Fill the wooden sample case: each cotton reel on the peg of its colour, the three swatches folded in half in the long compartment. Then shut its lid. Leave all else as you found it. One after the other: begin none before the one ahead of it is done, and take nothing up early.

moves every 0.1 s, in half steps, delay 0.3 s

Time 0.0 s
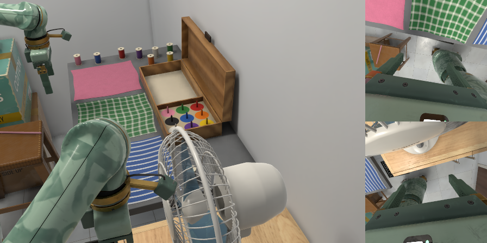C535 R471635346500600500523500403110e431610295 L388650515500600499524499403110e316589512

hold
B500503498
B499510494
R498498501 L498500501 B497520488
B496530483
B496539477
B496546472
B495552469
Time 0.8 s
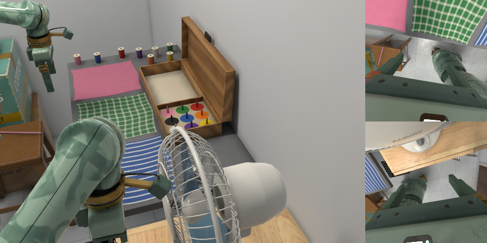C535 R468635347500600500521500402110e427610297 L389650518500600499521499402110e317589516

B494556467
B494559465
B495560464
B495557466
B495553468
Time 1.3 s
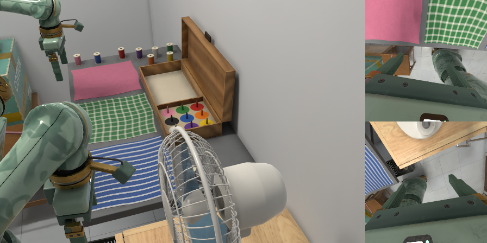C535 R453635358500600500510500401110e409610311 L394650537500600499511499401110e321589540

B495549471
B495542475
B496534480
B497524486
B499514492
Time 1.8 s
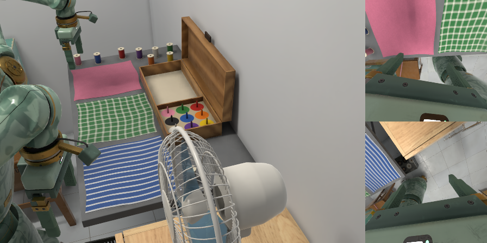C535 R438634372500600500498500400110e386610333 L402651557499600499498499400110e332589572

hold
hold
hold
hold
hold
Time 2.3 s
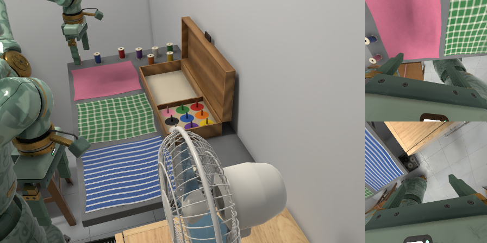C535 R435635375500600500495500400110e382610338 L404650561499600499495499400110e334589579

hold
L503504522501496496495e495522516
L510508547503490490486e489542531
L517514575504484486500e482550534
L520516590504482482491
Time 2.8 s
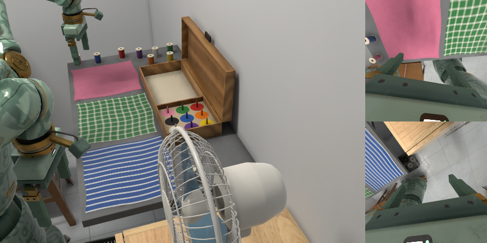C535 R435635375500600500495500400110e382610338 L404650561500600499496499400110e334589579

L521516599506480479500
L521516599506480481491
L522516600506480481500
L520516603506478481491e489542518
L520516601506478479500
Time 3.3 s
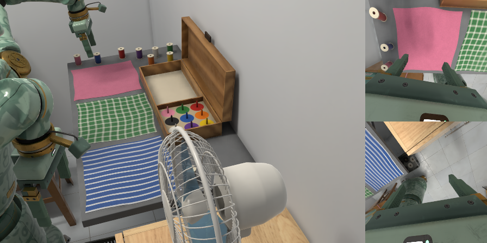C535 R435635375500600500495500400110e382610338 L410655585516599503513501401078e329603587

L520518603506480479491
L522516600506480481500
L522516600506478481495
L520524584507482483500e508534516
L520530565506488487500
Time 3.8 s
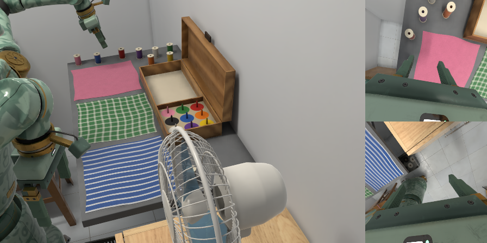C535 R435635375500600500495500400110e382610338 L416659609530595510529501404060e328611590

L520534540504494492500
L517532519
L508520506
hold
hold
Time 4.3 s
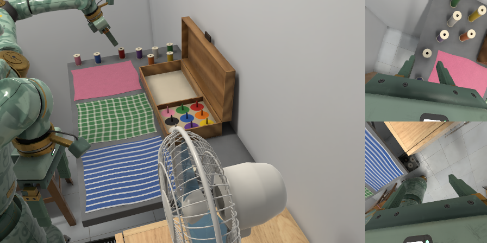C535 R435635375500600500495500400110e382610338 L422668625538591517540500408055e332619595

L498498501
hold
hold
hold
L498498501
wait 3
L504508501
L510518503500500500495
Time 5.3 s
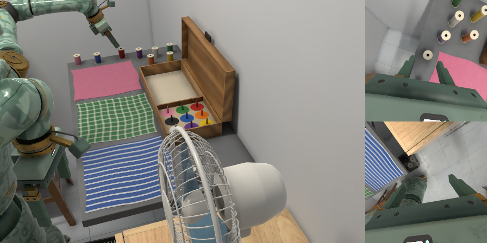C535 R435635375500600500495500400110e382610338 L423669626539591517540500408055e332619595

L515530506
L517538507500500500497
L520542508
L518540509
L513532506
L508520504
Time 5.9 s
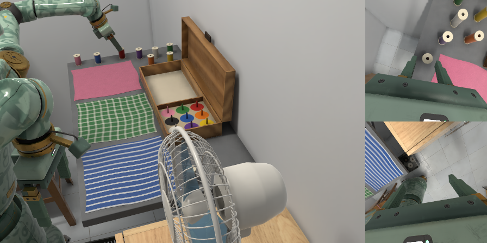C535 R435635375500600500495500400110e382610338 L426675627539591517540500408047e335621596

L504510501
hold
hold
L498498501500500500495
hold
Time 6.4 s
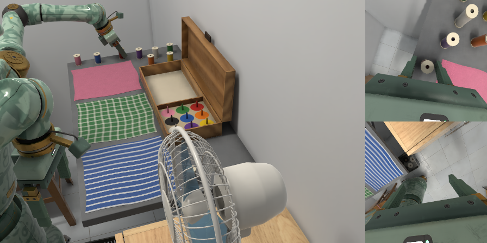C535 R435635375500600500495500400110e382610338 L429682628539591517540500408047e339624598

L498498501500500500495
hold
L500498500500500500495
hold
L500500500500500500495
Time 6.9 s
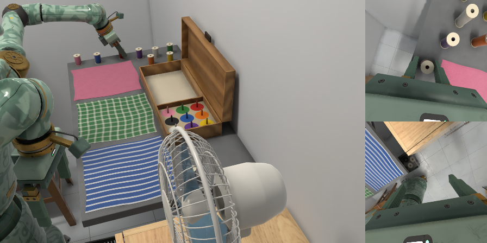C535 R435635375500600500495500400110e382610338 L429682628539591517540500408038e339624598

hold
L497498499500500500495
hold
L498498501500500500495
hold
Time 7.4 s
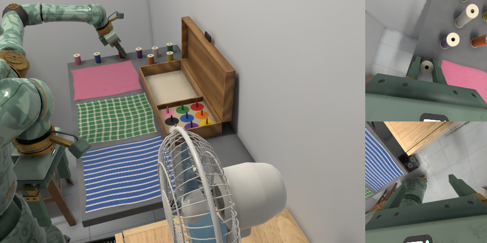C535 R435635375500600500495500400110e382610338 L429682628538591517540500408028e339624598

hold
hold
L500476500e496504499
L499452498
L501426497
L505414490
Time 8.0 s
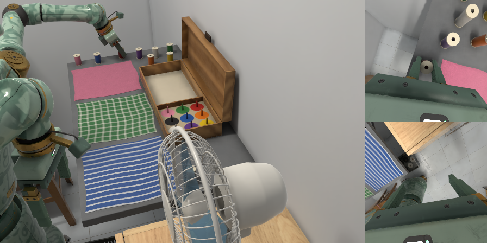C535 R435635375500600500495500400110e382610338 L429680628538591517540500408026e339624598

L521424468500504500500
L536444445500506500500
L550472430499510498500e535508509
L554490423499512498500e540518512
L556498417499512498500
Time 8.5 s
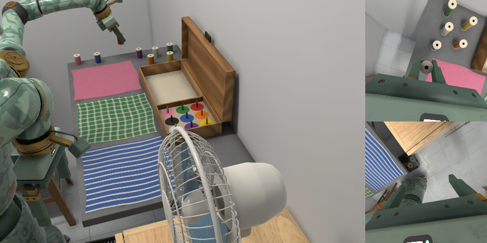C535 R435635375500600500495500400110e382610338 L432663623539591516538500408026e340621597

L556500417500510500500
L556502417500510500500
L555502418499510498500
L554500416499512498500
L556500417498512501500
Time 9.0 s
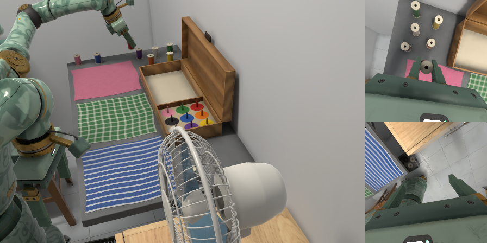C535 R435635375500600500495500400110e382610338 L447661600540591513529501404026e355627600

L556502417498510501500e612592481
L556500417500510500500
L554496416502510499500
L556500416500512500500
L558502417499512498500
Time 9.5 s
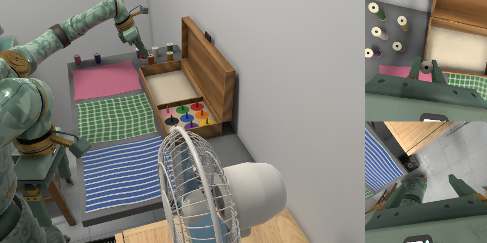C535 R436635375500600500495500400110e382610338 L460661580541591508520500402026e375645599

L556500417499510498500
L554498416500510500500
L554498416500510500500
L554500416499512498500e569512443
L553500419499512498500e566512440
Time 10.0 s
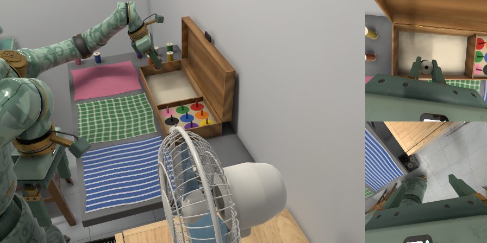C535 R435635375500600500495500400110e382610338 L476661556541591504509500400026e402652585

L549500426499510498500e556508441
L541498435499508498500
L529498450499506498500
L523500463500504500500
L513500481
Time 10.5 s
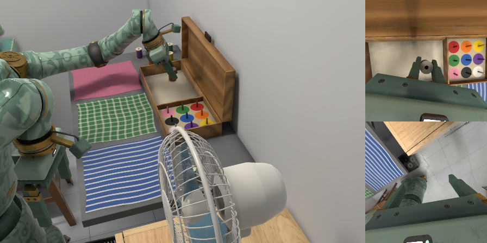C535 R435635375500600500495500400110e382610338 L489661535542591500500500400026e418653569

hold
L498498501
hold
L502498499
L509500490
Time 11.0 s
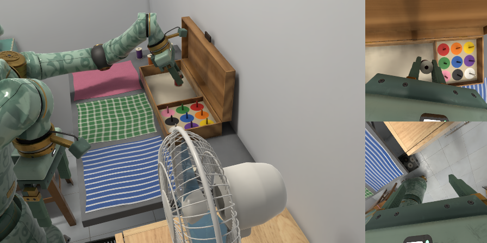C535 R435635375500600500495500400110e382610338 L492662530542591499498500400026e421653565

L520500478
L532502464
L540504457
L545504451
L543502452501502497500
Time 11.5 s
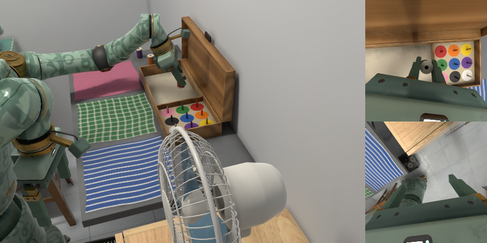C535 R435635375500600500495500400110e382610338 L495662527542591499498500400026e422653562

L534502463
L521500476
L509498489
hold
hold
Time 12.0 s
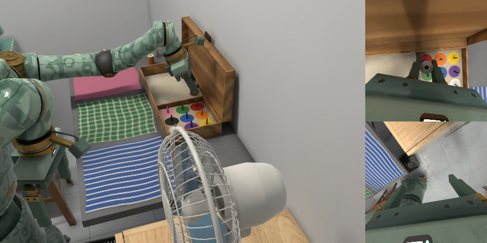C535 R435635375500600500495500400110e382610338 L506663515542591499498500400026e430651547

hold
L501506497
L505512496
L503516497
L499514498
L497514499
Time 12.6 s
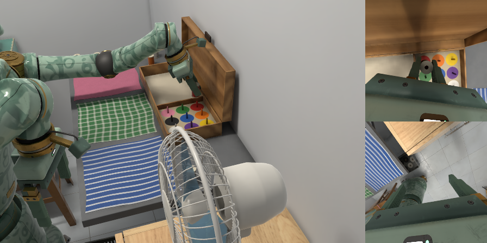C535 R435635375500600500495500400110e382610338 L507664515542591499497500400026e430651547

L498514501e499516496
L498518501
L500520500
L500520500
L497520499
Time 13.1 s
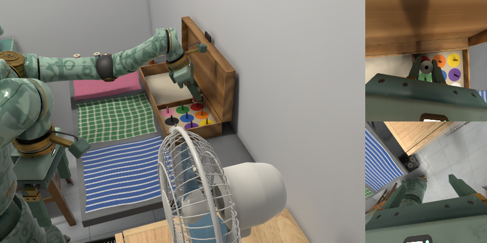C535 R435635375500600500495500400110e382610338 L507668514542591499497500400026e429654546

L497514499
L497508499
hold
hold
hold
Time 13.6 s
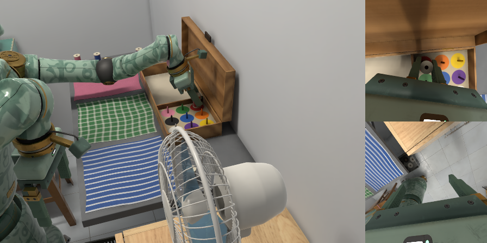C535 R435635375500600500495500400110e382610338 L507674515543590500498501400026e428658547

L497502499
L497504499498500501511
hold
hold
hold
L498496501
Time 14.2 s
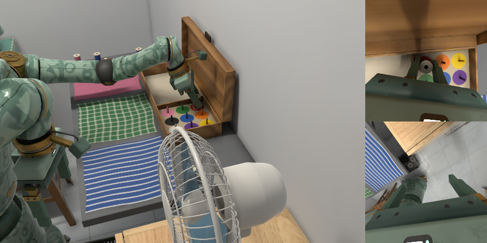C535 R435635375500600500495500400110e382610338 L507675514542591499498500400037e428659547

L498486501
L498474501
L498460501
L498454501
L497466499
L497486499
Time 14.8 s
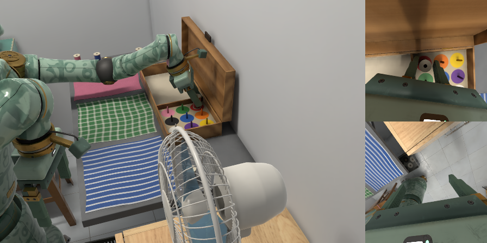C535 R435635375500600500495500400110e382610338 L507672514542591499497500400037e429657547

hold
hold
L492478503
L482460508500500500504
L467456528500496500500
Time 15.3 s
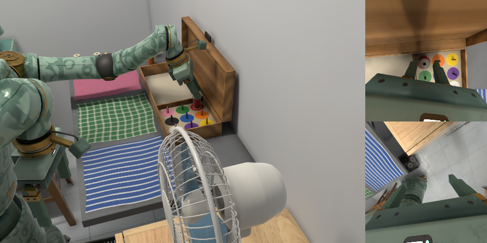C535 R435635375500600500495500400110e382610338 L507666514542591499498500400037e430653546

L455466553500494500505
L449482572500492500500
L447494581500490500507
L449502585501490502500
L449502585501490502500
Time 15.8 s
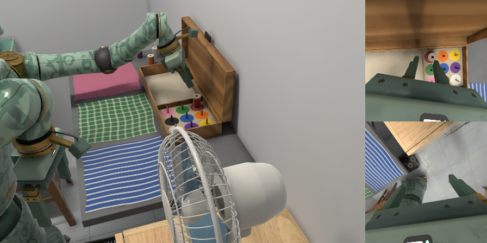C535 R435635375500600500495500400110e382610338 L500657522543590500500500400037e428650553

L450502583501492502500
L449502585500492500503e447506560
L449502585498490501500e443506557
L449502585499490503500e440502554
L448500583501490502500e439498550
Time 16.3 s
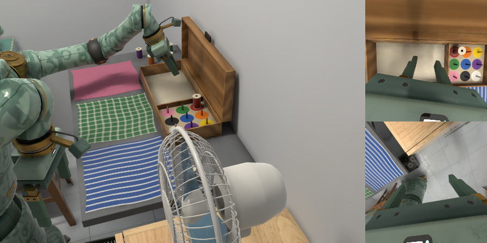C535 R435635375500600500495500400110e382610338 L487658544542590504509501400047e416651572

L448500583500490500503
L448502583500490500500
L450502583501490502500
L450500583501490502500
L448500583500490500503
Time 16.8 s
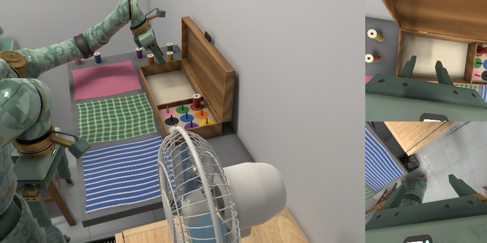C535 R435635375500600500495500400110e382610338 L473659569542590507518500402050e396651589

L447502586500490500500
L449502585500492500500
L448502583500492500500
L451504580503490501500
L471518565
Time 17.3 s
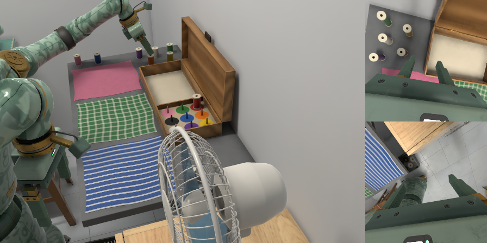C535 R435635375500600500495500400110e382610338 L460659591541591511527499404053e376645599

L492536545500496500503
L507542527
L510534511
L507520502
hold
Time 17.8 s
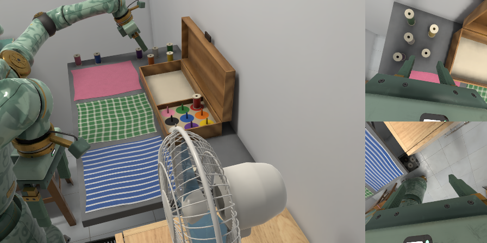C535 R435635375500600500495500400110e382610338 L455665605540591513532500405056e363634601

L500500500
hold
L500500500500500500497
L504508501
L509518501
L514530504
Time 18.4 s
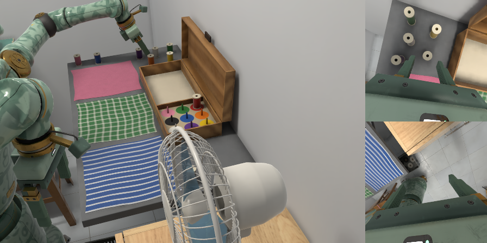C535 R435635375500600500495500400110e382610338 L456669606540591513532500405056e363634601

L517538507500500500494
L517544507
L516542505
L514532504
L510518503
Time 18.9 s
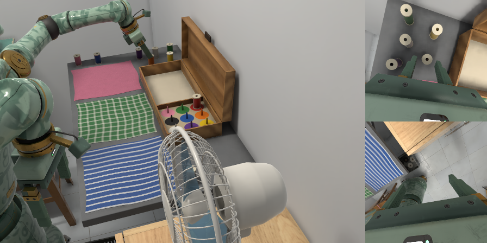C535 R435635375500600500495500400110e382610338 L459675607540591513532500405047e366638601

L503508501
hold
hold
L500498500502500499495
hold
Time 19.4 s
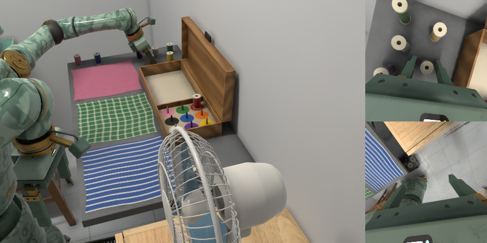C535 R435635375500600500495500400110e382610338 L462682608540591513532500405047e369641600

L499500498500500500495
hold
L498498501500500500495
hold
L498498501500500500495
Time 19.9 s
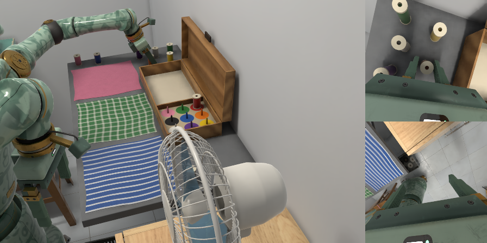C535 R435635375500600500495500400110e382610338 L463682608540591514532500405037e369641600

hold
L500498500500500500495
hold
hold
hold
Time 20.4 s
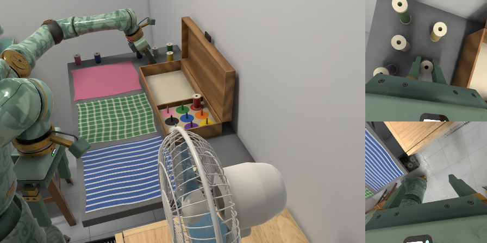C535 R435635375500600500495500400110e382610338 L462682608540591514532500405027e368641600

L498476501500500500495
L497450499
L499422496
L503410490
L514420468500502500500
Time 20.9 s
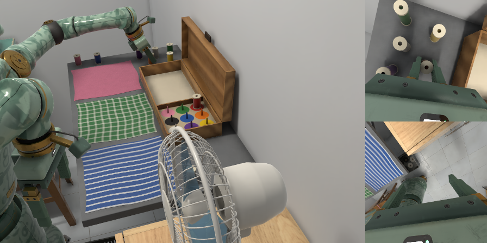C535 R435635375500600500495500400110e382610338 L462677608540591514532500405026e369642600

L529438442500506500500
L540464419500508500500
L543484409500508500500
L546494404500508500500
L546496404500510500500
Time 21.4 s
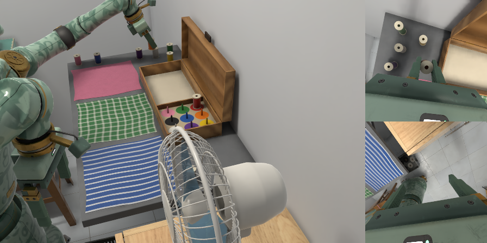C535 R435635375500600500495500400110e382610338 L467660597540591512529500404026e384647596

L544498405500510500500
L544498405499510498500
L544496407499510498500
L544496407498510501500
L542496407498508501500e561502450
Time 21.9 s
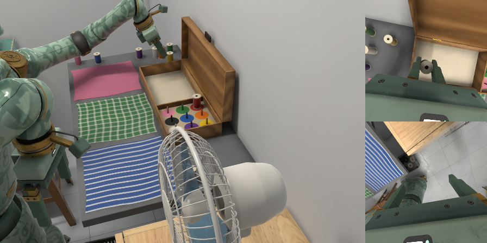C535 R435635375500600500495500400110e382610338 L478659574541591510521501402026e397649589

L544496405499508498500e559504444
L542496405499510498500e557500443
L542496407500510500500e553496440
L544496405500510500500e551496434
L544496405499510498500e548494429
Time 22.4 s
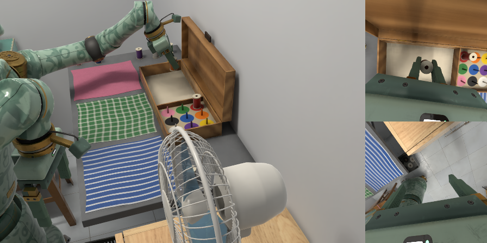C535 R435635375500600500495500400110e382610338 L489658549542591506513500401026e413650576

L542496407499510498500e543494426
L542496407499508498500e541492421
L542496405499508498500
L542498407499508498500
L537506422501508497500
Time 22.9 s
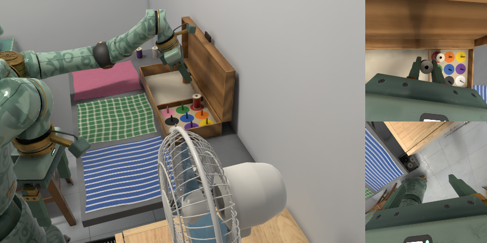C535 R435634375500600500495500400110e382610338 L500657524542591502505500400026e426648558

L528516440501508497500
L516522465
L504524488
L500520500
L499516503
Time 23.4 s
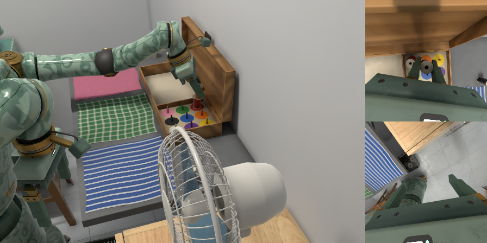C535 R435635375500600500495500400110e382610338 L509659503542591500498501400026e433645538

L499510503
hold
hold
hold
L500504500
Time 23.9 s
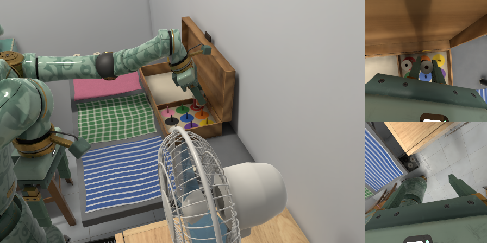C535 R435635375500600500495500400110e382610338 L510664503543590499498500400026e432648538

L500510500
L500516500
L498516501
L498516501
L498516501
L500518500
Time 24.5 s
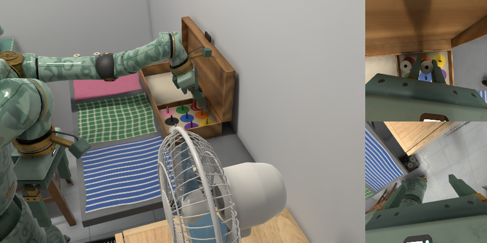C535 R435635375500600500495500400110e382610338 L510667503543590499498500400026e432649538

L500520500
L498522501
L496518501
L496512501
L498508501501500502500
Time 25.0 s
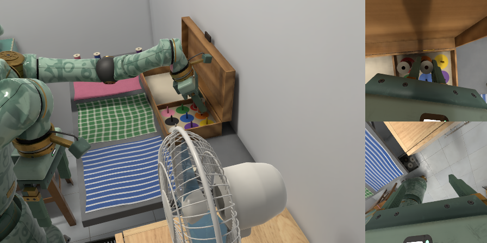C535 R435635375500600500495500400110e382610338 L510672503543590499498500400026e432653539

L498504501
hold
hold
L496498499
L496500499500500500511
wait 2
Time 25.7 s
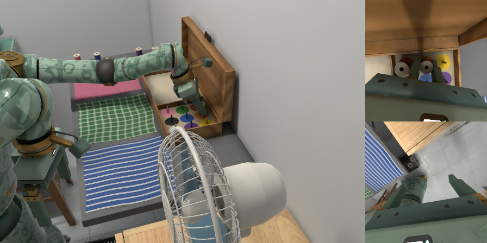C535 R435635375500600500495500400110e382610338 L510675503542591499498500400025e431654539

hold
L498496501
L498486501
L498472501
L499458498
L499454498
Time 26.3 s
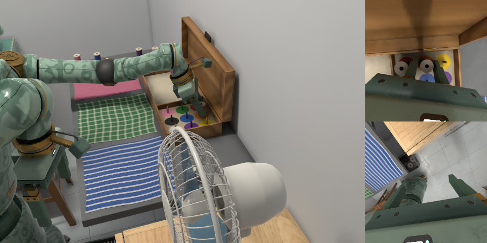C535 R435635375500600500495500400110e382610338 L510675503542591499498500400036e431655539

L498468501
hold
hold
L500498500
hold
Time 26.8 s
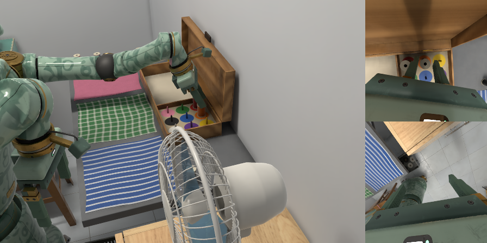C535 R435635375500600500495500400110e382610338 L510666503542591499498500400036e432649538

L497494499500500500503
L490478501
L482458508
L472454537500498500500
L464464567500496500503
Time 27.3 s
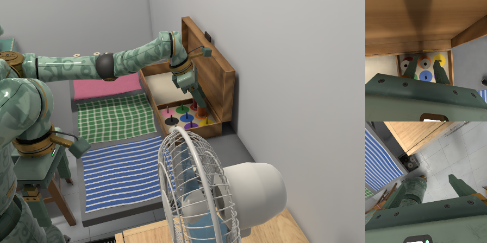C535 R435635375500600500495500400110e382610338 L509665503542591499498500400039e432649538

L462484587498494501500
L463496595498494501500
L464502599500494500500
L465502601501494502503
L464502599501494502500
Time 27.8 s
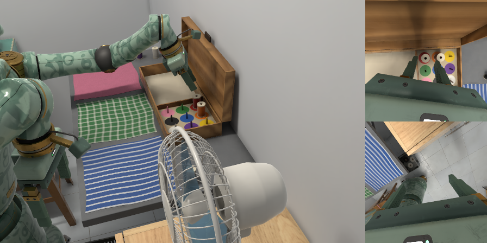C535 R435635375500600500495500400110e382610338 L502657517543591500501500400042e429647549

L464502599e456512564
L462502600500494500500e454512558
L464502599500494500503e453508554
L464500599500494500500e454506550
L464502599501494502500
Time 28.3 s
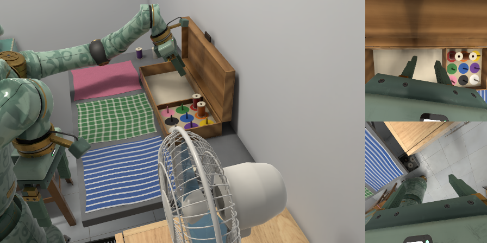C535 R435635375500600500495500400110e382610338 L493658543542591502505500400045e419650568

L465502596501494502500
L463500597500494500503
L464500599500494500500
L464500599500494500500
L464502599503494501500
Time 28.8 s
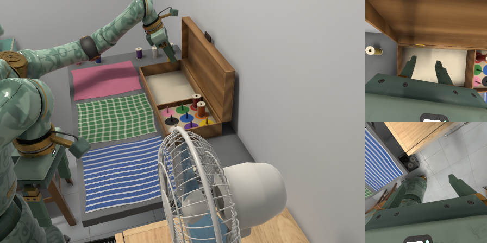C535 R435635375500600500495500400110e382610338 L485659570542591504511500401052e407652582

L463502597503494501503
L465500596500494500500e466498518
L467504596500494500500e471500514
L480522577
L497538554
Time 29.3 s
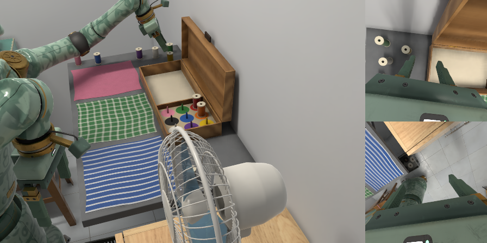C535 R435635375500600500495500400110e382610338 L476659598542591507516500401054e393650591

L510542528500498500500
L514536510
L509520501
hold
hold
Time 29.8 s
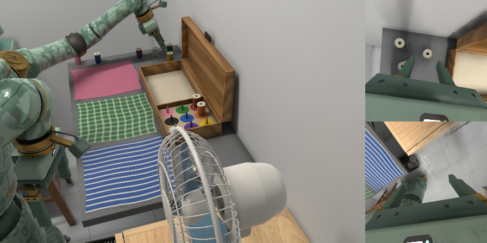C535 R435635375500600500495500400110e382610338 L475667611541591507518499402054e391652592

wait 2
L504508501
L509520501502500499496
L515532501
L518536502500500500497
L520540502
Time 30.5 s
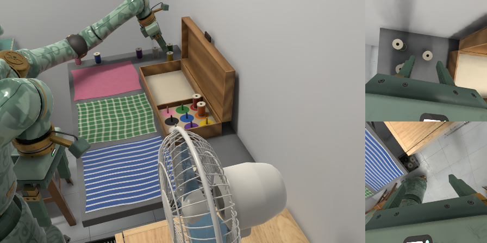C535 R435635375500600500495500400110e382610338 L477671611542591508519500402051e392654591

L520538502
L515530501
L510520503
hold
L500500500
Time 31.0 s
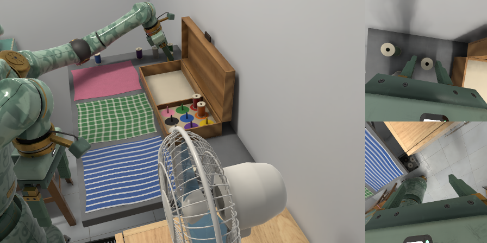C535 R435635375500600500495500400110e382610338 L482680612541591508518500402048e395658589

L499498498
L500498500500500500495
hold
L498498501500500500495
hold
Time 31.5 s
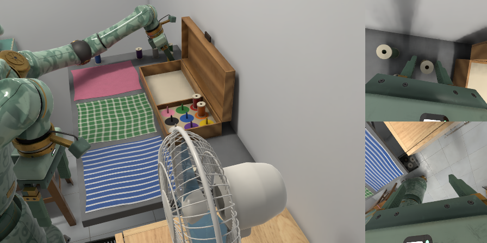C535 R435635375500600500495500400110e382610338 L482682612541591508519500402042e395658589

L497498499500500500495
hold
L500498500500500500495
hold
L500500500500500500495
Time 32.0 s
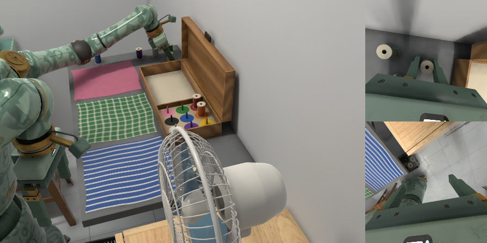C535 R435635375500600500495500400110e382610338 L482682612541591508519500402032e395658589

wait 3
L498500501500500500495
hold
hold
L493476498
L488452496
L480424492
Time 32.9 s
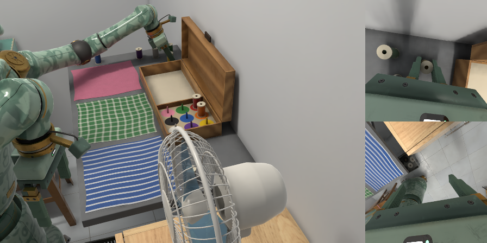C535 R435635375500600500495500400110e382610338 L482682612541591508519500402026e395658589

L478410486
L488416464500502500500
L504434437500504500500
L518462416500504500500
L527484406500506500500
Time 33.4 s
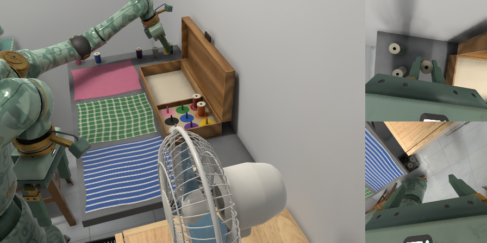C535 R435635375500600500495500400110e382610338 L479668610541591508519500402026e395653590

L532496402498506501500
L534496400497506499500
L532496401499506498500
L530496401500508500500e541506465
L532496402500508500500
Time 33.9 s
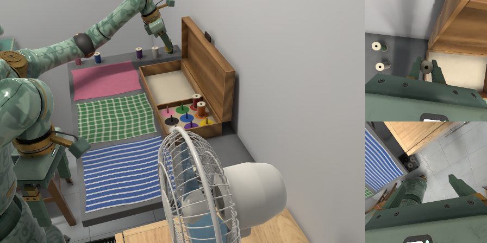C535 R435635375500600500495500400110e382610338 L484659586541591506514500401026e403651585

L534498400498506501500
L532498401500506500500
L530496401499506498500
L532494401499506498500
L532496402497506499500
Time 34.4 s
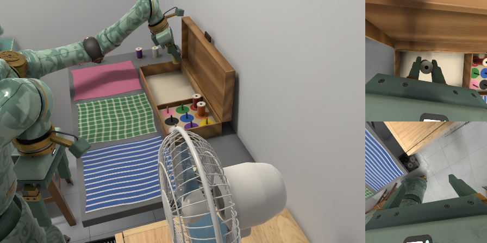C535 R435635375500600500495500400110e382610338 L491658563542591504509500400026e412651576

L532496401500506500500e542498437
L530496401500506500500e543496433
L530496403500506500500e538492430
L532496401499506498500
L530496401499506498500
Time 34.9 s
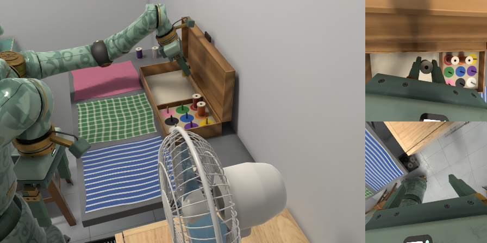C535 R435635375500600500495500400110e382610338 L499658536542591502504500400026e423649562

L530496401499506498500
L530498403500506500500
L531498405500506500500
L527506417499506498500
L520516434
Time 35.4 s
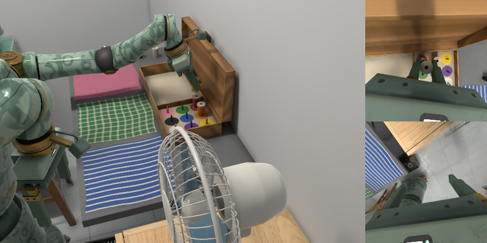C535 R435635375500600500495500400110e382610338 L507657510542591499498500400026e432646542

L511524465499502498500
L502522489
L500520500
L499516503
hold
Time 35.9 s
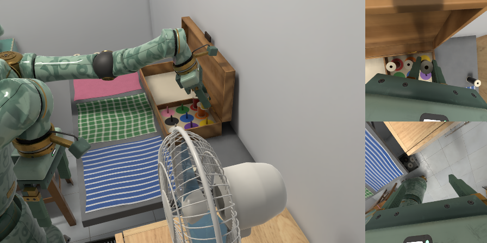C535 R435635375500600500495500400110e382610338 L513660491542591498495500400026e434642526

L498502501
hold
hold
L502506499
L504512501
L504518501
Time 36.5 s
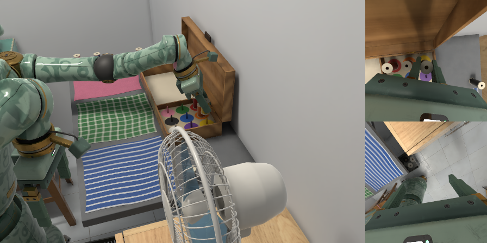C535 R435635375500600500495500400110e382610338 L513664491542591498495500400026e434645527

L500518500
L498516501
L498514501
L500518500
L500520500
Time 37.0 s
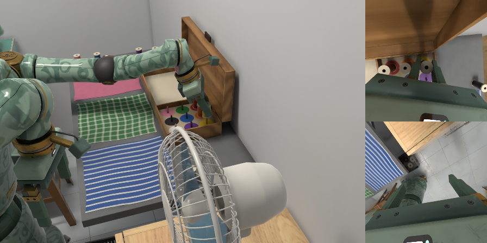C535 R435635375500600500495500400110e382610338 L514667491542591498494500400026e434646526

L498520501
L498516501
L498512501
L498508501
hold
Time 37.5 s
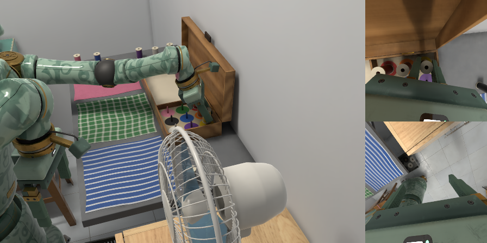C535 R435635375500600500495500400110e382610338 L514673491542591498494500400026e434650527

hold
L500500500
L500502500500500500511
hold
L498502501
hold
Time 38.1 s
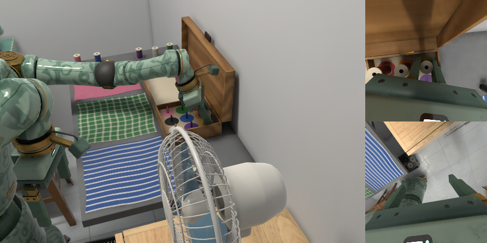C535 R435635375500600500495500400110e382610338 L514675491542591498494500400026e433651528

L499498498
L499486498
L499472498
L499456498
L498452501
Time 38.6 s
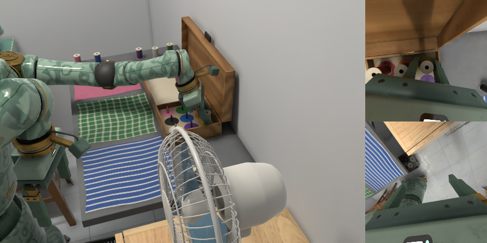C535 R435635375500600500495500400110e382610338 L514675491542591498495500400036e433651528

L498468501
L498488501
hold
hold
L492476501500500500503
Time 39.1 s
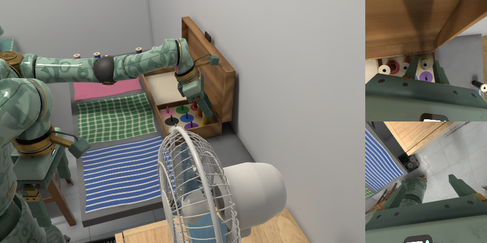C535 R435635375500600500495500400110e382610338 L514666491542591498494500400037e434646526

L484456508500500500504
L472452535500498500500
L465462565500494500500
L466480587500490500500
L469494595500490500500
L467502602500490500500
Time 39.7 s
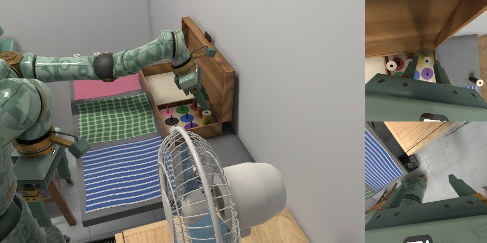C535 R435635375500600500495500400110e382610338 L511660493542591498495500400041e434644529

L467502602501490502503
L466502600501490502500
L466502600500490500500
L467502602500490500500
L468500599501490502503
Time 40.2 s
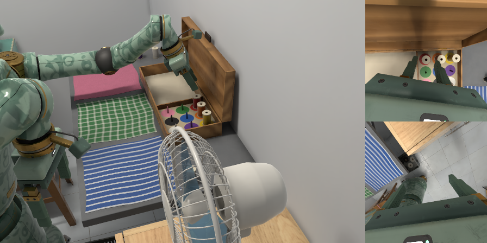C535 R435635375500600500495500400110e382610338 L503657518543590502503500400044e429648550

L468500599501490502500
L468500599500490500500
L468502598500490500500
L468500598500490500500e460506543
L468500599501490502500e460506539
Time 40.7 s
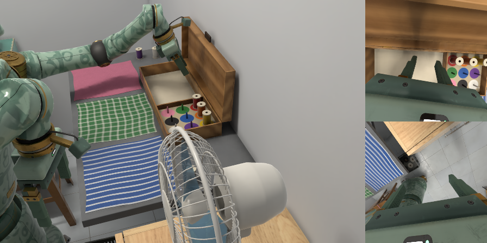C535 R435635375500600500495500400110e382610338 L496658545542590506512500401047e419650568

L468500599501490502503e460502537
L468502598500490500500e461502534
L466500598500490500500
L466500598500490500500
L468500599500490500500
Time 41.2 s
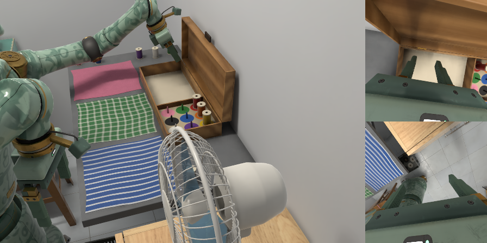C535 R435635375500600500495500400110e382610338 L488659571541591509521500402050e409651580

L468500599500490500500
L468500598502490499504
L466500598502490499500
L467500596500490500505
L467502596501490502500
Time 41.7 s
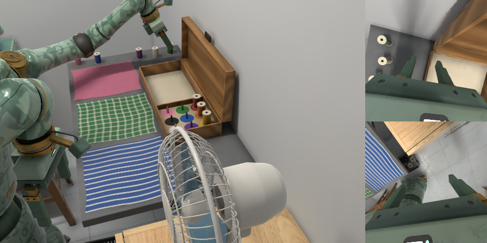C535 R435635375500600500495500400110e382610338 L480659600540591512530499405050e397650589

L471504594502490499500
L484520577502492499500
L500536555
L511542532
L513536514502498499500
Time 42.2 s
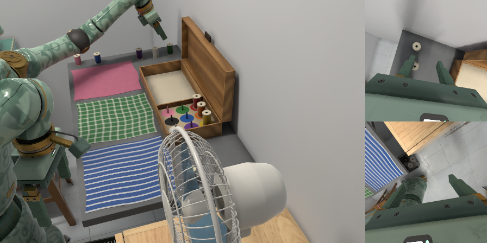C535 R435635375500600500495500400110e382610338 L473660623539591516538500407055e394648591

L508522504
hold
hold
hold
L500498500
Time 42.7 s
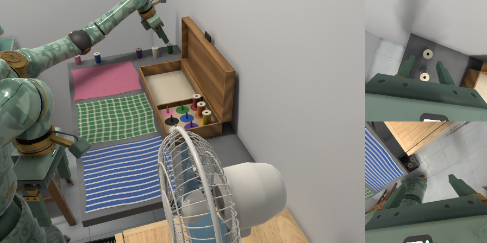C535 R435635375500600500495500400110e382610338 L475669632539591517540500408055e396649590

hold
L502502499
L507512502
L512524504500500500496
L517534507
L519538506500500500494
L520538508
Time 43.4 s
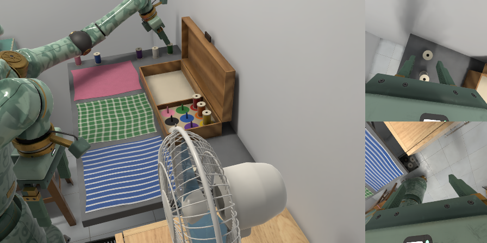C535 R435635375500600500495500400110e382610338 L476671632539591517540500408055e396649590

L517534507
L513524506
L507512502
hold
L498500501
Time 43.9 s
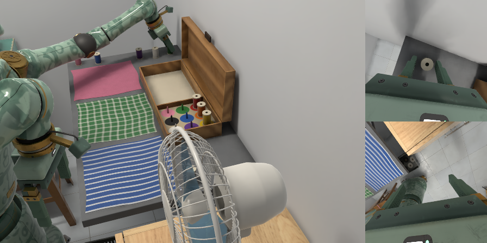C535 R435635375500600500495500400110e382610338 L481680634539591517540500408047e401651587

hold
L498498501500500500495
hold
hold
L500498500500500500495
hold
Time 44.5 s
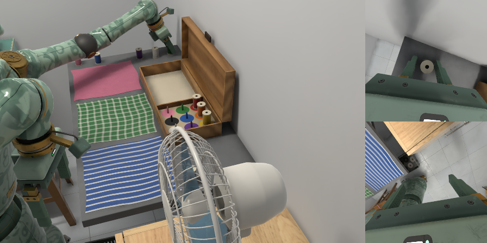C535 R435635375500600500495500400110e382610338 L481681634539591517540500408042e402651586

L499498498500500500495
hold
L498500501500500500495
hold
L498498501500500500495
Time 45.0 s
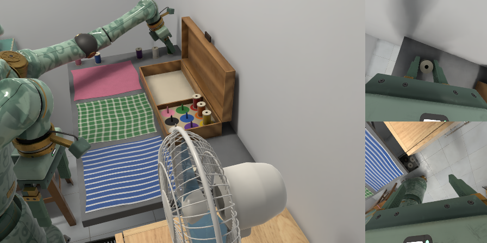C535 R435635375500600500495500400110e382610338 L481681634539591517540500408032e402651586

hold
L500498500500500500495
hold
hold
hold
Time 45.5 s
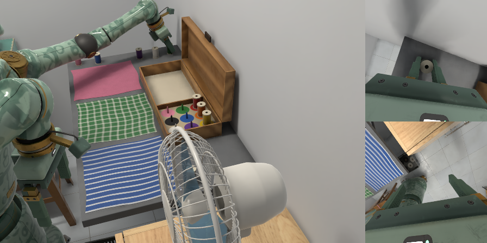C535 R435635375500600500495500400110e382610338 L481681634539591517540500408027e402650586

L489478498
L479454494
L468428492
L463416485
L469418466498502501500
L481430443498506501500
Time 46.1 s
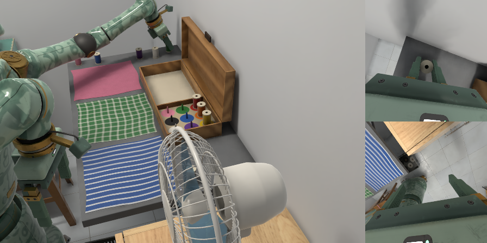C535 R435635375500600500495500400110e382610338 L479675633539591517540500408027e399649588

L498456420500508500500
L512480405500510500500
L520496398498510501500
L522498397498512501500
L522498397497512499500
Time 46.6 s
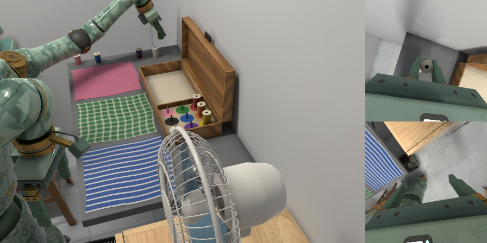C535 R435635375500600500495500400110e382610338 L474659622539590517537501407027e395648590

L521498396497512499500
L522498397498510501500
L524498397498510501500
L524498397498512501500
L521498400500512500500
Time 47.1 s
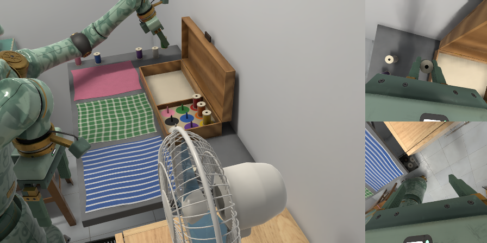C535 R435635375500600500495500400110e382610338 L478658596541590512528500404027e397651589

L521498400500512500500
L520496398500512500500e541504465
L522496397497510499500
L521498400497510499500
L520498398500512500500
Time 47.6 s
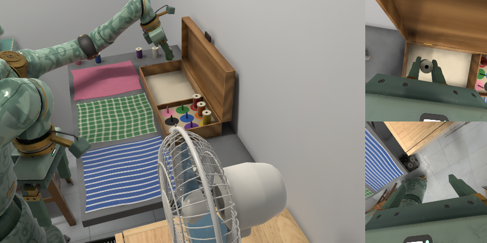C535 R435635375500600500495500400110e382610338 L484658569541591509519501402027e405651583

L520496398500512500500
L521496400500510500500e543498447
L520496398499510498500e544500443
L521498400499510498500e541498440
L520498402498510501500e536496439
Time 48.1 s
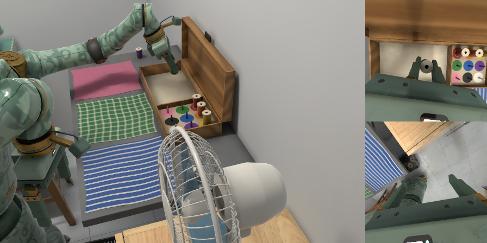C535 R435635375500600500495500400110e382610338 L489658542542591504509501400027e416650572

L516506416498510501500
L512518435499508498500
L507524464
L502524487
L499518498
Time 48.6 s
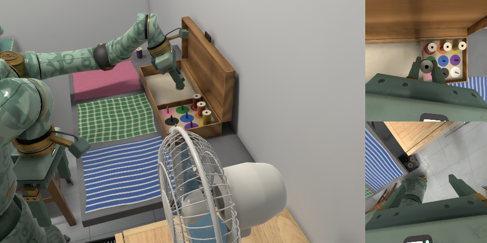C535 R435635375500600500495500400110e382610338 L494659515542591500499500400027e427650554

L498514501
L498508501
hold
L498498501
hold
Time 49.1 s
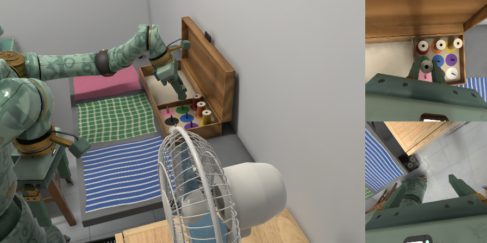C535 R435635375500600500495500400110e382610338 L495664511543591499498500400027e427654553

L498500501
L498504501
L498510501
L498514501
L500516500
L500516500
L498516501
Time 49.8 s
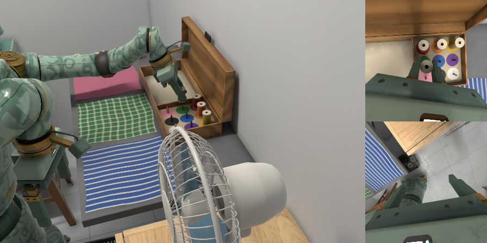C535 R435635375500600500495500400110e382610338 L495666511543590499498500400027e426655554

L498518501
L498520501
L498518501e498520494
L498516501e498518494
L499514498
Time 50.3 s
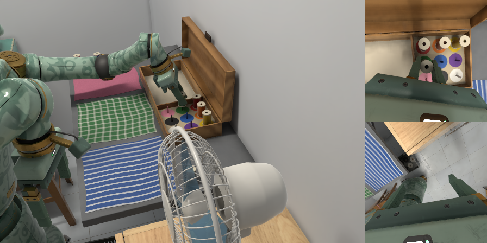C535 R435635375500600500495500400110e382610338 L495670511543591499498500400027e426658554

L500508500
L498504501
L498500501
hold
hold
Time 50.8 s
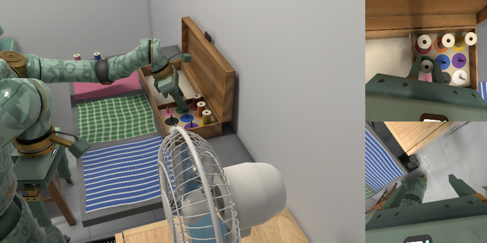C535 R435635375500600500495500400110e382610338 L495675511543590499498500400026e425662554

hold
L497498499500500500510
hold
hold
hold
L500496500
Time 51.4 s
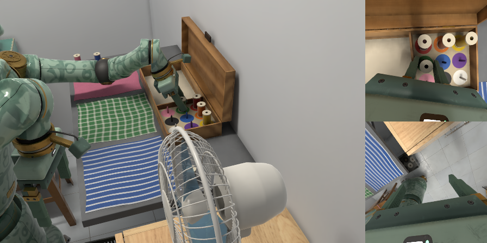C535 R435635375500600500495500400110e382610338 L495675511542591499498500400036e425662554

L500486500
L498474501
L498460501
L498452501
L498466501
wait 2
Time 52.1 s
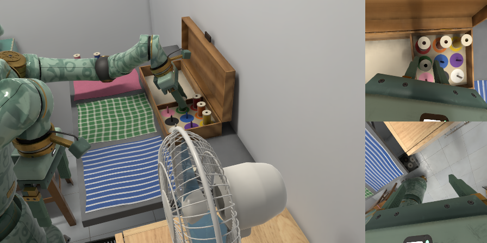C535 R435635375500600500495500400110e382610338 L495669511542591499498500400036e426656553

hold
L492478501500500500503
L480458505500500500504
L460452524500498500500
L442464547500494500500
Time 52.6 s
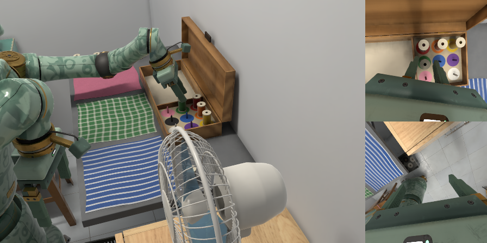C535 R435635375500600500495500400110e382610338 L494666511542591499498500400036e427655553

L433480563500492500500
L428494569500490500500
L427500571501490502500e441494575
L426502574499490503504
L426500574499490503500
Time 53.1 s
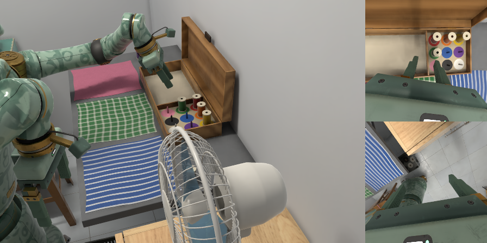C535 R435635375500600500495500400110e382610338 L482657522543590501502500400040e421648566

L428502573501490502500
L428502573501490502500
L425502572500490500500
L426500574500490500500
L428500573501490502503
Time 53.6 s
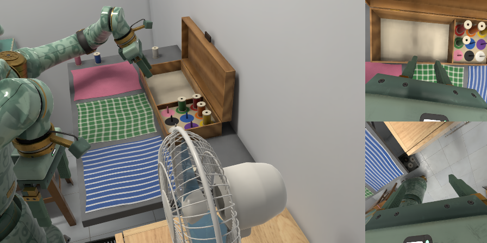C535 R435635375500600500495500400110e382610338 L462658543542590505512500401044e399645588

L428500573501490502500
L426502574501490502500
L426500574500490500500
L427500571500490500500
L429500571501492502500
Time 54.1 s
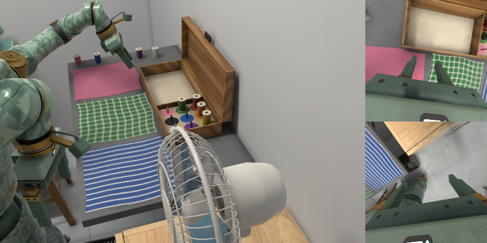C535 R435635375500600500495500400110e382610338 L445658560542590509520500402047e377641598

L428500573501492502504
L428500573500490500500
L425500572500490500500
L425500572501490502500e411504467
L427500571501490502500e423512467
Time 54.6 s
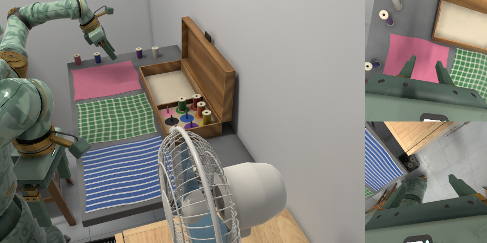C535 R435635375500600500495500400110e382610338 L425659582541590513529500404051e336626598

L428502573500490500500e431514466
L428502573500488500503e438514466
L425500572501488502500e447516469
L431504570501490502500e457520472
L454522558501492502500e473522484
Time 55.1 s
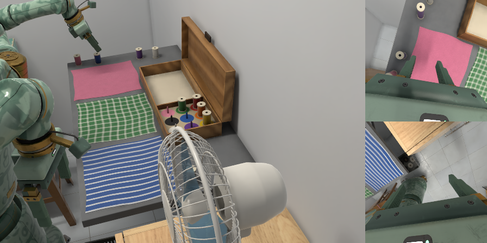C535 R435634375500600500495500400110e382610338 L407659601540590516538499407054e315629589

L479538543e492524496
L499542528e501522504
L509536514e506518506
L508520504
hold
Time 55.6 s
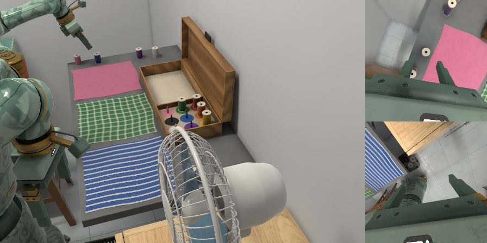C535 R435635375500600500495500400110e382610338 L397666615538591518543500410054e309635586

hold
hold
L505510502
L510520505500500500496
L515530506
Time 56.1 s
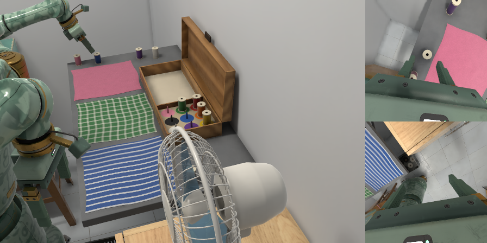C535 R435635375500600500495500400110e382610338 L398668615538591518543500410054e310636586

L517538507500500500497
L518542509e512520511
L518540509e517522511
L515530507
L510520505
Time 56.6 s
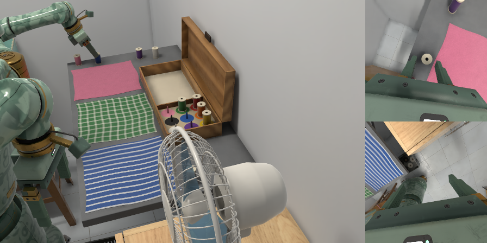C535 R435635375500600500495500400110e382610338 L402676617538591518543500410047e312638588

hold
L500502500
hold
L500500500500500500495
hold
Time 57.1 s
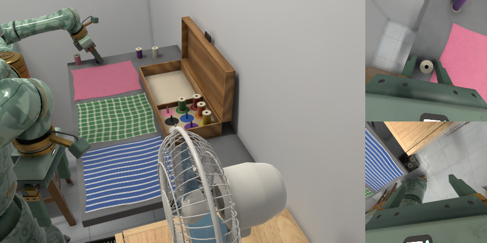C535 R435635375500600500495500400110e382610338 L405682618538591518543500410047e315641590

L498498501500500500495
hold
L498500501500500500495
hold
L500498500500500500495
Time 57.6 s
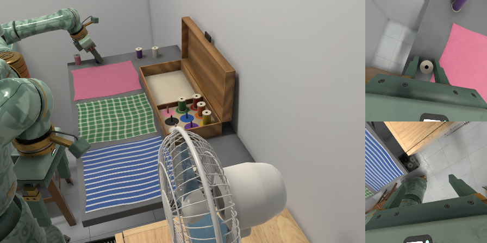C535 R435635375500600500495500400110e382610338 L405682618538591518543500410037e315641590

L499498498
L499500498500500500495
hold
L498500501500500500495
hold
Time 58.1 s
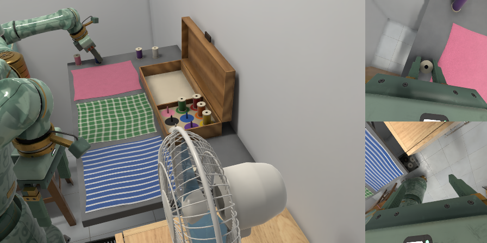C535 R435635375500600500495500400110e382610338 L405682618538591518543500410025e315641590

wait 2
L500478500
L500452500
L499426498e508476506
L504412494e511472507
L519418476499502498500e523468511
L538436455499504498500e532468514
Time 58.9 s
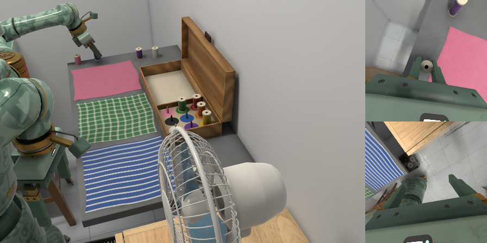C535 R435635375500600500495500400110e382610338 L405675618538591518543500410025e315639590

L555462437500508500500e541476520
L562484426500508500500e546484522
L563496424499510498500e552490522
L565498423499510498500e561494524
L564498421499510498500e569498523
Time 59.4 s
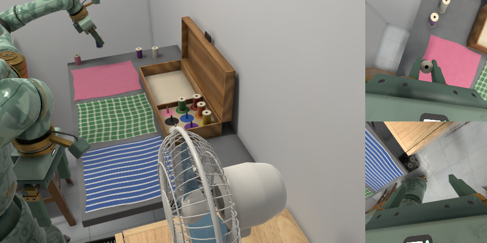C535 R435635375500600500495500400110e382610338 L413659607538591517540500408025e322631593

L562498422500510500500e577502522
L563496424500510500500e586508522
L565496423497508499500e595516518
L563498424497508499500
L562500422500510500500
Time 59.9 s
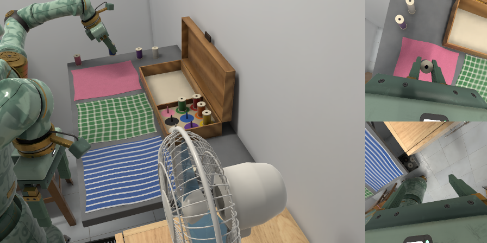C535 R435635375500600500495500400110e382610338 L429659587540591514532501405025e339630599

L564498421500510500500
L562498422499508498500e621544484
L563496424499508498500e614534474
L562496422499510498500
L562498422500510500500
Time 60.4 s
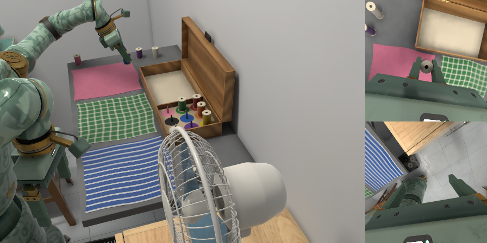C535 R435635375500600500495500400110e382610338 L447659564540591510523500403025e374640599

L563498424500508500500
L563496424499508498500
L560498422499510498500
L560498422499510498500
L561496424499508498500
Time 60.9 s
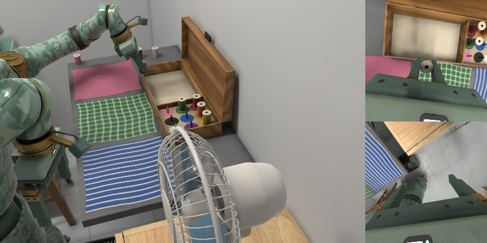C535 R435635375500600500495500400110e382610338 L464658544541591507516500401025e400644587

L561498424499510498500e569508430
L562498422500510500500e565510425
L563498424500510500500e558510421
L561496424499508498500
L559498425499508498500
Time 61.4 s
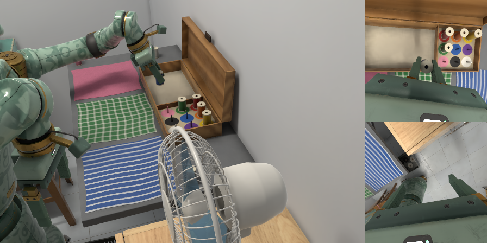C535 R435635375500600500495500400110e382610338 L478658525542591503508500400025e416645574

L560502427499510498500
L553510438499508498500
L539518453499506498500
L523522473
L508524493499502498500
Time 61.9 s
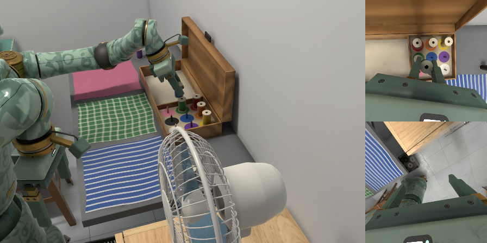C535 R435635375500600500495500400110e382610338 L495658503541591500499500400025e430646548

L501520504e498524501
L499516503
L498510501
hold
hold
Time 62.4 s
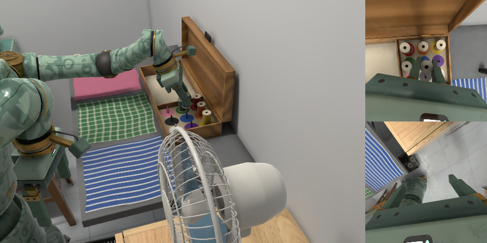C535 R435635375500600500495500400110e382610338 L498663499542591499498500400025e431650544

hold
L498504501
L498510501
L498514501
L500516500
L500516500
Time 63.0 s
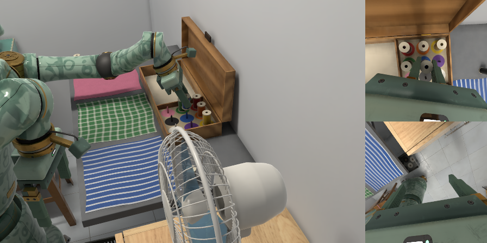C535 R435635375500600500495500400110e382610338 L498664499542591499498500400025e431651544

L498514501
L498516501
L498520501
L498520501
L498518501
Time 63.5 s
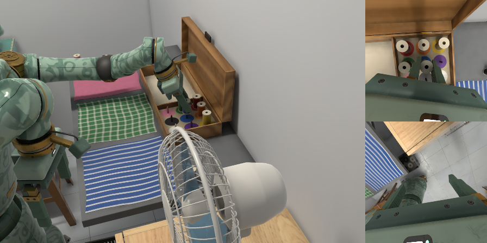C535 R435635375500600500495500400110e382610338 L498669499542591499498500400025e430654544

L498512501
L500508500
hold
hold
hold
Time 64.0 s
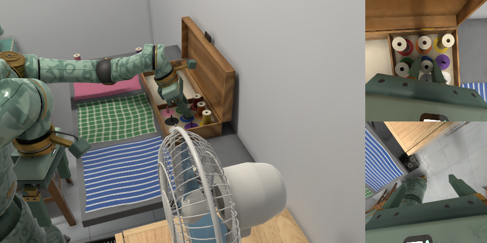C535 R435635375500600500495500400110e382610338 L498674500542591499498500400025e429658545

hold
L498500501500500500511
hold
hold
hold
L499496498
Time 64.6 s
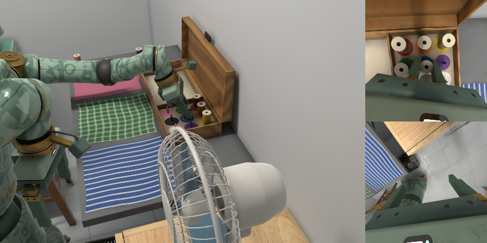C535 R435635375500600500495500400110e382610338 L498675500542591499498500400036e429658545

L499488498
L498474501
L498460501
L498454501
L497466499
hold
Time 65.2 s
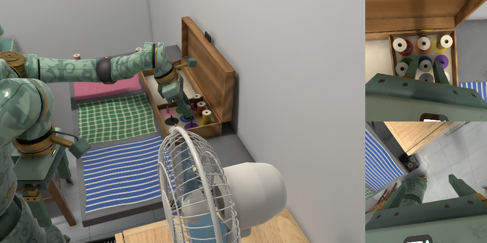C535 R435635375500600500495500400110e382610338 L498671499542591499498500400036e430656545

hold
hold
L492478501500500500503
L482456508500500500504
L467452534499498498500
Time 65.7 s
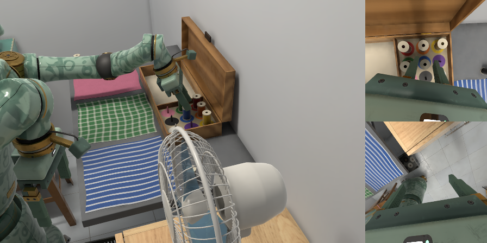C535 R435635375500600500495500400110e382610338 L498666499542591499498500400036e431652544

L456466564500494500500
L452482584500492500500
L452494590500492500503e457502580
L452500595500492500500e452508577
L451502597501492502500e446506577
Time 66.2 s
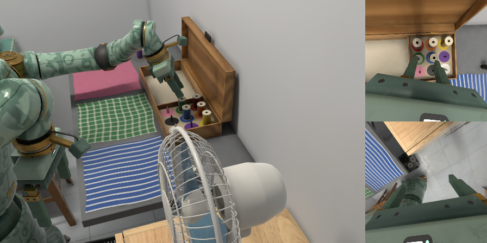C535 R435635375500600500495500400110e382610338 L491657509543591500500500400040e428647552

L452502595501492502500e444502572
L452502595501492502500
L452502595500492500500
L453502596500492500504
L453500596501492502500
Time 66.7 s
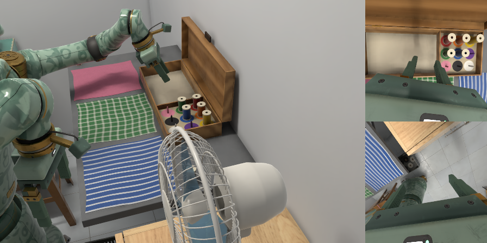C535 R435635375500600500495500400110e382610338 L480658533543590503507500400043e416648573

L452500595501492502500e428500548
L451500593501492502500
L452502595500492500500
L454500594500492500500
L454500594500492500503
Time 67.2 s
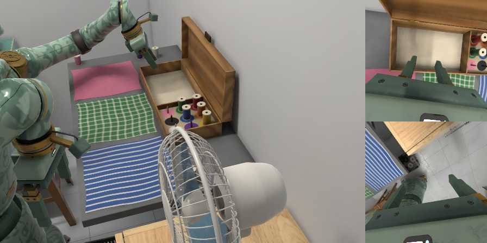C535 R435635375500600500495500400110e382610338 L467658561542591507515500401047e393648592

L453500592501492502500
L451500593501492502503
L452500595500492500500
L452500595500492500500
L452500595502492499500
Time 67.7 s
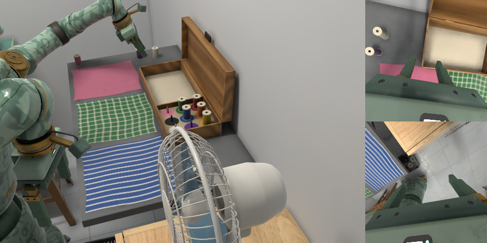C535 R435635375500600500495500400110e382610338 L456659583541591509521500402052e375642599

L451500593502492499503e439460493
L451500593500492500500e451476493
L455504591500492500500e462486494
L471520575500494500500
L490538552501496502500
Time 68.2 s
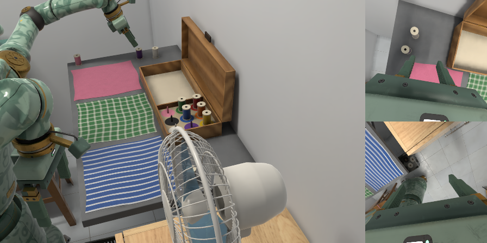C535 R435635375500600500495500400110e382610338 L445659608541591512528500404055e353628600

L506542530
L511536513
L508522504
hold
hold
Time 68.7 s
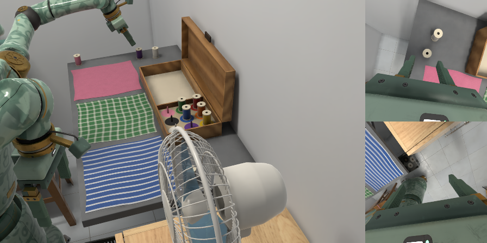C535 R435635375500600500495500400110e382610338 L441668623540591513532500405055e350627600

hold
L504508501
L510520503500500500496
L515532506
L518540504499500498497
L521544506
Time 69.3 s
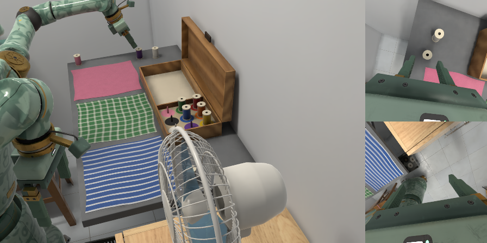C535 R435635375500600500495500400110e382610338 L442669623540591513532500405055e350628600

L519542506
L515534506
L510520503
L504510501
L500502500
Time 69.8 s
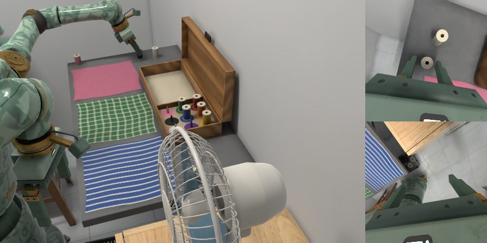C535 R435635375500600500495500400110e382610338 L447680625540591513532500405048e355631601

hold
L498498501500500500495
hold
L500498500500500500495
hold
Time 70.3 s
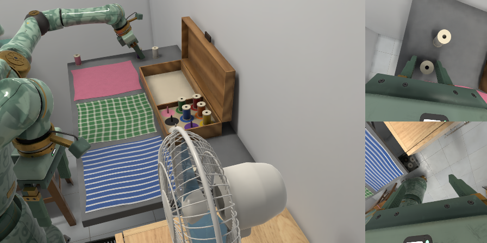C535 R435635375500600500495500400110e382610338 L449683625540591513532500405048e356632601

L497498499502500499495
hold
L498500501500500500495
L500500500
L500500500500500500495
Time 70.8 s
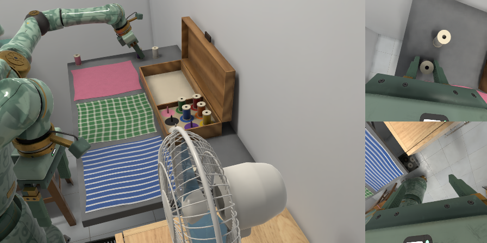C535 R435635375500600500495500400110e382610338 L449683625540591514532500405034e356632601

hold
L498498501500500500495
hold
hold
hold
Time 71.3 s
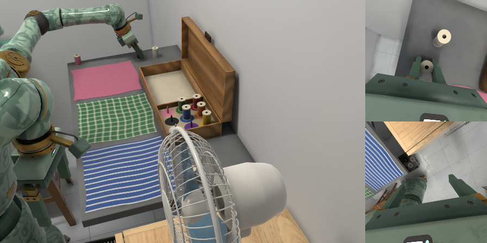C535 R435635375500600500495500400110e382610338 L449683625540591514532500405026e356632601

L499476498
L499450498
L499422498
L503408490
L512418466500502500500
L524436439500504500500
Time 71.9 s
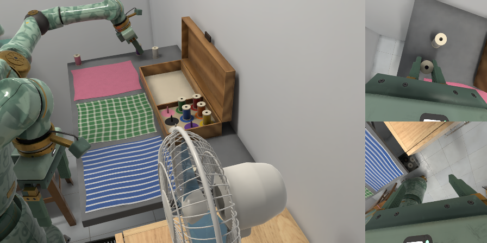C535 R435635375500600500495500400110e382610338 L449676625540591514532500405026e356632601

L534464419500506500500
L539486409500506500500
L539496404498508501500
L539498402498508501500e555532494
L537498405500508500500e556528490
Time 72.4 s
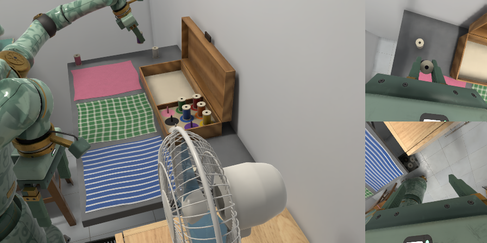C535 R435635375500600500495500400110e382610338 L454660611541591513529501404026e363635601

L539496404499508498500e563524485
L539498404500508500500e568522481
L539498402500508500500e570520476
L539496402500508500500
L537496405497508499500
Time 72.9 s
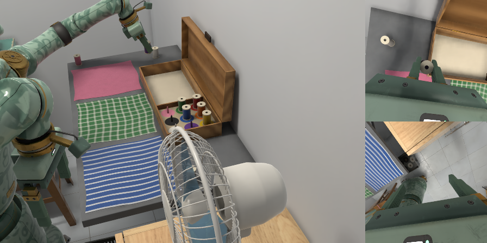C535 R435635375500600500495500400110e382610338 L463659586541591510522500402026e377643598

L537496405497508499500
L537496403500508500500
L537496403500508500500
L537496405499508498500
L537496405499508498500
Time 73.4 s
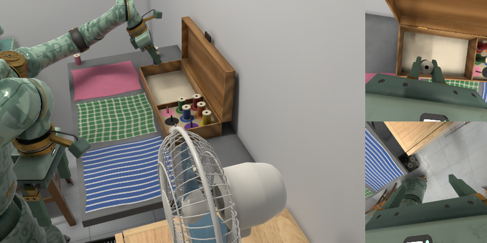C535 R435635375500600500495500400110e382610338 L473659560542591507515500401026e396646590

L537496403500508500500
L537496405498506501500e561500437
L537496405497506499500
L537498405499508498500
L535496404499508498500
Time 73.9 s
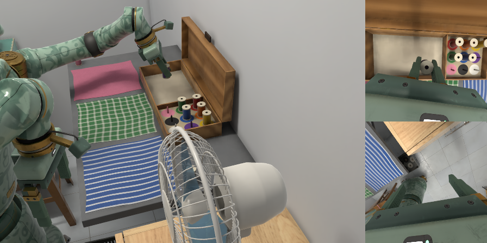C535 R435635375500600500495500400110e382610338 L484658532542591504508500400026e416645573

L535496404499508498500
L537496405500508500500e541498416
L537496405500508500500e537498409
L535498406499508498500
L531506418499506498500
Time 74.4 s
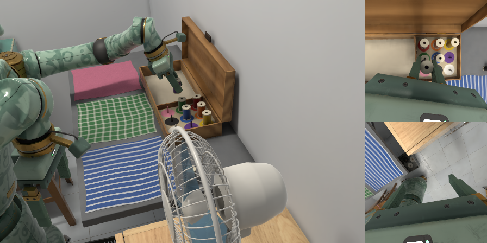C535 R435635375500600500495500400110e382610338 L493657506542591501501500400026e428644553

L525518437499506498500
L514524466
L505524490
L500518500
L499514503
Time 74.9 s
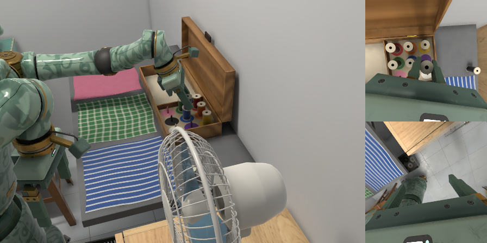C535 R435635375500600500495500400110e382610338 L500660487542591498496500400026e433644535

L498510501
hold
L498498501
hold
hold
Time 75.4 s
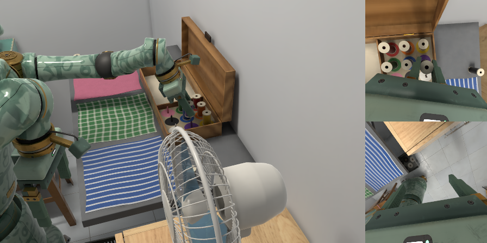C535 R435635375500600500495500400110e382610338 L501664487542591498496500400026e433646536

hold
L504506501
L507516502
L504520501
L502520499
L500518500
L498516501
L498516501
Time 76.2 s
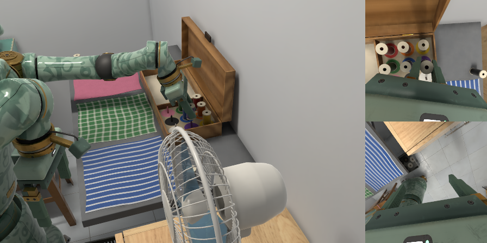C535 R435635375500600500495500400110e382610338 L502667487542591498496500400026e433649535

L498520501
L498520501
L498518501
L498512501
L500508500
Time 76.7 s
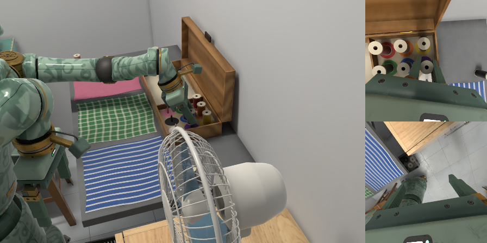C535 R435635375500600500495500400110e382610338 L502673487542591498496500400026e432652536

hold
hold
hold
L497500499
L497502499500500500511
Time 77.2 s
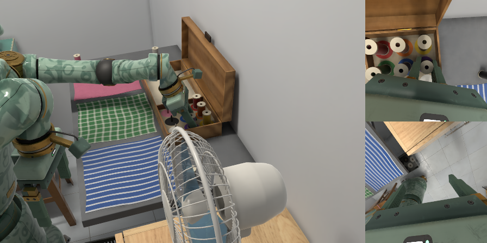C535 R435635375500600500495500400110e382610338 L502675488542591498496500400026e432653536

hold
L500500500
L500500500
L500498500
L500488500
L500474500
L497458499
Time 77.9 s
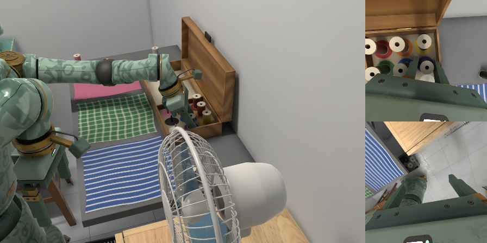C535 R435635375500600500495500400110e382610338 L502676487542591498496500400036e432654536

L497452499
L498466501
hold
hold
hold
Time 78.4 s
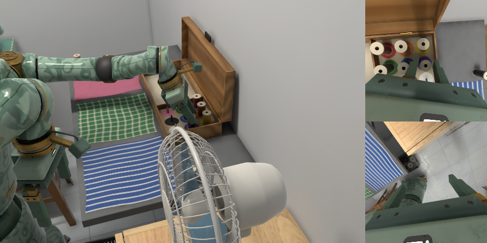C535 R435635375500600500495500400110e382610338 L502668487542591498496500400037e433648535

L492476501500500500503
L483456506500500500504
L474448530502498499500
L467456558500496500500
L464474582500492500500
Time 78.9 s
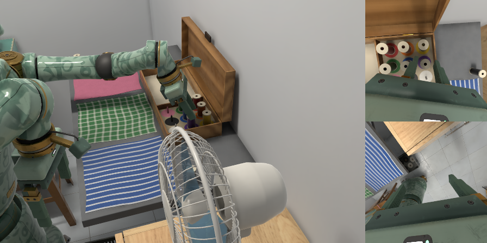C535 R435635375500600500495500400110e382610338 L501664488542591498496500400041e433647535

L465492594500492500500
L466502598500492500500e468512581
L466502598501492502503e463512576
L464500599501492502500e458508576
L464500599501492502500
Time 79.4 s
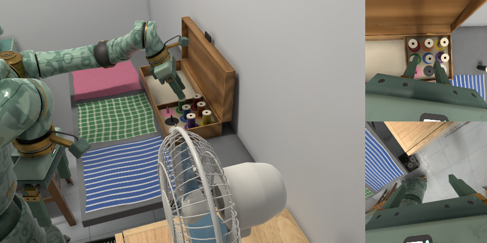C535 R435635375500600500495500400110e382610338 L492657508543590501501500400041e427644555

L464502599500492500500
L466502598500492500503
L466500598501492502500
L466500598501492502500
L465502596500492500500e445508548
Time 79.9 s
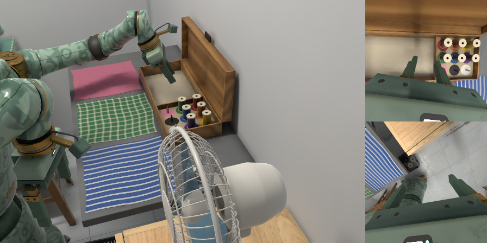C535 R435635375500600500495500400110e382610338 L485658531543590503508500400047e418646571

L465502596500492500500
L465502596501492502500
L465500596501492502503
L465500596500492500500
L466500598500492500500
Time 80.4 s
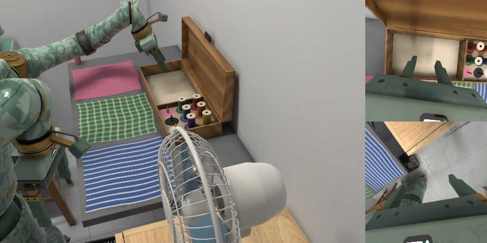C535 R435635375500600500495500400110e382610338 L476658557542591506515500401047e403647585

L465500596502492499500
L465500596502492499503
L465500596500492500500
L465500594500492500500
L465500594501492502500
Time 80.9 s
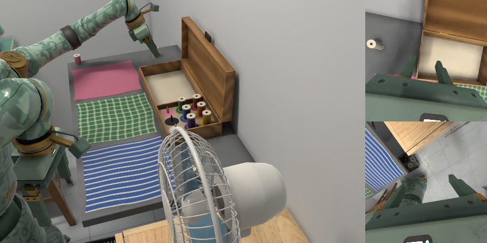C535 R435635375500600500495500400110e382610338 L468659583542590509522500402053e387646595

L465500596501492502500
L465502596500492500500
L468504591502492499503
L483520573502494499500
L499536553
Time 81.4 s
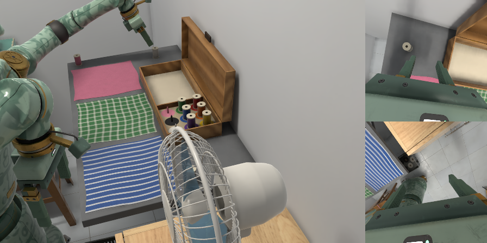C535 R435635375500600500495500400110e382610338 L460659609540591512528500404053e374641599

L510542530
L513536513
L508522504
hold
hold
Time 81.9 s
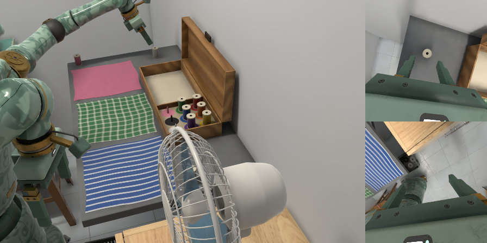C535 R435635375500600500495500400110e382610338 L459668624540591513532500405056e370640600

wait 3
L499498498
hold
L499498498
hold
hold
L503508501500500500497
L510520503
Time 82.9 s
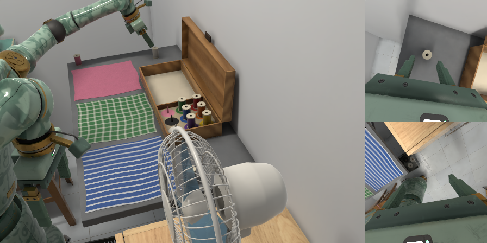C535 R435635375500600500495500400110e382610338 L460669623540591514532500405056e370641600

L514532504500500500497
L518536504500500500495
L519538506
L519540506
L513530506
L510518503
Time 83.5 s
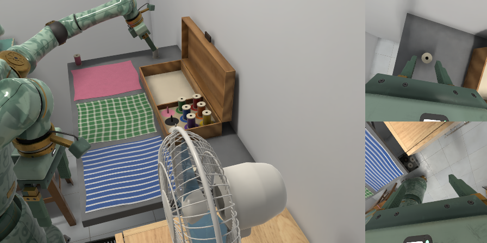C535 R435635375500600500495500400110e382610338 L463675624540591513532500405048e374644599

L504508501
hold
hold
L498498501500500500495
hold
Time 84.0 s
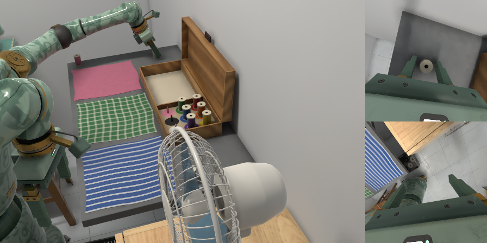C535 R435635375500600500495500400110e382610338 L466682625540591513532500405048e376646599

L498498501500500500495
hold
L497498499500500500495
hold
L500500500500500500495
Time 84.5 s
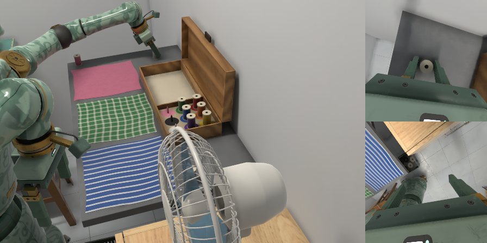C535 R435635375500600500495500400110e382610338 L466682625540591513532500405039e376646599

hold
L500498500500500500495
hold
L497498499500500500495
hold
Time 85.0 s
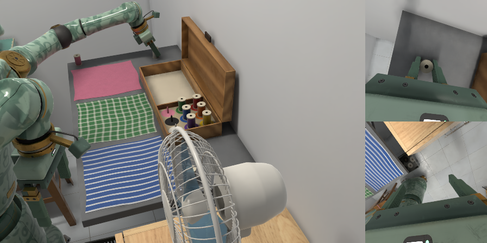C535 R435635375500600500495500400110e382610338 L466682625540591513532500405026e376646599

hold
hold
L500476500
L500450500
L499424498
L501410491
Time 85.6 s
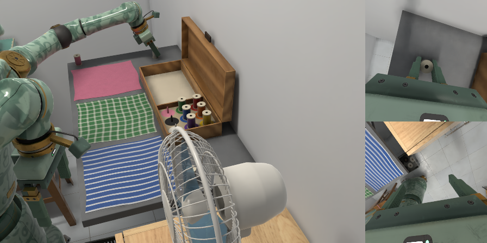C535 R435635375500600500495500400110e382610338 L466681625540591513532500405026e375646599

L505418466
L511434439500504500500
L516462416500506500500
L517484408500508500500
L520498402500508500500
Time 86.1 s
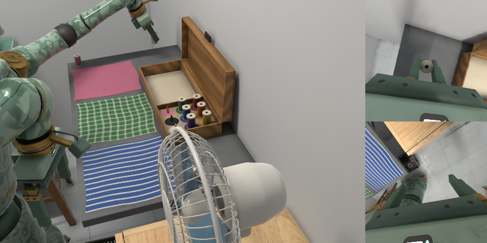C535 R435635375500600500495500400110e382610338 L467662620540591513531500405026e381644597

L518500399498508501500
L518500399497508499500
L519498401497508499500
L519498401500508500500
L520498398500508500500
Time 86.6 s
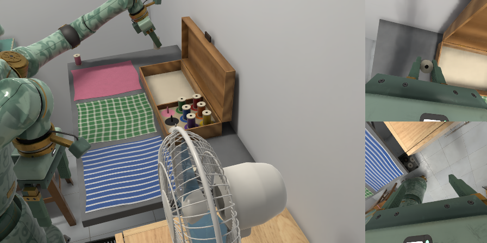C535 R435635375500600500495500400110e382610338 L471659596541591511525501403026e385645596

L518498399500508500500
L519498401498508501500
L517498401498508501500
L517496401500508500500
L517496401499508498500
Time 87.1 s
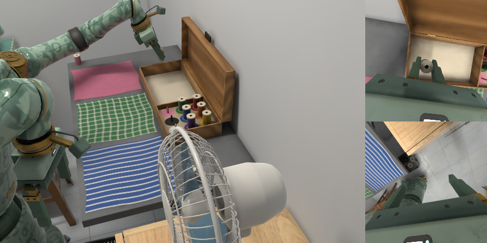C535 R435635375500600500495500400110e382610338 L475658569541591508518501402026e395646591

L519496401499508498500
L519498401498508501500
L519498401498508501500
L517498401500508500500e550498447
L517496401499508498500e550498441
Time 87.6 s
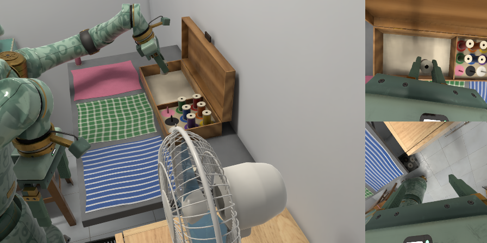C535 R435635375500600500495500400110e382610338 L480658543542591505511500401026e408645582

L517496401499508498500e548496437
L517496401500508500500e545494434
L517498401500508500500
L517496401499508498500
L516498399499508498500
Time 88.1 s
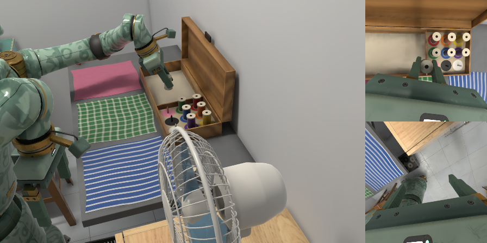C535 R435635375500600500495500400110e382610338 L484658516542591502504500400026e421643567

L516498404499508498500
L514508417500506500500
L510518435498504501500e515516446
L505522465
L502524489499502498500
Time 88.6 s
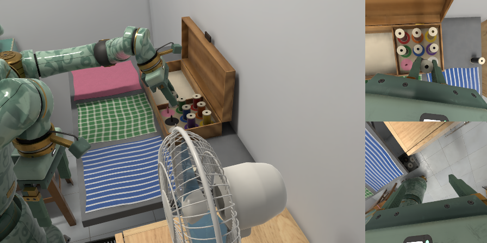C535 R435635375500600500495500400110e382610338 L489658488542591500497501400026e431641544

L500520500
L498516501
L498506501
L498502501
hold
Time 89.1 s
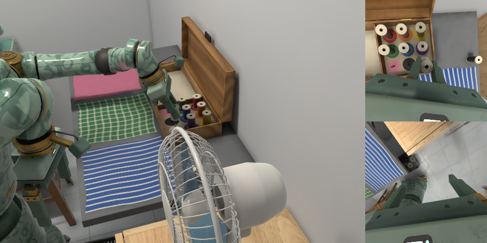C535 R435635375500600500495500400110e382610338 L490664484542591498496500400026e432645540

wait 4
L499498503
hold
hold
hold
L498504501
L496510501
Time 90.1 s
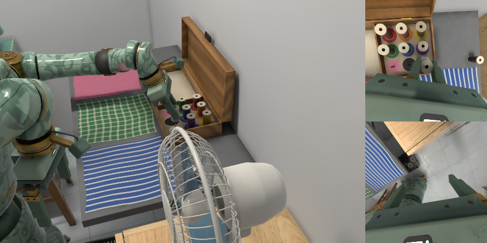C535 R435635375500600500495500400110e382610338 L490664484542591498496500400026e432646540

L498516501
L498516501
L498514501
L498514501
L498518501
L500520500
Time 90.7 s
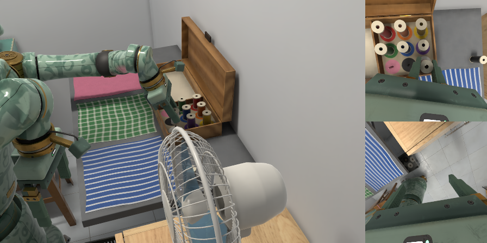C535 R435635375500600500495500400110e382610338 L490667484542591498496500400026e432648541

L500520500
L498518501
L498512501
L498506501
hold
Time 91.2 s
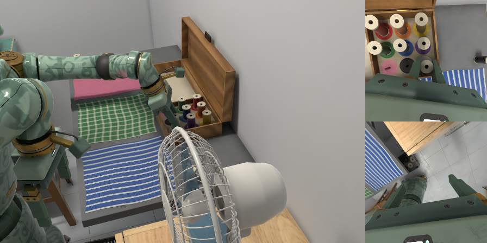C535 R435635375500600500495500400110e382610338 L490672484542591498496500400026e431651541

hold
L500500500
hold
hold
L497498499
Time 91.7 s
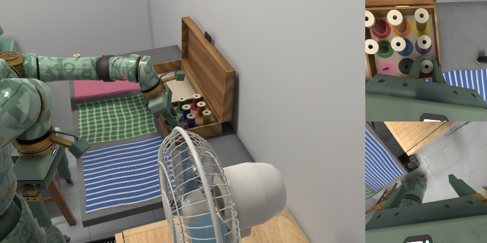C535 R435635375500600500495500400110e382610338 L489674484542591498496500400026e431653542

L497498499500500500511
hold
hold
hold
hold
hold
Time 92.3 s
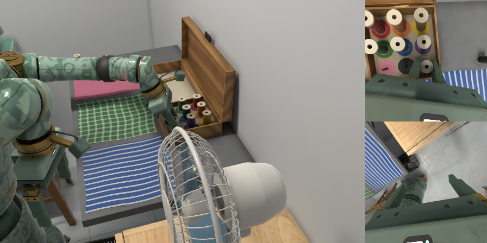C535 R435635375500600500495500400110e382610338 L489675484542591498496500400026e431653542

L497496499
L497486499
L497472499
L500458500
L500454500
L498468501
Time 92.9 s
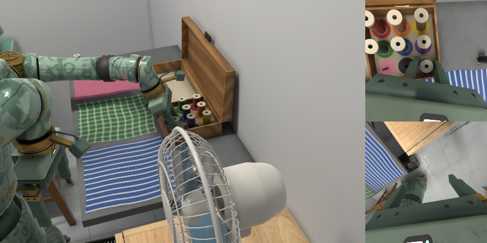C535 R435635375500600500495500400110e382610338 L489674484542591499496500400037e431652542

L498486501
hold
hold
L490478501
L484458495500500500506e503476497
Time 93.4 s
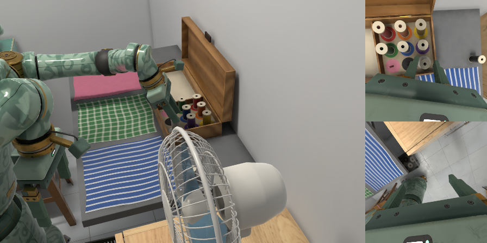C535 R435635375500600500495500400110e382610338 L489666484542591498496500400037e432646541

L486456465500506500500
L496470432500510500503
L505486410500514500500
L508498400500516500504
L510504399500516500500
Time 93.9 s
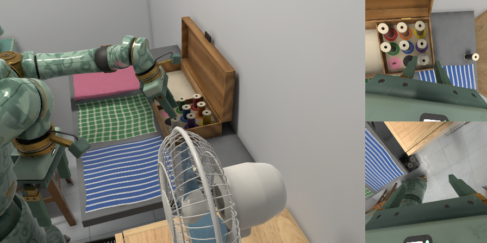C535 R435635375500600500495500400110e382610338 L487659479542591497493500400046e433641536

L509504397499516498504
L509504397499516498500
L511508401499516498500
L518524422499512498500
L522540446499508498500
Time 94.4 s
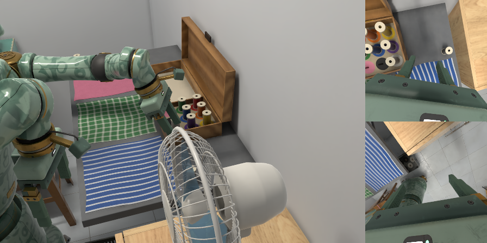C535 R435635375500600500495500400110e382610338 L489659456541591492481500402054e434639517

L521544474
L518536490
L510520499
hold
L500500500
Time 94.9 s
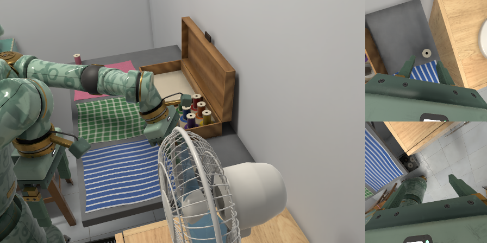C535 R435635375500600500495500400110e382610338 L493666438540591489472500404054e431640499

hold
L500502500
L504512499
L509528497500500500495
L517546494
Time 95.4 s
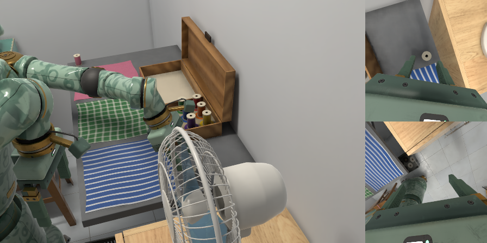C535 R435635375500600500495500400110e382610338 L495669438541591488472500404054e430641499

L523554494500500500497
L520544495
L511530496
L504514499
hold
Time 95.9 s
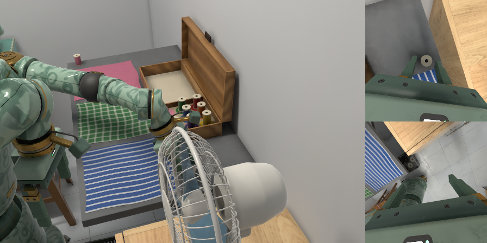C535 R435635375500600500495500400110e382610338 L499678436540591488472500404046e429644495

hold
L500498500500500500495
hold
L500498500499500498495
hold
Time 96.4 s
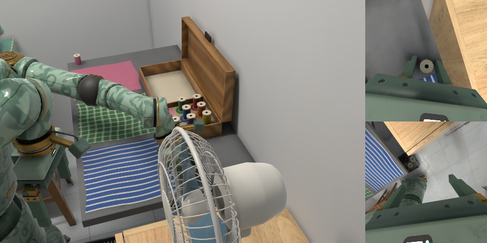C535 R435635375500600500495500400110e382610338 L500682436540591488472500404046e429645494

L498498501500500500495
hold
L498498501500500500495
hold
L498498501500500500495
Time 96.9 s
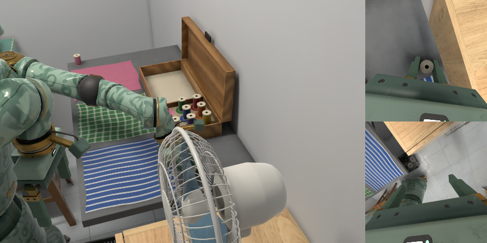C535 R435635375500600500495500400110e382610338 L500682436541591488472500404031e429645494

hold
L500498500500500500495
hold
hold
hold
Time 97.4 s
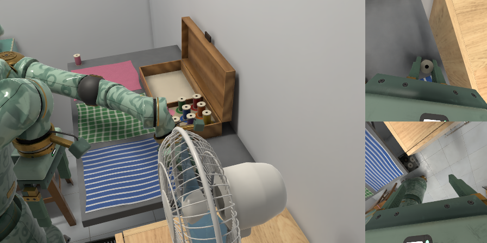C535 R435635375500600500495500400110e382610338 L500682436541591488472500404026e429645494

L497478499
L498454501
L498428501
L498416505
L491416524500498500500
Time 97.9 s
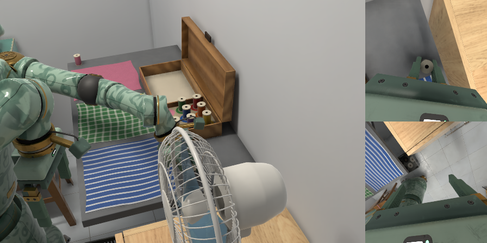C535 R435635375500600500495500400110e382610338 L500678436541591488472500404026e428642493

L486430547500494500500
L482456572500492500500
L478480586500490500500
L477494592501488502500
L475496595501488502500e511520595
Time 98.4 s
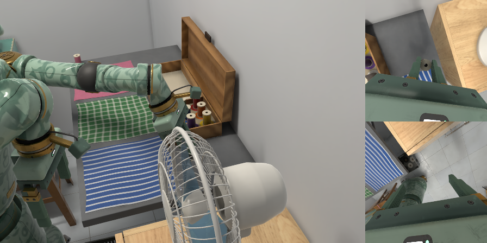C535 R435635375500600500495500400110e382610338 L499660442541590489475500403025e429635496

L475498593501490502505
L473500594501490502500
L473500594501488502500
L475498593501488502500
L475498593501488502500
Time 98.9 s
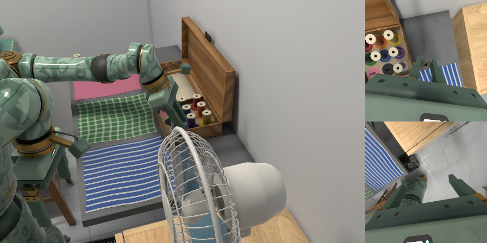C535 R435635375500600500495500400110e382610338 L493658469542590493485500401025e434643526

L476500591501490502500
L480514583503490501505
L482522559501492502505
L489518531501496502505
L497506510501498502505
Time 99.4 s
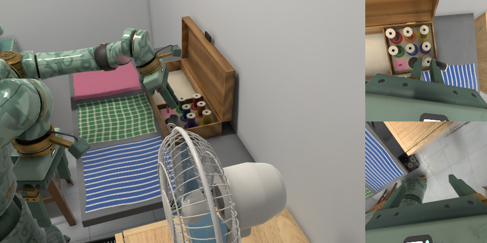C535 R435635375500600500495500400110e382610338 L487658492543590497494500400019e430643547

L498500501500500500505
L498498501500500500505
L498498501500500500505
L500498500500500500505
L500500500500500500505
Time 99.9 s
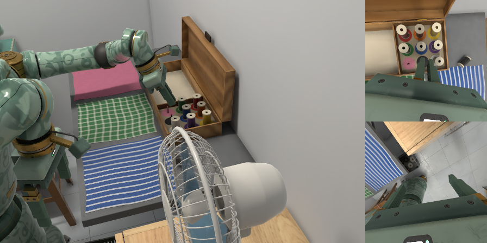C535 R435635375500600500495500400110e382610338 L486661495542591498496500400005e429644551

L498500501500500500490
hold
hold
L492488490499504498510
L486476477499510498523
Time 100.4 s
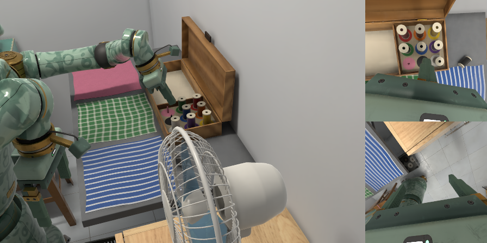C535 R435635375500600500495500400110e382610338 L486661496542591498496500400000e429644551

L481468462499518496500
L478470453501522496507
L481480451499526496500
L486492452499528496506
L491504455499528496500
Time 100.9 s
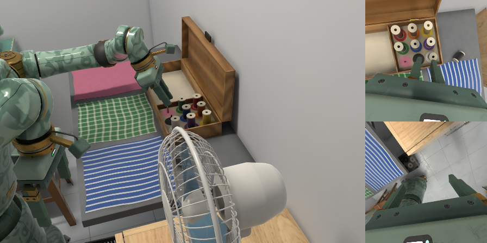C535 R435635375500600500495500400110e382610338 L483656490543590494487500401030e430642550

L493506454499526496507e507528472
L493508454499526496500e507530470
L491508455499526496506e505528471
L492508456499528496500
L493510456499528496505
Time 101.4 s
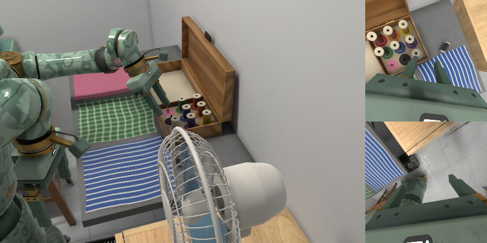C535 R435635375500600500495500400110e382610338 L480655477543588482463500407043e431645544

L499520454499524496500
L503532453499522498500
L511540463499514498500
L515540476499506498500
L514536487e495534480
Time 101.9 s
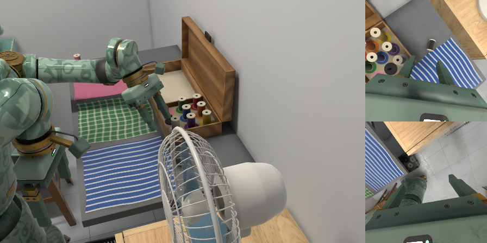C535 R435635375500600500495500400110e382610338 L479660465540587472442500419054e432652536

L511526490
L505514496
L500502500
L498498501
hold
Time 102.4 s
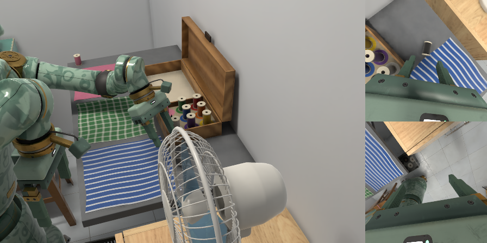C535 R435635375500600500495500400110e382610338 L482669460539587469438500421054e431661530

hold
Le503474520
Le507448538
L500496500e507434544
L500498500498502501500e505432539
Le500430536
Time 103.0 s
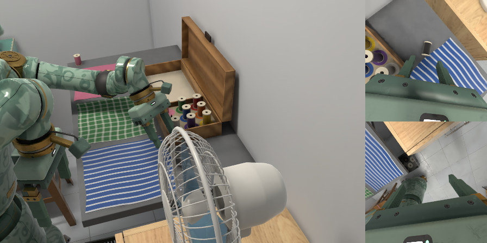C535 R435635375500600500495500400110e382610338 L482669460540587469438500421054e431659531

Le497428528
L498496501e494426521
Le493428515
L498496501e491428510
Le493454504
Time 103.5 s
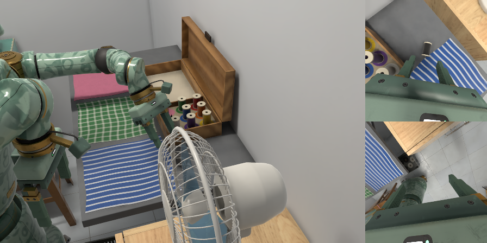C535 R435635375500600500495500400110e382610338 L482669460539587469438500422054e432641540

hold
hold
hold
hold
L503510497
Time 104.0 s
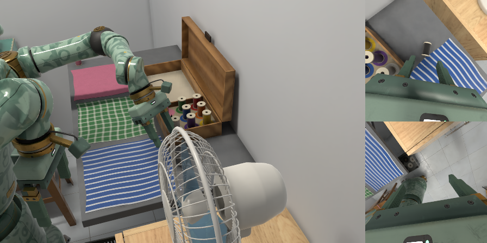C535 R435635375500600500495500400110e382610338 L482669460539587469438500421054e431628543

L510522492502500499495
L517534488
L519540483499498498495
L521544482
L522542484500498500496
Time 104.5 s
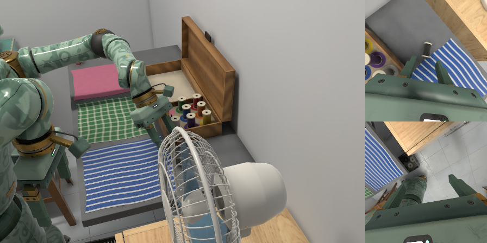C535 R435635375500600500495500400110e382610338 L484672459539587469438500421049e431629541

L517534488500498500500
L509522490
L503510497
L500502500
hold
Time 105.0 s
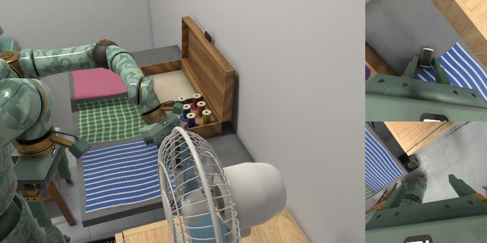C535 R435635375500600500495500400110e382610338 L489683454539587470439500420040e433636535

hold
L498498501500500500493
hold
L498498501500500500493
hold
L500498500500500500493
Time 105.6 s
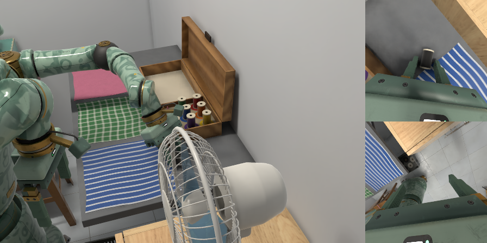C535 R435635375500600500495500400110e382610338 L490684454540587470439500420036e433637535

hold
L497498499500500500493
hold
hold
L500498500500500500504
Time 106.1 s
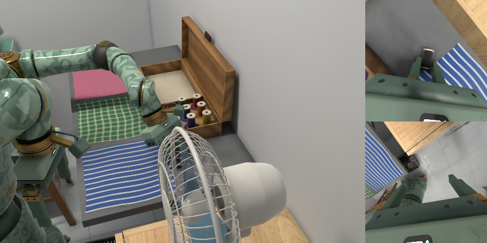C535 R435635375500600500495500400110e382610338 L490684454540587470439500420025e433637535

hold
hold
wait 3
L494480502
L491458505
L487436506
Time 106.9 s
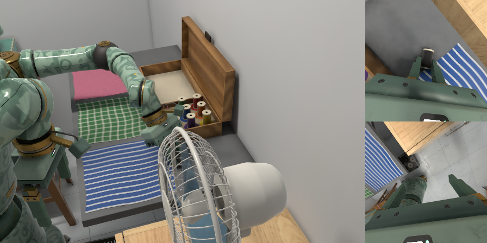C535 R435635375500600500495500400110e382610338 L490683454540587470439500420025e433637534

L486424509
L485418511502506495500
L483424512508514491500
L483440512513522487500
L486456513515526482500
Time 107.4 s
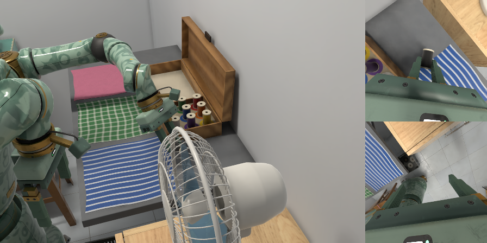C535 R435635375500600500495500400110e382610338 L487670456540587470439500421025e433631536

L488470515517528482500
L488474515517530482500
L488474515516530480500
L487474513518530479500
L490478514519530481500
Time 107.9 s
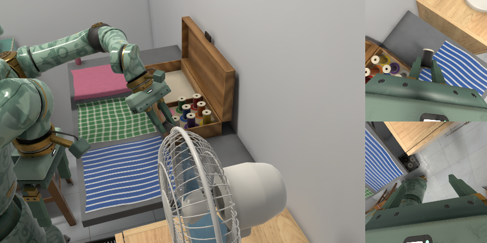C535 R435635375500600500495500400110e382610338 L484657459546584470425519437025e430624541

L490480514519528481500
L491484516519528483500
L491486516521528482500
L493488515523526482500e493492515
L493490517523524482500e493492515
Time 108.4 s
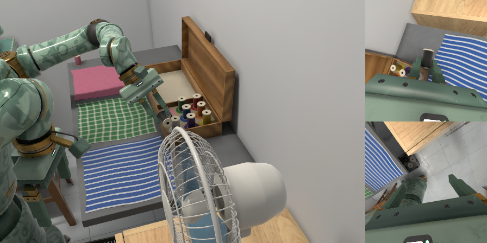C535 R435635375500600500495500400110e382610338 L481652463553580470417542464025e429623546

L493494517523524482500e493494515
L493494517523526482500e493500517
L494494519524526483500
L494496519526524483500
L494496519526524483500
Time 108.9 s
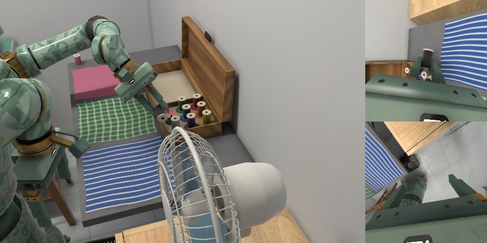C535 R435635375500600500495500400110e382610338 L479649468560575473421562498025e427621551

L495496516526524483500
L495496516526522483500
L496496518528522482500
L496496520528522484500
L496498520528522484500
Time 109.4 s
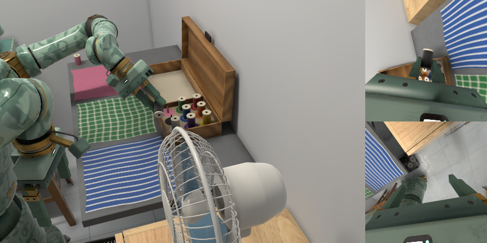C535 R435635375500600500495500400110e382610338 L478649473566571476435570530025e425622555

L496498520529522486500
L498498518529522486500
L498498520531520485500
L498500520532518487500
L498500520532518487500
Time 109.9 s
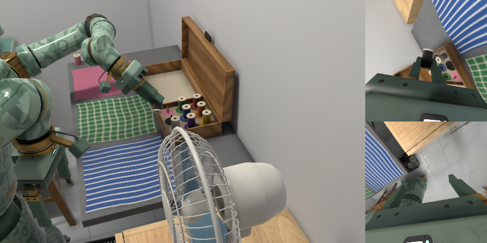C535 R435635375500600500495500400110e382610338 L478648478572567479455567559025e423623559

L498500520532520487500
L501498521531520485500
L501498521531520485500
L501500521532518487500
L503500522532518487500
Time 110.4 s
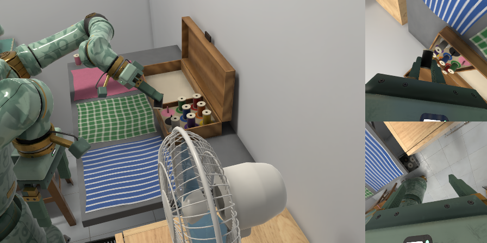C535 R435635375500600500495500400110e382610338 L478648483576563484474553581025e422623562

L506500523533518487500
L509500527533516487500
L514500529533514487500
L519502532534514488500
L522506533532512489500
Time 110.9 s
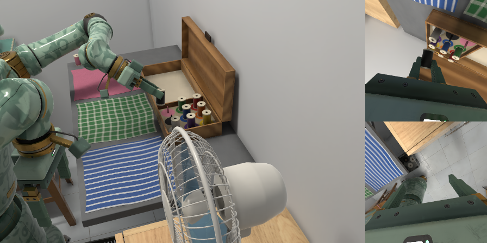C535 R435635375500600500495500400110e382610338 L480649489582556487495529596025e420624565

L520510527527508491500
L512520517517504494500
L504526507508502497500
L499518503
hold
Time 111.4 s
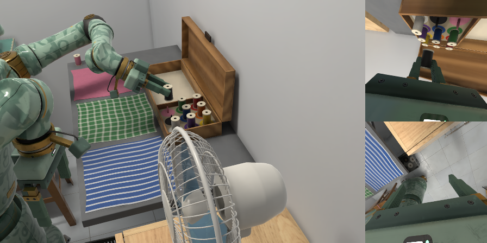C535 R435635375500600500495500400110e382610338 L485651496586550494507501600025e418628569

hold
hold
L500508500
L498518501
L498530501
L498534501
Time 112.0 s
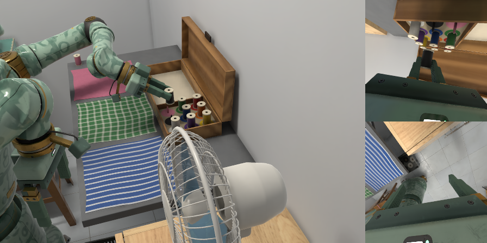C535 R435635375500600500495500400110e382610338 L485654496586550494507500600025e418629570

L498530501
L498520501
hold
hold
hold
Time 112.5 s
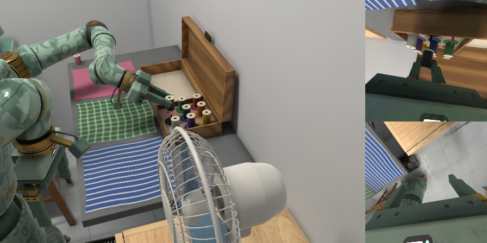C535 R435635375500600500495500400110e382610338 L485662497586550494507500600025e418634570

L500504500
L500510500
L499514498
L497514499
L498516501
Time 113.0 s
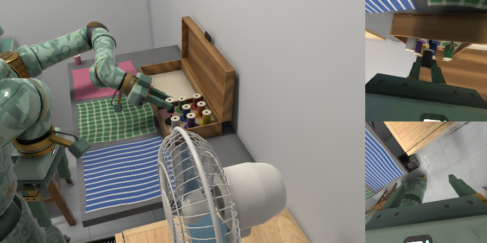C535 R435635375500600500495500400110e382610338 L485663497586550494507500600025e418634570

L498516501
L498518501
L498520501
L500520500
L500518500e500504500
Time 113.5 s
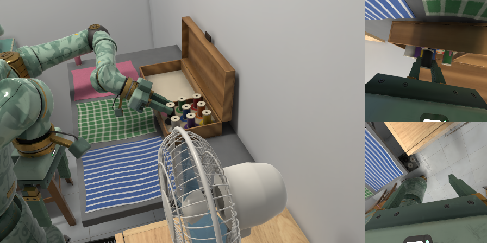C535 R435635375500600500495500400110e382610338 L485668496586550494507500600025e419637570

L499512498
L498506501
L498504501
hold
hold
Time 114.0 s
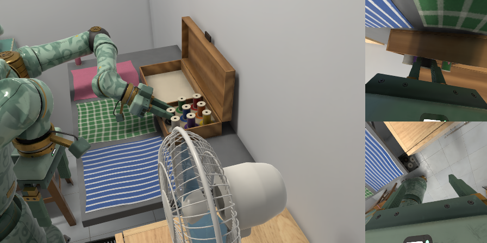C535 R435635375500600500495500400110e382610338 L485672496586550494507500600025e419638570

L498502501
L499500503501500502512
L499498503
L498498501500500500500
hold
L498496501
L492486501
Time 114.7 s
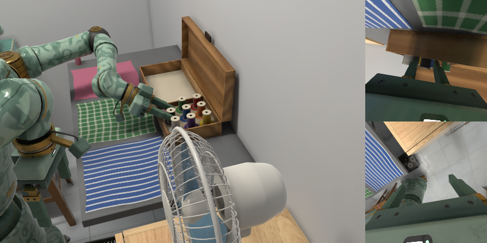C535 R435635375500600500495500400110e382610338 L485672497586550494507500600037e419638570

L484474501
L473462501
L467454503496498501500
L467452507488490502500
L468458513482484504503
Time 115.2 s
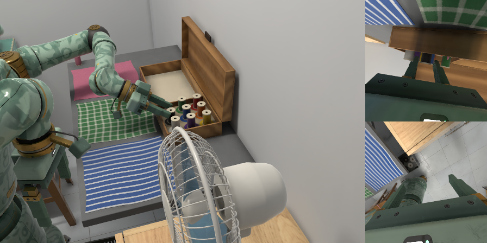C535 R435635375500600500495500400110e382610338 L483668497586550493507500600037e418637570

L473466513477480506500
L475472513475478506500
L475474513475478506500
L475474513475478506500
L475474515472478505500
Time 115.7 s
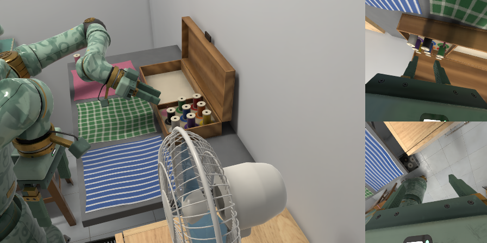C535 R435635375500600500495500400110e382610338 L475658499585552496495514599040e416631573

L475476515474478505503
L475476515475478506500
L477476512475478506500e487472506
L479478512477482506500e485472505
L480480511480484505500e485476507
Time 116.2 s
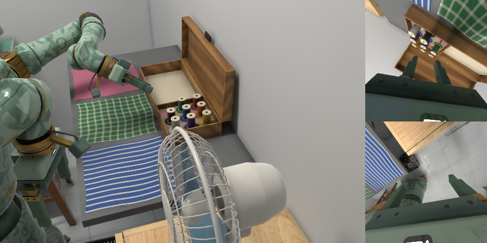C535 R435635375500600500495500400110e382610338 L469652503582557501475536590043e414627574

L484484508485486505500e491484505
L489488506489490504500
hold
L498496501
L497498499500500500500
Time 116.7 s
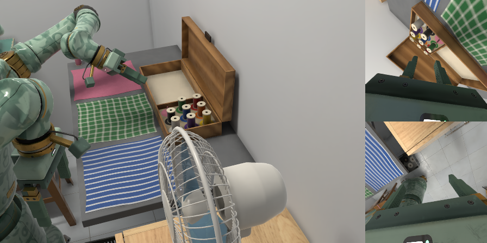C535 R435635375500600500495500400110e382610338 L464647506579561502459550577043e410620576

hold
L499500503498498501500
L496500512494492500500
L491500524490486501500
L485498537484480503500
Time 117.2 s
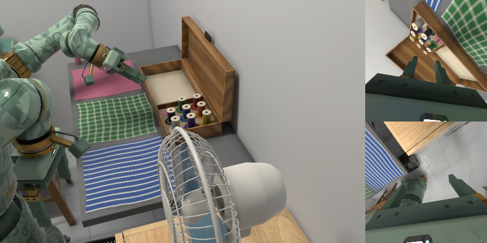C535 R435635375500600500495500400110e382610338 L464646506579562502458551575043e410620576

L482498546479474505503
L481498549477470506500
L481500549477470506500
L481500549477470506500
L481500549477470506500
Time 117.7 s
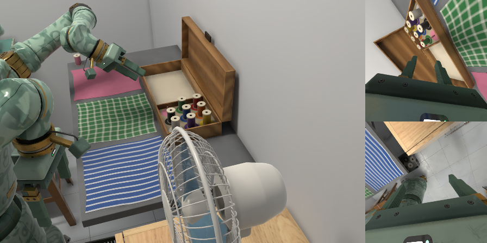C535 R435635375500600500495500400110e382610338 L461646515576565507445558560046e405620580

L479500549477470506500
L479498551477470506500
L481500549477470506500
L481500549477470506500
L480500547477470506500
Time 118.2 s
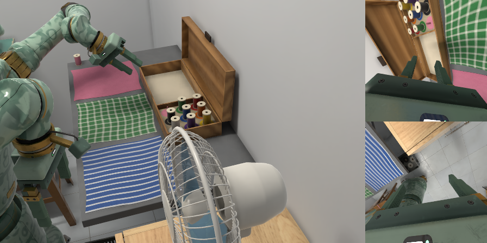C535 R435635375500600500495500400110e382610338 L456646529569572513428565525046e394622589

L479500549479470505503
L479500549479468505500
L476500548477468506500
L476500548478470503500
L475500551478470503500
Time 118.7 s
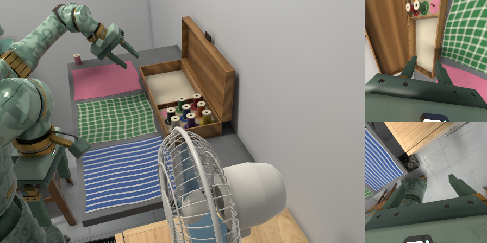C535 R435635375500600500495500400110e382610338 L451647541562577515422563494049e386625594

L473502551478468503500
L471502550480468503500
L469502551480468503500
L467502553480466503503
L466504554481466500500
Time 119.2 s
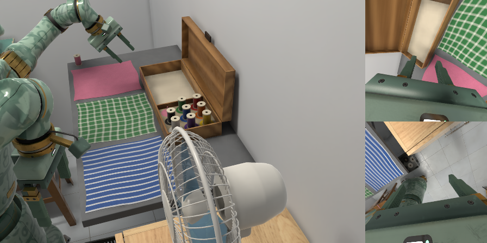C535 R435635375500600500495500400110e382610338 L445647554554583514427555459049e376630598

L465504552483466499500
L463504553483466499500
L459506554483466499500
L457506555483466499500
L457506555485466499500
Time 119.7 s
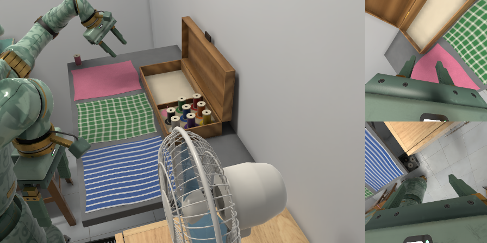C535 R435635375500600500495500400110e382610338 L437648568549586515444544430052e364637601

L459506554484466497500
L459506554482466498500
L459506554483466499500
L457506555485466499503
L455506555485464499500
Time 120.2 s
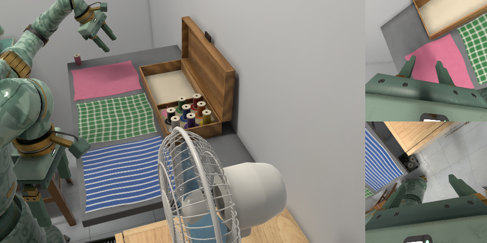C535 R435635375500600500495500400110e382610338 L426650582546588516469532410052e352645601

L453506554485464499500
L446508552484466497500
L439512550484466497500e436504480
L429514547484466497500e430504475
L423516541489468498500e431514471
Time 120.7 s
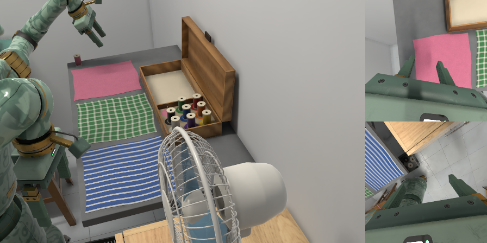C535 R435635375500600500495500400110e382610338 L415652597541590516500518402055e340649599

L417518535490470497500e431518464
L414520532490472497500e426516457
L414520527492476496500
L418524526493478498500
L434534518495484498500
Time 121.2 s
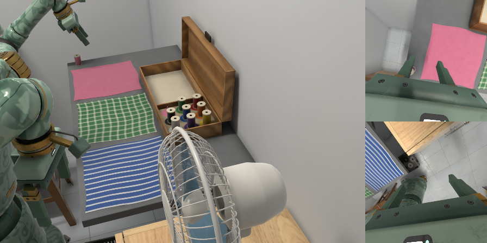C535 R435635375500600500495500400110e382610338 L396656608539590517529505405055e322653593

L451546510497490499500e476546466
L470544504498496501500e490548476
L481536500e493536479
L493520498
L497506499
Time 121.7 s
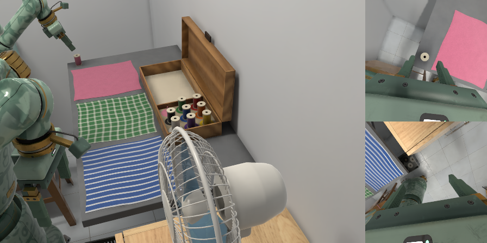C535 R435634375500600500495500400110e382610338 L379665614539590518543500410055e308661581

L498500501
hold
hold
L504508501
L508518504500500500495
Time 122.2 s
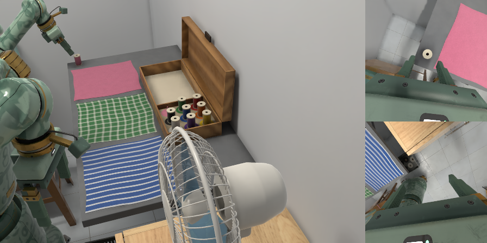C535 R435635375500600500495500400110e382610338 L377669614538591518543500410055e307666579

L513530508
L518538509500500500497e521536499
L520542510e525544498
L520540508
L515532506
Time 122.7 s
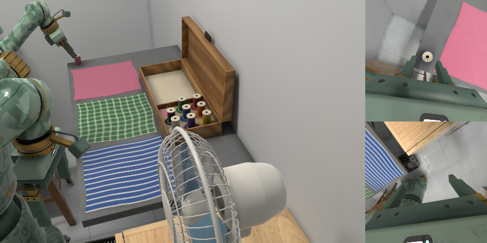C535 R435635375500600500495500400110e382610338 L380675615538591518543500410047e310670579

L508520504
L503510503e499502498
hold
hold
L497498499500500500495
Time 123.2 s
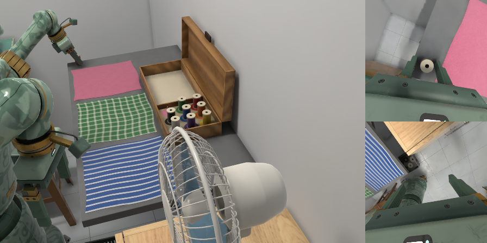C535 R435635375500600500495500400110e382610338 L384682616538591518543500410047e313676578

hold
hold
L500500500500500500495
hold
L500500500500500500495
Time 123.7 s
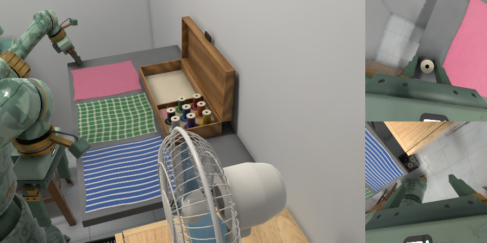C535 R435635375500600500495500400110e382610338 L384682616538591518543500410042e313676578

hold
L500498500500500500495
hold
L498498501500500500495
hold
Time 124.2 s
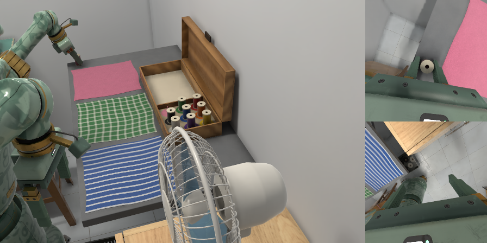C535 R435635375500600500495500400110e382610338 L384682616538591518543500410027e313676578

hold
hold
L500500500500500500495
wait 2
L500480500
L502458499
L503436501e499448528
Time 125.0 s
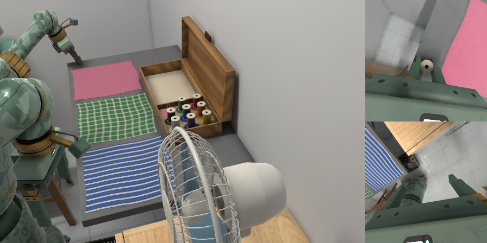C535 R435635375500600500495500400110e382610338 L384682616538591518543500410025e313676578

L506424500e502440531
L521422495e508436535
L538430487501502497500
L554450479501506497500
L567466473500508500500e544462536
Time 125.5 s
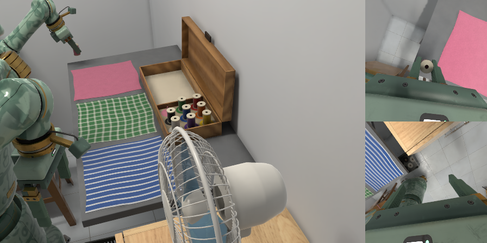C535 R435635375500600500495500400110e382610338 L385668616538591518543500410025e312665583

L574476470500508500500
L578482469499506498500
L575484466499506498500
L572486463499508498500e558480527
L572486458499508498500e563484525
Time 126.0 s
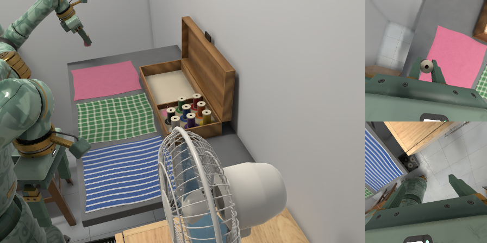C535 R435635375500600500495500400110e382610338 L404657609539591516538500408025e324650594

L571488455502508499500
L565490448500508500500
L561490443499508498500
L558494440499508498500
L554496435500508500500
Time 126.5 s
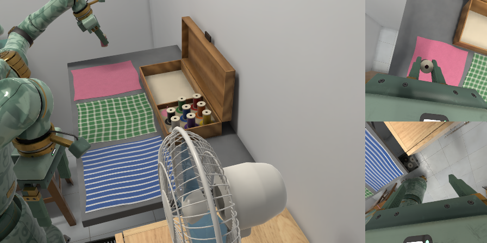C535 R435635375500600500495500400110e382610338 L420655599539591514532501405025e337645599

L551496432500508500500
L548498429499506498500
L546498430499506498500
L546498430499508498500
L546498430500508500500
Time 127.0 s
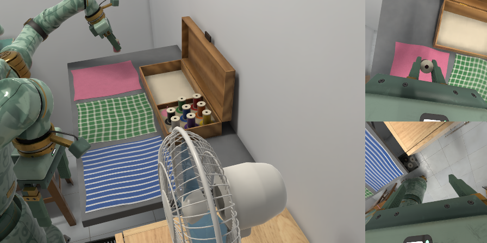C535 R435635375500600500495500400110e382610338 L435653582540591511526500403025e353639601

L545498428500508500500
L546498430499506498500
L546498430499506498500e572482482
L546500430500508500500e569482479
L545498428499508498500e568484475
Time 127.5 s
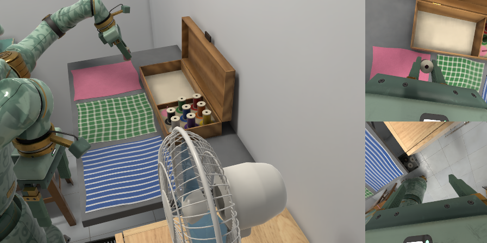C535 R435635375500600500495500400110e382610338 L446653563541591509520501402025e372636600

L545498428499508498500
L546498430498506501500
L546498430498506501500
L546498430499508498500
L544498430499508498500
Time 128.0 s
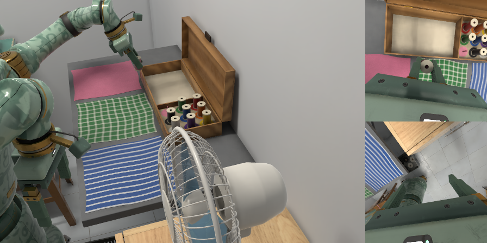C535 R435635375500600500495500400110e382610338 L460653542541591506513500401025e394631591

L544498430499508498500
L546500430499506498500
L546500430499506498500
L546504431500506500500
L545512438500506500500
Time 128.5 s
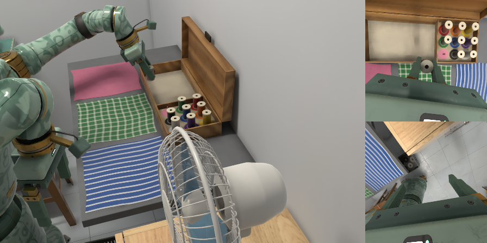C535 R435635375500600500495500400110e382610338 L472653523542591503507500400025e411628578

L534532457499504498500
L524546477
L512544492
L504534499
L498518501
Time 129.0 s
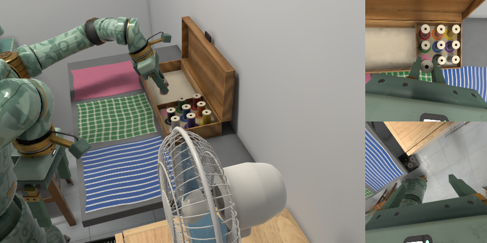C535 R435635375500600500495500400110e382610338 L482660509542591501503500400025e421631566

hold
hold
L500506500
L500514500
L500520500
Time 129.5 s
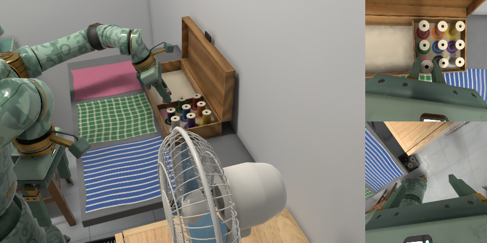C535 R435635375500600500495500400110e382610338 L482665509542591501503500400025e421634567

L498520501
L498518501
L498516501
L498518501
L498520501
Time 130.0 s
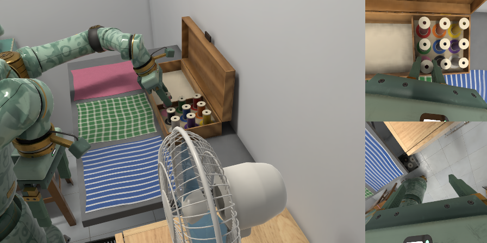C535 R435635375500600500495500400110e382610338 L482669509542591501503500400025e421636567

L498520501
L498518501
L500512500
L500506500
L498502501
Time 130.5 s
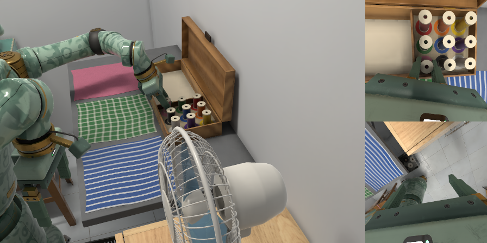C535 R435635375500600500495500400110e382610338 L482674509542591501503500400025e420639568

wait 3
L498500501500500500511
hold
hold
L498498501
L499496503
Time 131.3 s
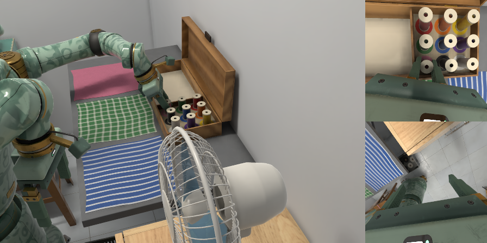C535 R435635375500600500495500400110e382610338 L482675509542591501503500400036e420640568

L499484503
L499468503
L496450499
L490442497500500500505
L480440492
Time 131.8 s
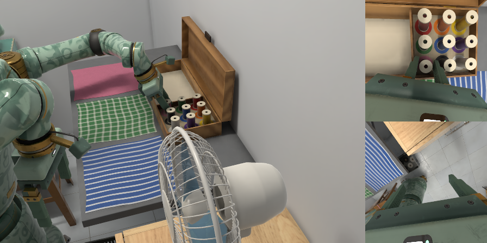C535 R435635375500600500495500400110e382610338 L482674509542591501503500400036e420639568

L470446487500500500503
L466456486
L468462488
L474470492
L480478492
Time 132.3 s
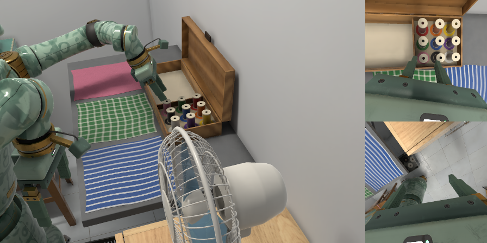C535 R435635375500600500495500400110e382610338 L478660507543590501503499400044e420631567

L490488495
L497494499501500502503
hold
L498500501
hold
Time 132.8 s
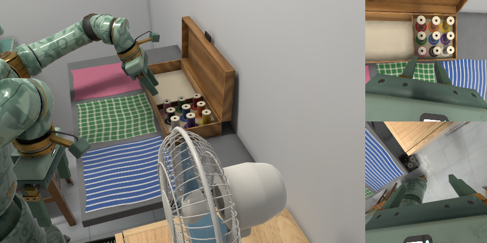C535 R435635375500600500495500400110e382610338 L473654505543591501503500400046e419625567

hold
hold
R503504508500492500497 L496500493502506499500
R506508517500482500493 L490500489503514503500
R512514528500472500500 L485502482504520505500
R515518533500466500495 L482504479504524507500
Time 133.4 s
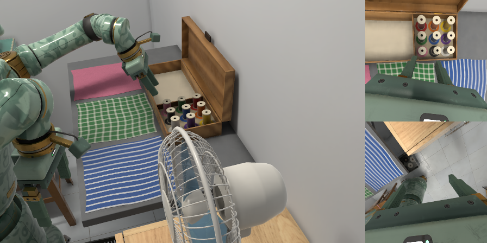C535 R435635375500600500495500400110e382610338 L473654505542591501503500400047e419625567

R516520535500464500500 L481506475504526507500
R516520535502462499495 L481506475505526509500
R516520535502462499500 L480504477505526509500
R517520537500462500495 L480504477504526507500
R517520537500464500500 L480506477503526508500e509510489
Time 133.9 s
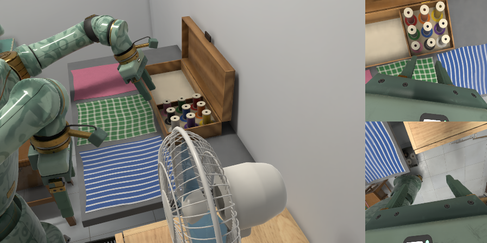C535 R439639383500600499523499403093e388611340 L469656500537593497483504402047e420626565

R516518535502464499495 L482506477503526509500e512514485
R516520535502462499500 L479504475505526509500e511508483
R516520535499462498495 L479504475504526507500e509502484
R517520537499464498500 L480504477504526507500
R517518537500464500495 L480506477505526509500
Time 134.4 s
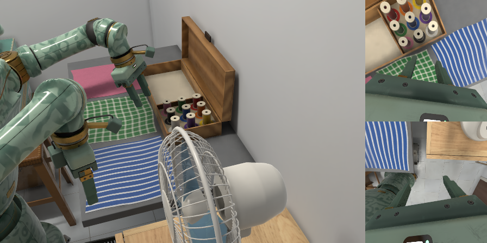C535 R444645392500600500555500416083e395612344 L464657494528596493459505409047e423627562

R516520535502464499500 L482506477505526509500
R514520535502462499496 L480506477504526507500
R514518535500462500500 L480504477504526507500
R516518535500464500495 L480504477504526507503
R516520535500464500500 L480504477505526509500
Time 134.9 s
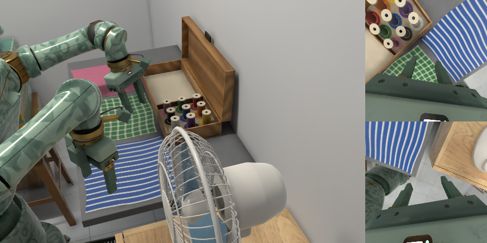C535 R449650401500600500580500440069e402613350 L459659488520598492438506422047e425628558

R516520535502462499495 L480504477505526509500
R516518535501462497500 L480504477504526507500
R517520537501464497495 L480506477504526507500
R517522537500464500500 L480510479504526507500
R516522535500464500497 L480514479505526509500e511514477
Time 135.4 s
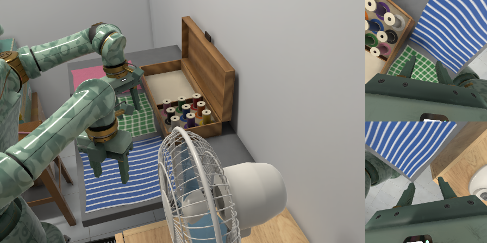C535 R454656411500600500596500471059e408614356 L453660482511599492421504439050e427628553

R515530531500462500500 L482522479506526506500
R513538527502464499500 L485530480506526506500
R510546522502466499500 L486538484506524504500
R508548516499472498500 L490542489505518502500
R504544511499478498500 L492538490505514502500
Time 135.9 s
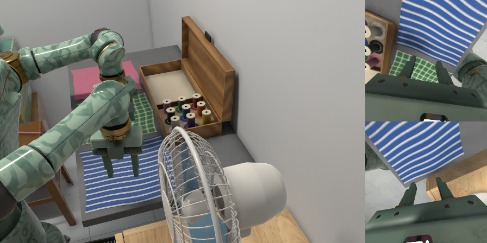C535 R459663419499600500600501504051e414616364 L449665476503600496408501460050e430630546

R503534508502484499500 L494528494503510501500
R501518504502490499500 L495514498502506499500
hold
L500500500500500500500
hold
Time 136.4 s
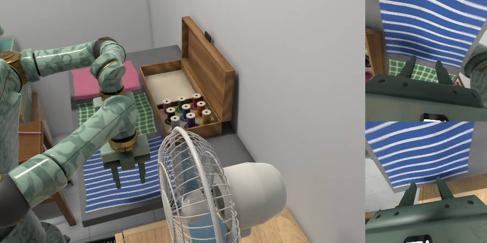C535 R461674423500600500596500526051e417623366 L446674474500600500403500474050e432637542

hold
L497498499
R496496501
L497498499
hold
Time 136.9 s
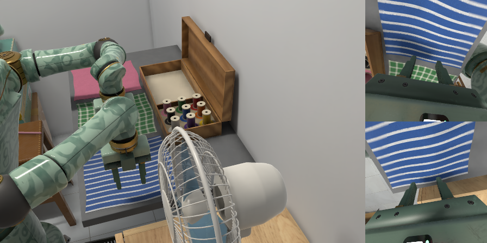C535 R461674423500600500596500527051e417623366 L447674474500600500403500474050e432637542

hold
R499516496 L496516501
R499534492 L495534504e499534503
R500542494 L497542503e499542503
R499538498 L498538501
R498530501 L498528501
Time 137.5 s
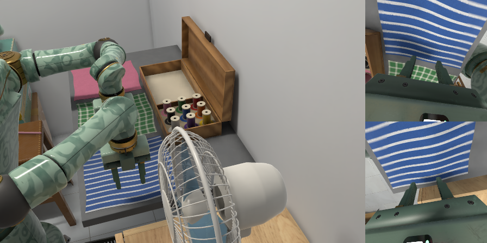C535 R461676423500600500596500527051e417625365 L446677474500600500403500474050e432641543

R498520501 L498520501
R497512499 L498514501
R499508498 L500510500
R500504500
hold
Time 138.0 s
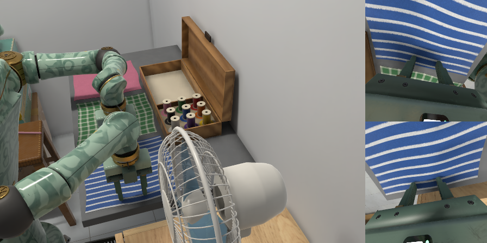C535 R461684422500600500596500527051e418629365 L446684474500600500403500474050e431646543

hold
R500502500500500500490 L500504500500500500490
R500502500500500500490 L500504500500500500490
R500502500500500500490 L500504500502500499490
R500502500500500500490 L500504500501500497490
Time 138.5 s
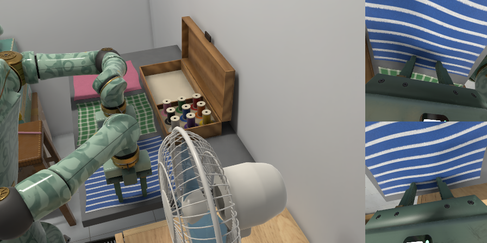C535 R461685422500600500596500527041e418629364 L446685474500600500403500474043e431647543

R500502500500500500490 L500504500499500498490
L500504500500500500490
hold
hold
R500502500500500500490 L503504501499500498490
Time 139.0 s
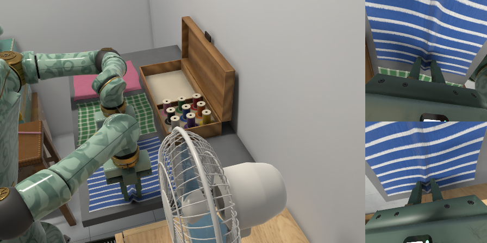C535 R461685422500600500596500527022e418629364 L446685474500600500404500474023e431647543

R500502500500500500490 L503504501499500498490
R500502500500500500496 L501504502500500500496
hold
hold
R500502500500500500495 L501504502500500500495
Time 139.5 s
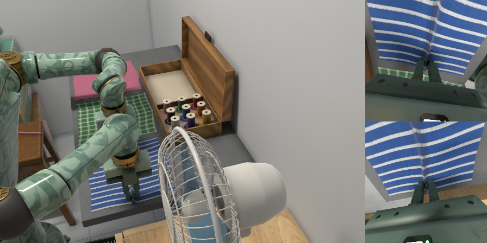C535 R461685422500600500596500527008e418629364 L446685474500600500404500474010e431647543

L500504500500500500495
L500504500
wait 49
R500490500 L500492500
R498476501 L500478500
R498460501 L500462500
R497452499 L498452501
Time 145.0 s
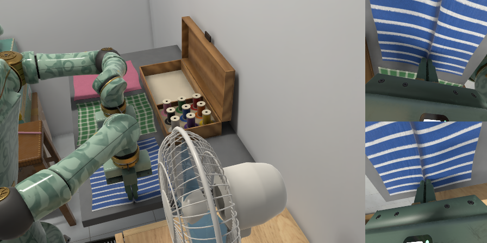C535 R461685422500600500596500527003e418629364 L446685474500600500404500474003e431647543

R498448501 L498448501e501464497
R498448501 L498448501
R498448501 L497448499
R498448501 L497448499
R498448501 L498448501
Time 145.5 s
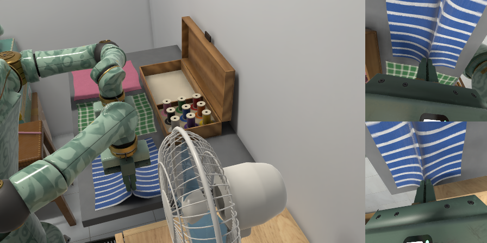C535 R461676422500600500596500526002e417624365 L446676474500600500404500474003e432639543

R500448500 L500450500
R500448500 L500450500
R497450499 L498450501
R498454501 L498452501e494466494
R498460501 L498460501e494474496
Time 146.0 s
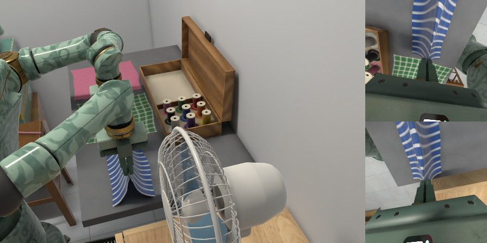C535 R461661422500600500596500526002e415614367 L446661474500600500404500474003e431625542

R498468501 L498468501e494476496
R500478500 L498478501e495480498
R500488500 L500486500e496484499
hold
R497498499
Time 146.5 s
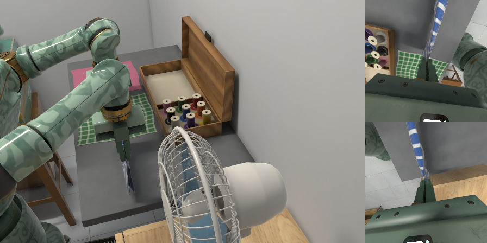C535 R461650422500600500596500526002e414609369 L446651474500600500404500474003e429618541

hold
hold
hold
L498500501
hold
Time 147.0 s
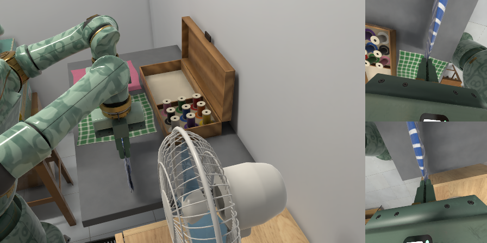C535 R461649422500600500596500526002e414608369 L446649474500600500404500474003e429617541

L498500501
hold
hold
hold
hold
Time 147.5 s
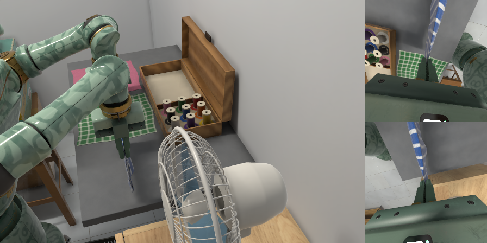C535 R461649422500600500596500526002e414608369 L446650474500600500404500474003e429617541

hold
hold
hold
hold
hold
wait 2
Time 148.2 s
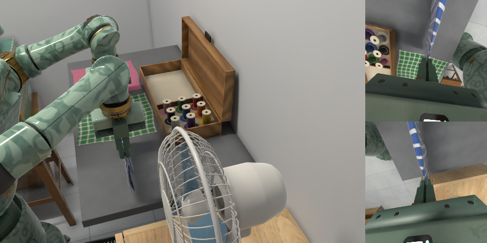C535 R461649422500600500596500526002e414608369 L446650474500600500404500474003e429617541

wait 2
B500502502
B499503503
B499504504
R498498501 B499505504
B499506505
B499507506
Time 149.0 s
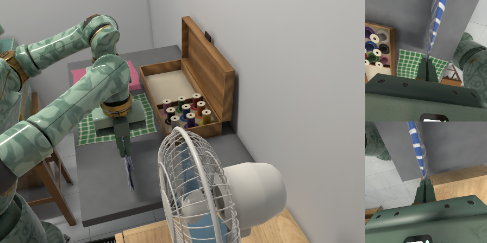C535 R461649424500600500596500527002e414609370 L446650476500600500404500473003e428617542

B499508507
B499509507
B498510508
B498510509
B498510509
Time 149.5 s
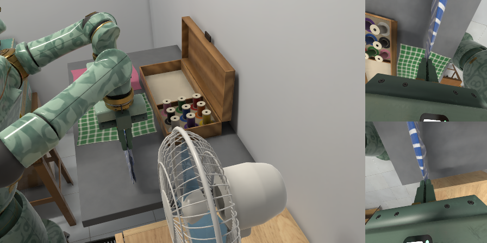C535 R461649431500600500596500529002e416608377 L445650483500600500404500471003e426617549

B498510509
B498511509
B498511510
B498511510
B498510509
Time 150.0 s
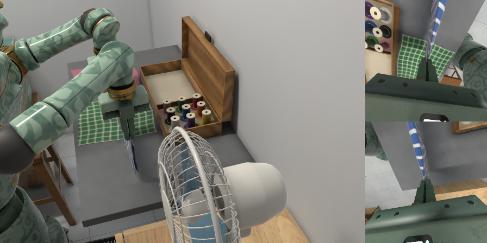C535 R461649441500600500595500532002e417608384 L444650492500600500405500468003e423617556

B499510508
B499510508
B498509508
B498508508
B499508507
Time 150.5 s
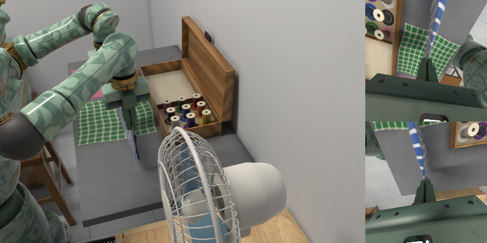C535 R462649452500600500594500535002e420608395 L442650502500600500407500465003e418617567

B499507506
B499506505
B499505505
B499504504
B499503503
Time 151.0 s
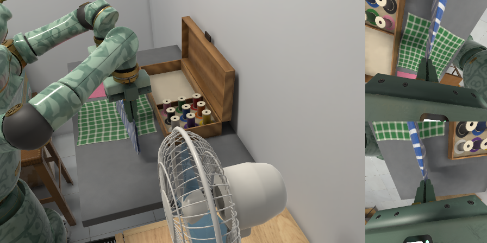C535 R461649460500600500593500538002e421609402 L440650510500600500407500462003e415617574

hold
hold
B500501500
hold
B500501501
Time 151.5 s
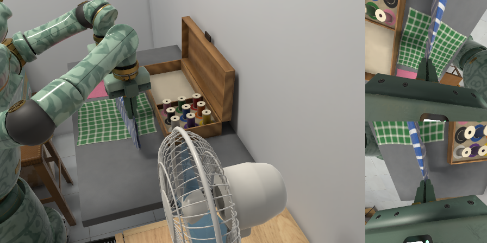C535 R461649462500600500592500538002e421608404 L440650512500600500408500461003e414617576

hold
B500502501
B500502502
B500503502
B499503503
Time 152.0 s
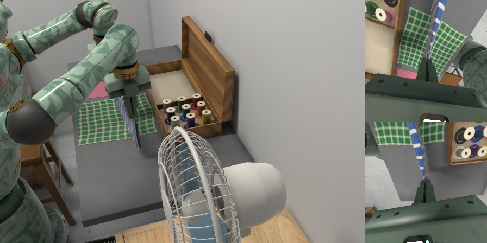C535 R461649463500600500592500539002e421608405 L440650513500600500408500461003e414617577

B499503503
R498498501 B499503503
B500504503
B500504503
B499504504
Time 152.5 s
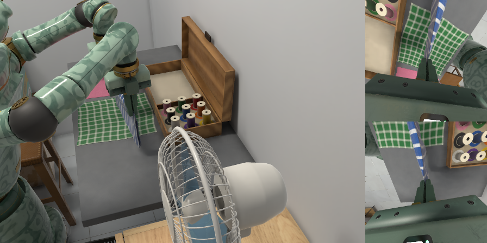C535 R461649466500600500592500540002e422608408 L439650516500600500408500460003e412617579

B499504504
B499505504
B499505504
B499505504
B499505504
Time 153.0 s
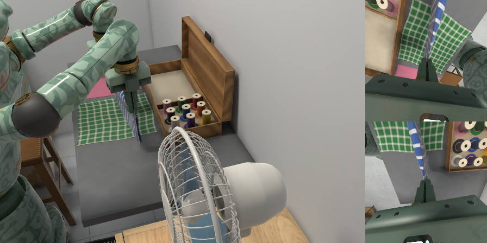C535 R460649470500600500591500541002e422609410 L438650519500600500409500459003e411617582

B499505505
B500499499
hold
hold
hold
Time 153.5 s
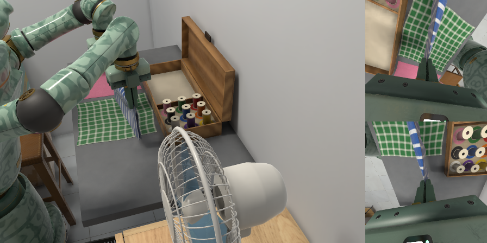C535 R460649475500600500591500542002e423608415 L437650524500600500409500458003e409617586

hold
hold
hold
hold
hold
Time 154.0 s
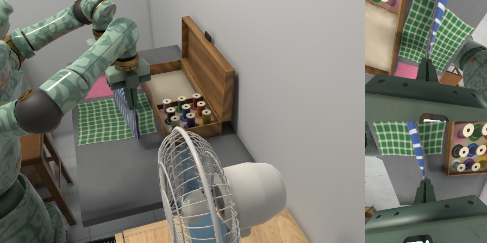C535 R460649473500600500591500542002e422608413 L437650522500600500409500458003e409617585

hold
hold
hold
hold
hold
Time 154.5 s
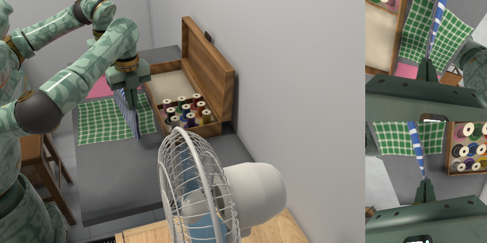C535 R460649473500600500591500542002e422608413 L437650522500600500409500458003e409617585

hold
hold
B500498498
B501495496
B501494495
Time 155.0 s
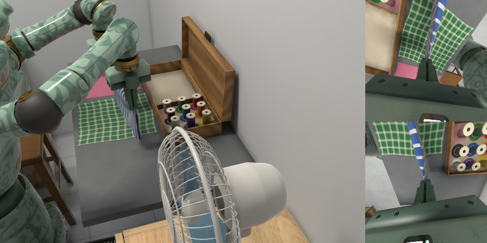C535 R460649473500600500591500542002e422608413 L437650522500600500409500458003e409617585

B501496496
B500502502
hold
hold
hold
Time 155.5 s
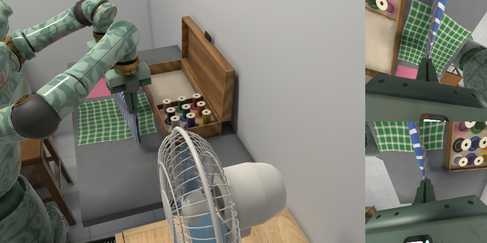C535 R461649469500600501591500540002e422609410 L438650518500600500409500460003e411617582

hold
hold
hold
hold
hold
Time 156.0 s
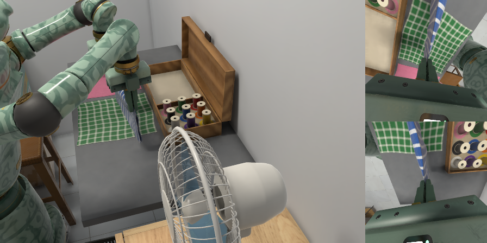C535 R460649471500600500591500541002e422609412 L438650520500600500409500459003e410617583

hold
hold
hold
hold
hold
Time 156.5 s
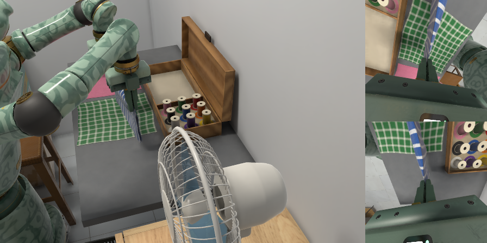C535 R460649471500600500591500541002e422608412 L438650520500600500409500459003e410617583

hold
hold
hold
hold
hold
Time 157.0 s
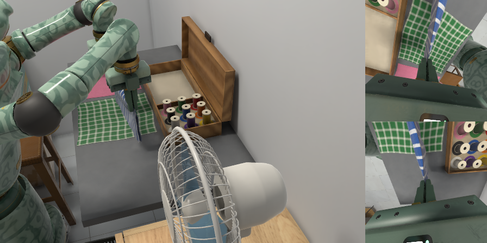C535 R460649471500600500591500541002e422608412 L438650520500600500409500459003e410617583

hold
hold
hold
hold
hold
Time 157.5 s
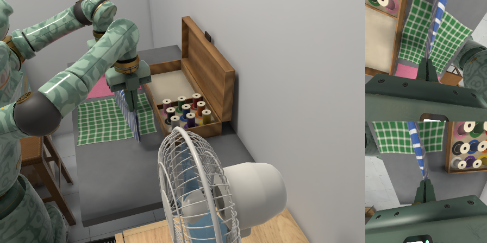C535 R460649471500600500591500541002e422608412 L438650520500600500409500459003e410617583

hold
B499500500
B498501500
B497501500
B497502500
B496502500
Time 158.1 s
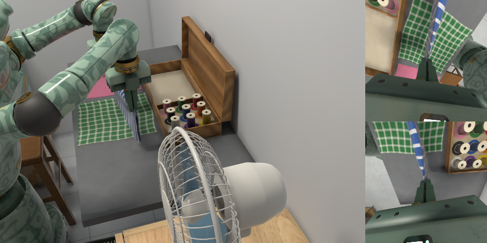C535 R460649471500600500591500541002e422608412 L438650520500600500409500459003e410617583

B496502499
B496502500
B496503500
B495503500
B495502500
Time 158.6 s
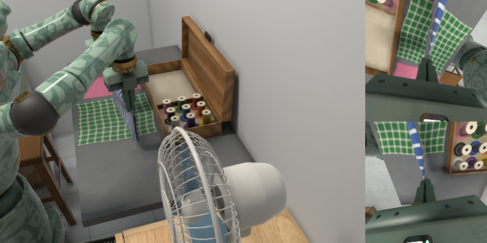C535 R458649472500600500591500541002e420609412 L436650521500600500409500459003e408617584

B495502500
B496502500
B496502500
B496502500
B496502500
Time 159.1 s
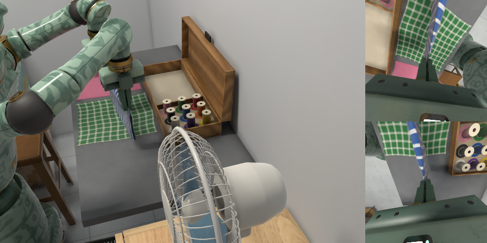C535 R456649473500600500591500541002e418608413 L433650522500600500409500459003e406617585

B497502500
B498501500
B498501500
hold
hold
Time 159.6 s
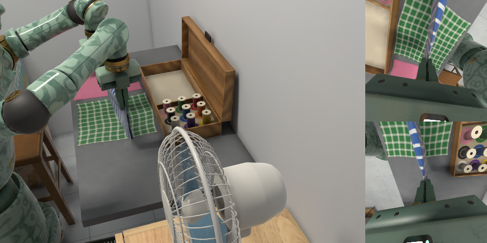C535 R454649473500600500591500541002e416608414 L431650522500600500409500459003e404617586

B500501501
B500503503
B500504504
B500506506
B499507507
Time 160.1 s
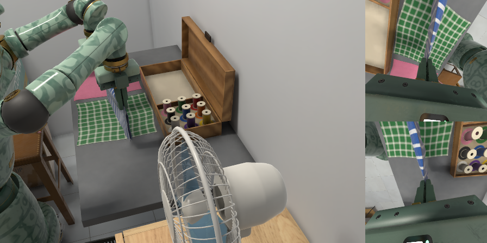C535 R453650474500600500591500541002e415609415 L431650523500600500409500459003e403617587

B499509509
B499510510
B500496496
B501486486
B502486486
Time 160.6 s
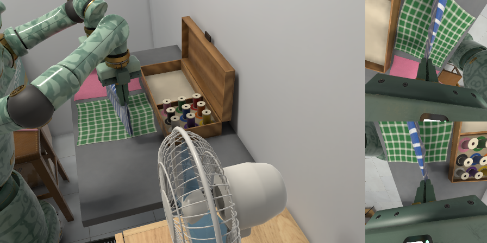C535 R453649480500600500590500543002e416609420 L429650529500600500410500457003e401617591

hold
hold
hold
hold
hold
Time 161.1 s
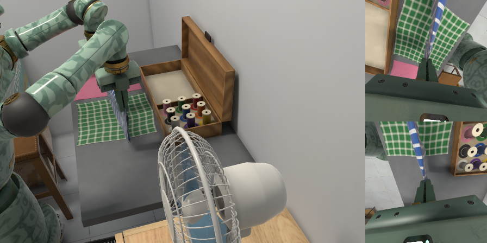C535 R454650474500600501591500541002e415609415 L431650523500600500409500459003e403617586

hold
hold
hold
hold
hold
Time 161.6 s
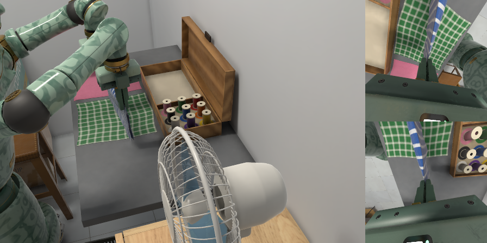C535 R454649474500600500591500541002e415609414 L431650523500600500409500459003e404617586

hold
hold
hold
hold
hold
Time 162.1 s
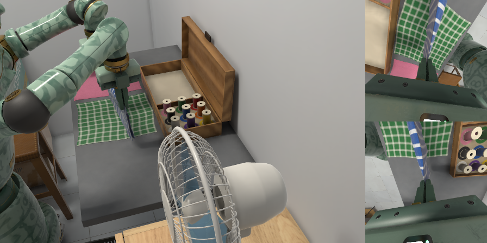C535 R454649474500600500591500541002e415608414 L431650523500600500409500459003e404617586

B500499499
B500496496
B500494494
B500495495
B500501501
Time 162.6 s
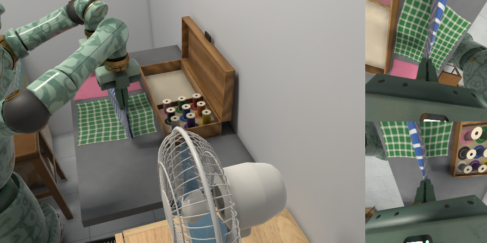C535 R454649474500600500591500541002e415608414 L431650523500600500409500459003e404617586

hold
hold
hold
hold
hold
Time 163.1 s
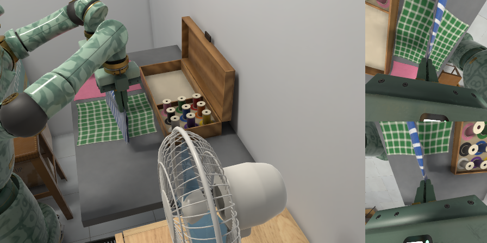C535 R454649472500600500592500540002e415609412 L431650521500600500409500460003e404617584

hold
hold
hold
hold
hold
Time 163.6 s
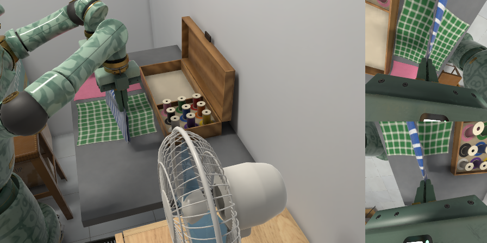C535 R454649472500600500592500540002e415609412 L431650521500600500409500460003e404617584

hold
hold
hold
hold
hold
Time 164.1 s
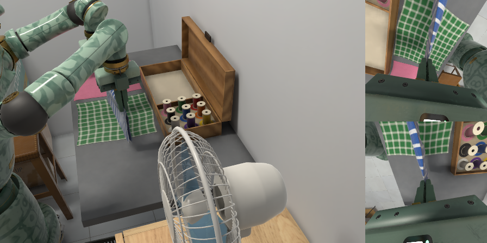C535 R454649472500600500592500540002e415608412 L431650521500600500409500460003e404617584

hold
hold
hold
hold
hold
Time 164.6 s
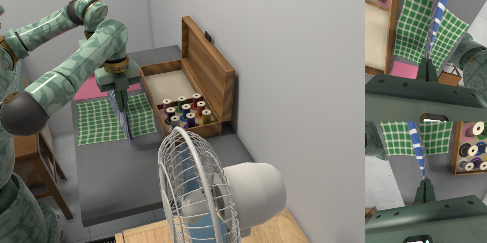C535 R454649472500600500592500540002e415608412 L431650521500600500409500460003e404617584

hold
hold
hold
hold
hold
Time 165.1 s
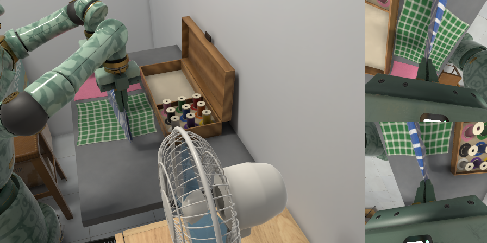C535 R454649472500600500592500540002e415608412 L431650521500600500409500460003e404617584

hold
hold
hold
B501498507
B503494523
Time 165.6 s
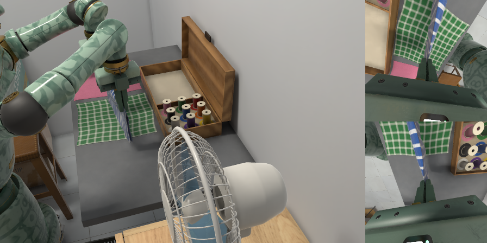C535 R454649472500600500592500540002e415608412 L431650521500600500409500460003e404617584

B505490541
B506486555
B508484564
B508484565
B507485559
B506488548
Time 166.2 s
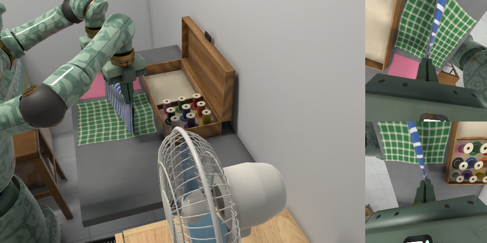C535 R458650487500600500586500552002e429609426 L429650533500600500415500448003e392617593

B504492532
B502497515
hold
hold
hold
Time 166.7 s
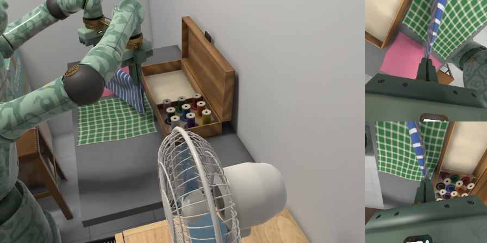C535 R460649508500600500576500565002e441608440 L425650548500600500424500434003e380617600

hold
hold
hold
hold
hold
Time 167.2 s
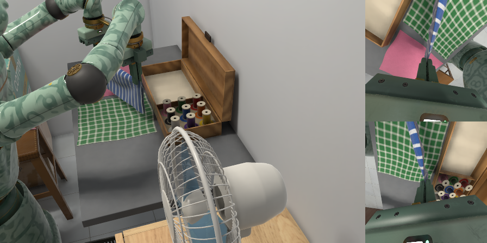C535 R460649508500600500575500566002e441609440 L424650549500600500425500434003e379617601

hold
hold
hold
hold
hold
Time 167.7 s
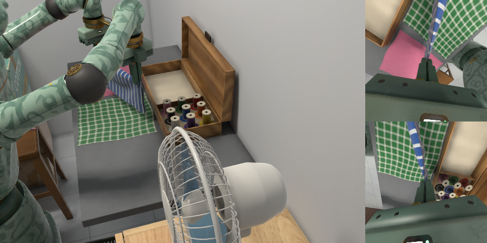C535 R460649508500600500575500566002e441608440 L424650549500600500425500434003e379617601

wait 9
R499496503501504497500 L505494509503504497500
R501492508504508494500 L513490521506508494500e494490502
R503488514508514491500 L524486532508514491500e491490505
R503484516509520489500 L530484538509520489500e494500506
R503484516509522489500 L533484542509522489500e494500506
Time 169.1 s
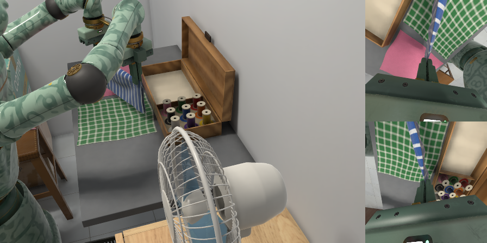C535 R460649509501600501576499565002e441608440 L425649549500600500424501435003e379617601

R502484518509522489500 L533484542509522489500e494500506
R505486520508522487500 L535486541510522486500e496508508
R507484521507522485500 L538486542509522484500e501518508
R512486521507520485500 L541486541507520485500e504528507
R516488522507518485500 L547488539507518485500e513532500
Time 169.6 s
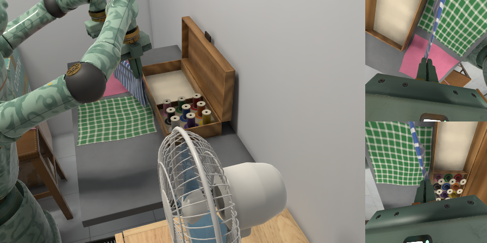C535 R461646513511599507585487551002e441608441 L433646559510599506415512449003e378616602

R528492520507516485500 L551492533509514484500
R536496519505514484500 L555496530509512482500
R542500517505510484500 L558500527507510483500
R544502519505508484500 L560502526505508484500
R548504517505508484500 L558504522506506485500
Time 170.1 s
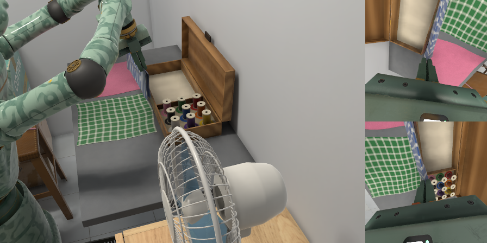C535 R466643519526596510590472534002e441607444 L445643569525596509410527466003e380623603

R550506517505508484500 L558506522507506485500e525540475
R549510515504506486500 L558510521506504485500
R551514514504502488500 L555514519506502485500
R554518515504502488500 L555518517506500485500
R556522515502502489500 L555520517504500488500e518530473
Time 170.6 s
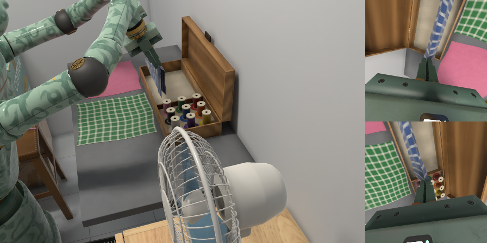C535 R479644524541590512587457525002e441610450 L463644575540591511413542475003e387634596

R556522515502500489500 L554522515504500488500e518524473
R553524514502500489500 L554522515504500488500e513516477
R550520510502500489500 L549518513504500488500
R544518510503500490500 L540516512503500490500
R534514507502500493500 L533512510502498493500
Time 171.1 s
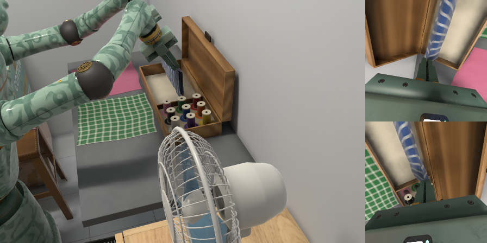C535 R492649528549586514583449523002e443615454 L476649580549586513417550477003e391640591

R525510504500500494500 L523508507502498493500
R513504500501500496500 L511502502
R504502499
hold
hold
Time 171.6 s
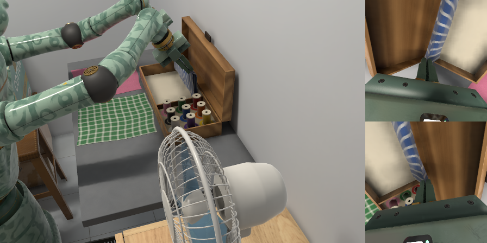C535 R502653531555582515579443522002e443619458 L487653582555582515421557478003e393640586

L500498500500500500500
hold
hold
hold
hold
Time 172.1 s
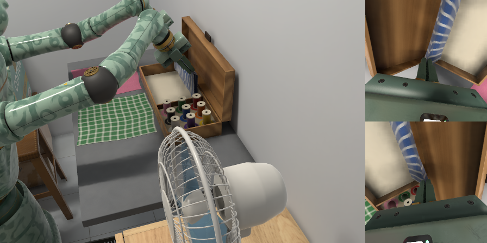C535 R503653531555582516579442522002e443620457 L487653583555582515421557478003e393640586

hold
hold
hold
hold
hold
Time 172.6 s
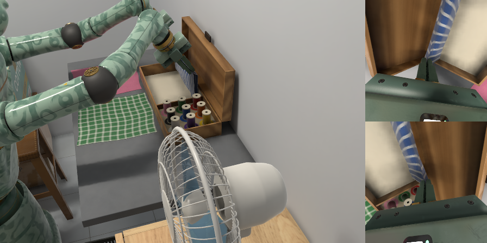C535 R503653531555582516579442522002e443620457 L487653582555582515421557478003e393640586

hold
hold
hold
hold
hold
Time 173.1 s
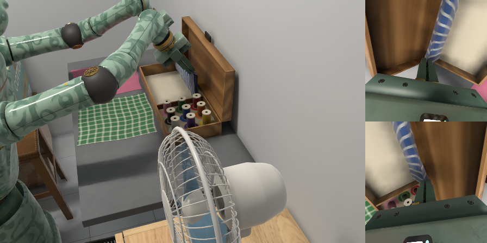C535 R503653531555582516579442522002e443620457 L487653582555582515421557478003e393640586

hold
hold
hold
R503504497 L502504499
R508510497 L506512498
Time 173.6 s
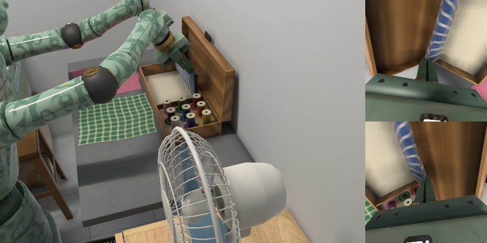C535 R503653531555582516579442522002e443620457 L487653582555582515421557478003e393640586

R509518495 L505520496
R502524495498500501500 L501524496501500502500
R491524492499500503500 L490524495499500503500
R482524491499500504500 L483522493499500503500
R478522491498500505500 L477522495499500504500
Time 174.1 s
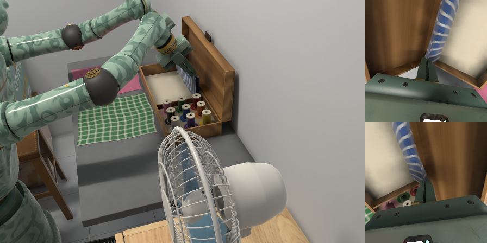C535 R504656530555582515579443522002e444621457 L488657582555582515421557478003e393641585

R476520491498500507500 L477522493498500507500
R477520493498500507500 L475522494498498507500
R478520491496502508500 L477520493498498507500
R476522491496502508500 L477520493499500509500
R476522491498500507500 L475522494497500510500
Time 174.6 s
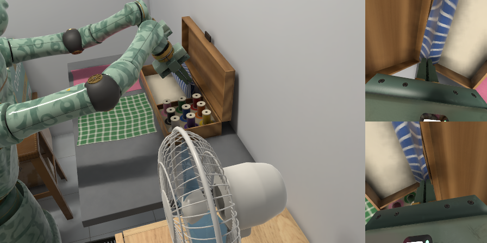C535 R500663529551585515581447523002e445624455 L484663580552585514418553478003e392647588

R476522491498500507500 L475522494497500510500
R477520493496500508500 L477520493498500507500
R477520493497500510500 L477520493498500507500
R476520491497500510500 L475522494497500510500
R476520491497500510500 L475522494498500511500
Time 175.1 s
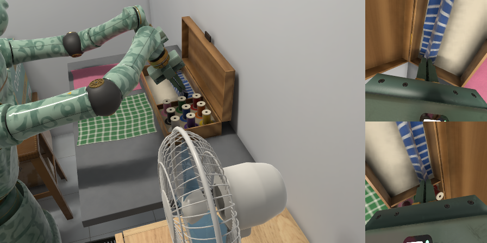C535 R494669527546588513585452523002e446626452 L478669579545588512415547477003e390651590

R476522491497500510500 L477522493498500511500
R478522493496500512500 L477520495498500511500
R478520493496500514500 L477520493496500514500
R476520491496500514500 L475520494496498514500
R476520491496500512500 L475520494496498514500
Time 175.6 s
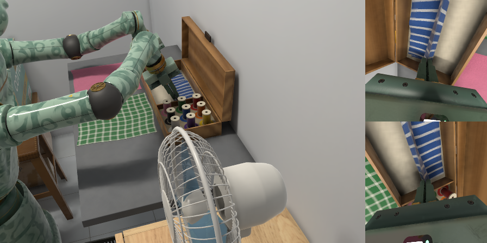C535 R488675526538592511589461524002e446628451 L472675577538592510411539476003e389654592

R477516493496500512500 L477516493498500511500
R478512493495500510500 L479512494497500510500
R481506494496500508500 L482508496497500510500
R485504494498500505500 L484506497498500507500
hold
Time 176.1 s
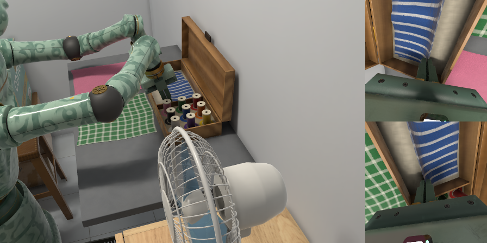C535 R482680524527596508593472525002e447630451 L466680575527596507408528475003e388655592

hold
hold
R499498498500500500513 L498498501500500500513
hold
hold
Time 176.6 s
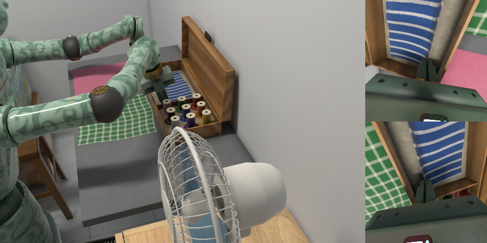C535 R480682523524597506593475526002e447630451 L464682575524597506407524474003e387656593

hold
R498496501 L499494498
R496488499 L497488497
R493478498 L495478498
R492466496 L490466497
R490460497500500500504 L490458497500500500504
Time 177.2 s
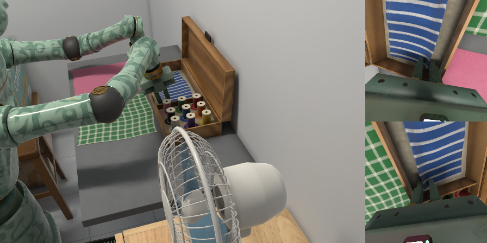C535 R480681523524597506593475526015e447630451 L464681575524597506406524474016e387655593

R489456498501500502500 L490456497
R489456498499500503509 L489456498501500502506
R490456497499500503500 L488456496499500504500
R489456498499500503504 L490456495499500504505
R488460496499500503500 L490460497499500503500
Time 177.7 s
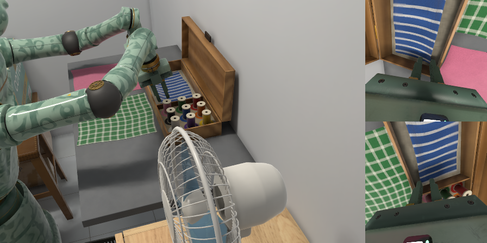C535 R478673523523597507594476526019e446625450 L462673575524597506407524474020e388650594

R490466497499500503503 L490466497499500503500
R493472498 L493472498
R495480498501500502500 L495480498
R496488499 L497488499
L498494501500500500503
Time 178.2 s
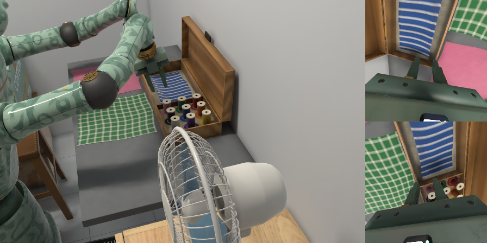C535 R475663522521598506594478526033e444619451 L460663574521598506406521474031e388641595

hold
R499500498
hold
hold
hold
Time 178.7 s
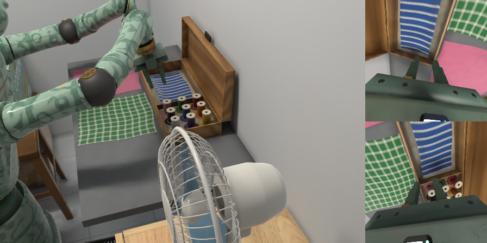C535 R475660522520598506594479526033e444617451 L459660574520598506406521474034e388639595

R487498487499500503500 L487500487499500503500
R474500473498500505505 L474500473498500505505
R460500457498502507500 L462498458498502507500
R450500447497502510504 L454500450497502510504
R447500442496502512500 L450500445498502511500
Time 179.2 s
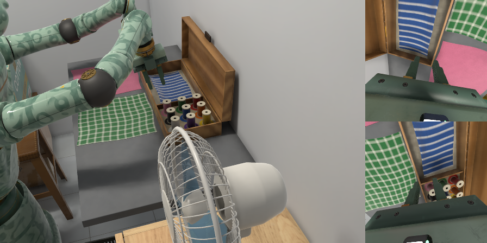C535 R473660520519598505595480526035e444617450 L458661572519598505405520474034e388639595

R445500443496502512503 L448500446496502512504
R445500443498502511500 L449500443496502512500
R445500443498502511503 L449502443496502512503
R447500442496502512500 L449502443496502512500
R447504444496500512500 L450506445496502512500
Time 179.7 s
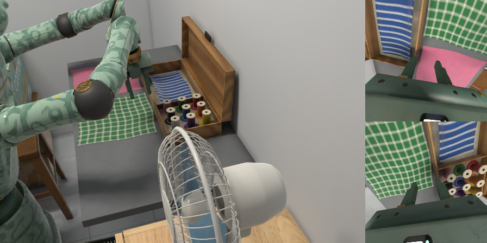C535 R459661506510599503596490525045e444618434 L444661558509600503404510475046e386633598

R450518447497500510500 L453518448497502510500
R456532452496502508500 L459532455498500507500
R468542462 L469542466
R479544475499500503503 L481544475498500501503e506540498
R486538484 L488538483
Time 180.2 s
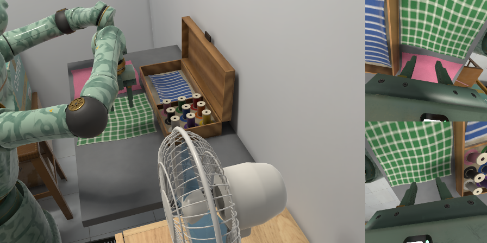C535 R445665492501600500597499524048e443622421 L431665545501600501403501476049e386631597

R490528489 L490528489
R494514494 L494512494
R497504497
L497500499
hold
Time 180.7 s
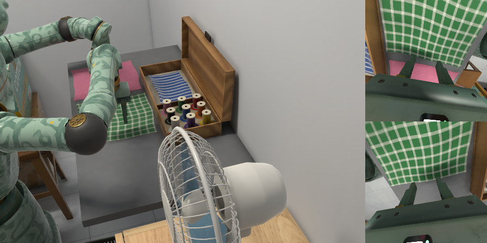C535 R442674488500600500597500524051e442627417 L428674541500600500403500476052e386638597

R498498501
L500498500
hold
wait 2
R498518501 L499516498
R497536503 L501534497
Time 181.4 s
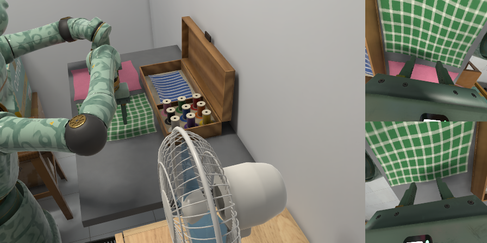C535 R442674488500600500597500524051e442627417 L428674541500600500403500476052e386638597

R496542501 L501542497
R498536501 L499536498
R497528499 L497528499
R497520499e499504498 L498520501
R500514500 L500514500
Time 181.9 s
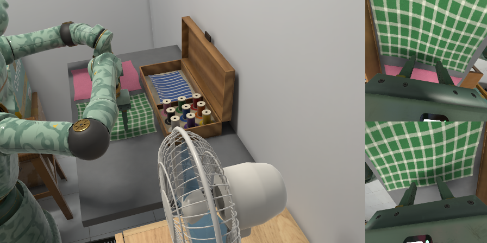C535 R441681488500600500597500524051e443631417 L428681540500600500403500476052e387643597

R500508500 L500510500
hold
R500502500500500500497 L500504500500500500497
R500502500500500500496
L500504500
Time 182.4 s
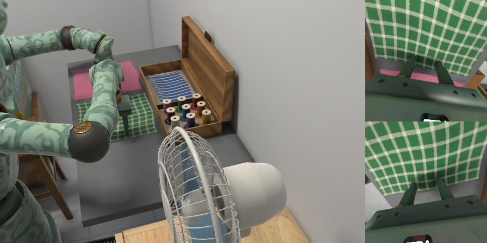C535 R441685488500600500597500524051e443632417 L428685540500600500403500476052e386647597

R497502499500500500503
hold
hold
R500502500
hold
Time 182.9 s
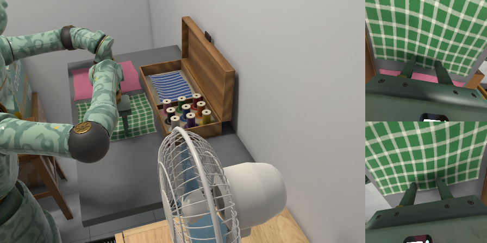C535 R441685488500600500597499524050e443632417 L428685540500600500403500476049e386647597

R500502500500500500490 L500504500500500500490
R500502500500500500490 L500504500500500500490
R500504500500500500490 L500504500502500499490
R500504500500500500490 L500504500502500499490
R500504500500500500490 L500504500500500500493
R500504500500500500492
hold
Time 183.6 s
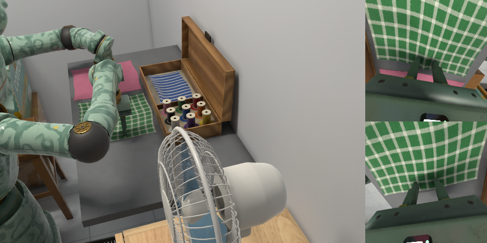C535 R441685488500600500597500524031e443633417 L428685540500600500403500476030e386646597

hold
R500504500500500500490 L500504500499500498490
R500504500500500500490 L501504502499500498490
R502504499500500500493 L501504502500500500492
R502504499500500500493 L503504501500500500493
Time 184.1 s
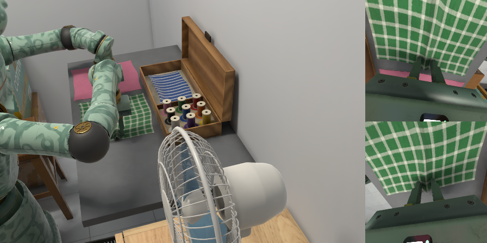C535 R441685488501600500597500524015e443633417 L428685540500600500403500476015e386646597

R500504500500502500495 L502504499500500500495
L500504500
hold
hold
hold
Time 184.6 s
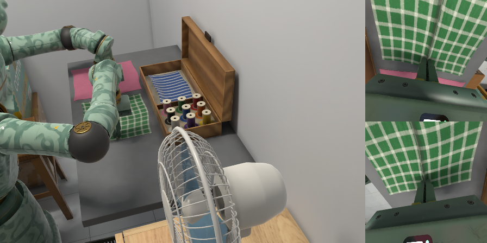C535 R441685488501600500597499523002e443633417 L428685540500600500403500476003e386647597

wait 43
R499488498500498500500 L500490500502500499500
R499470498 L500474500501498497500e502484499
R499450498501500497500 L500452500501498496500e503470501
R497440499502500495500 L498438501501500496500e501456502
R498434501502500493500 L498434501502500495500e500448500
R498434501 L497434499502500495500
R500436500501500496500 L497436499501500496500
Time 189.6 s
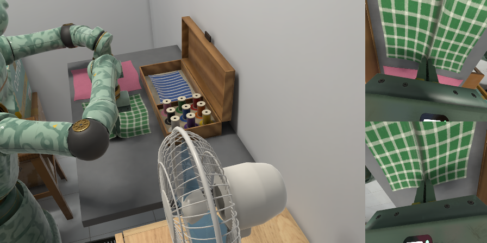C535 R441680488501600500597499524002e443630416 L428680540502600500403502476003e386643597

R499436498500500494500 L500436500501500496500
R497436499500500494500 L500434500502500495500
R499434503501500496500 L501434502502500495500
R505438509502498495500 L503438509502500493500
R513444521504498492500 L511444520501500491500
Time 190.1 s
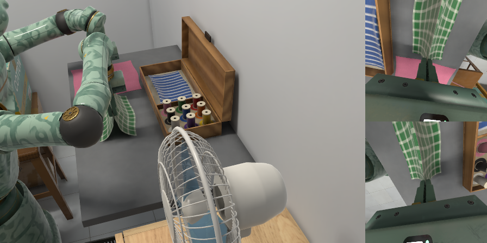C535 R441663488506600502597493524002e441620417 L428663540506600501403506476003e386629597

R522458535503500490500 L520458533503500490500e490488508
R530474545502500489500 L526474544503498490500
R536484551502498489500 L530484551503498490500e487500517
R537486553502498489500 L531486553503498490500e485496518
R534488552502500489500 L530488551503498490500
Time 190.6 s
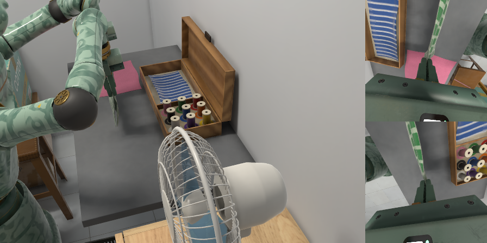C535 R444648492512599503596487524002e439611421 L431648544513599503404513476003e383619597

R534488552505500490500 L530488551503498490500
R538488550505498490500 L532488550504498488500
R542490549504498488500 L535490547504498488500
R545492546504498486500 L540492543504500488500
R548494541506500485500 L545494540504500488500
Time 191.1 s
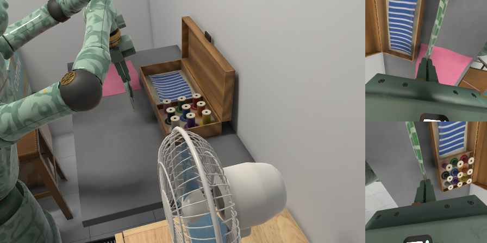C535 R455644507522597506594477525002e440608436 L440644559522597506406523475003e380621601

R552498535506500485500 L550496536506500485500
R555500532506500485500 L553498531505500484500e519536487
R558502529505500484500 L556500529505500484500e521538482
R558502527505500484500 L556504527506498485500e521534480
R559506524506500485500 L557508525506498485500
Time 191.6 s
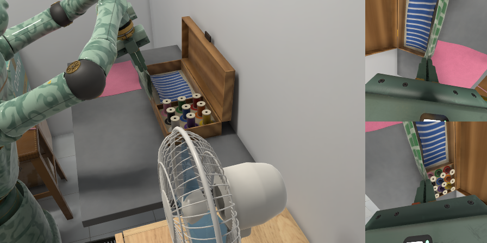C535 R467642517532594509591467525002e441607443 L451643569532595508409533475003e382625601

R559512524506500485500 L558512522504500486500
R558518521504500486500 L558516521504500488500
R557520519504500488500 L555518517504500488500e518528473
R558522516504500488500 L556520515504500488500e516528471
R556524517504500488500 L556522515504500488500
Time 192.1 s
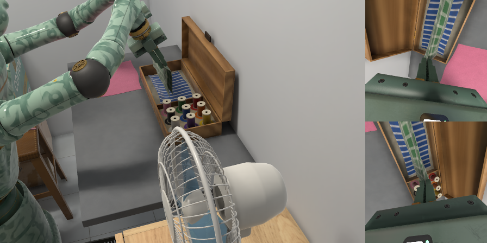C535 R482644524543589512586455524002e442611450 L467644576543590511414545476003e388634595

R551522514502500489500 L551518514504500488500
R544518512503500490500 L544516512504500488500
R535514509504500492500 L533512510503500490500
R525510506 L523508507502500493500
R513504502501500496500 L514502504
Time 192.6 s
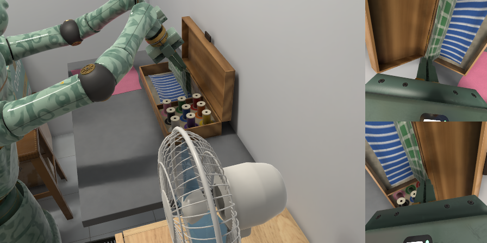C535 R499650529553584514581446523002e443618456 L483650581552584514419554477003e392638587

L504498501501500497500
hold
hold
hold
hold
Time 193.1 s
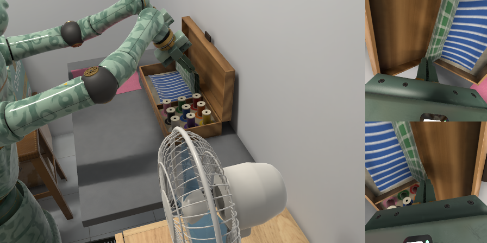C535 R503652530556582515579442522002e443620457 L488652582555582515421557478003e393638586

L497498499
hold
hold
hold
hold
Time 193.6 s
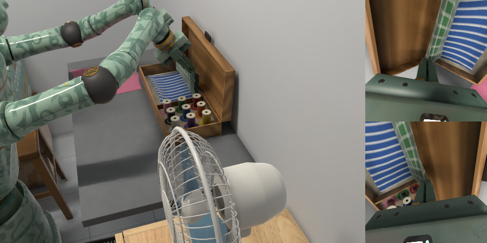C535 R503652530555582515579443522002e444620457 L487652582555582515421557478003e393638586

hold
hold
hold
R500498500
R503504501 L503504501
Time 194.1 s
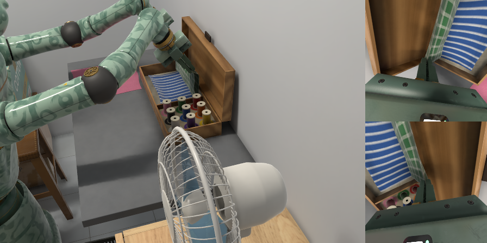C535 R503652530555582515579443522002e444620457 L487652582555582515421557478003e393639586

R504512501 L504512501
R504520501 L504520501
R500524500501502502500 L499524498501500502500
R490524497 L489524498499500503500
R481522494499500503500 L482524496499500503500
R477520493498500505500 L477522495498500505500
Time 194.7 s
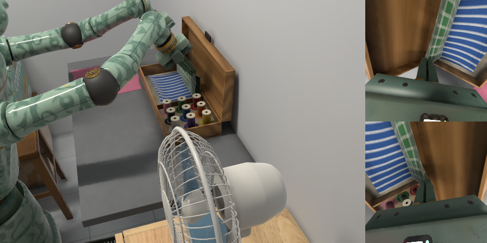C535 R504656530555582515579443522002e444622458 L488656582555582515421557478003e393640586

R477520493498500507500 L477520493498500507500
R478520493498500507500 L477520493498500507500
R476522491498500507500 L477520493498500507500
R476522491496500508500 L477522493498500507500
R477520493496500508500 L477520493499500509500
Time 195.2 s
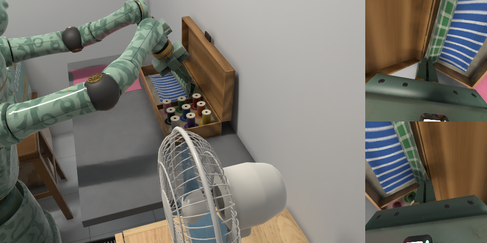C535 R500662529552584514581446522002e445624455 L484662581552584514419553478003e392645589

R477520493499500509500 L477520493497500510500
R476520491499500509500 L477520493496500508500
R476520491498500507500 L477520493498500507500
R477520493496500508500 L477520493499500509500
R477520493497500510500 L476522491497500510500
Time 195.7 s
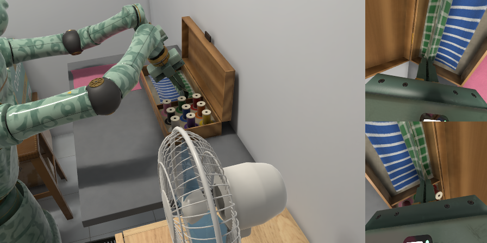C535 R494668527545588513585453523002e446625453 L478668579545588512415547477003e390649591

R477520493498500511500 L477520493498500511500
R476520491496500512500 L477520493496500512500
R476518491494500515500 L477518493496500514500
R475518494494500515500 L475520494496500514500
R477518493496500514500 L477518493496500514500
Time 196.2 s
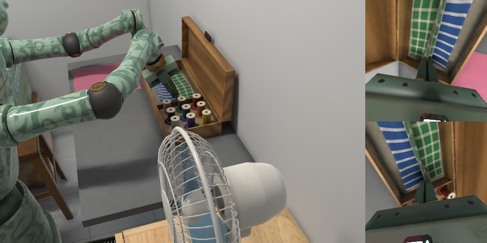C535 R487674526537592510589462524002e446628451 L471674577537592510411538476003e388652593

R477516493498500511500 L477516493496500512500
R478510493497500510500 L478510493497500510500
R481506494496500508500 L481506494498500507500
R485504494498500505500 L485504494498500507500
hold
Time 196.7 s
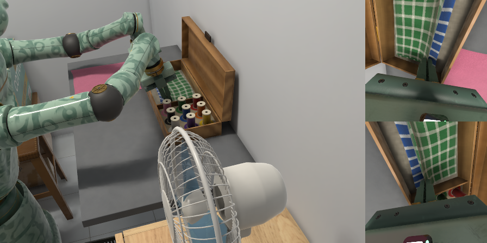C535 R481679524526596507593473525002e446629451 L465679576526596507407527475003e387653594

R497500499501500502500
hold
hold
hold
R497498499500500500513 L498498501500500500513
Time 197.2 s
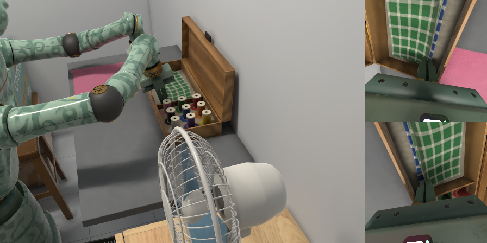C535 R480680524523597506594476525002e446630451 L464680575523597506406524475003e387653594

hold
hold
hold
R497492499 L497494499
R496484499 L495484498
R493472498 L492472496
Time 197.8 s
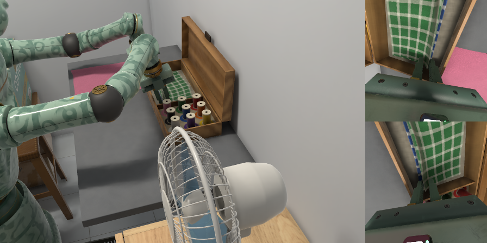C535 R479680524523597506594476525015e447630451 L464680575523597506406524475016e387653594

R490462497 L490462497
R490456495500500500504 L490456497500498500504
R488456496 L489454498
R489456498499500503506 L489454498499500503509
R489456498 L490456497
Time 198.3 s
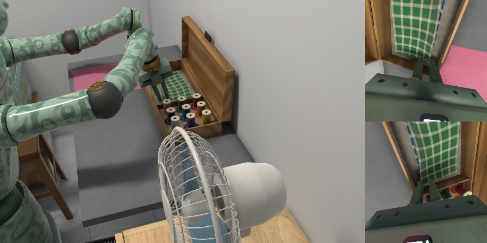C535 R478673523523597506594476525017e446627451 L462674575523597506406524475016e387650595

R490458497499500503505 L490460497499500503504
R490464497 L490464495499500503500
R490470497499500503500 L490468497
R493476498 L493476498499500503500
R496484499 L496484499
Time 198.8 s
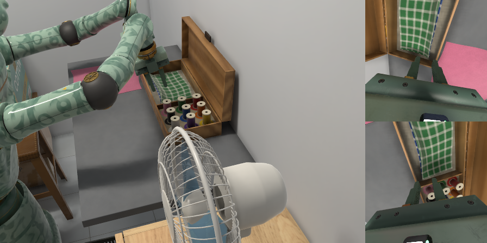C535 R475662522521598506594478525030e444619451 L460662574521598506406522474030e388640596

R497492499
R499496498500500500503 L499498498500500500503
hold
hold
L498498501
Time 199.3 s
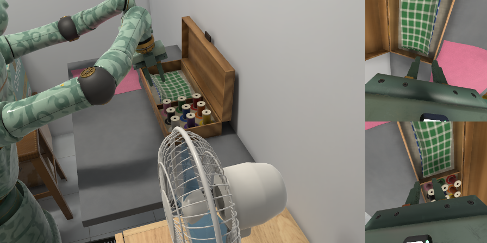C535 R474658522520598505594479526031e444617451 L459658574520598505406521474030e388637595

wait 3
R499506511501500502496 L492498503
R502512525501500502489 L484500508501500502503
R505518539499500503500 L470502517499500504500
R507522544499500503493 L458502525498500505500
R506524549499500504500 L444502534498500507500
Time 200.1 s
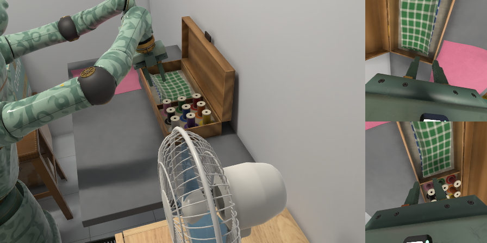C535 R475659523520598505594479526029e444617452 L458658574520598505406521474033e387637596

R507524551499500504494 L434504542497500510506e447484556
R509524550 L423504547496500512500
R509522550499498503491 L414502552496500512504
R508524548 L409504554496500512500e424482557
R507526546499500503500 L409506556496500514504e421482552
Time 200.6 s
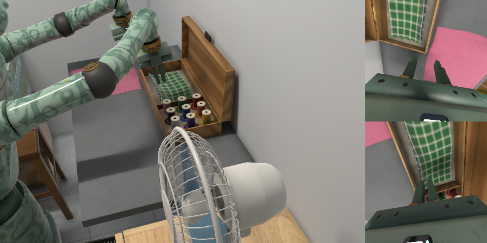C535 R477665536516599504595484526009e440621469 L445660583514599504405514473042e375634610

R505530532499500504500 L411510554496500514500
R502534518499500504500 L416516552498500511500
R500530506499500504500 L428530543498500507500
R496524501 L439542533498500505500
R490518497499500503500 L454546526
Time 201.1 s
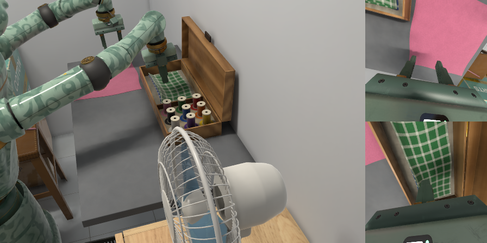C535 R480672546513599503596487527000e434626484 L424662596504600501404504473050e359632621

R483514493499502504500 L465540520501500502500
R478512493499500504500 L477528512
R476510491499500504500 L485516507
R476510491499500504500 L492506503
R476512491498500505500
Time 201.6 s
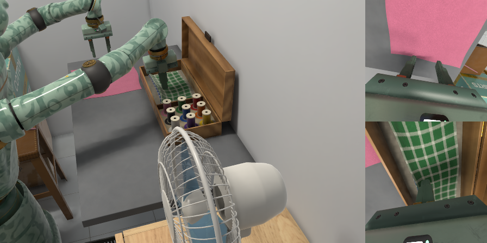C535 R478678547509600502596491526000e434629485 L410672605500600500404500473050e345639628

R478510493498500505500
R483506493499500504500
R490502495
R493500498
R498490501
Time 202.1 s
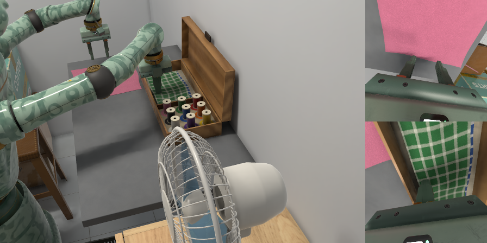C535 R472682545505600501596495526000e438631479 L408674607500600500404500473050e342640629

R498476501
R497456499499500498500
R497444499501500497511
R497436499501500496500
R495434498501500496530
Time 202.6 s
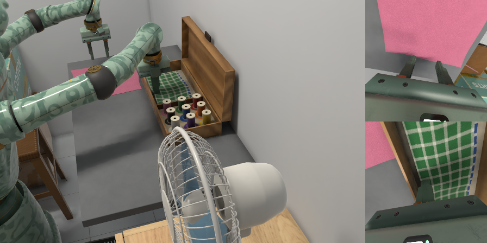C535 R471679545504600501596496526000e437628479 L408674606500600500404500473050e342640629

R490442497
R488458496
R490478497
hold
R499498498
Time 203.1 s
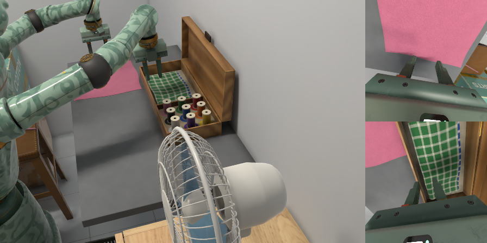C535 R470664544507600502596493526033e436619479 L408674606500600500404500473050e342640629

hold
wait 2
R480500503500500500503
R458500508501500502507
R436498511499500503500
R424498513499500504504
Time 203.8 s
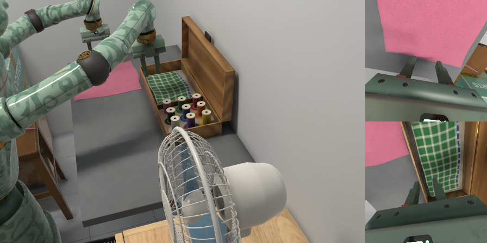C535 R469662544507600502596493526033e435619478 L408674606500600500404500473050e342640629

R417500516499500504500
R414500514498500505504
R412500515498498505500
R415502516499498504503
R419512515499500504500
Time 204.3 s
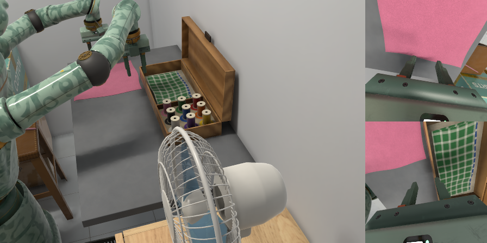C535 R453662548504600502596495526044e436618477 L408674606500600500404500473050e342640629

R422522514499500504500
R438534511
R454542507
R472540503
R480530505
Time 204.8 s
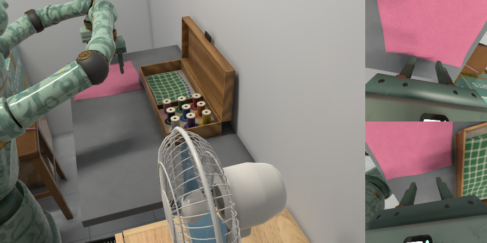C535 R431665553501600500596499527051e434620481 L408674606500600500404500473050e343640629

R488516502
hold
hold
hold
R500518500 L499516496
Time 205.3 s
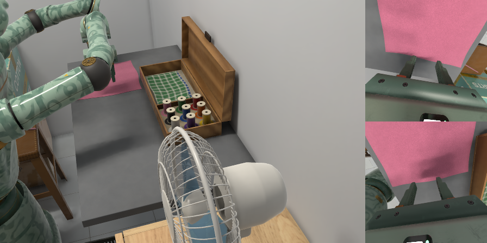C535 R424674554500600500596499527051e434626483 L408674606500600500404500473050e343640629

R501536502 L498534494
R503542501 L499542496
R500536500 L497536499
R499528498 L497528499
R497520499 L499520498
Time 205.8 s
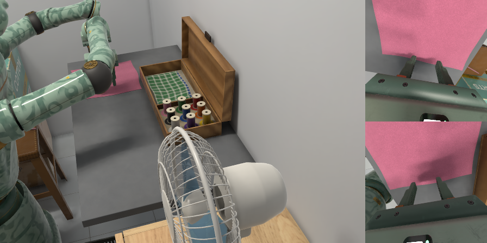C535 R424679555500600500596500527051e435629484 L408679606500600500404500473050e342642629

R500514500 L500514500
R500510500 L499510498
hold
hold
R500504500498500501490 L500506500500500500490
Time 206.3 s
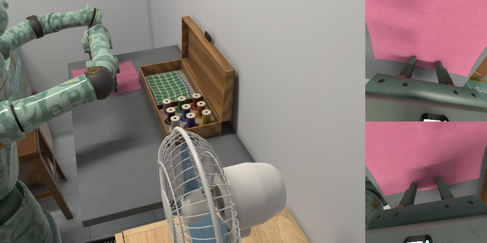C535 R424685555500600501596499527051e436633484 L408685606500600500404500473050e341646629

R500504500498500501490 L498504501500500500490
R497504499498500501490 L500504500500500500490
R497504499501500502490 L500504500500500500490
R497504499501500502491 L500504500500500500490
hold
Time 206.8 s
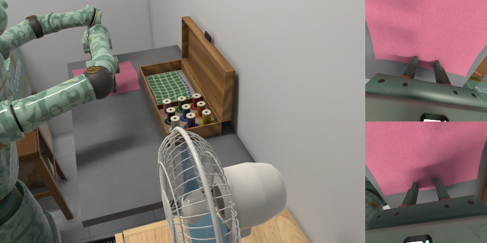C535 R424685555501600500596499527032e435633484 L408685606500600500404500473041e341646629

L500504500499500498497
hold
L500504500500500500500
hold
hold
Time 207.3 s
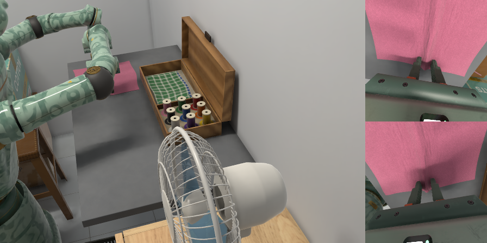C535 R424685555501600500596499527024e436633484 L408685606500600500404500473025e341646629

R500500500500500500500 L500500500
hold
R500500500500500500503
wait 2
R500502500500500500496 L500502500500500500497
R500504500500500500490 L500504500500500500490
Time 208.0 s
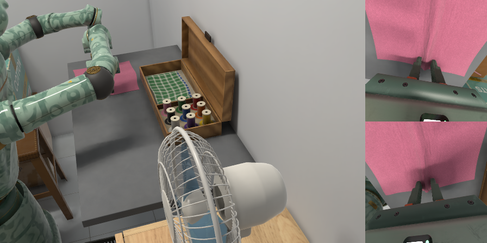C535 R424685555501600500596499527026e436633484 L408685606500600500404500473024e341646629

R500504500500500500490 L500504500500500500490
R500504500500500500490 L500504500500500500493
L500504500500500500494
R497504499500500500492
R497504499500500500492 L500504500500500500495
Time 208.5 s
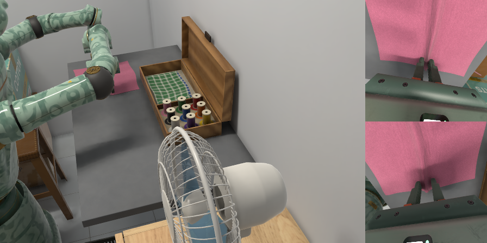C535 R424685555501600500596499527021e435633484 L408685606500600500404500473006e341646629

R500504500500500500495
hold
hold
hold
hold
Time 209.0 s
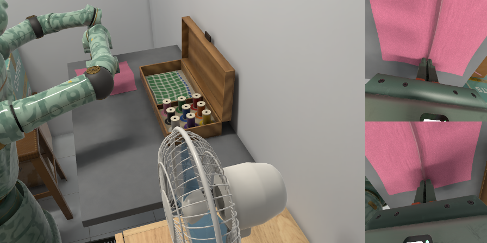C535 R424685555501600501596499527003e436633484 L408685606500600500404500473002e341646629

hold
R500488500500496500500 L500490500499496498500
R500472500500494500500 L500474500501494497500
R497452499501496497500 L500452500502496495500
R497438497502498495500 L497438499502498493500
R497434497502500493500 L497434499502500493500
R497436499502500493500 L499436498502500495500
R499434498502502493500 L502434499502500495500
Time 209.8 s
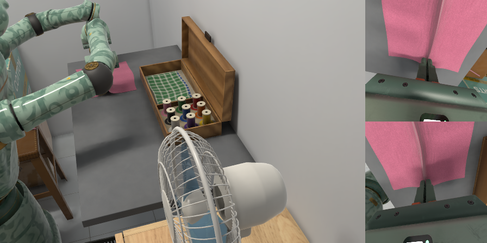C535 R424678555502600501595497530002e435630484 L408678606503600501405503470002e341644629

R499434498502502493500 L500432500502502493500
R497436499500500494500 L500434500502502493500
R499436498502500493500 L502436499502500493500
R508438491502502493500 L509438490504500492500
R519446481502502493500 L519446481504502492500e516462490
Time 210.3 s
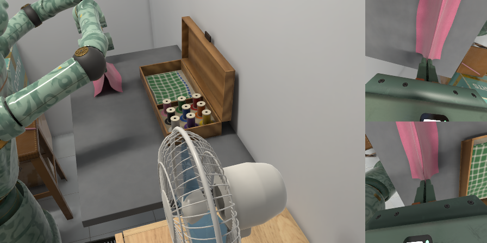C535 R424661555509600503595491529002e432618483 L408661606509600502405509471002e341634629

R532462470502500493500 L530460471504502492500
R541476461502500493500 L540476461502500493500
R547486457502502493500 L544486455502500493500
R546492455502502493500 L546490455502502493500
R546492455502500493500 L547490457502502493500
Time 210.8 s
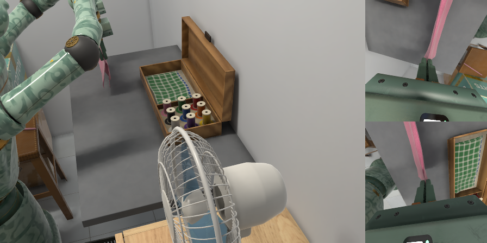C535 R430647549515599505595484528002e432607476 L415647600516599505405516472002e347624626

R547490457502500493500 L548492456502500493500
R547490457502502493500 L546492455501500491500
R548490456502502493500 L546490455501502491500
R547492457502500493500 L544490455502502493500
R548492456502500493500 L547490457502502493500
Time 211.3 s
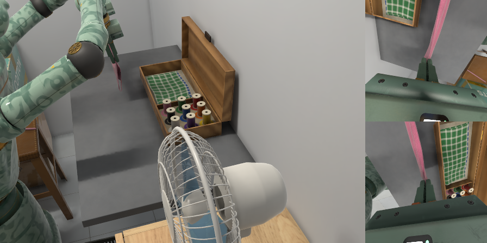C535 R442645537521598507594478527002e437606463 L427645588521598506406522473002e359622620

R549492458501502491500 L547492459502500493500
R551492464501502491500 L551492464503500490500
R555494475501500491500 L555494475503500490500
R561494486502500489500 L560496484504500488500e542520469
R564496495504502488500 L563498493504500486500
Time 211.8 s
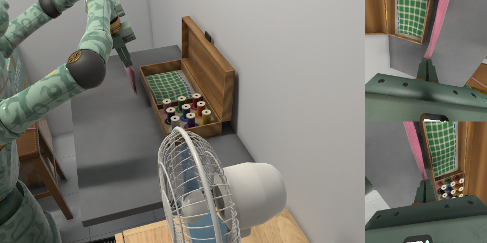C535 R454643527527596508593472526002e439606453 L438643578526596507407527474002e368620613

R563498500504502488500 L563498500504500486500
R565502503504500486500 L563500504504500486500
R563502506504500486500 L563502506504500486500
R562506508504500486500 L562506508504500486500
R560510509504500488500 L561510511506500487500e530532469
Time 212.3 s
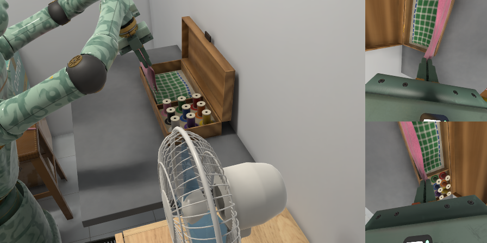C535 R470643524536593510590463524002e440607449 L455643575536593510411537475002e379624604

R560516514504500488500 L560516514506500487500
R558518516504500488500 L558520516504500486500
R558522516504500488500 L557520519504500486500
R556520517504500488500 L557520519504500488500
R551518514504500488500 L551518514504500488500
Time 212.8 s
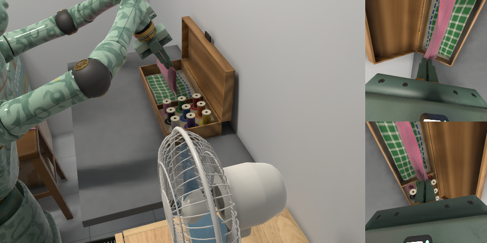C535 R489647526546588512585452523002e442612452 L473646577546588513416548477002e388632595

R542516513503500490500 L543516515504500488500
R534512512503500490500 L534512514
R523508507 L524508509502500495500
R511502502 L512502504
hold
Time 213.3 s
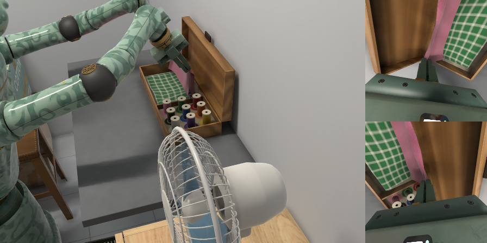C535 R502652530554583514580444522003e443618457 L486652581554583515420556478002e392634588

R498498501 L498498501499500498500
hold
hold
hold
hold
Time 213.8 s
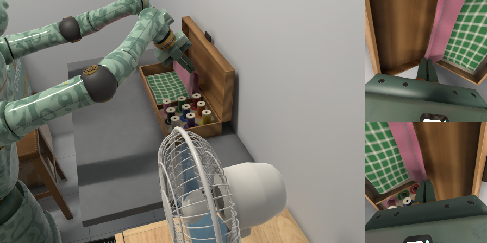C535 R503652530555582515579443522003e443619458 L488652582555582515421557478002e392635588

L499496498
hold
hold
hold
hold
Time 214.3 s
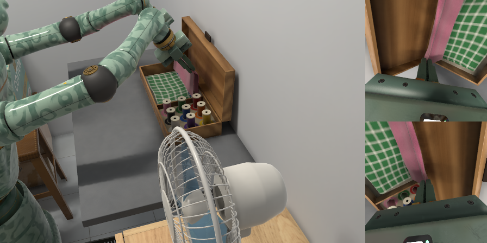C535 R503652530555582515579443522003e443619458 L488652582555582515421557478002e392635588

hold
hold
hold
hold
hold
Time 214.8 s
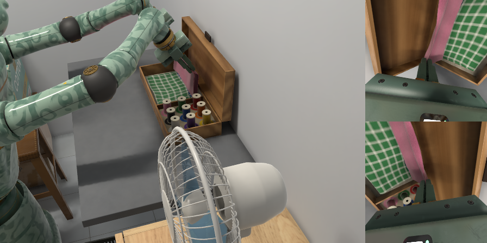C535 R503652530555582515579443522003e443619458 L488652582555582515421557478002e392634587

hold
hold
hold
hold
hold
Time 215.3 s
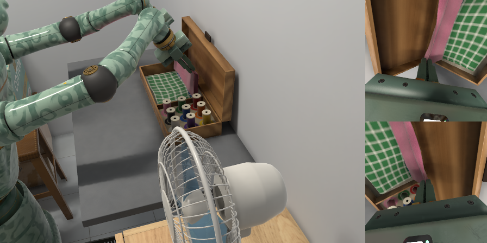C535 R503652530555582515579443522003e443619458 L488652582555582515421557478002e392634587

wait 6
R500500500
R503504501 L503502501
R507510502 L507510502
R509516501 L509518501
R507522502 L507522502
R496522499500500500500 L496522499500500500500
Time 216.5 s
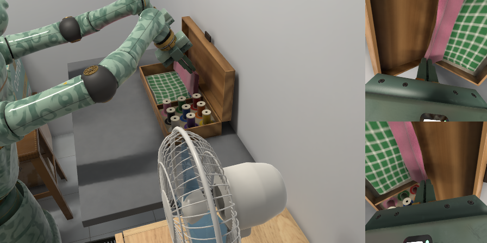C535 R504653530555582515579443522003e443619458 L488652582555582515421557478002e392634587

R485522494501500502500 L484522497499500503500
R478520493499500504500 L479522494499500504500
R478520493498500505500 L478520493498500505500
R477520493498500507500 L477520493498500507500
R477518493498500507500 L477518493498500507500
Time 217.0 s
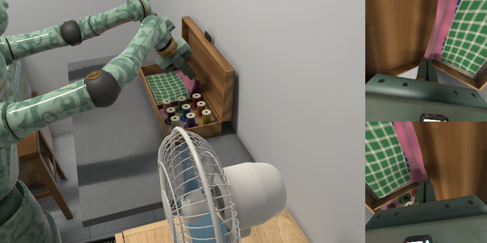C535 R503659530554583515580444522003e444623457 L488659582554583515420556478002e392638588

R476518491498500507500 L477518493498500507500
R476520491498500507500 L477520493498500507500
R477520493496500508500 L477520493498500507500
R477518493496500508500 L478518493498500507500
R477518493498500507500 L477518493496500508500
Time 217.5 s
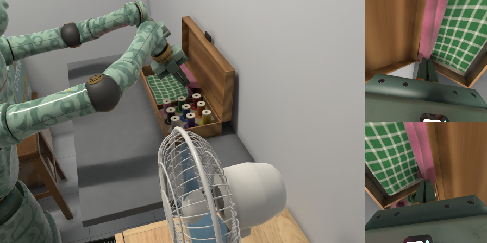C535 R497665529549586514583449523003e445624455 L482664580549586514417551477002e390642592

R478520493499500509500 L477520493496500508500
R477520493499500509500 L478520493498500507500
R477518493497500510500 L477520493499500509500
R477518493497500510500 L477518493498500511500
R477518493498500511500 L477518493496500512500
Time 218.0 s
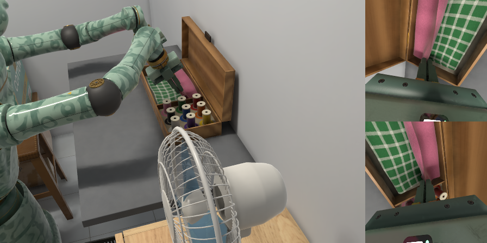C535 R492670527542590512587456524002e446626453 L476670578543589512414545476002e388645595

R477520493496500512500 L478520491496500512500
R477520493496500512500 L476520491496500514500
R477518493496500512500 L477518493496500514500
R476516491496500514500 L477516493496500512500
R477514493498500511500 L477514493497500510500
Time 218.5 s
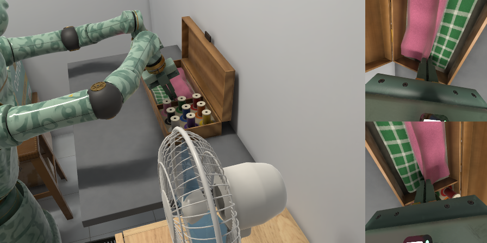C535 R485677525533594509591466525002e446628452 L470676577533594509409534475002e387647596

R479510494499500509500 L479512494497500510500
R483508493498500505500 L484508495498500507500
R487506494498500505500 L488504496499500504500
L492502496499500503500
hold
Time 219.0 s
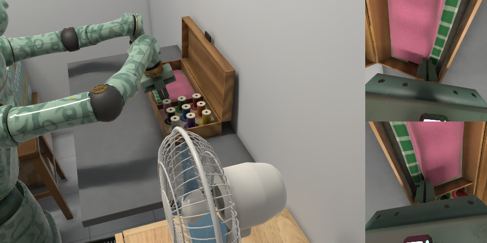C535 R480680524524597507593475525002e446629451 L465680575525597507407526474002e387648597

R498498501
hold
hold
R499498498500500500513 L498498501500500500514
hold
hold
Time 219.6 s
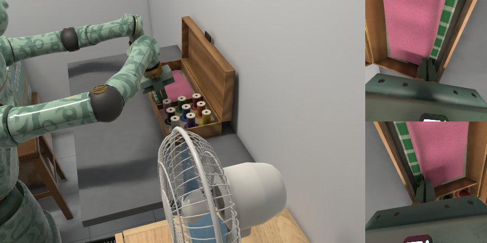C535 R479681524523597506594476525002e447630451 L464681575523597506407524474002e386648597

R498500501
R498498501 L499496498
R496490499 L497488499
R495480498 L495478498
R492466496 L490466497
R490458497500498500504 L490460497500500500503
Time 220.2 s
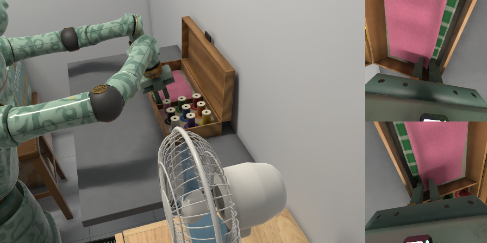C535 R479680524523597506594477525015e446629451 L463680575523597506406524474016e386648597

R489456498 L489456498
R489456498500500500506 L489456498501500502507
R488454496499500503500 L488456496499500503500
R488456496499500503505 L490458495499500503505
R490462497499500503500 L490460497499500503500
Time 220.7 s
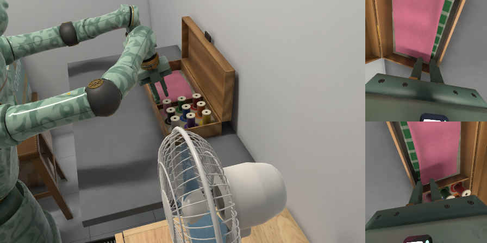C535 R477671523523597506594476526026e446625451 L461671574523597506406524474026e386643598

R492466496499500503500 L492464496
R493474498 L492472496499500503500
R493480498 L495480498
R496488499501500502500 L496490499
R499496498501500502503 L497496499500500500503
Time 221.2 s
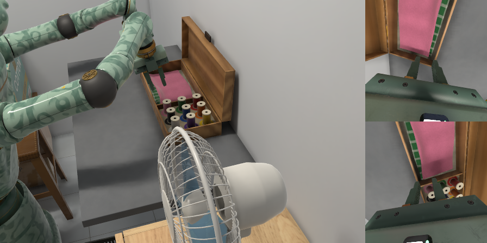C535 R475661522520598506594479526031e444619451 L459661574521598506406522474031e386635598

R500498500
L500498500
hold
hold
hold
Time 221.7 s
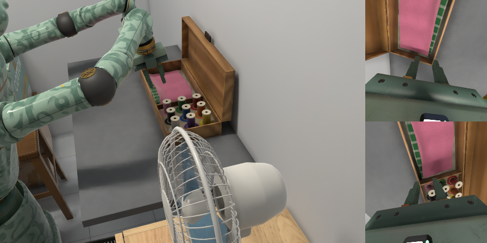C535 R474660522519598506594480526034e444617451 L459659573520598505406521474034e386633597

R503490501496494495500 L492496503500498500500
R507482502493486492504 L485494505497496499503
R510470505489478487500 L478490510495492498500
R515464507489474485503 L472490512495490498503
R518462509486472484500 L470488512495488498500
R515462507486472484500 L470488512495488498500
R515460507488470483500 L472488512494488496500
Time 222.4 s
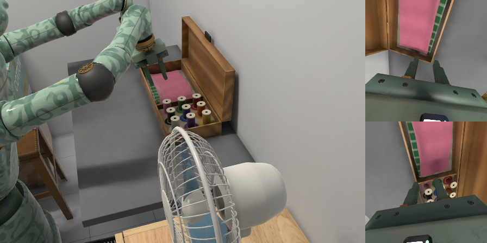C535 R476656523524597503590476536038e442614453 L456658575521598504407521471037e384633600

R518460509487470481505 L470488512494488496505
R518462509485472482500 L470488512495488498500
R516462509486472484503 L472490512495490498500
R516460509488470483500 L472490512495490498500
R518460509488470483503 L470488512495488498505
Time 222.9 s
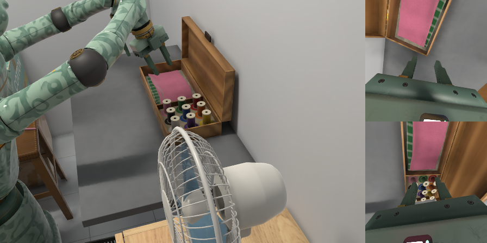C535 R481646525538593499574470561046e438607458 L449656578524597502411523460045e377632608

R518462511486472484500 L470488512495488498500
R518464511486472484500 L473490513495488498503
R521466512487470481500 L473490513493488498500
R523468511487470481505 L472488512495490498500
R525470512488472483500 L470488512494490496500
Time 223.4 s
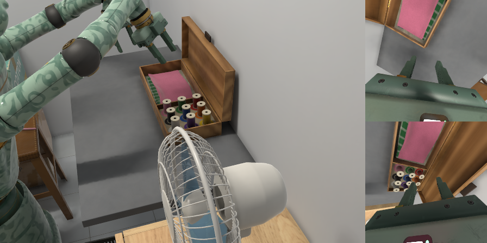C535 R487635528552585499548472583052e434601462 L441653582526596500417523448053e369630615

R526472514488472483503 L470488512494488496505
R529476516488472483500 L472490512495488498500
R530478515486470484503 L472488512495488498500
R533482516486472484500 L472488512495490498500
R534484518488472483500 L471488514495490498505
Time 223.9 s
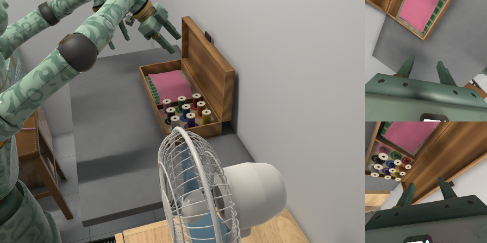C535 R493628531563577504523477595060e433599463 L435651586529596498423522440058e362630619

R534486518488470483500 L470490512495488498500
R536486517488470483505 L472490512495488498500
R533486516488474483500 L474490511495490498500
R527490516491478486500 L478490510495492498503
R521492512492482490500 L482492508496494499500
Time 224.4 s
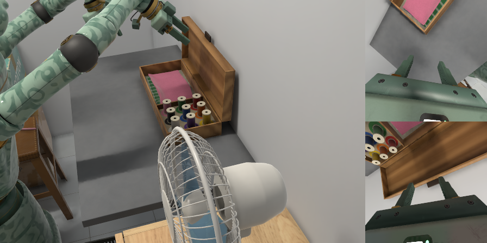C535 R502624535572569512494489599063e434601464 L427648589532595497431521431063e354629624

R515492507495488491500 L487494505497496499500
R508494504498494494500 L492496503
L496498501500498500500
R499498498
R499498498500500500500 L499498498
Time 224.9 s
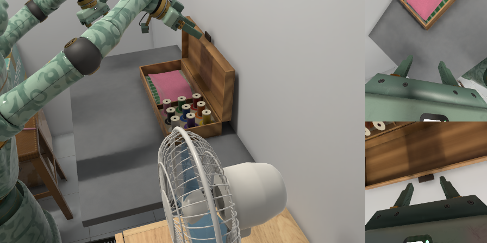C535 R509622539576562520475499597068e435604466 L422646592534594496436519426066e348628626

hold
hold
R504502499501500497500
R509506501
R516510503501500496500
R518512504502500493497
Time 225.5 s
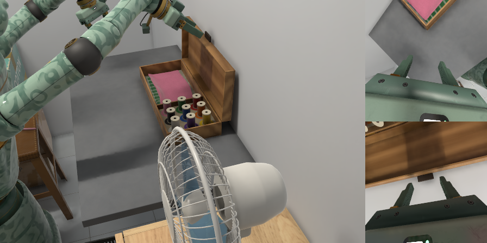C535 R509621539576562521474500596068e435604466 L422646592534594496437519425066e348628626

R522514503504500492500
R522512503504500492500
R520512504502500493500
R516510503502500493500
R513508502
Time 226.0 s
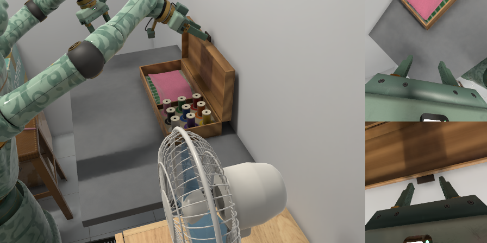C535 R514625540579557522474500596065e436608466 L422646592534594496437519425066e348628626

R511504501501500496500
R504500501
hold
hold
R497498499500500500497
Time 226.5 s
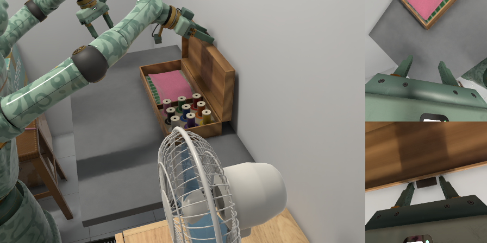C535 R518627541581554522474500596065e437610467 L422646592534594496437519425066e348628626

hold
R499498498500500500497
hold
R500498500500500500497
R498498501
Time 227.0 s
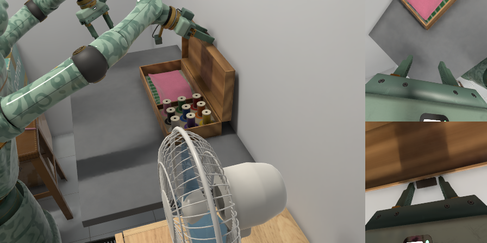C535 R518627541582553522474500596059e437610467 L422646592534594496437519425066e348628626

R497498499500500500497
R497498499
R497498499502500499497
hold
R499498498500500500497
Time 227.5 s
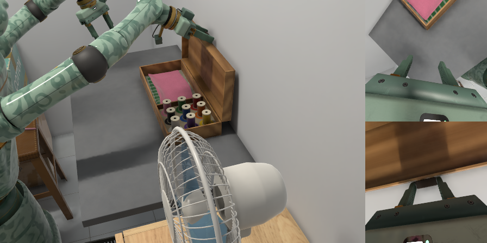C535 R518627541582553522474500596053e437610467 L422646592534594496437519425066e348628626

hold
hold
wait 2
R495498498
R490496495
R483496493
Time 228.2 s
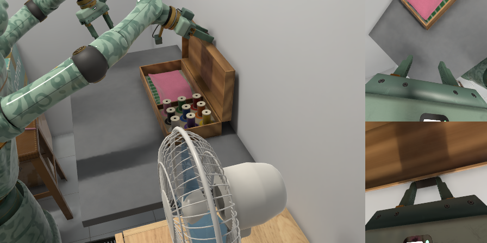C535 R518627541582553522473500596050e437610467 L422646592534594496437519425066e348628626

R478494491
R473494490
R471496489
R466496488
R462498488501500502500
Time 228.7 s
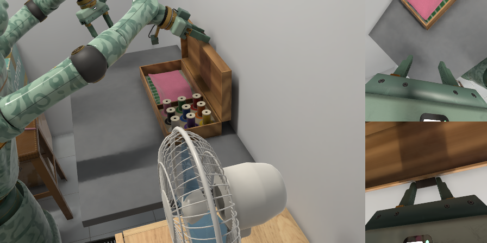C535 R515627540582553523473500596050e437608464 L422646592534594496437519425066e348628626

R461500486
R461500486501500502500
R466502486
R469502489
R473502490
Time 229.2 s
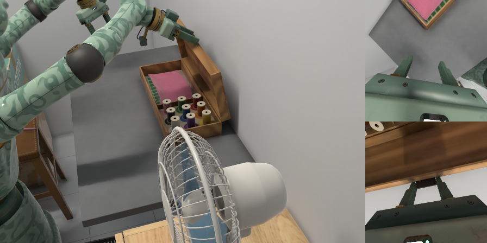C535 R505627537581553523473500596050e437605458 L422646592534594496437519425066e348628626

R480502492
R487500494
hold
R499498498
hold
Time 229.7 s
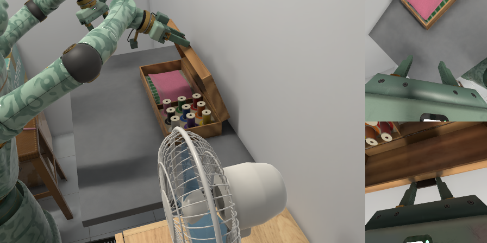C535 R499628536581554523473500596050e437602454 L422646592534594496437519425066e348628626

R499498498
R492500496
R485502493
R478506491
R471510489
R466512486499500503500
R464516487
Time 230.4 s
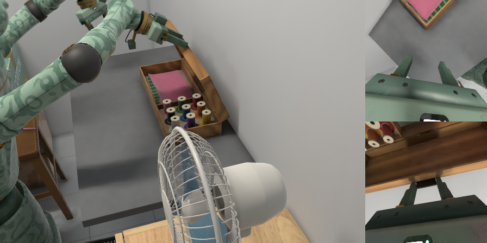C535 R497629535581554523473500596050e437602452 L422646592534594496437519425066e348628626

R461520486
R461522486
R464526487
R466526486
R466530486499502503500
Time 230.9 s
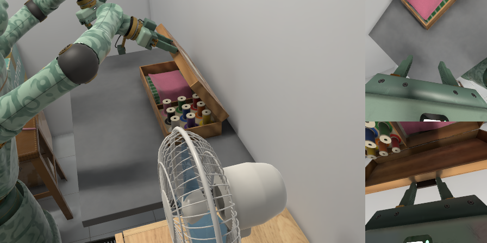C535 R488632533581555523473500596050e436600449 L422646592534594496437519425066e348628626

R468532488
R468536488
R471536489499500503500
R473540490
R476540491
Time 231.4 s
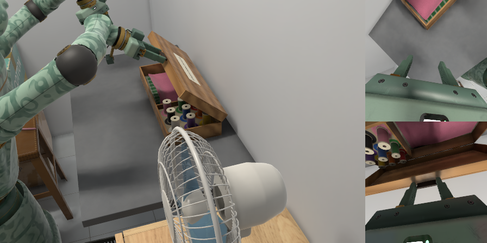C535 R478640530581555522473500596050e436600446 L422646592534594496437519425066e348628626

R478542493
R482540491
R483538493499500503500
R485538494
R488536496
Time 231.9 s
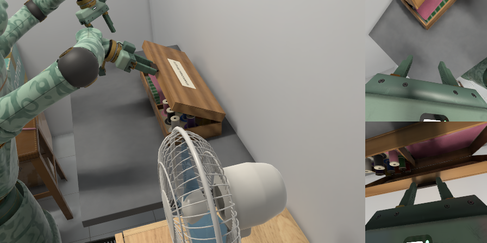C535 R470650528580556522473500596050e438602447 L422646592534594496437519425066e348628626

R490536495501502502500
R492532496e503506508
R495528498
R497524497
R497522497
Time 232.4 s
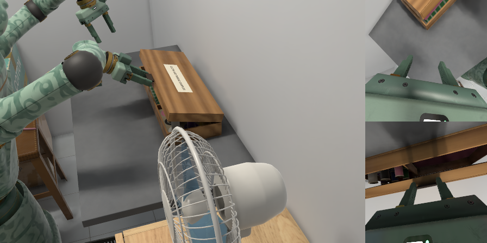C535 R466659527579557522473500596050e439605449 L422646592534594496437519425066e348628626

R499520498
R499518498
R499514498
R500512500
R502508499
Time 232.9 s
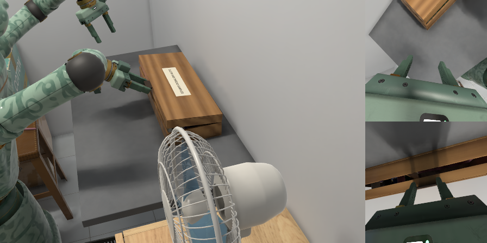C535 R465665526579557522473500596050e440607450 L422646592534594496437519425066e348628626

R502506499
hold
hold
hold
R502502499
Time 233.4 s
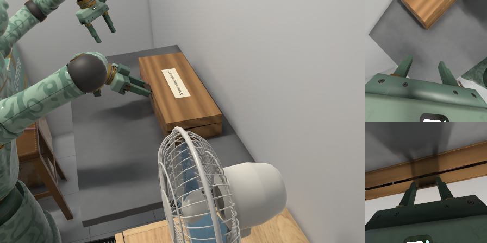C535 R465667526579557522473500596050e440607451 L422646592534594496437519425066e348628626

R502506499
R502508499499500503500
R502506499
R502504499
R502504499
hold
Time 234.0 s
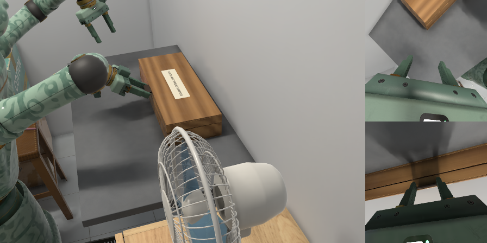C535 R464668526578558522473500596050e440608451 L422646592534594496437519425066e348628626

hold
R502502499500502500518
hold
hold
hold
R498496501
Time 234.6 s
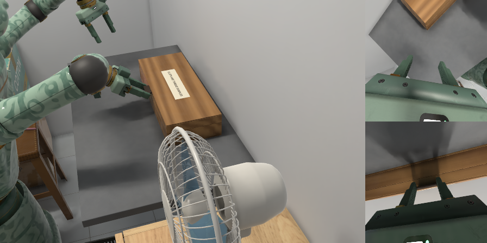C535 R465669526579558522473499596068e441609451 L422646592534594496437519425066e348628626

R489490498
R478482493500500500506
R468472486
R464466481499500503506
R466462474496500508500
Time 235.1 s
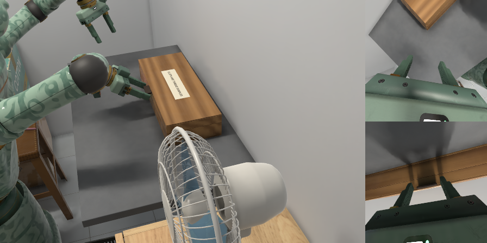C535 R463668526579558522474500596068e440608451 L422646592534594496437519425066e348628626

R471460470495500510505
R476460466496500512500
R480460465496500514503
R481462468496500514500
R483466474497500510500
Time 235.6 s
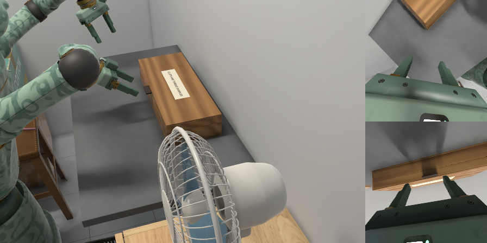C535 R455659520575562521473500596083e437602446 L422646592534594496437519425066e348628626

R487474479496500508500
R490482484498500507500
R495490491
R499496496500502500503
R499498498
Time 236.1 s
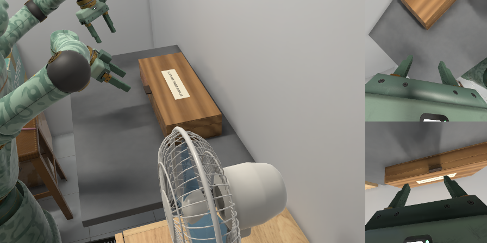C535 R451650513569570519473500596086e435598436 L422646592534594496437519425066e348628626

R497498499500500500500
hold
hold
hold
hold
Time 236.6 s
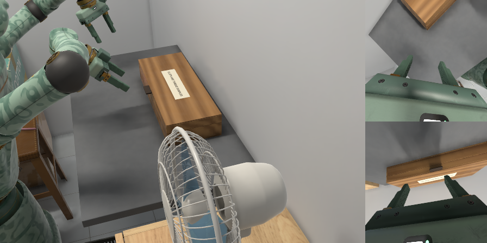C535 R450650512568571519473500596089e435597435 L422646592534594496437519425066e348628626

hold
hold
hold
hold
hold
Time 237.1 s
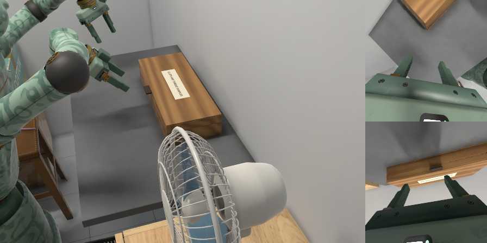C535 R450650512568571519473500596089e435598435 L422646592534594496437519425066e348628626

hold
hold
hold
hold
hold
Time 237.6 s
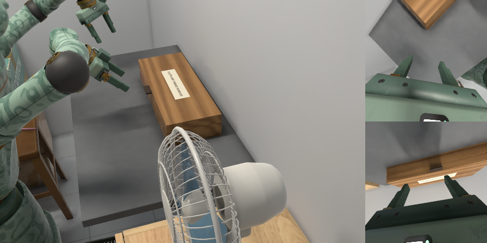C535 R450650512568571519473500596089e435598435 L422646592534594496437519425066e348628626

done
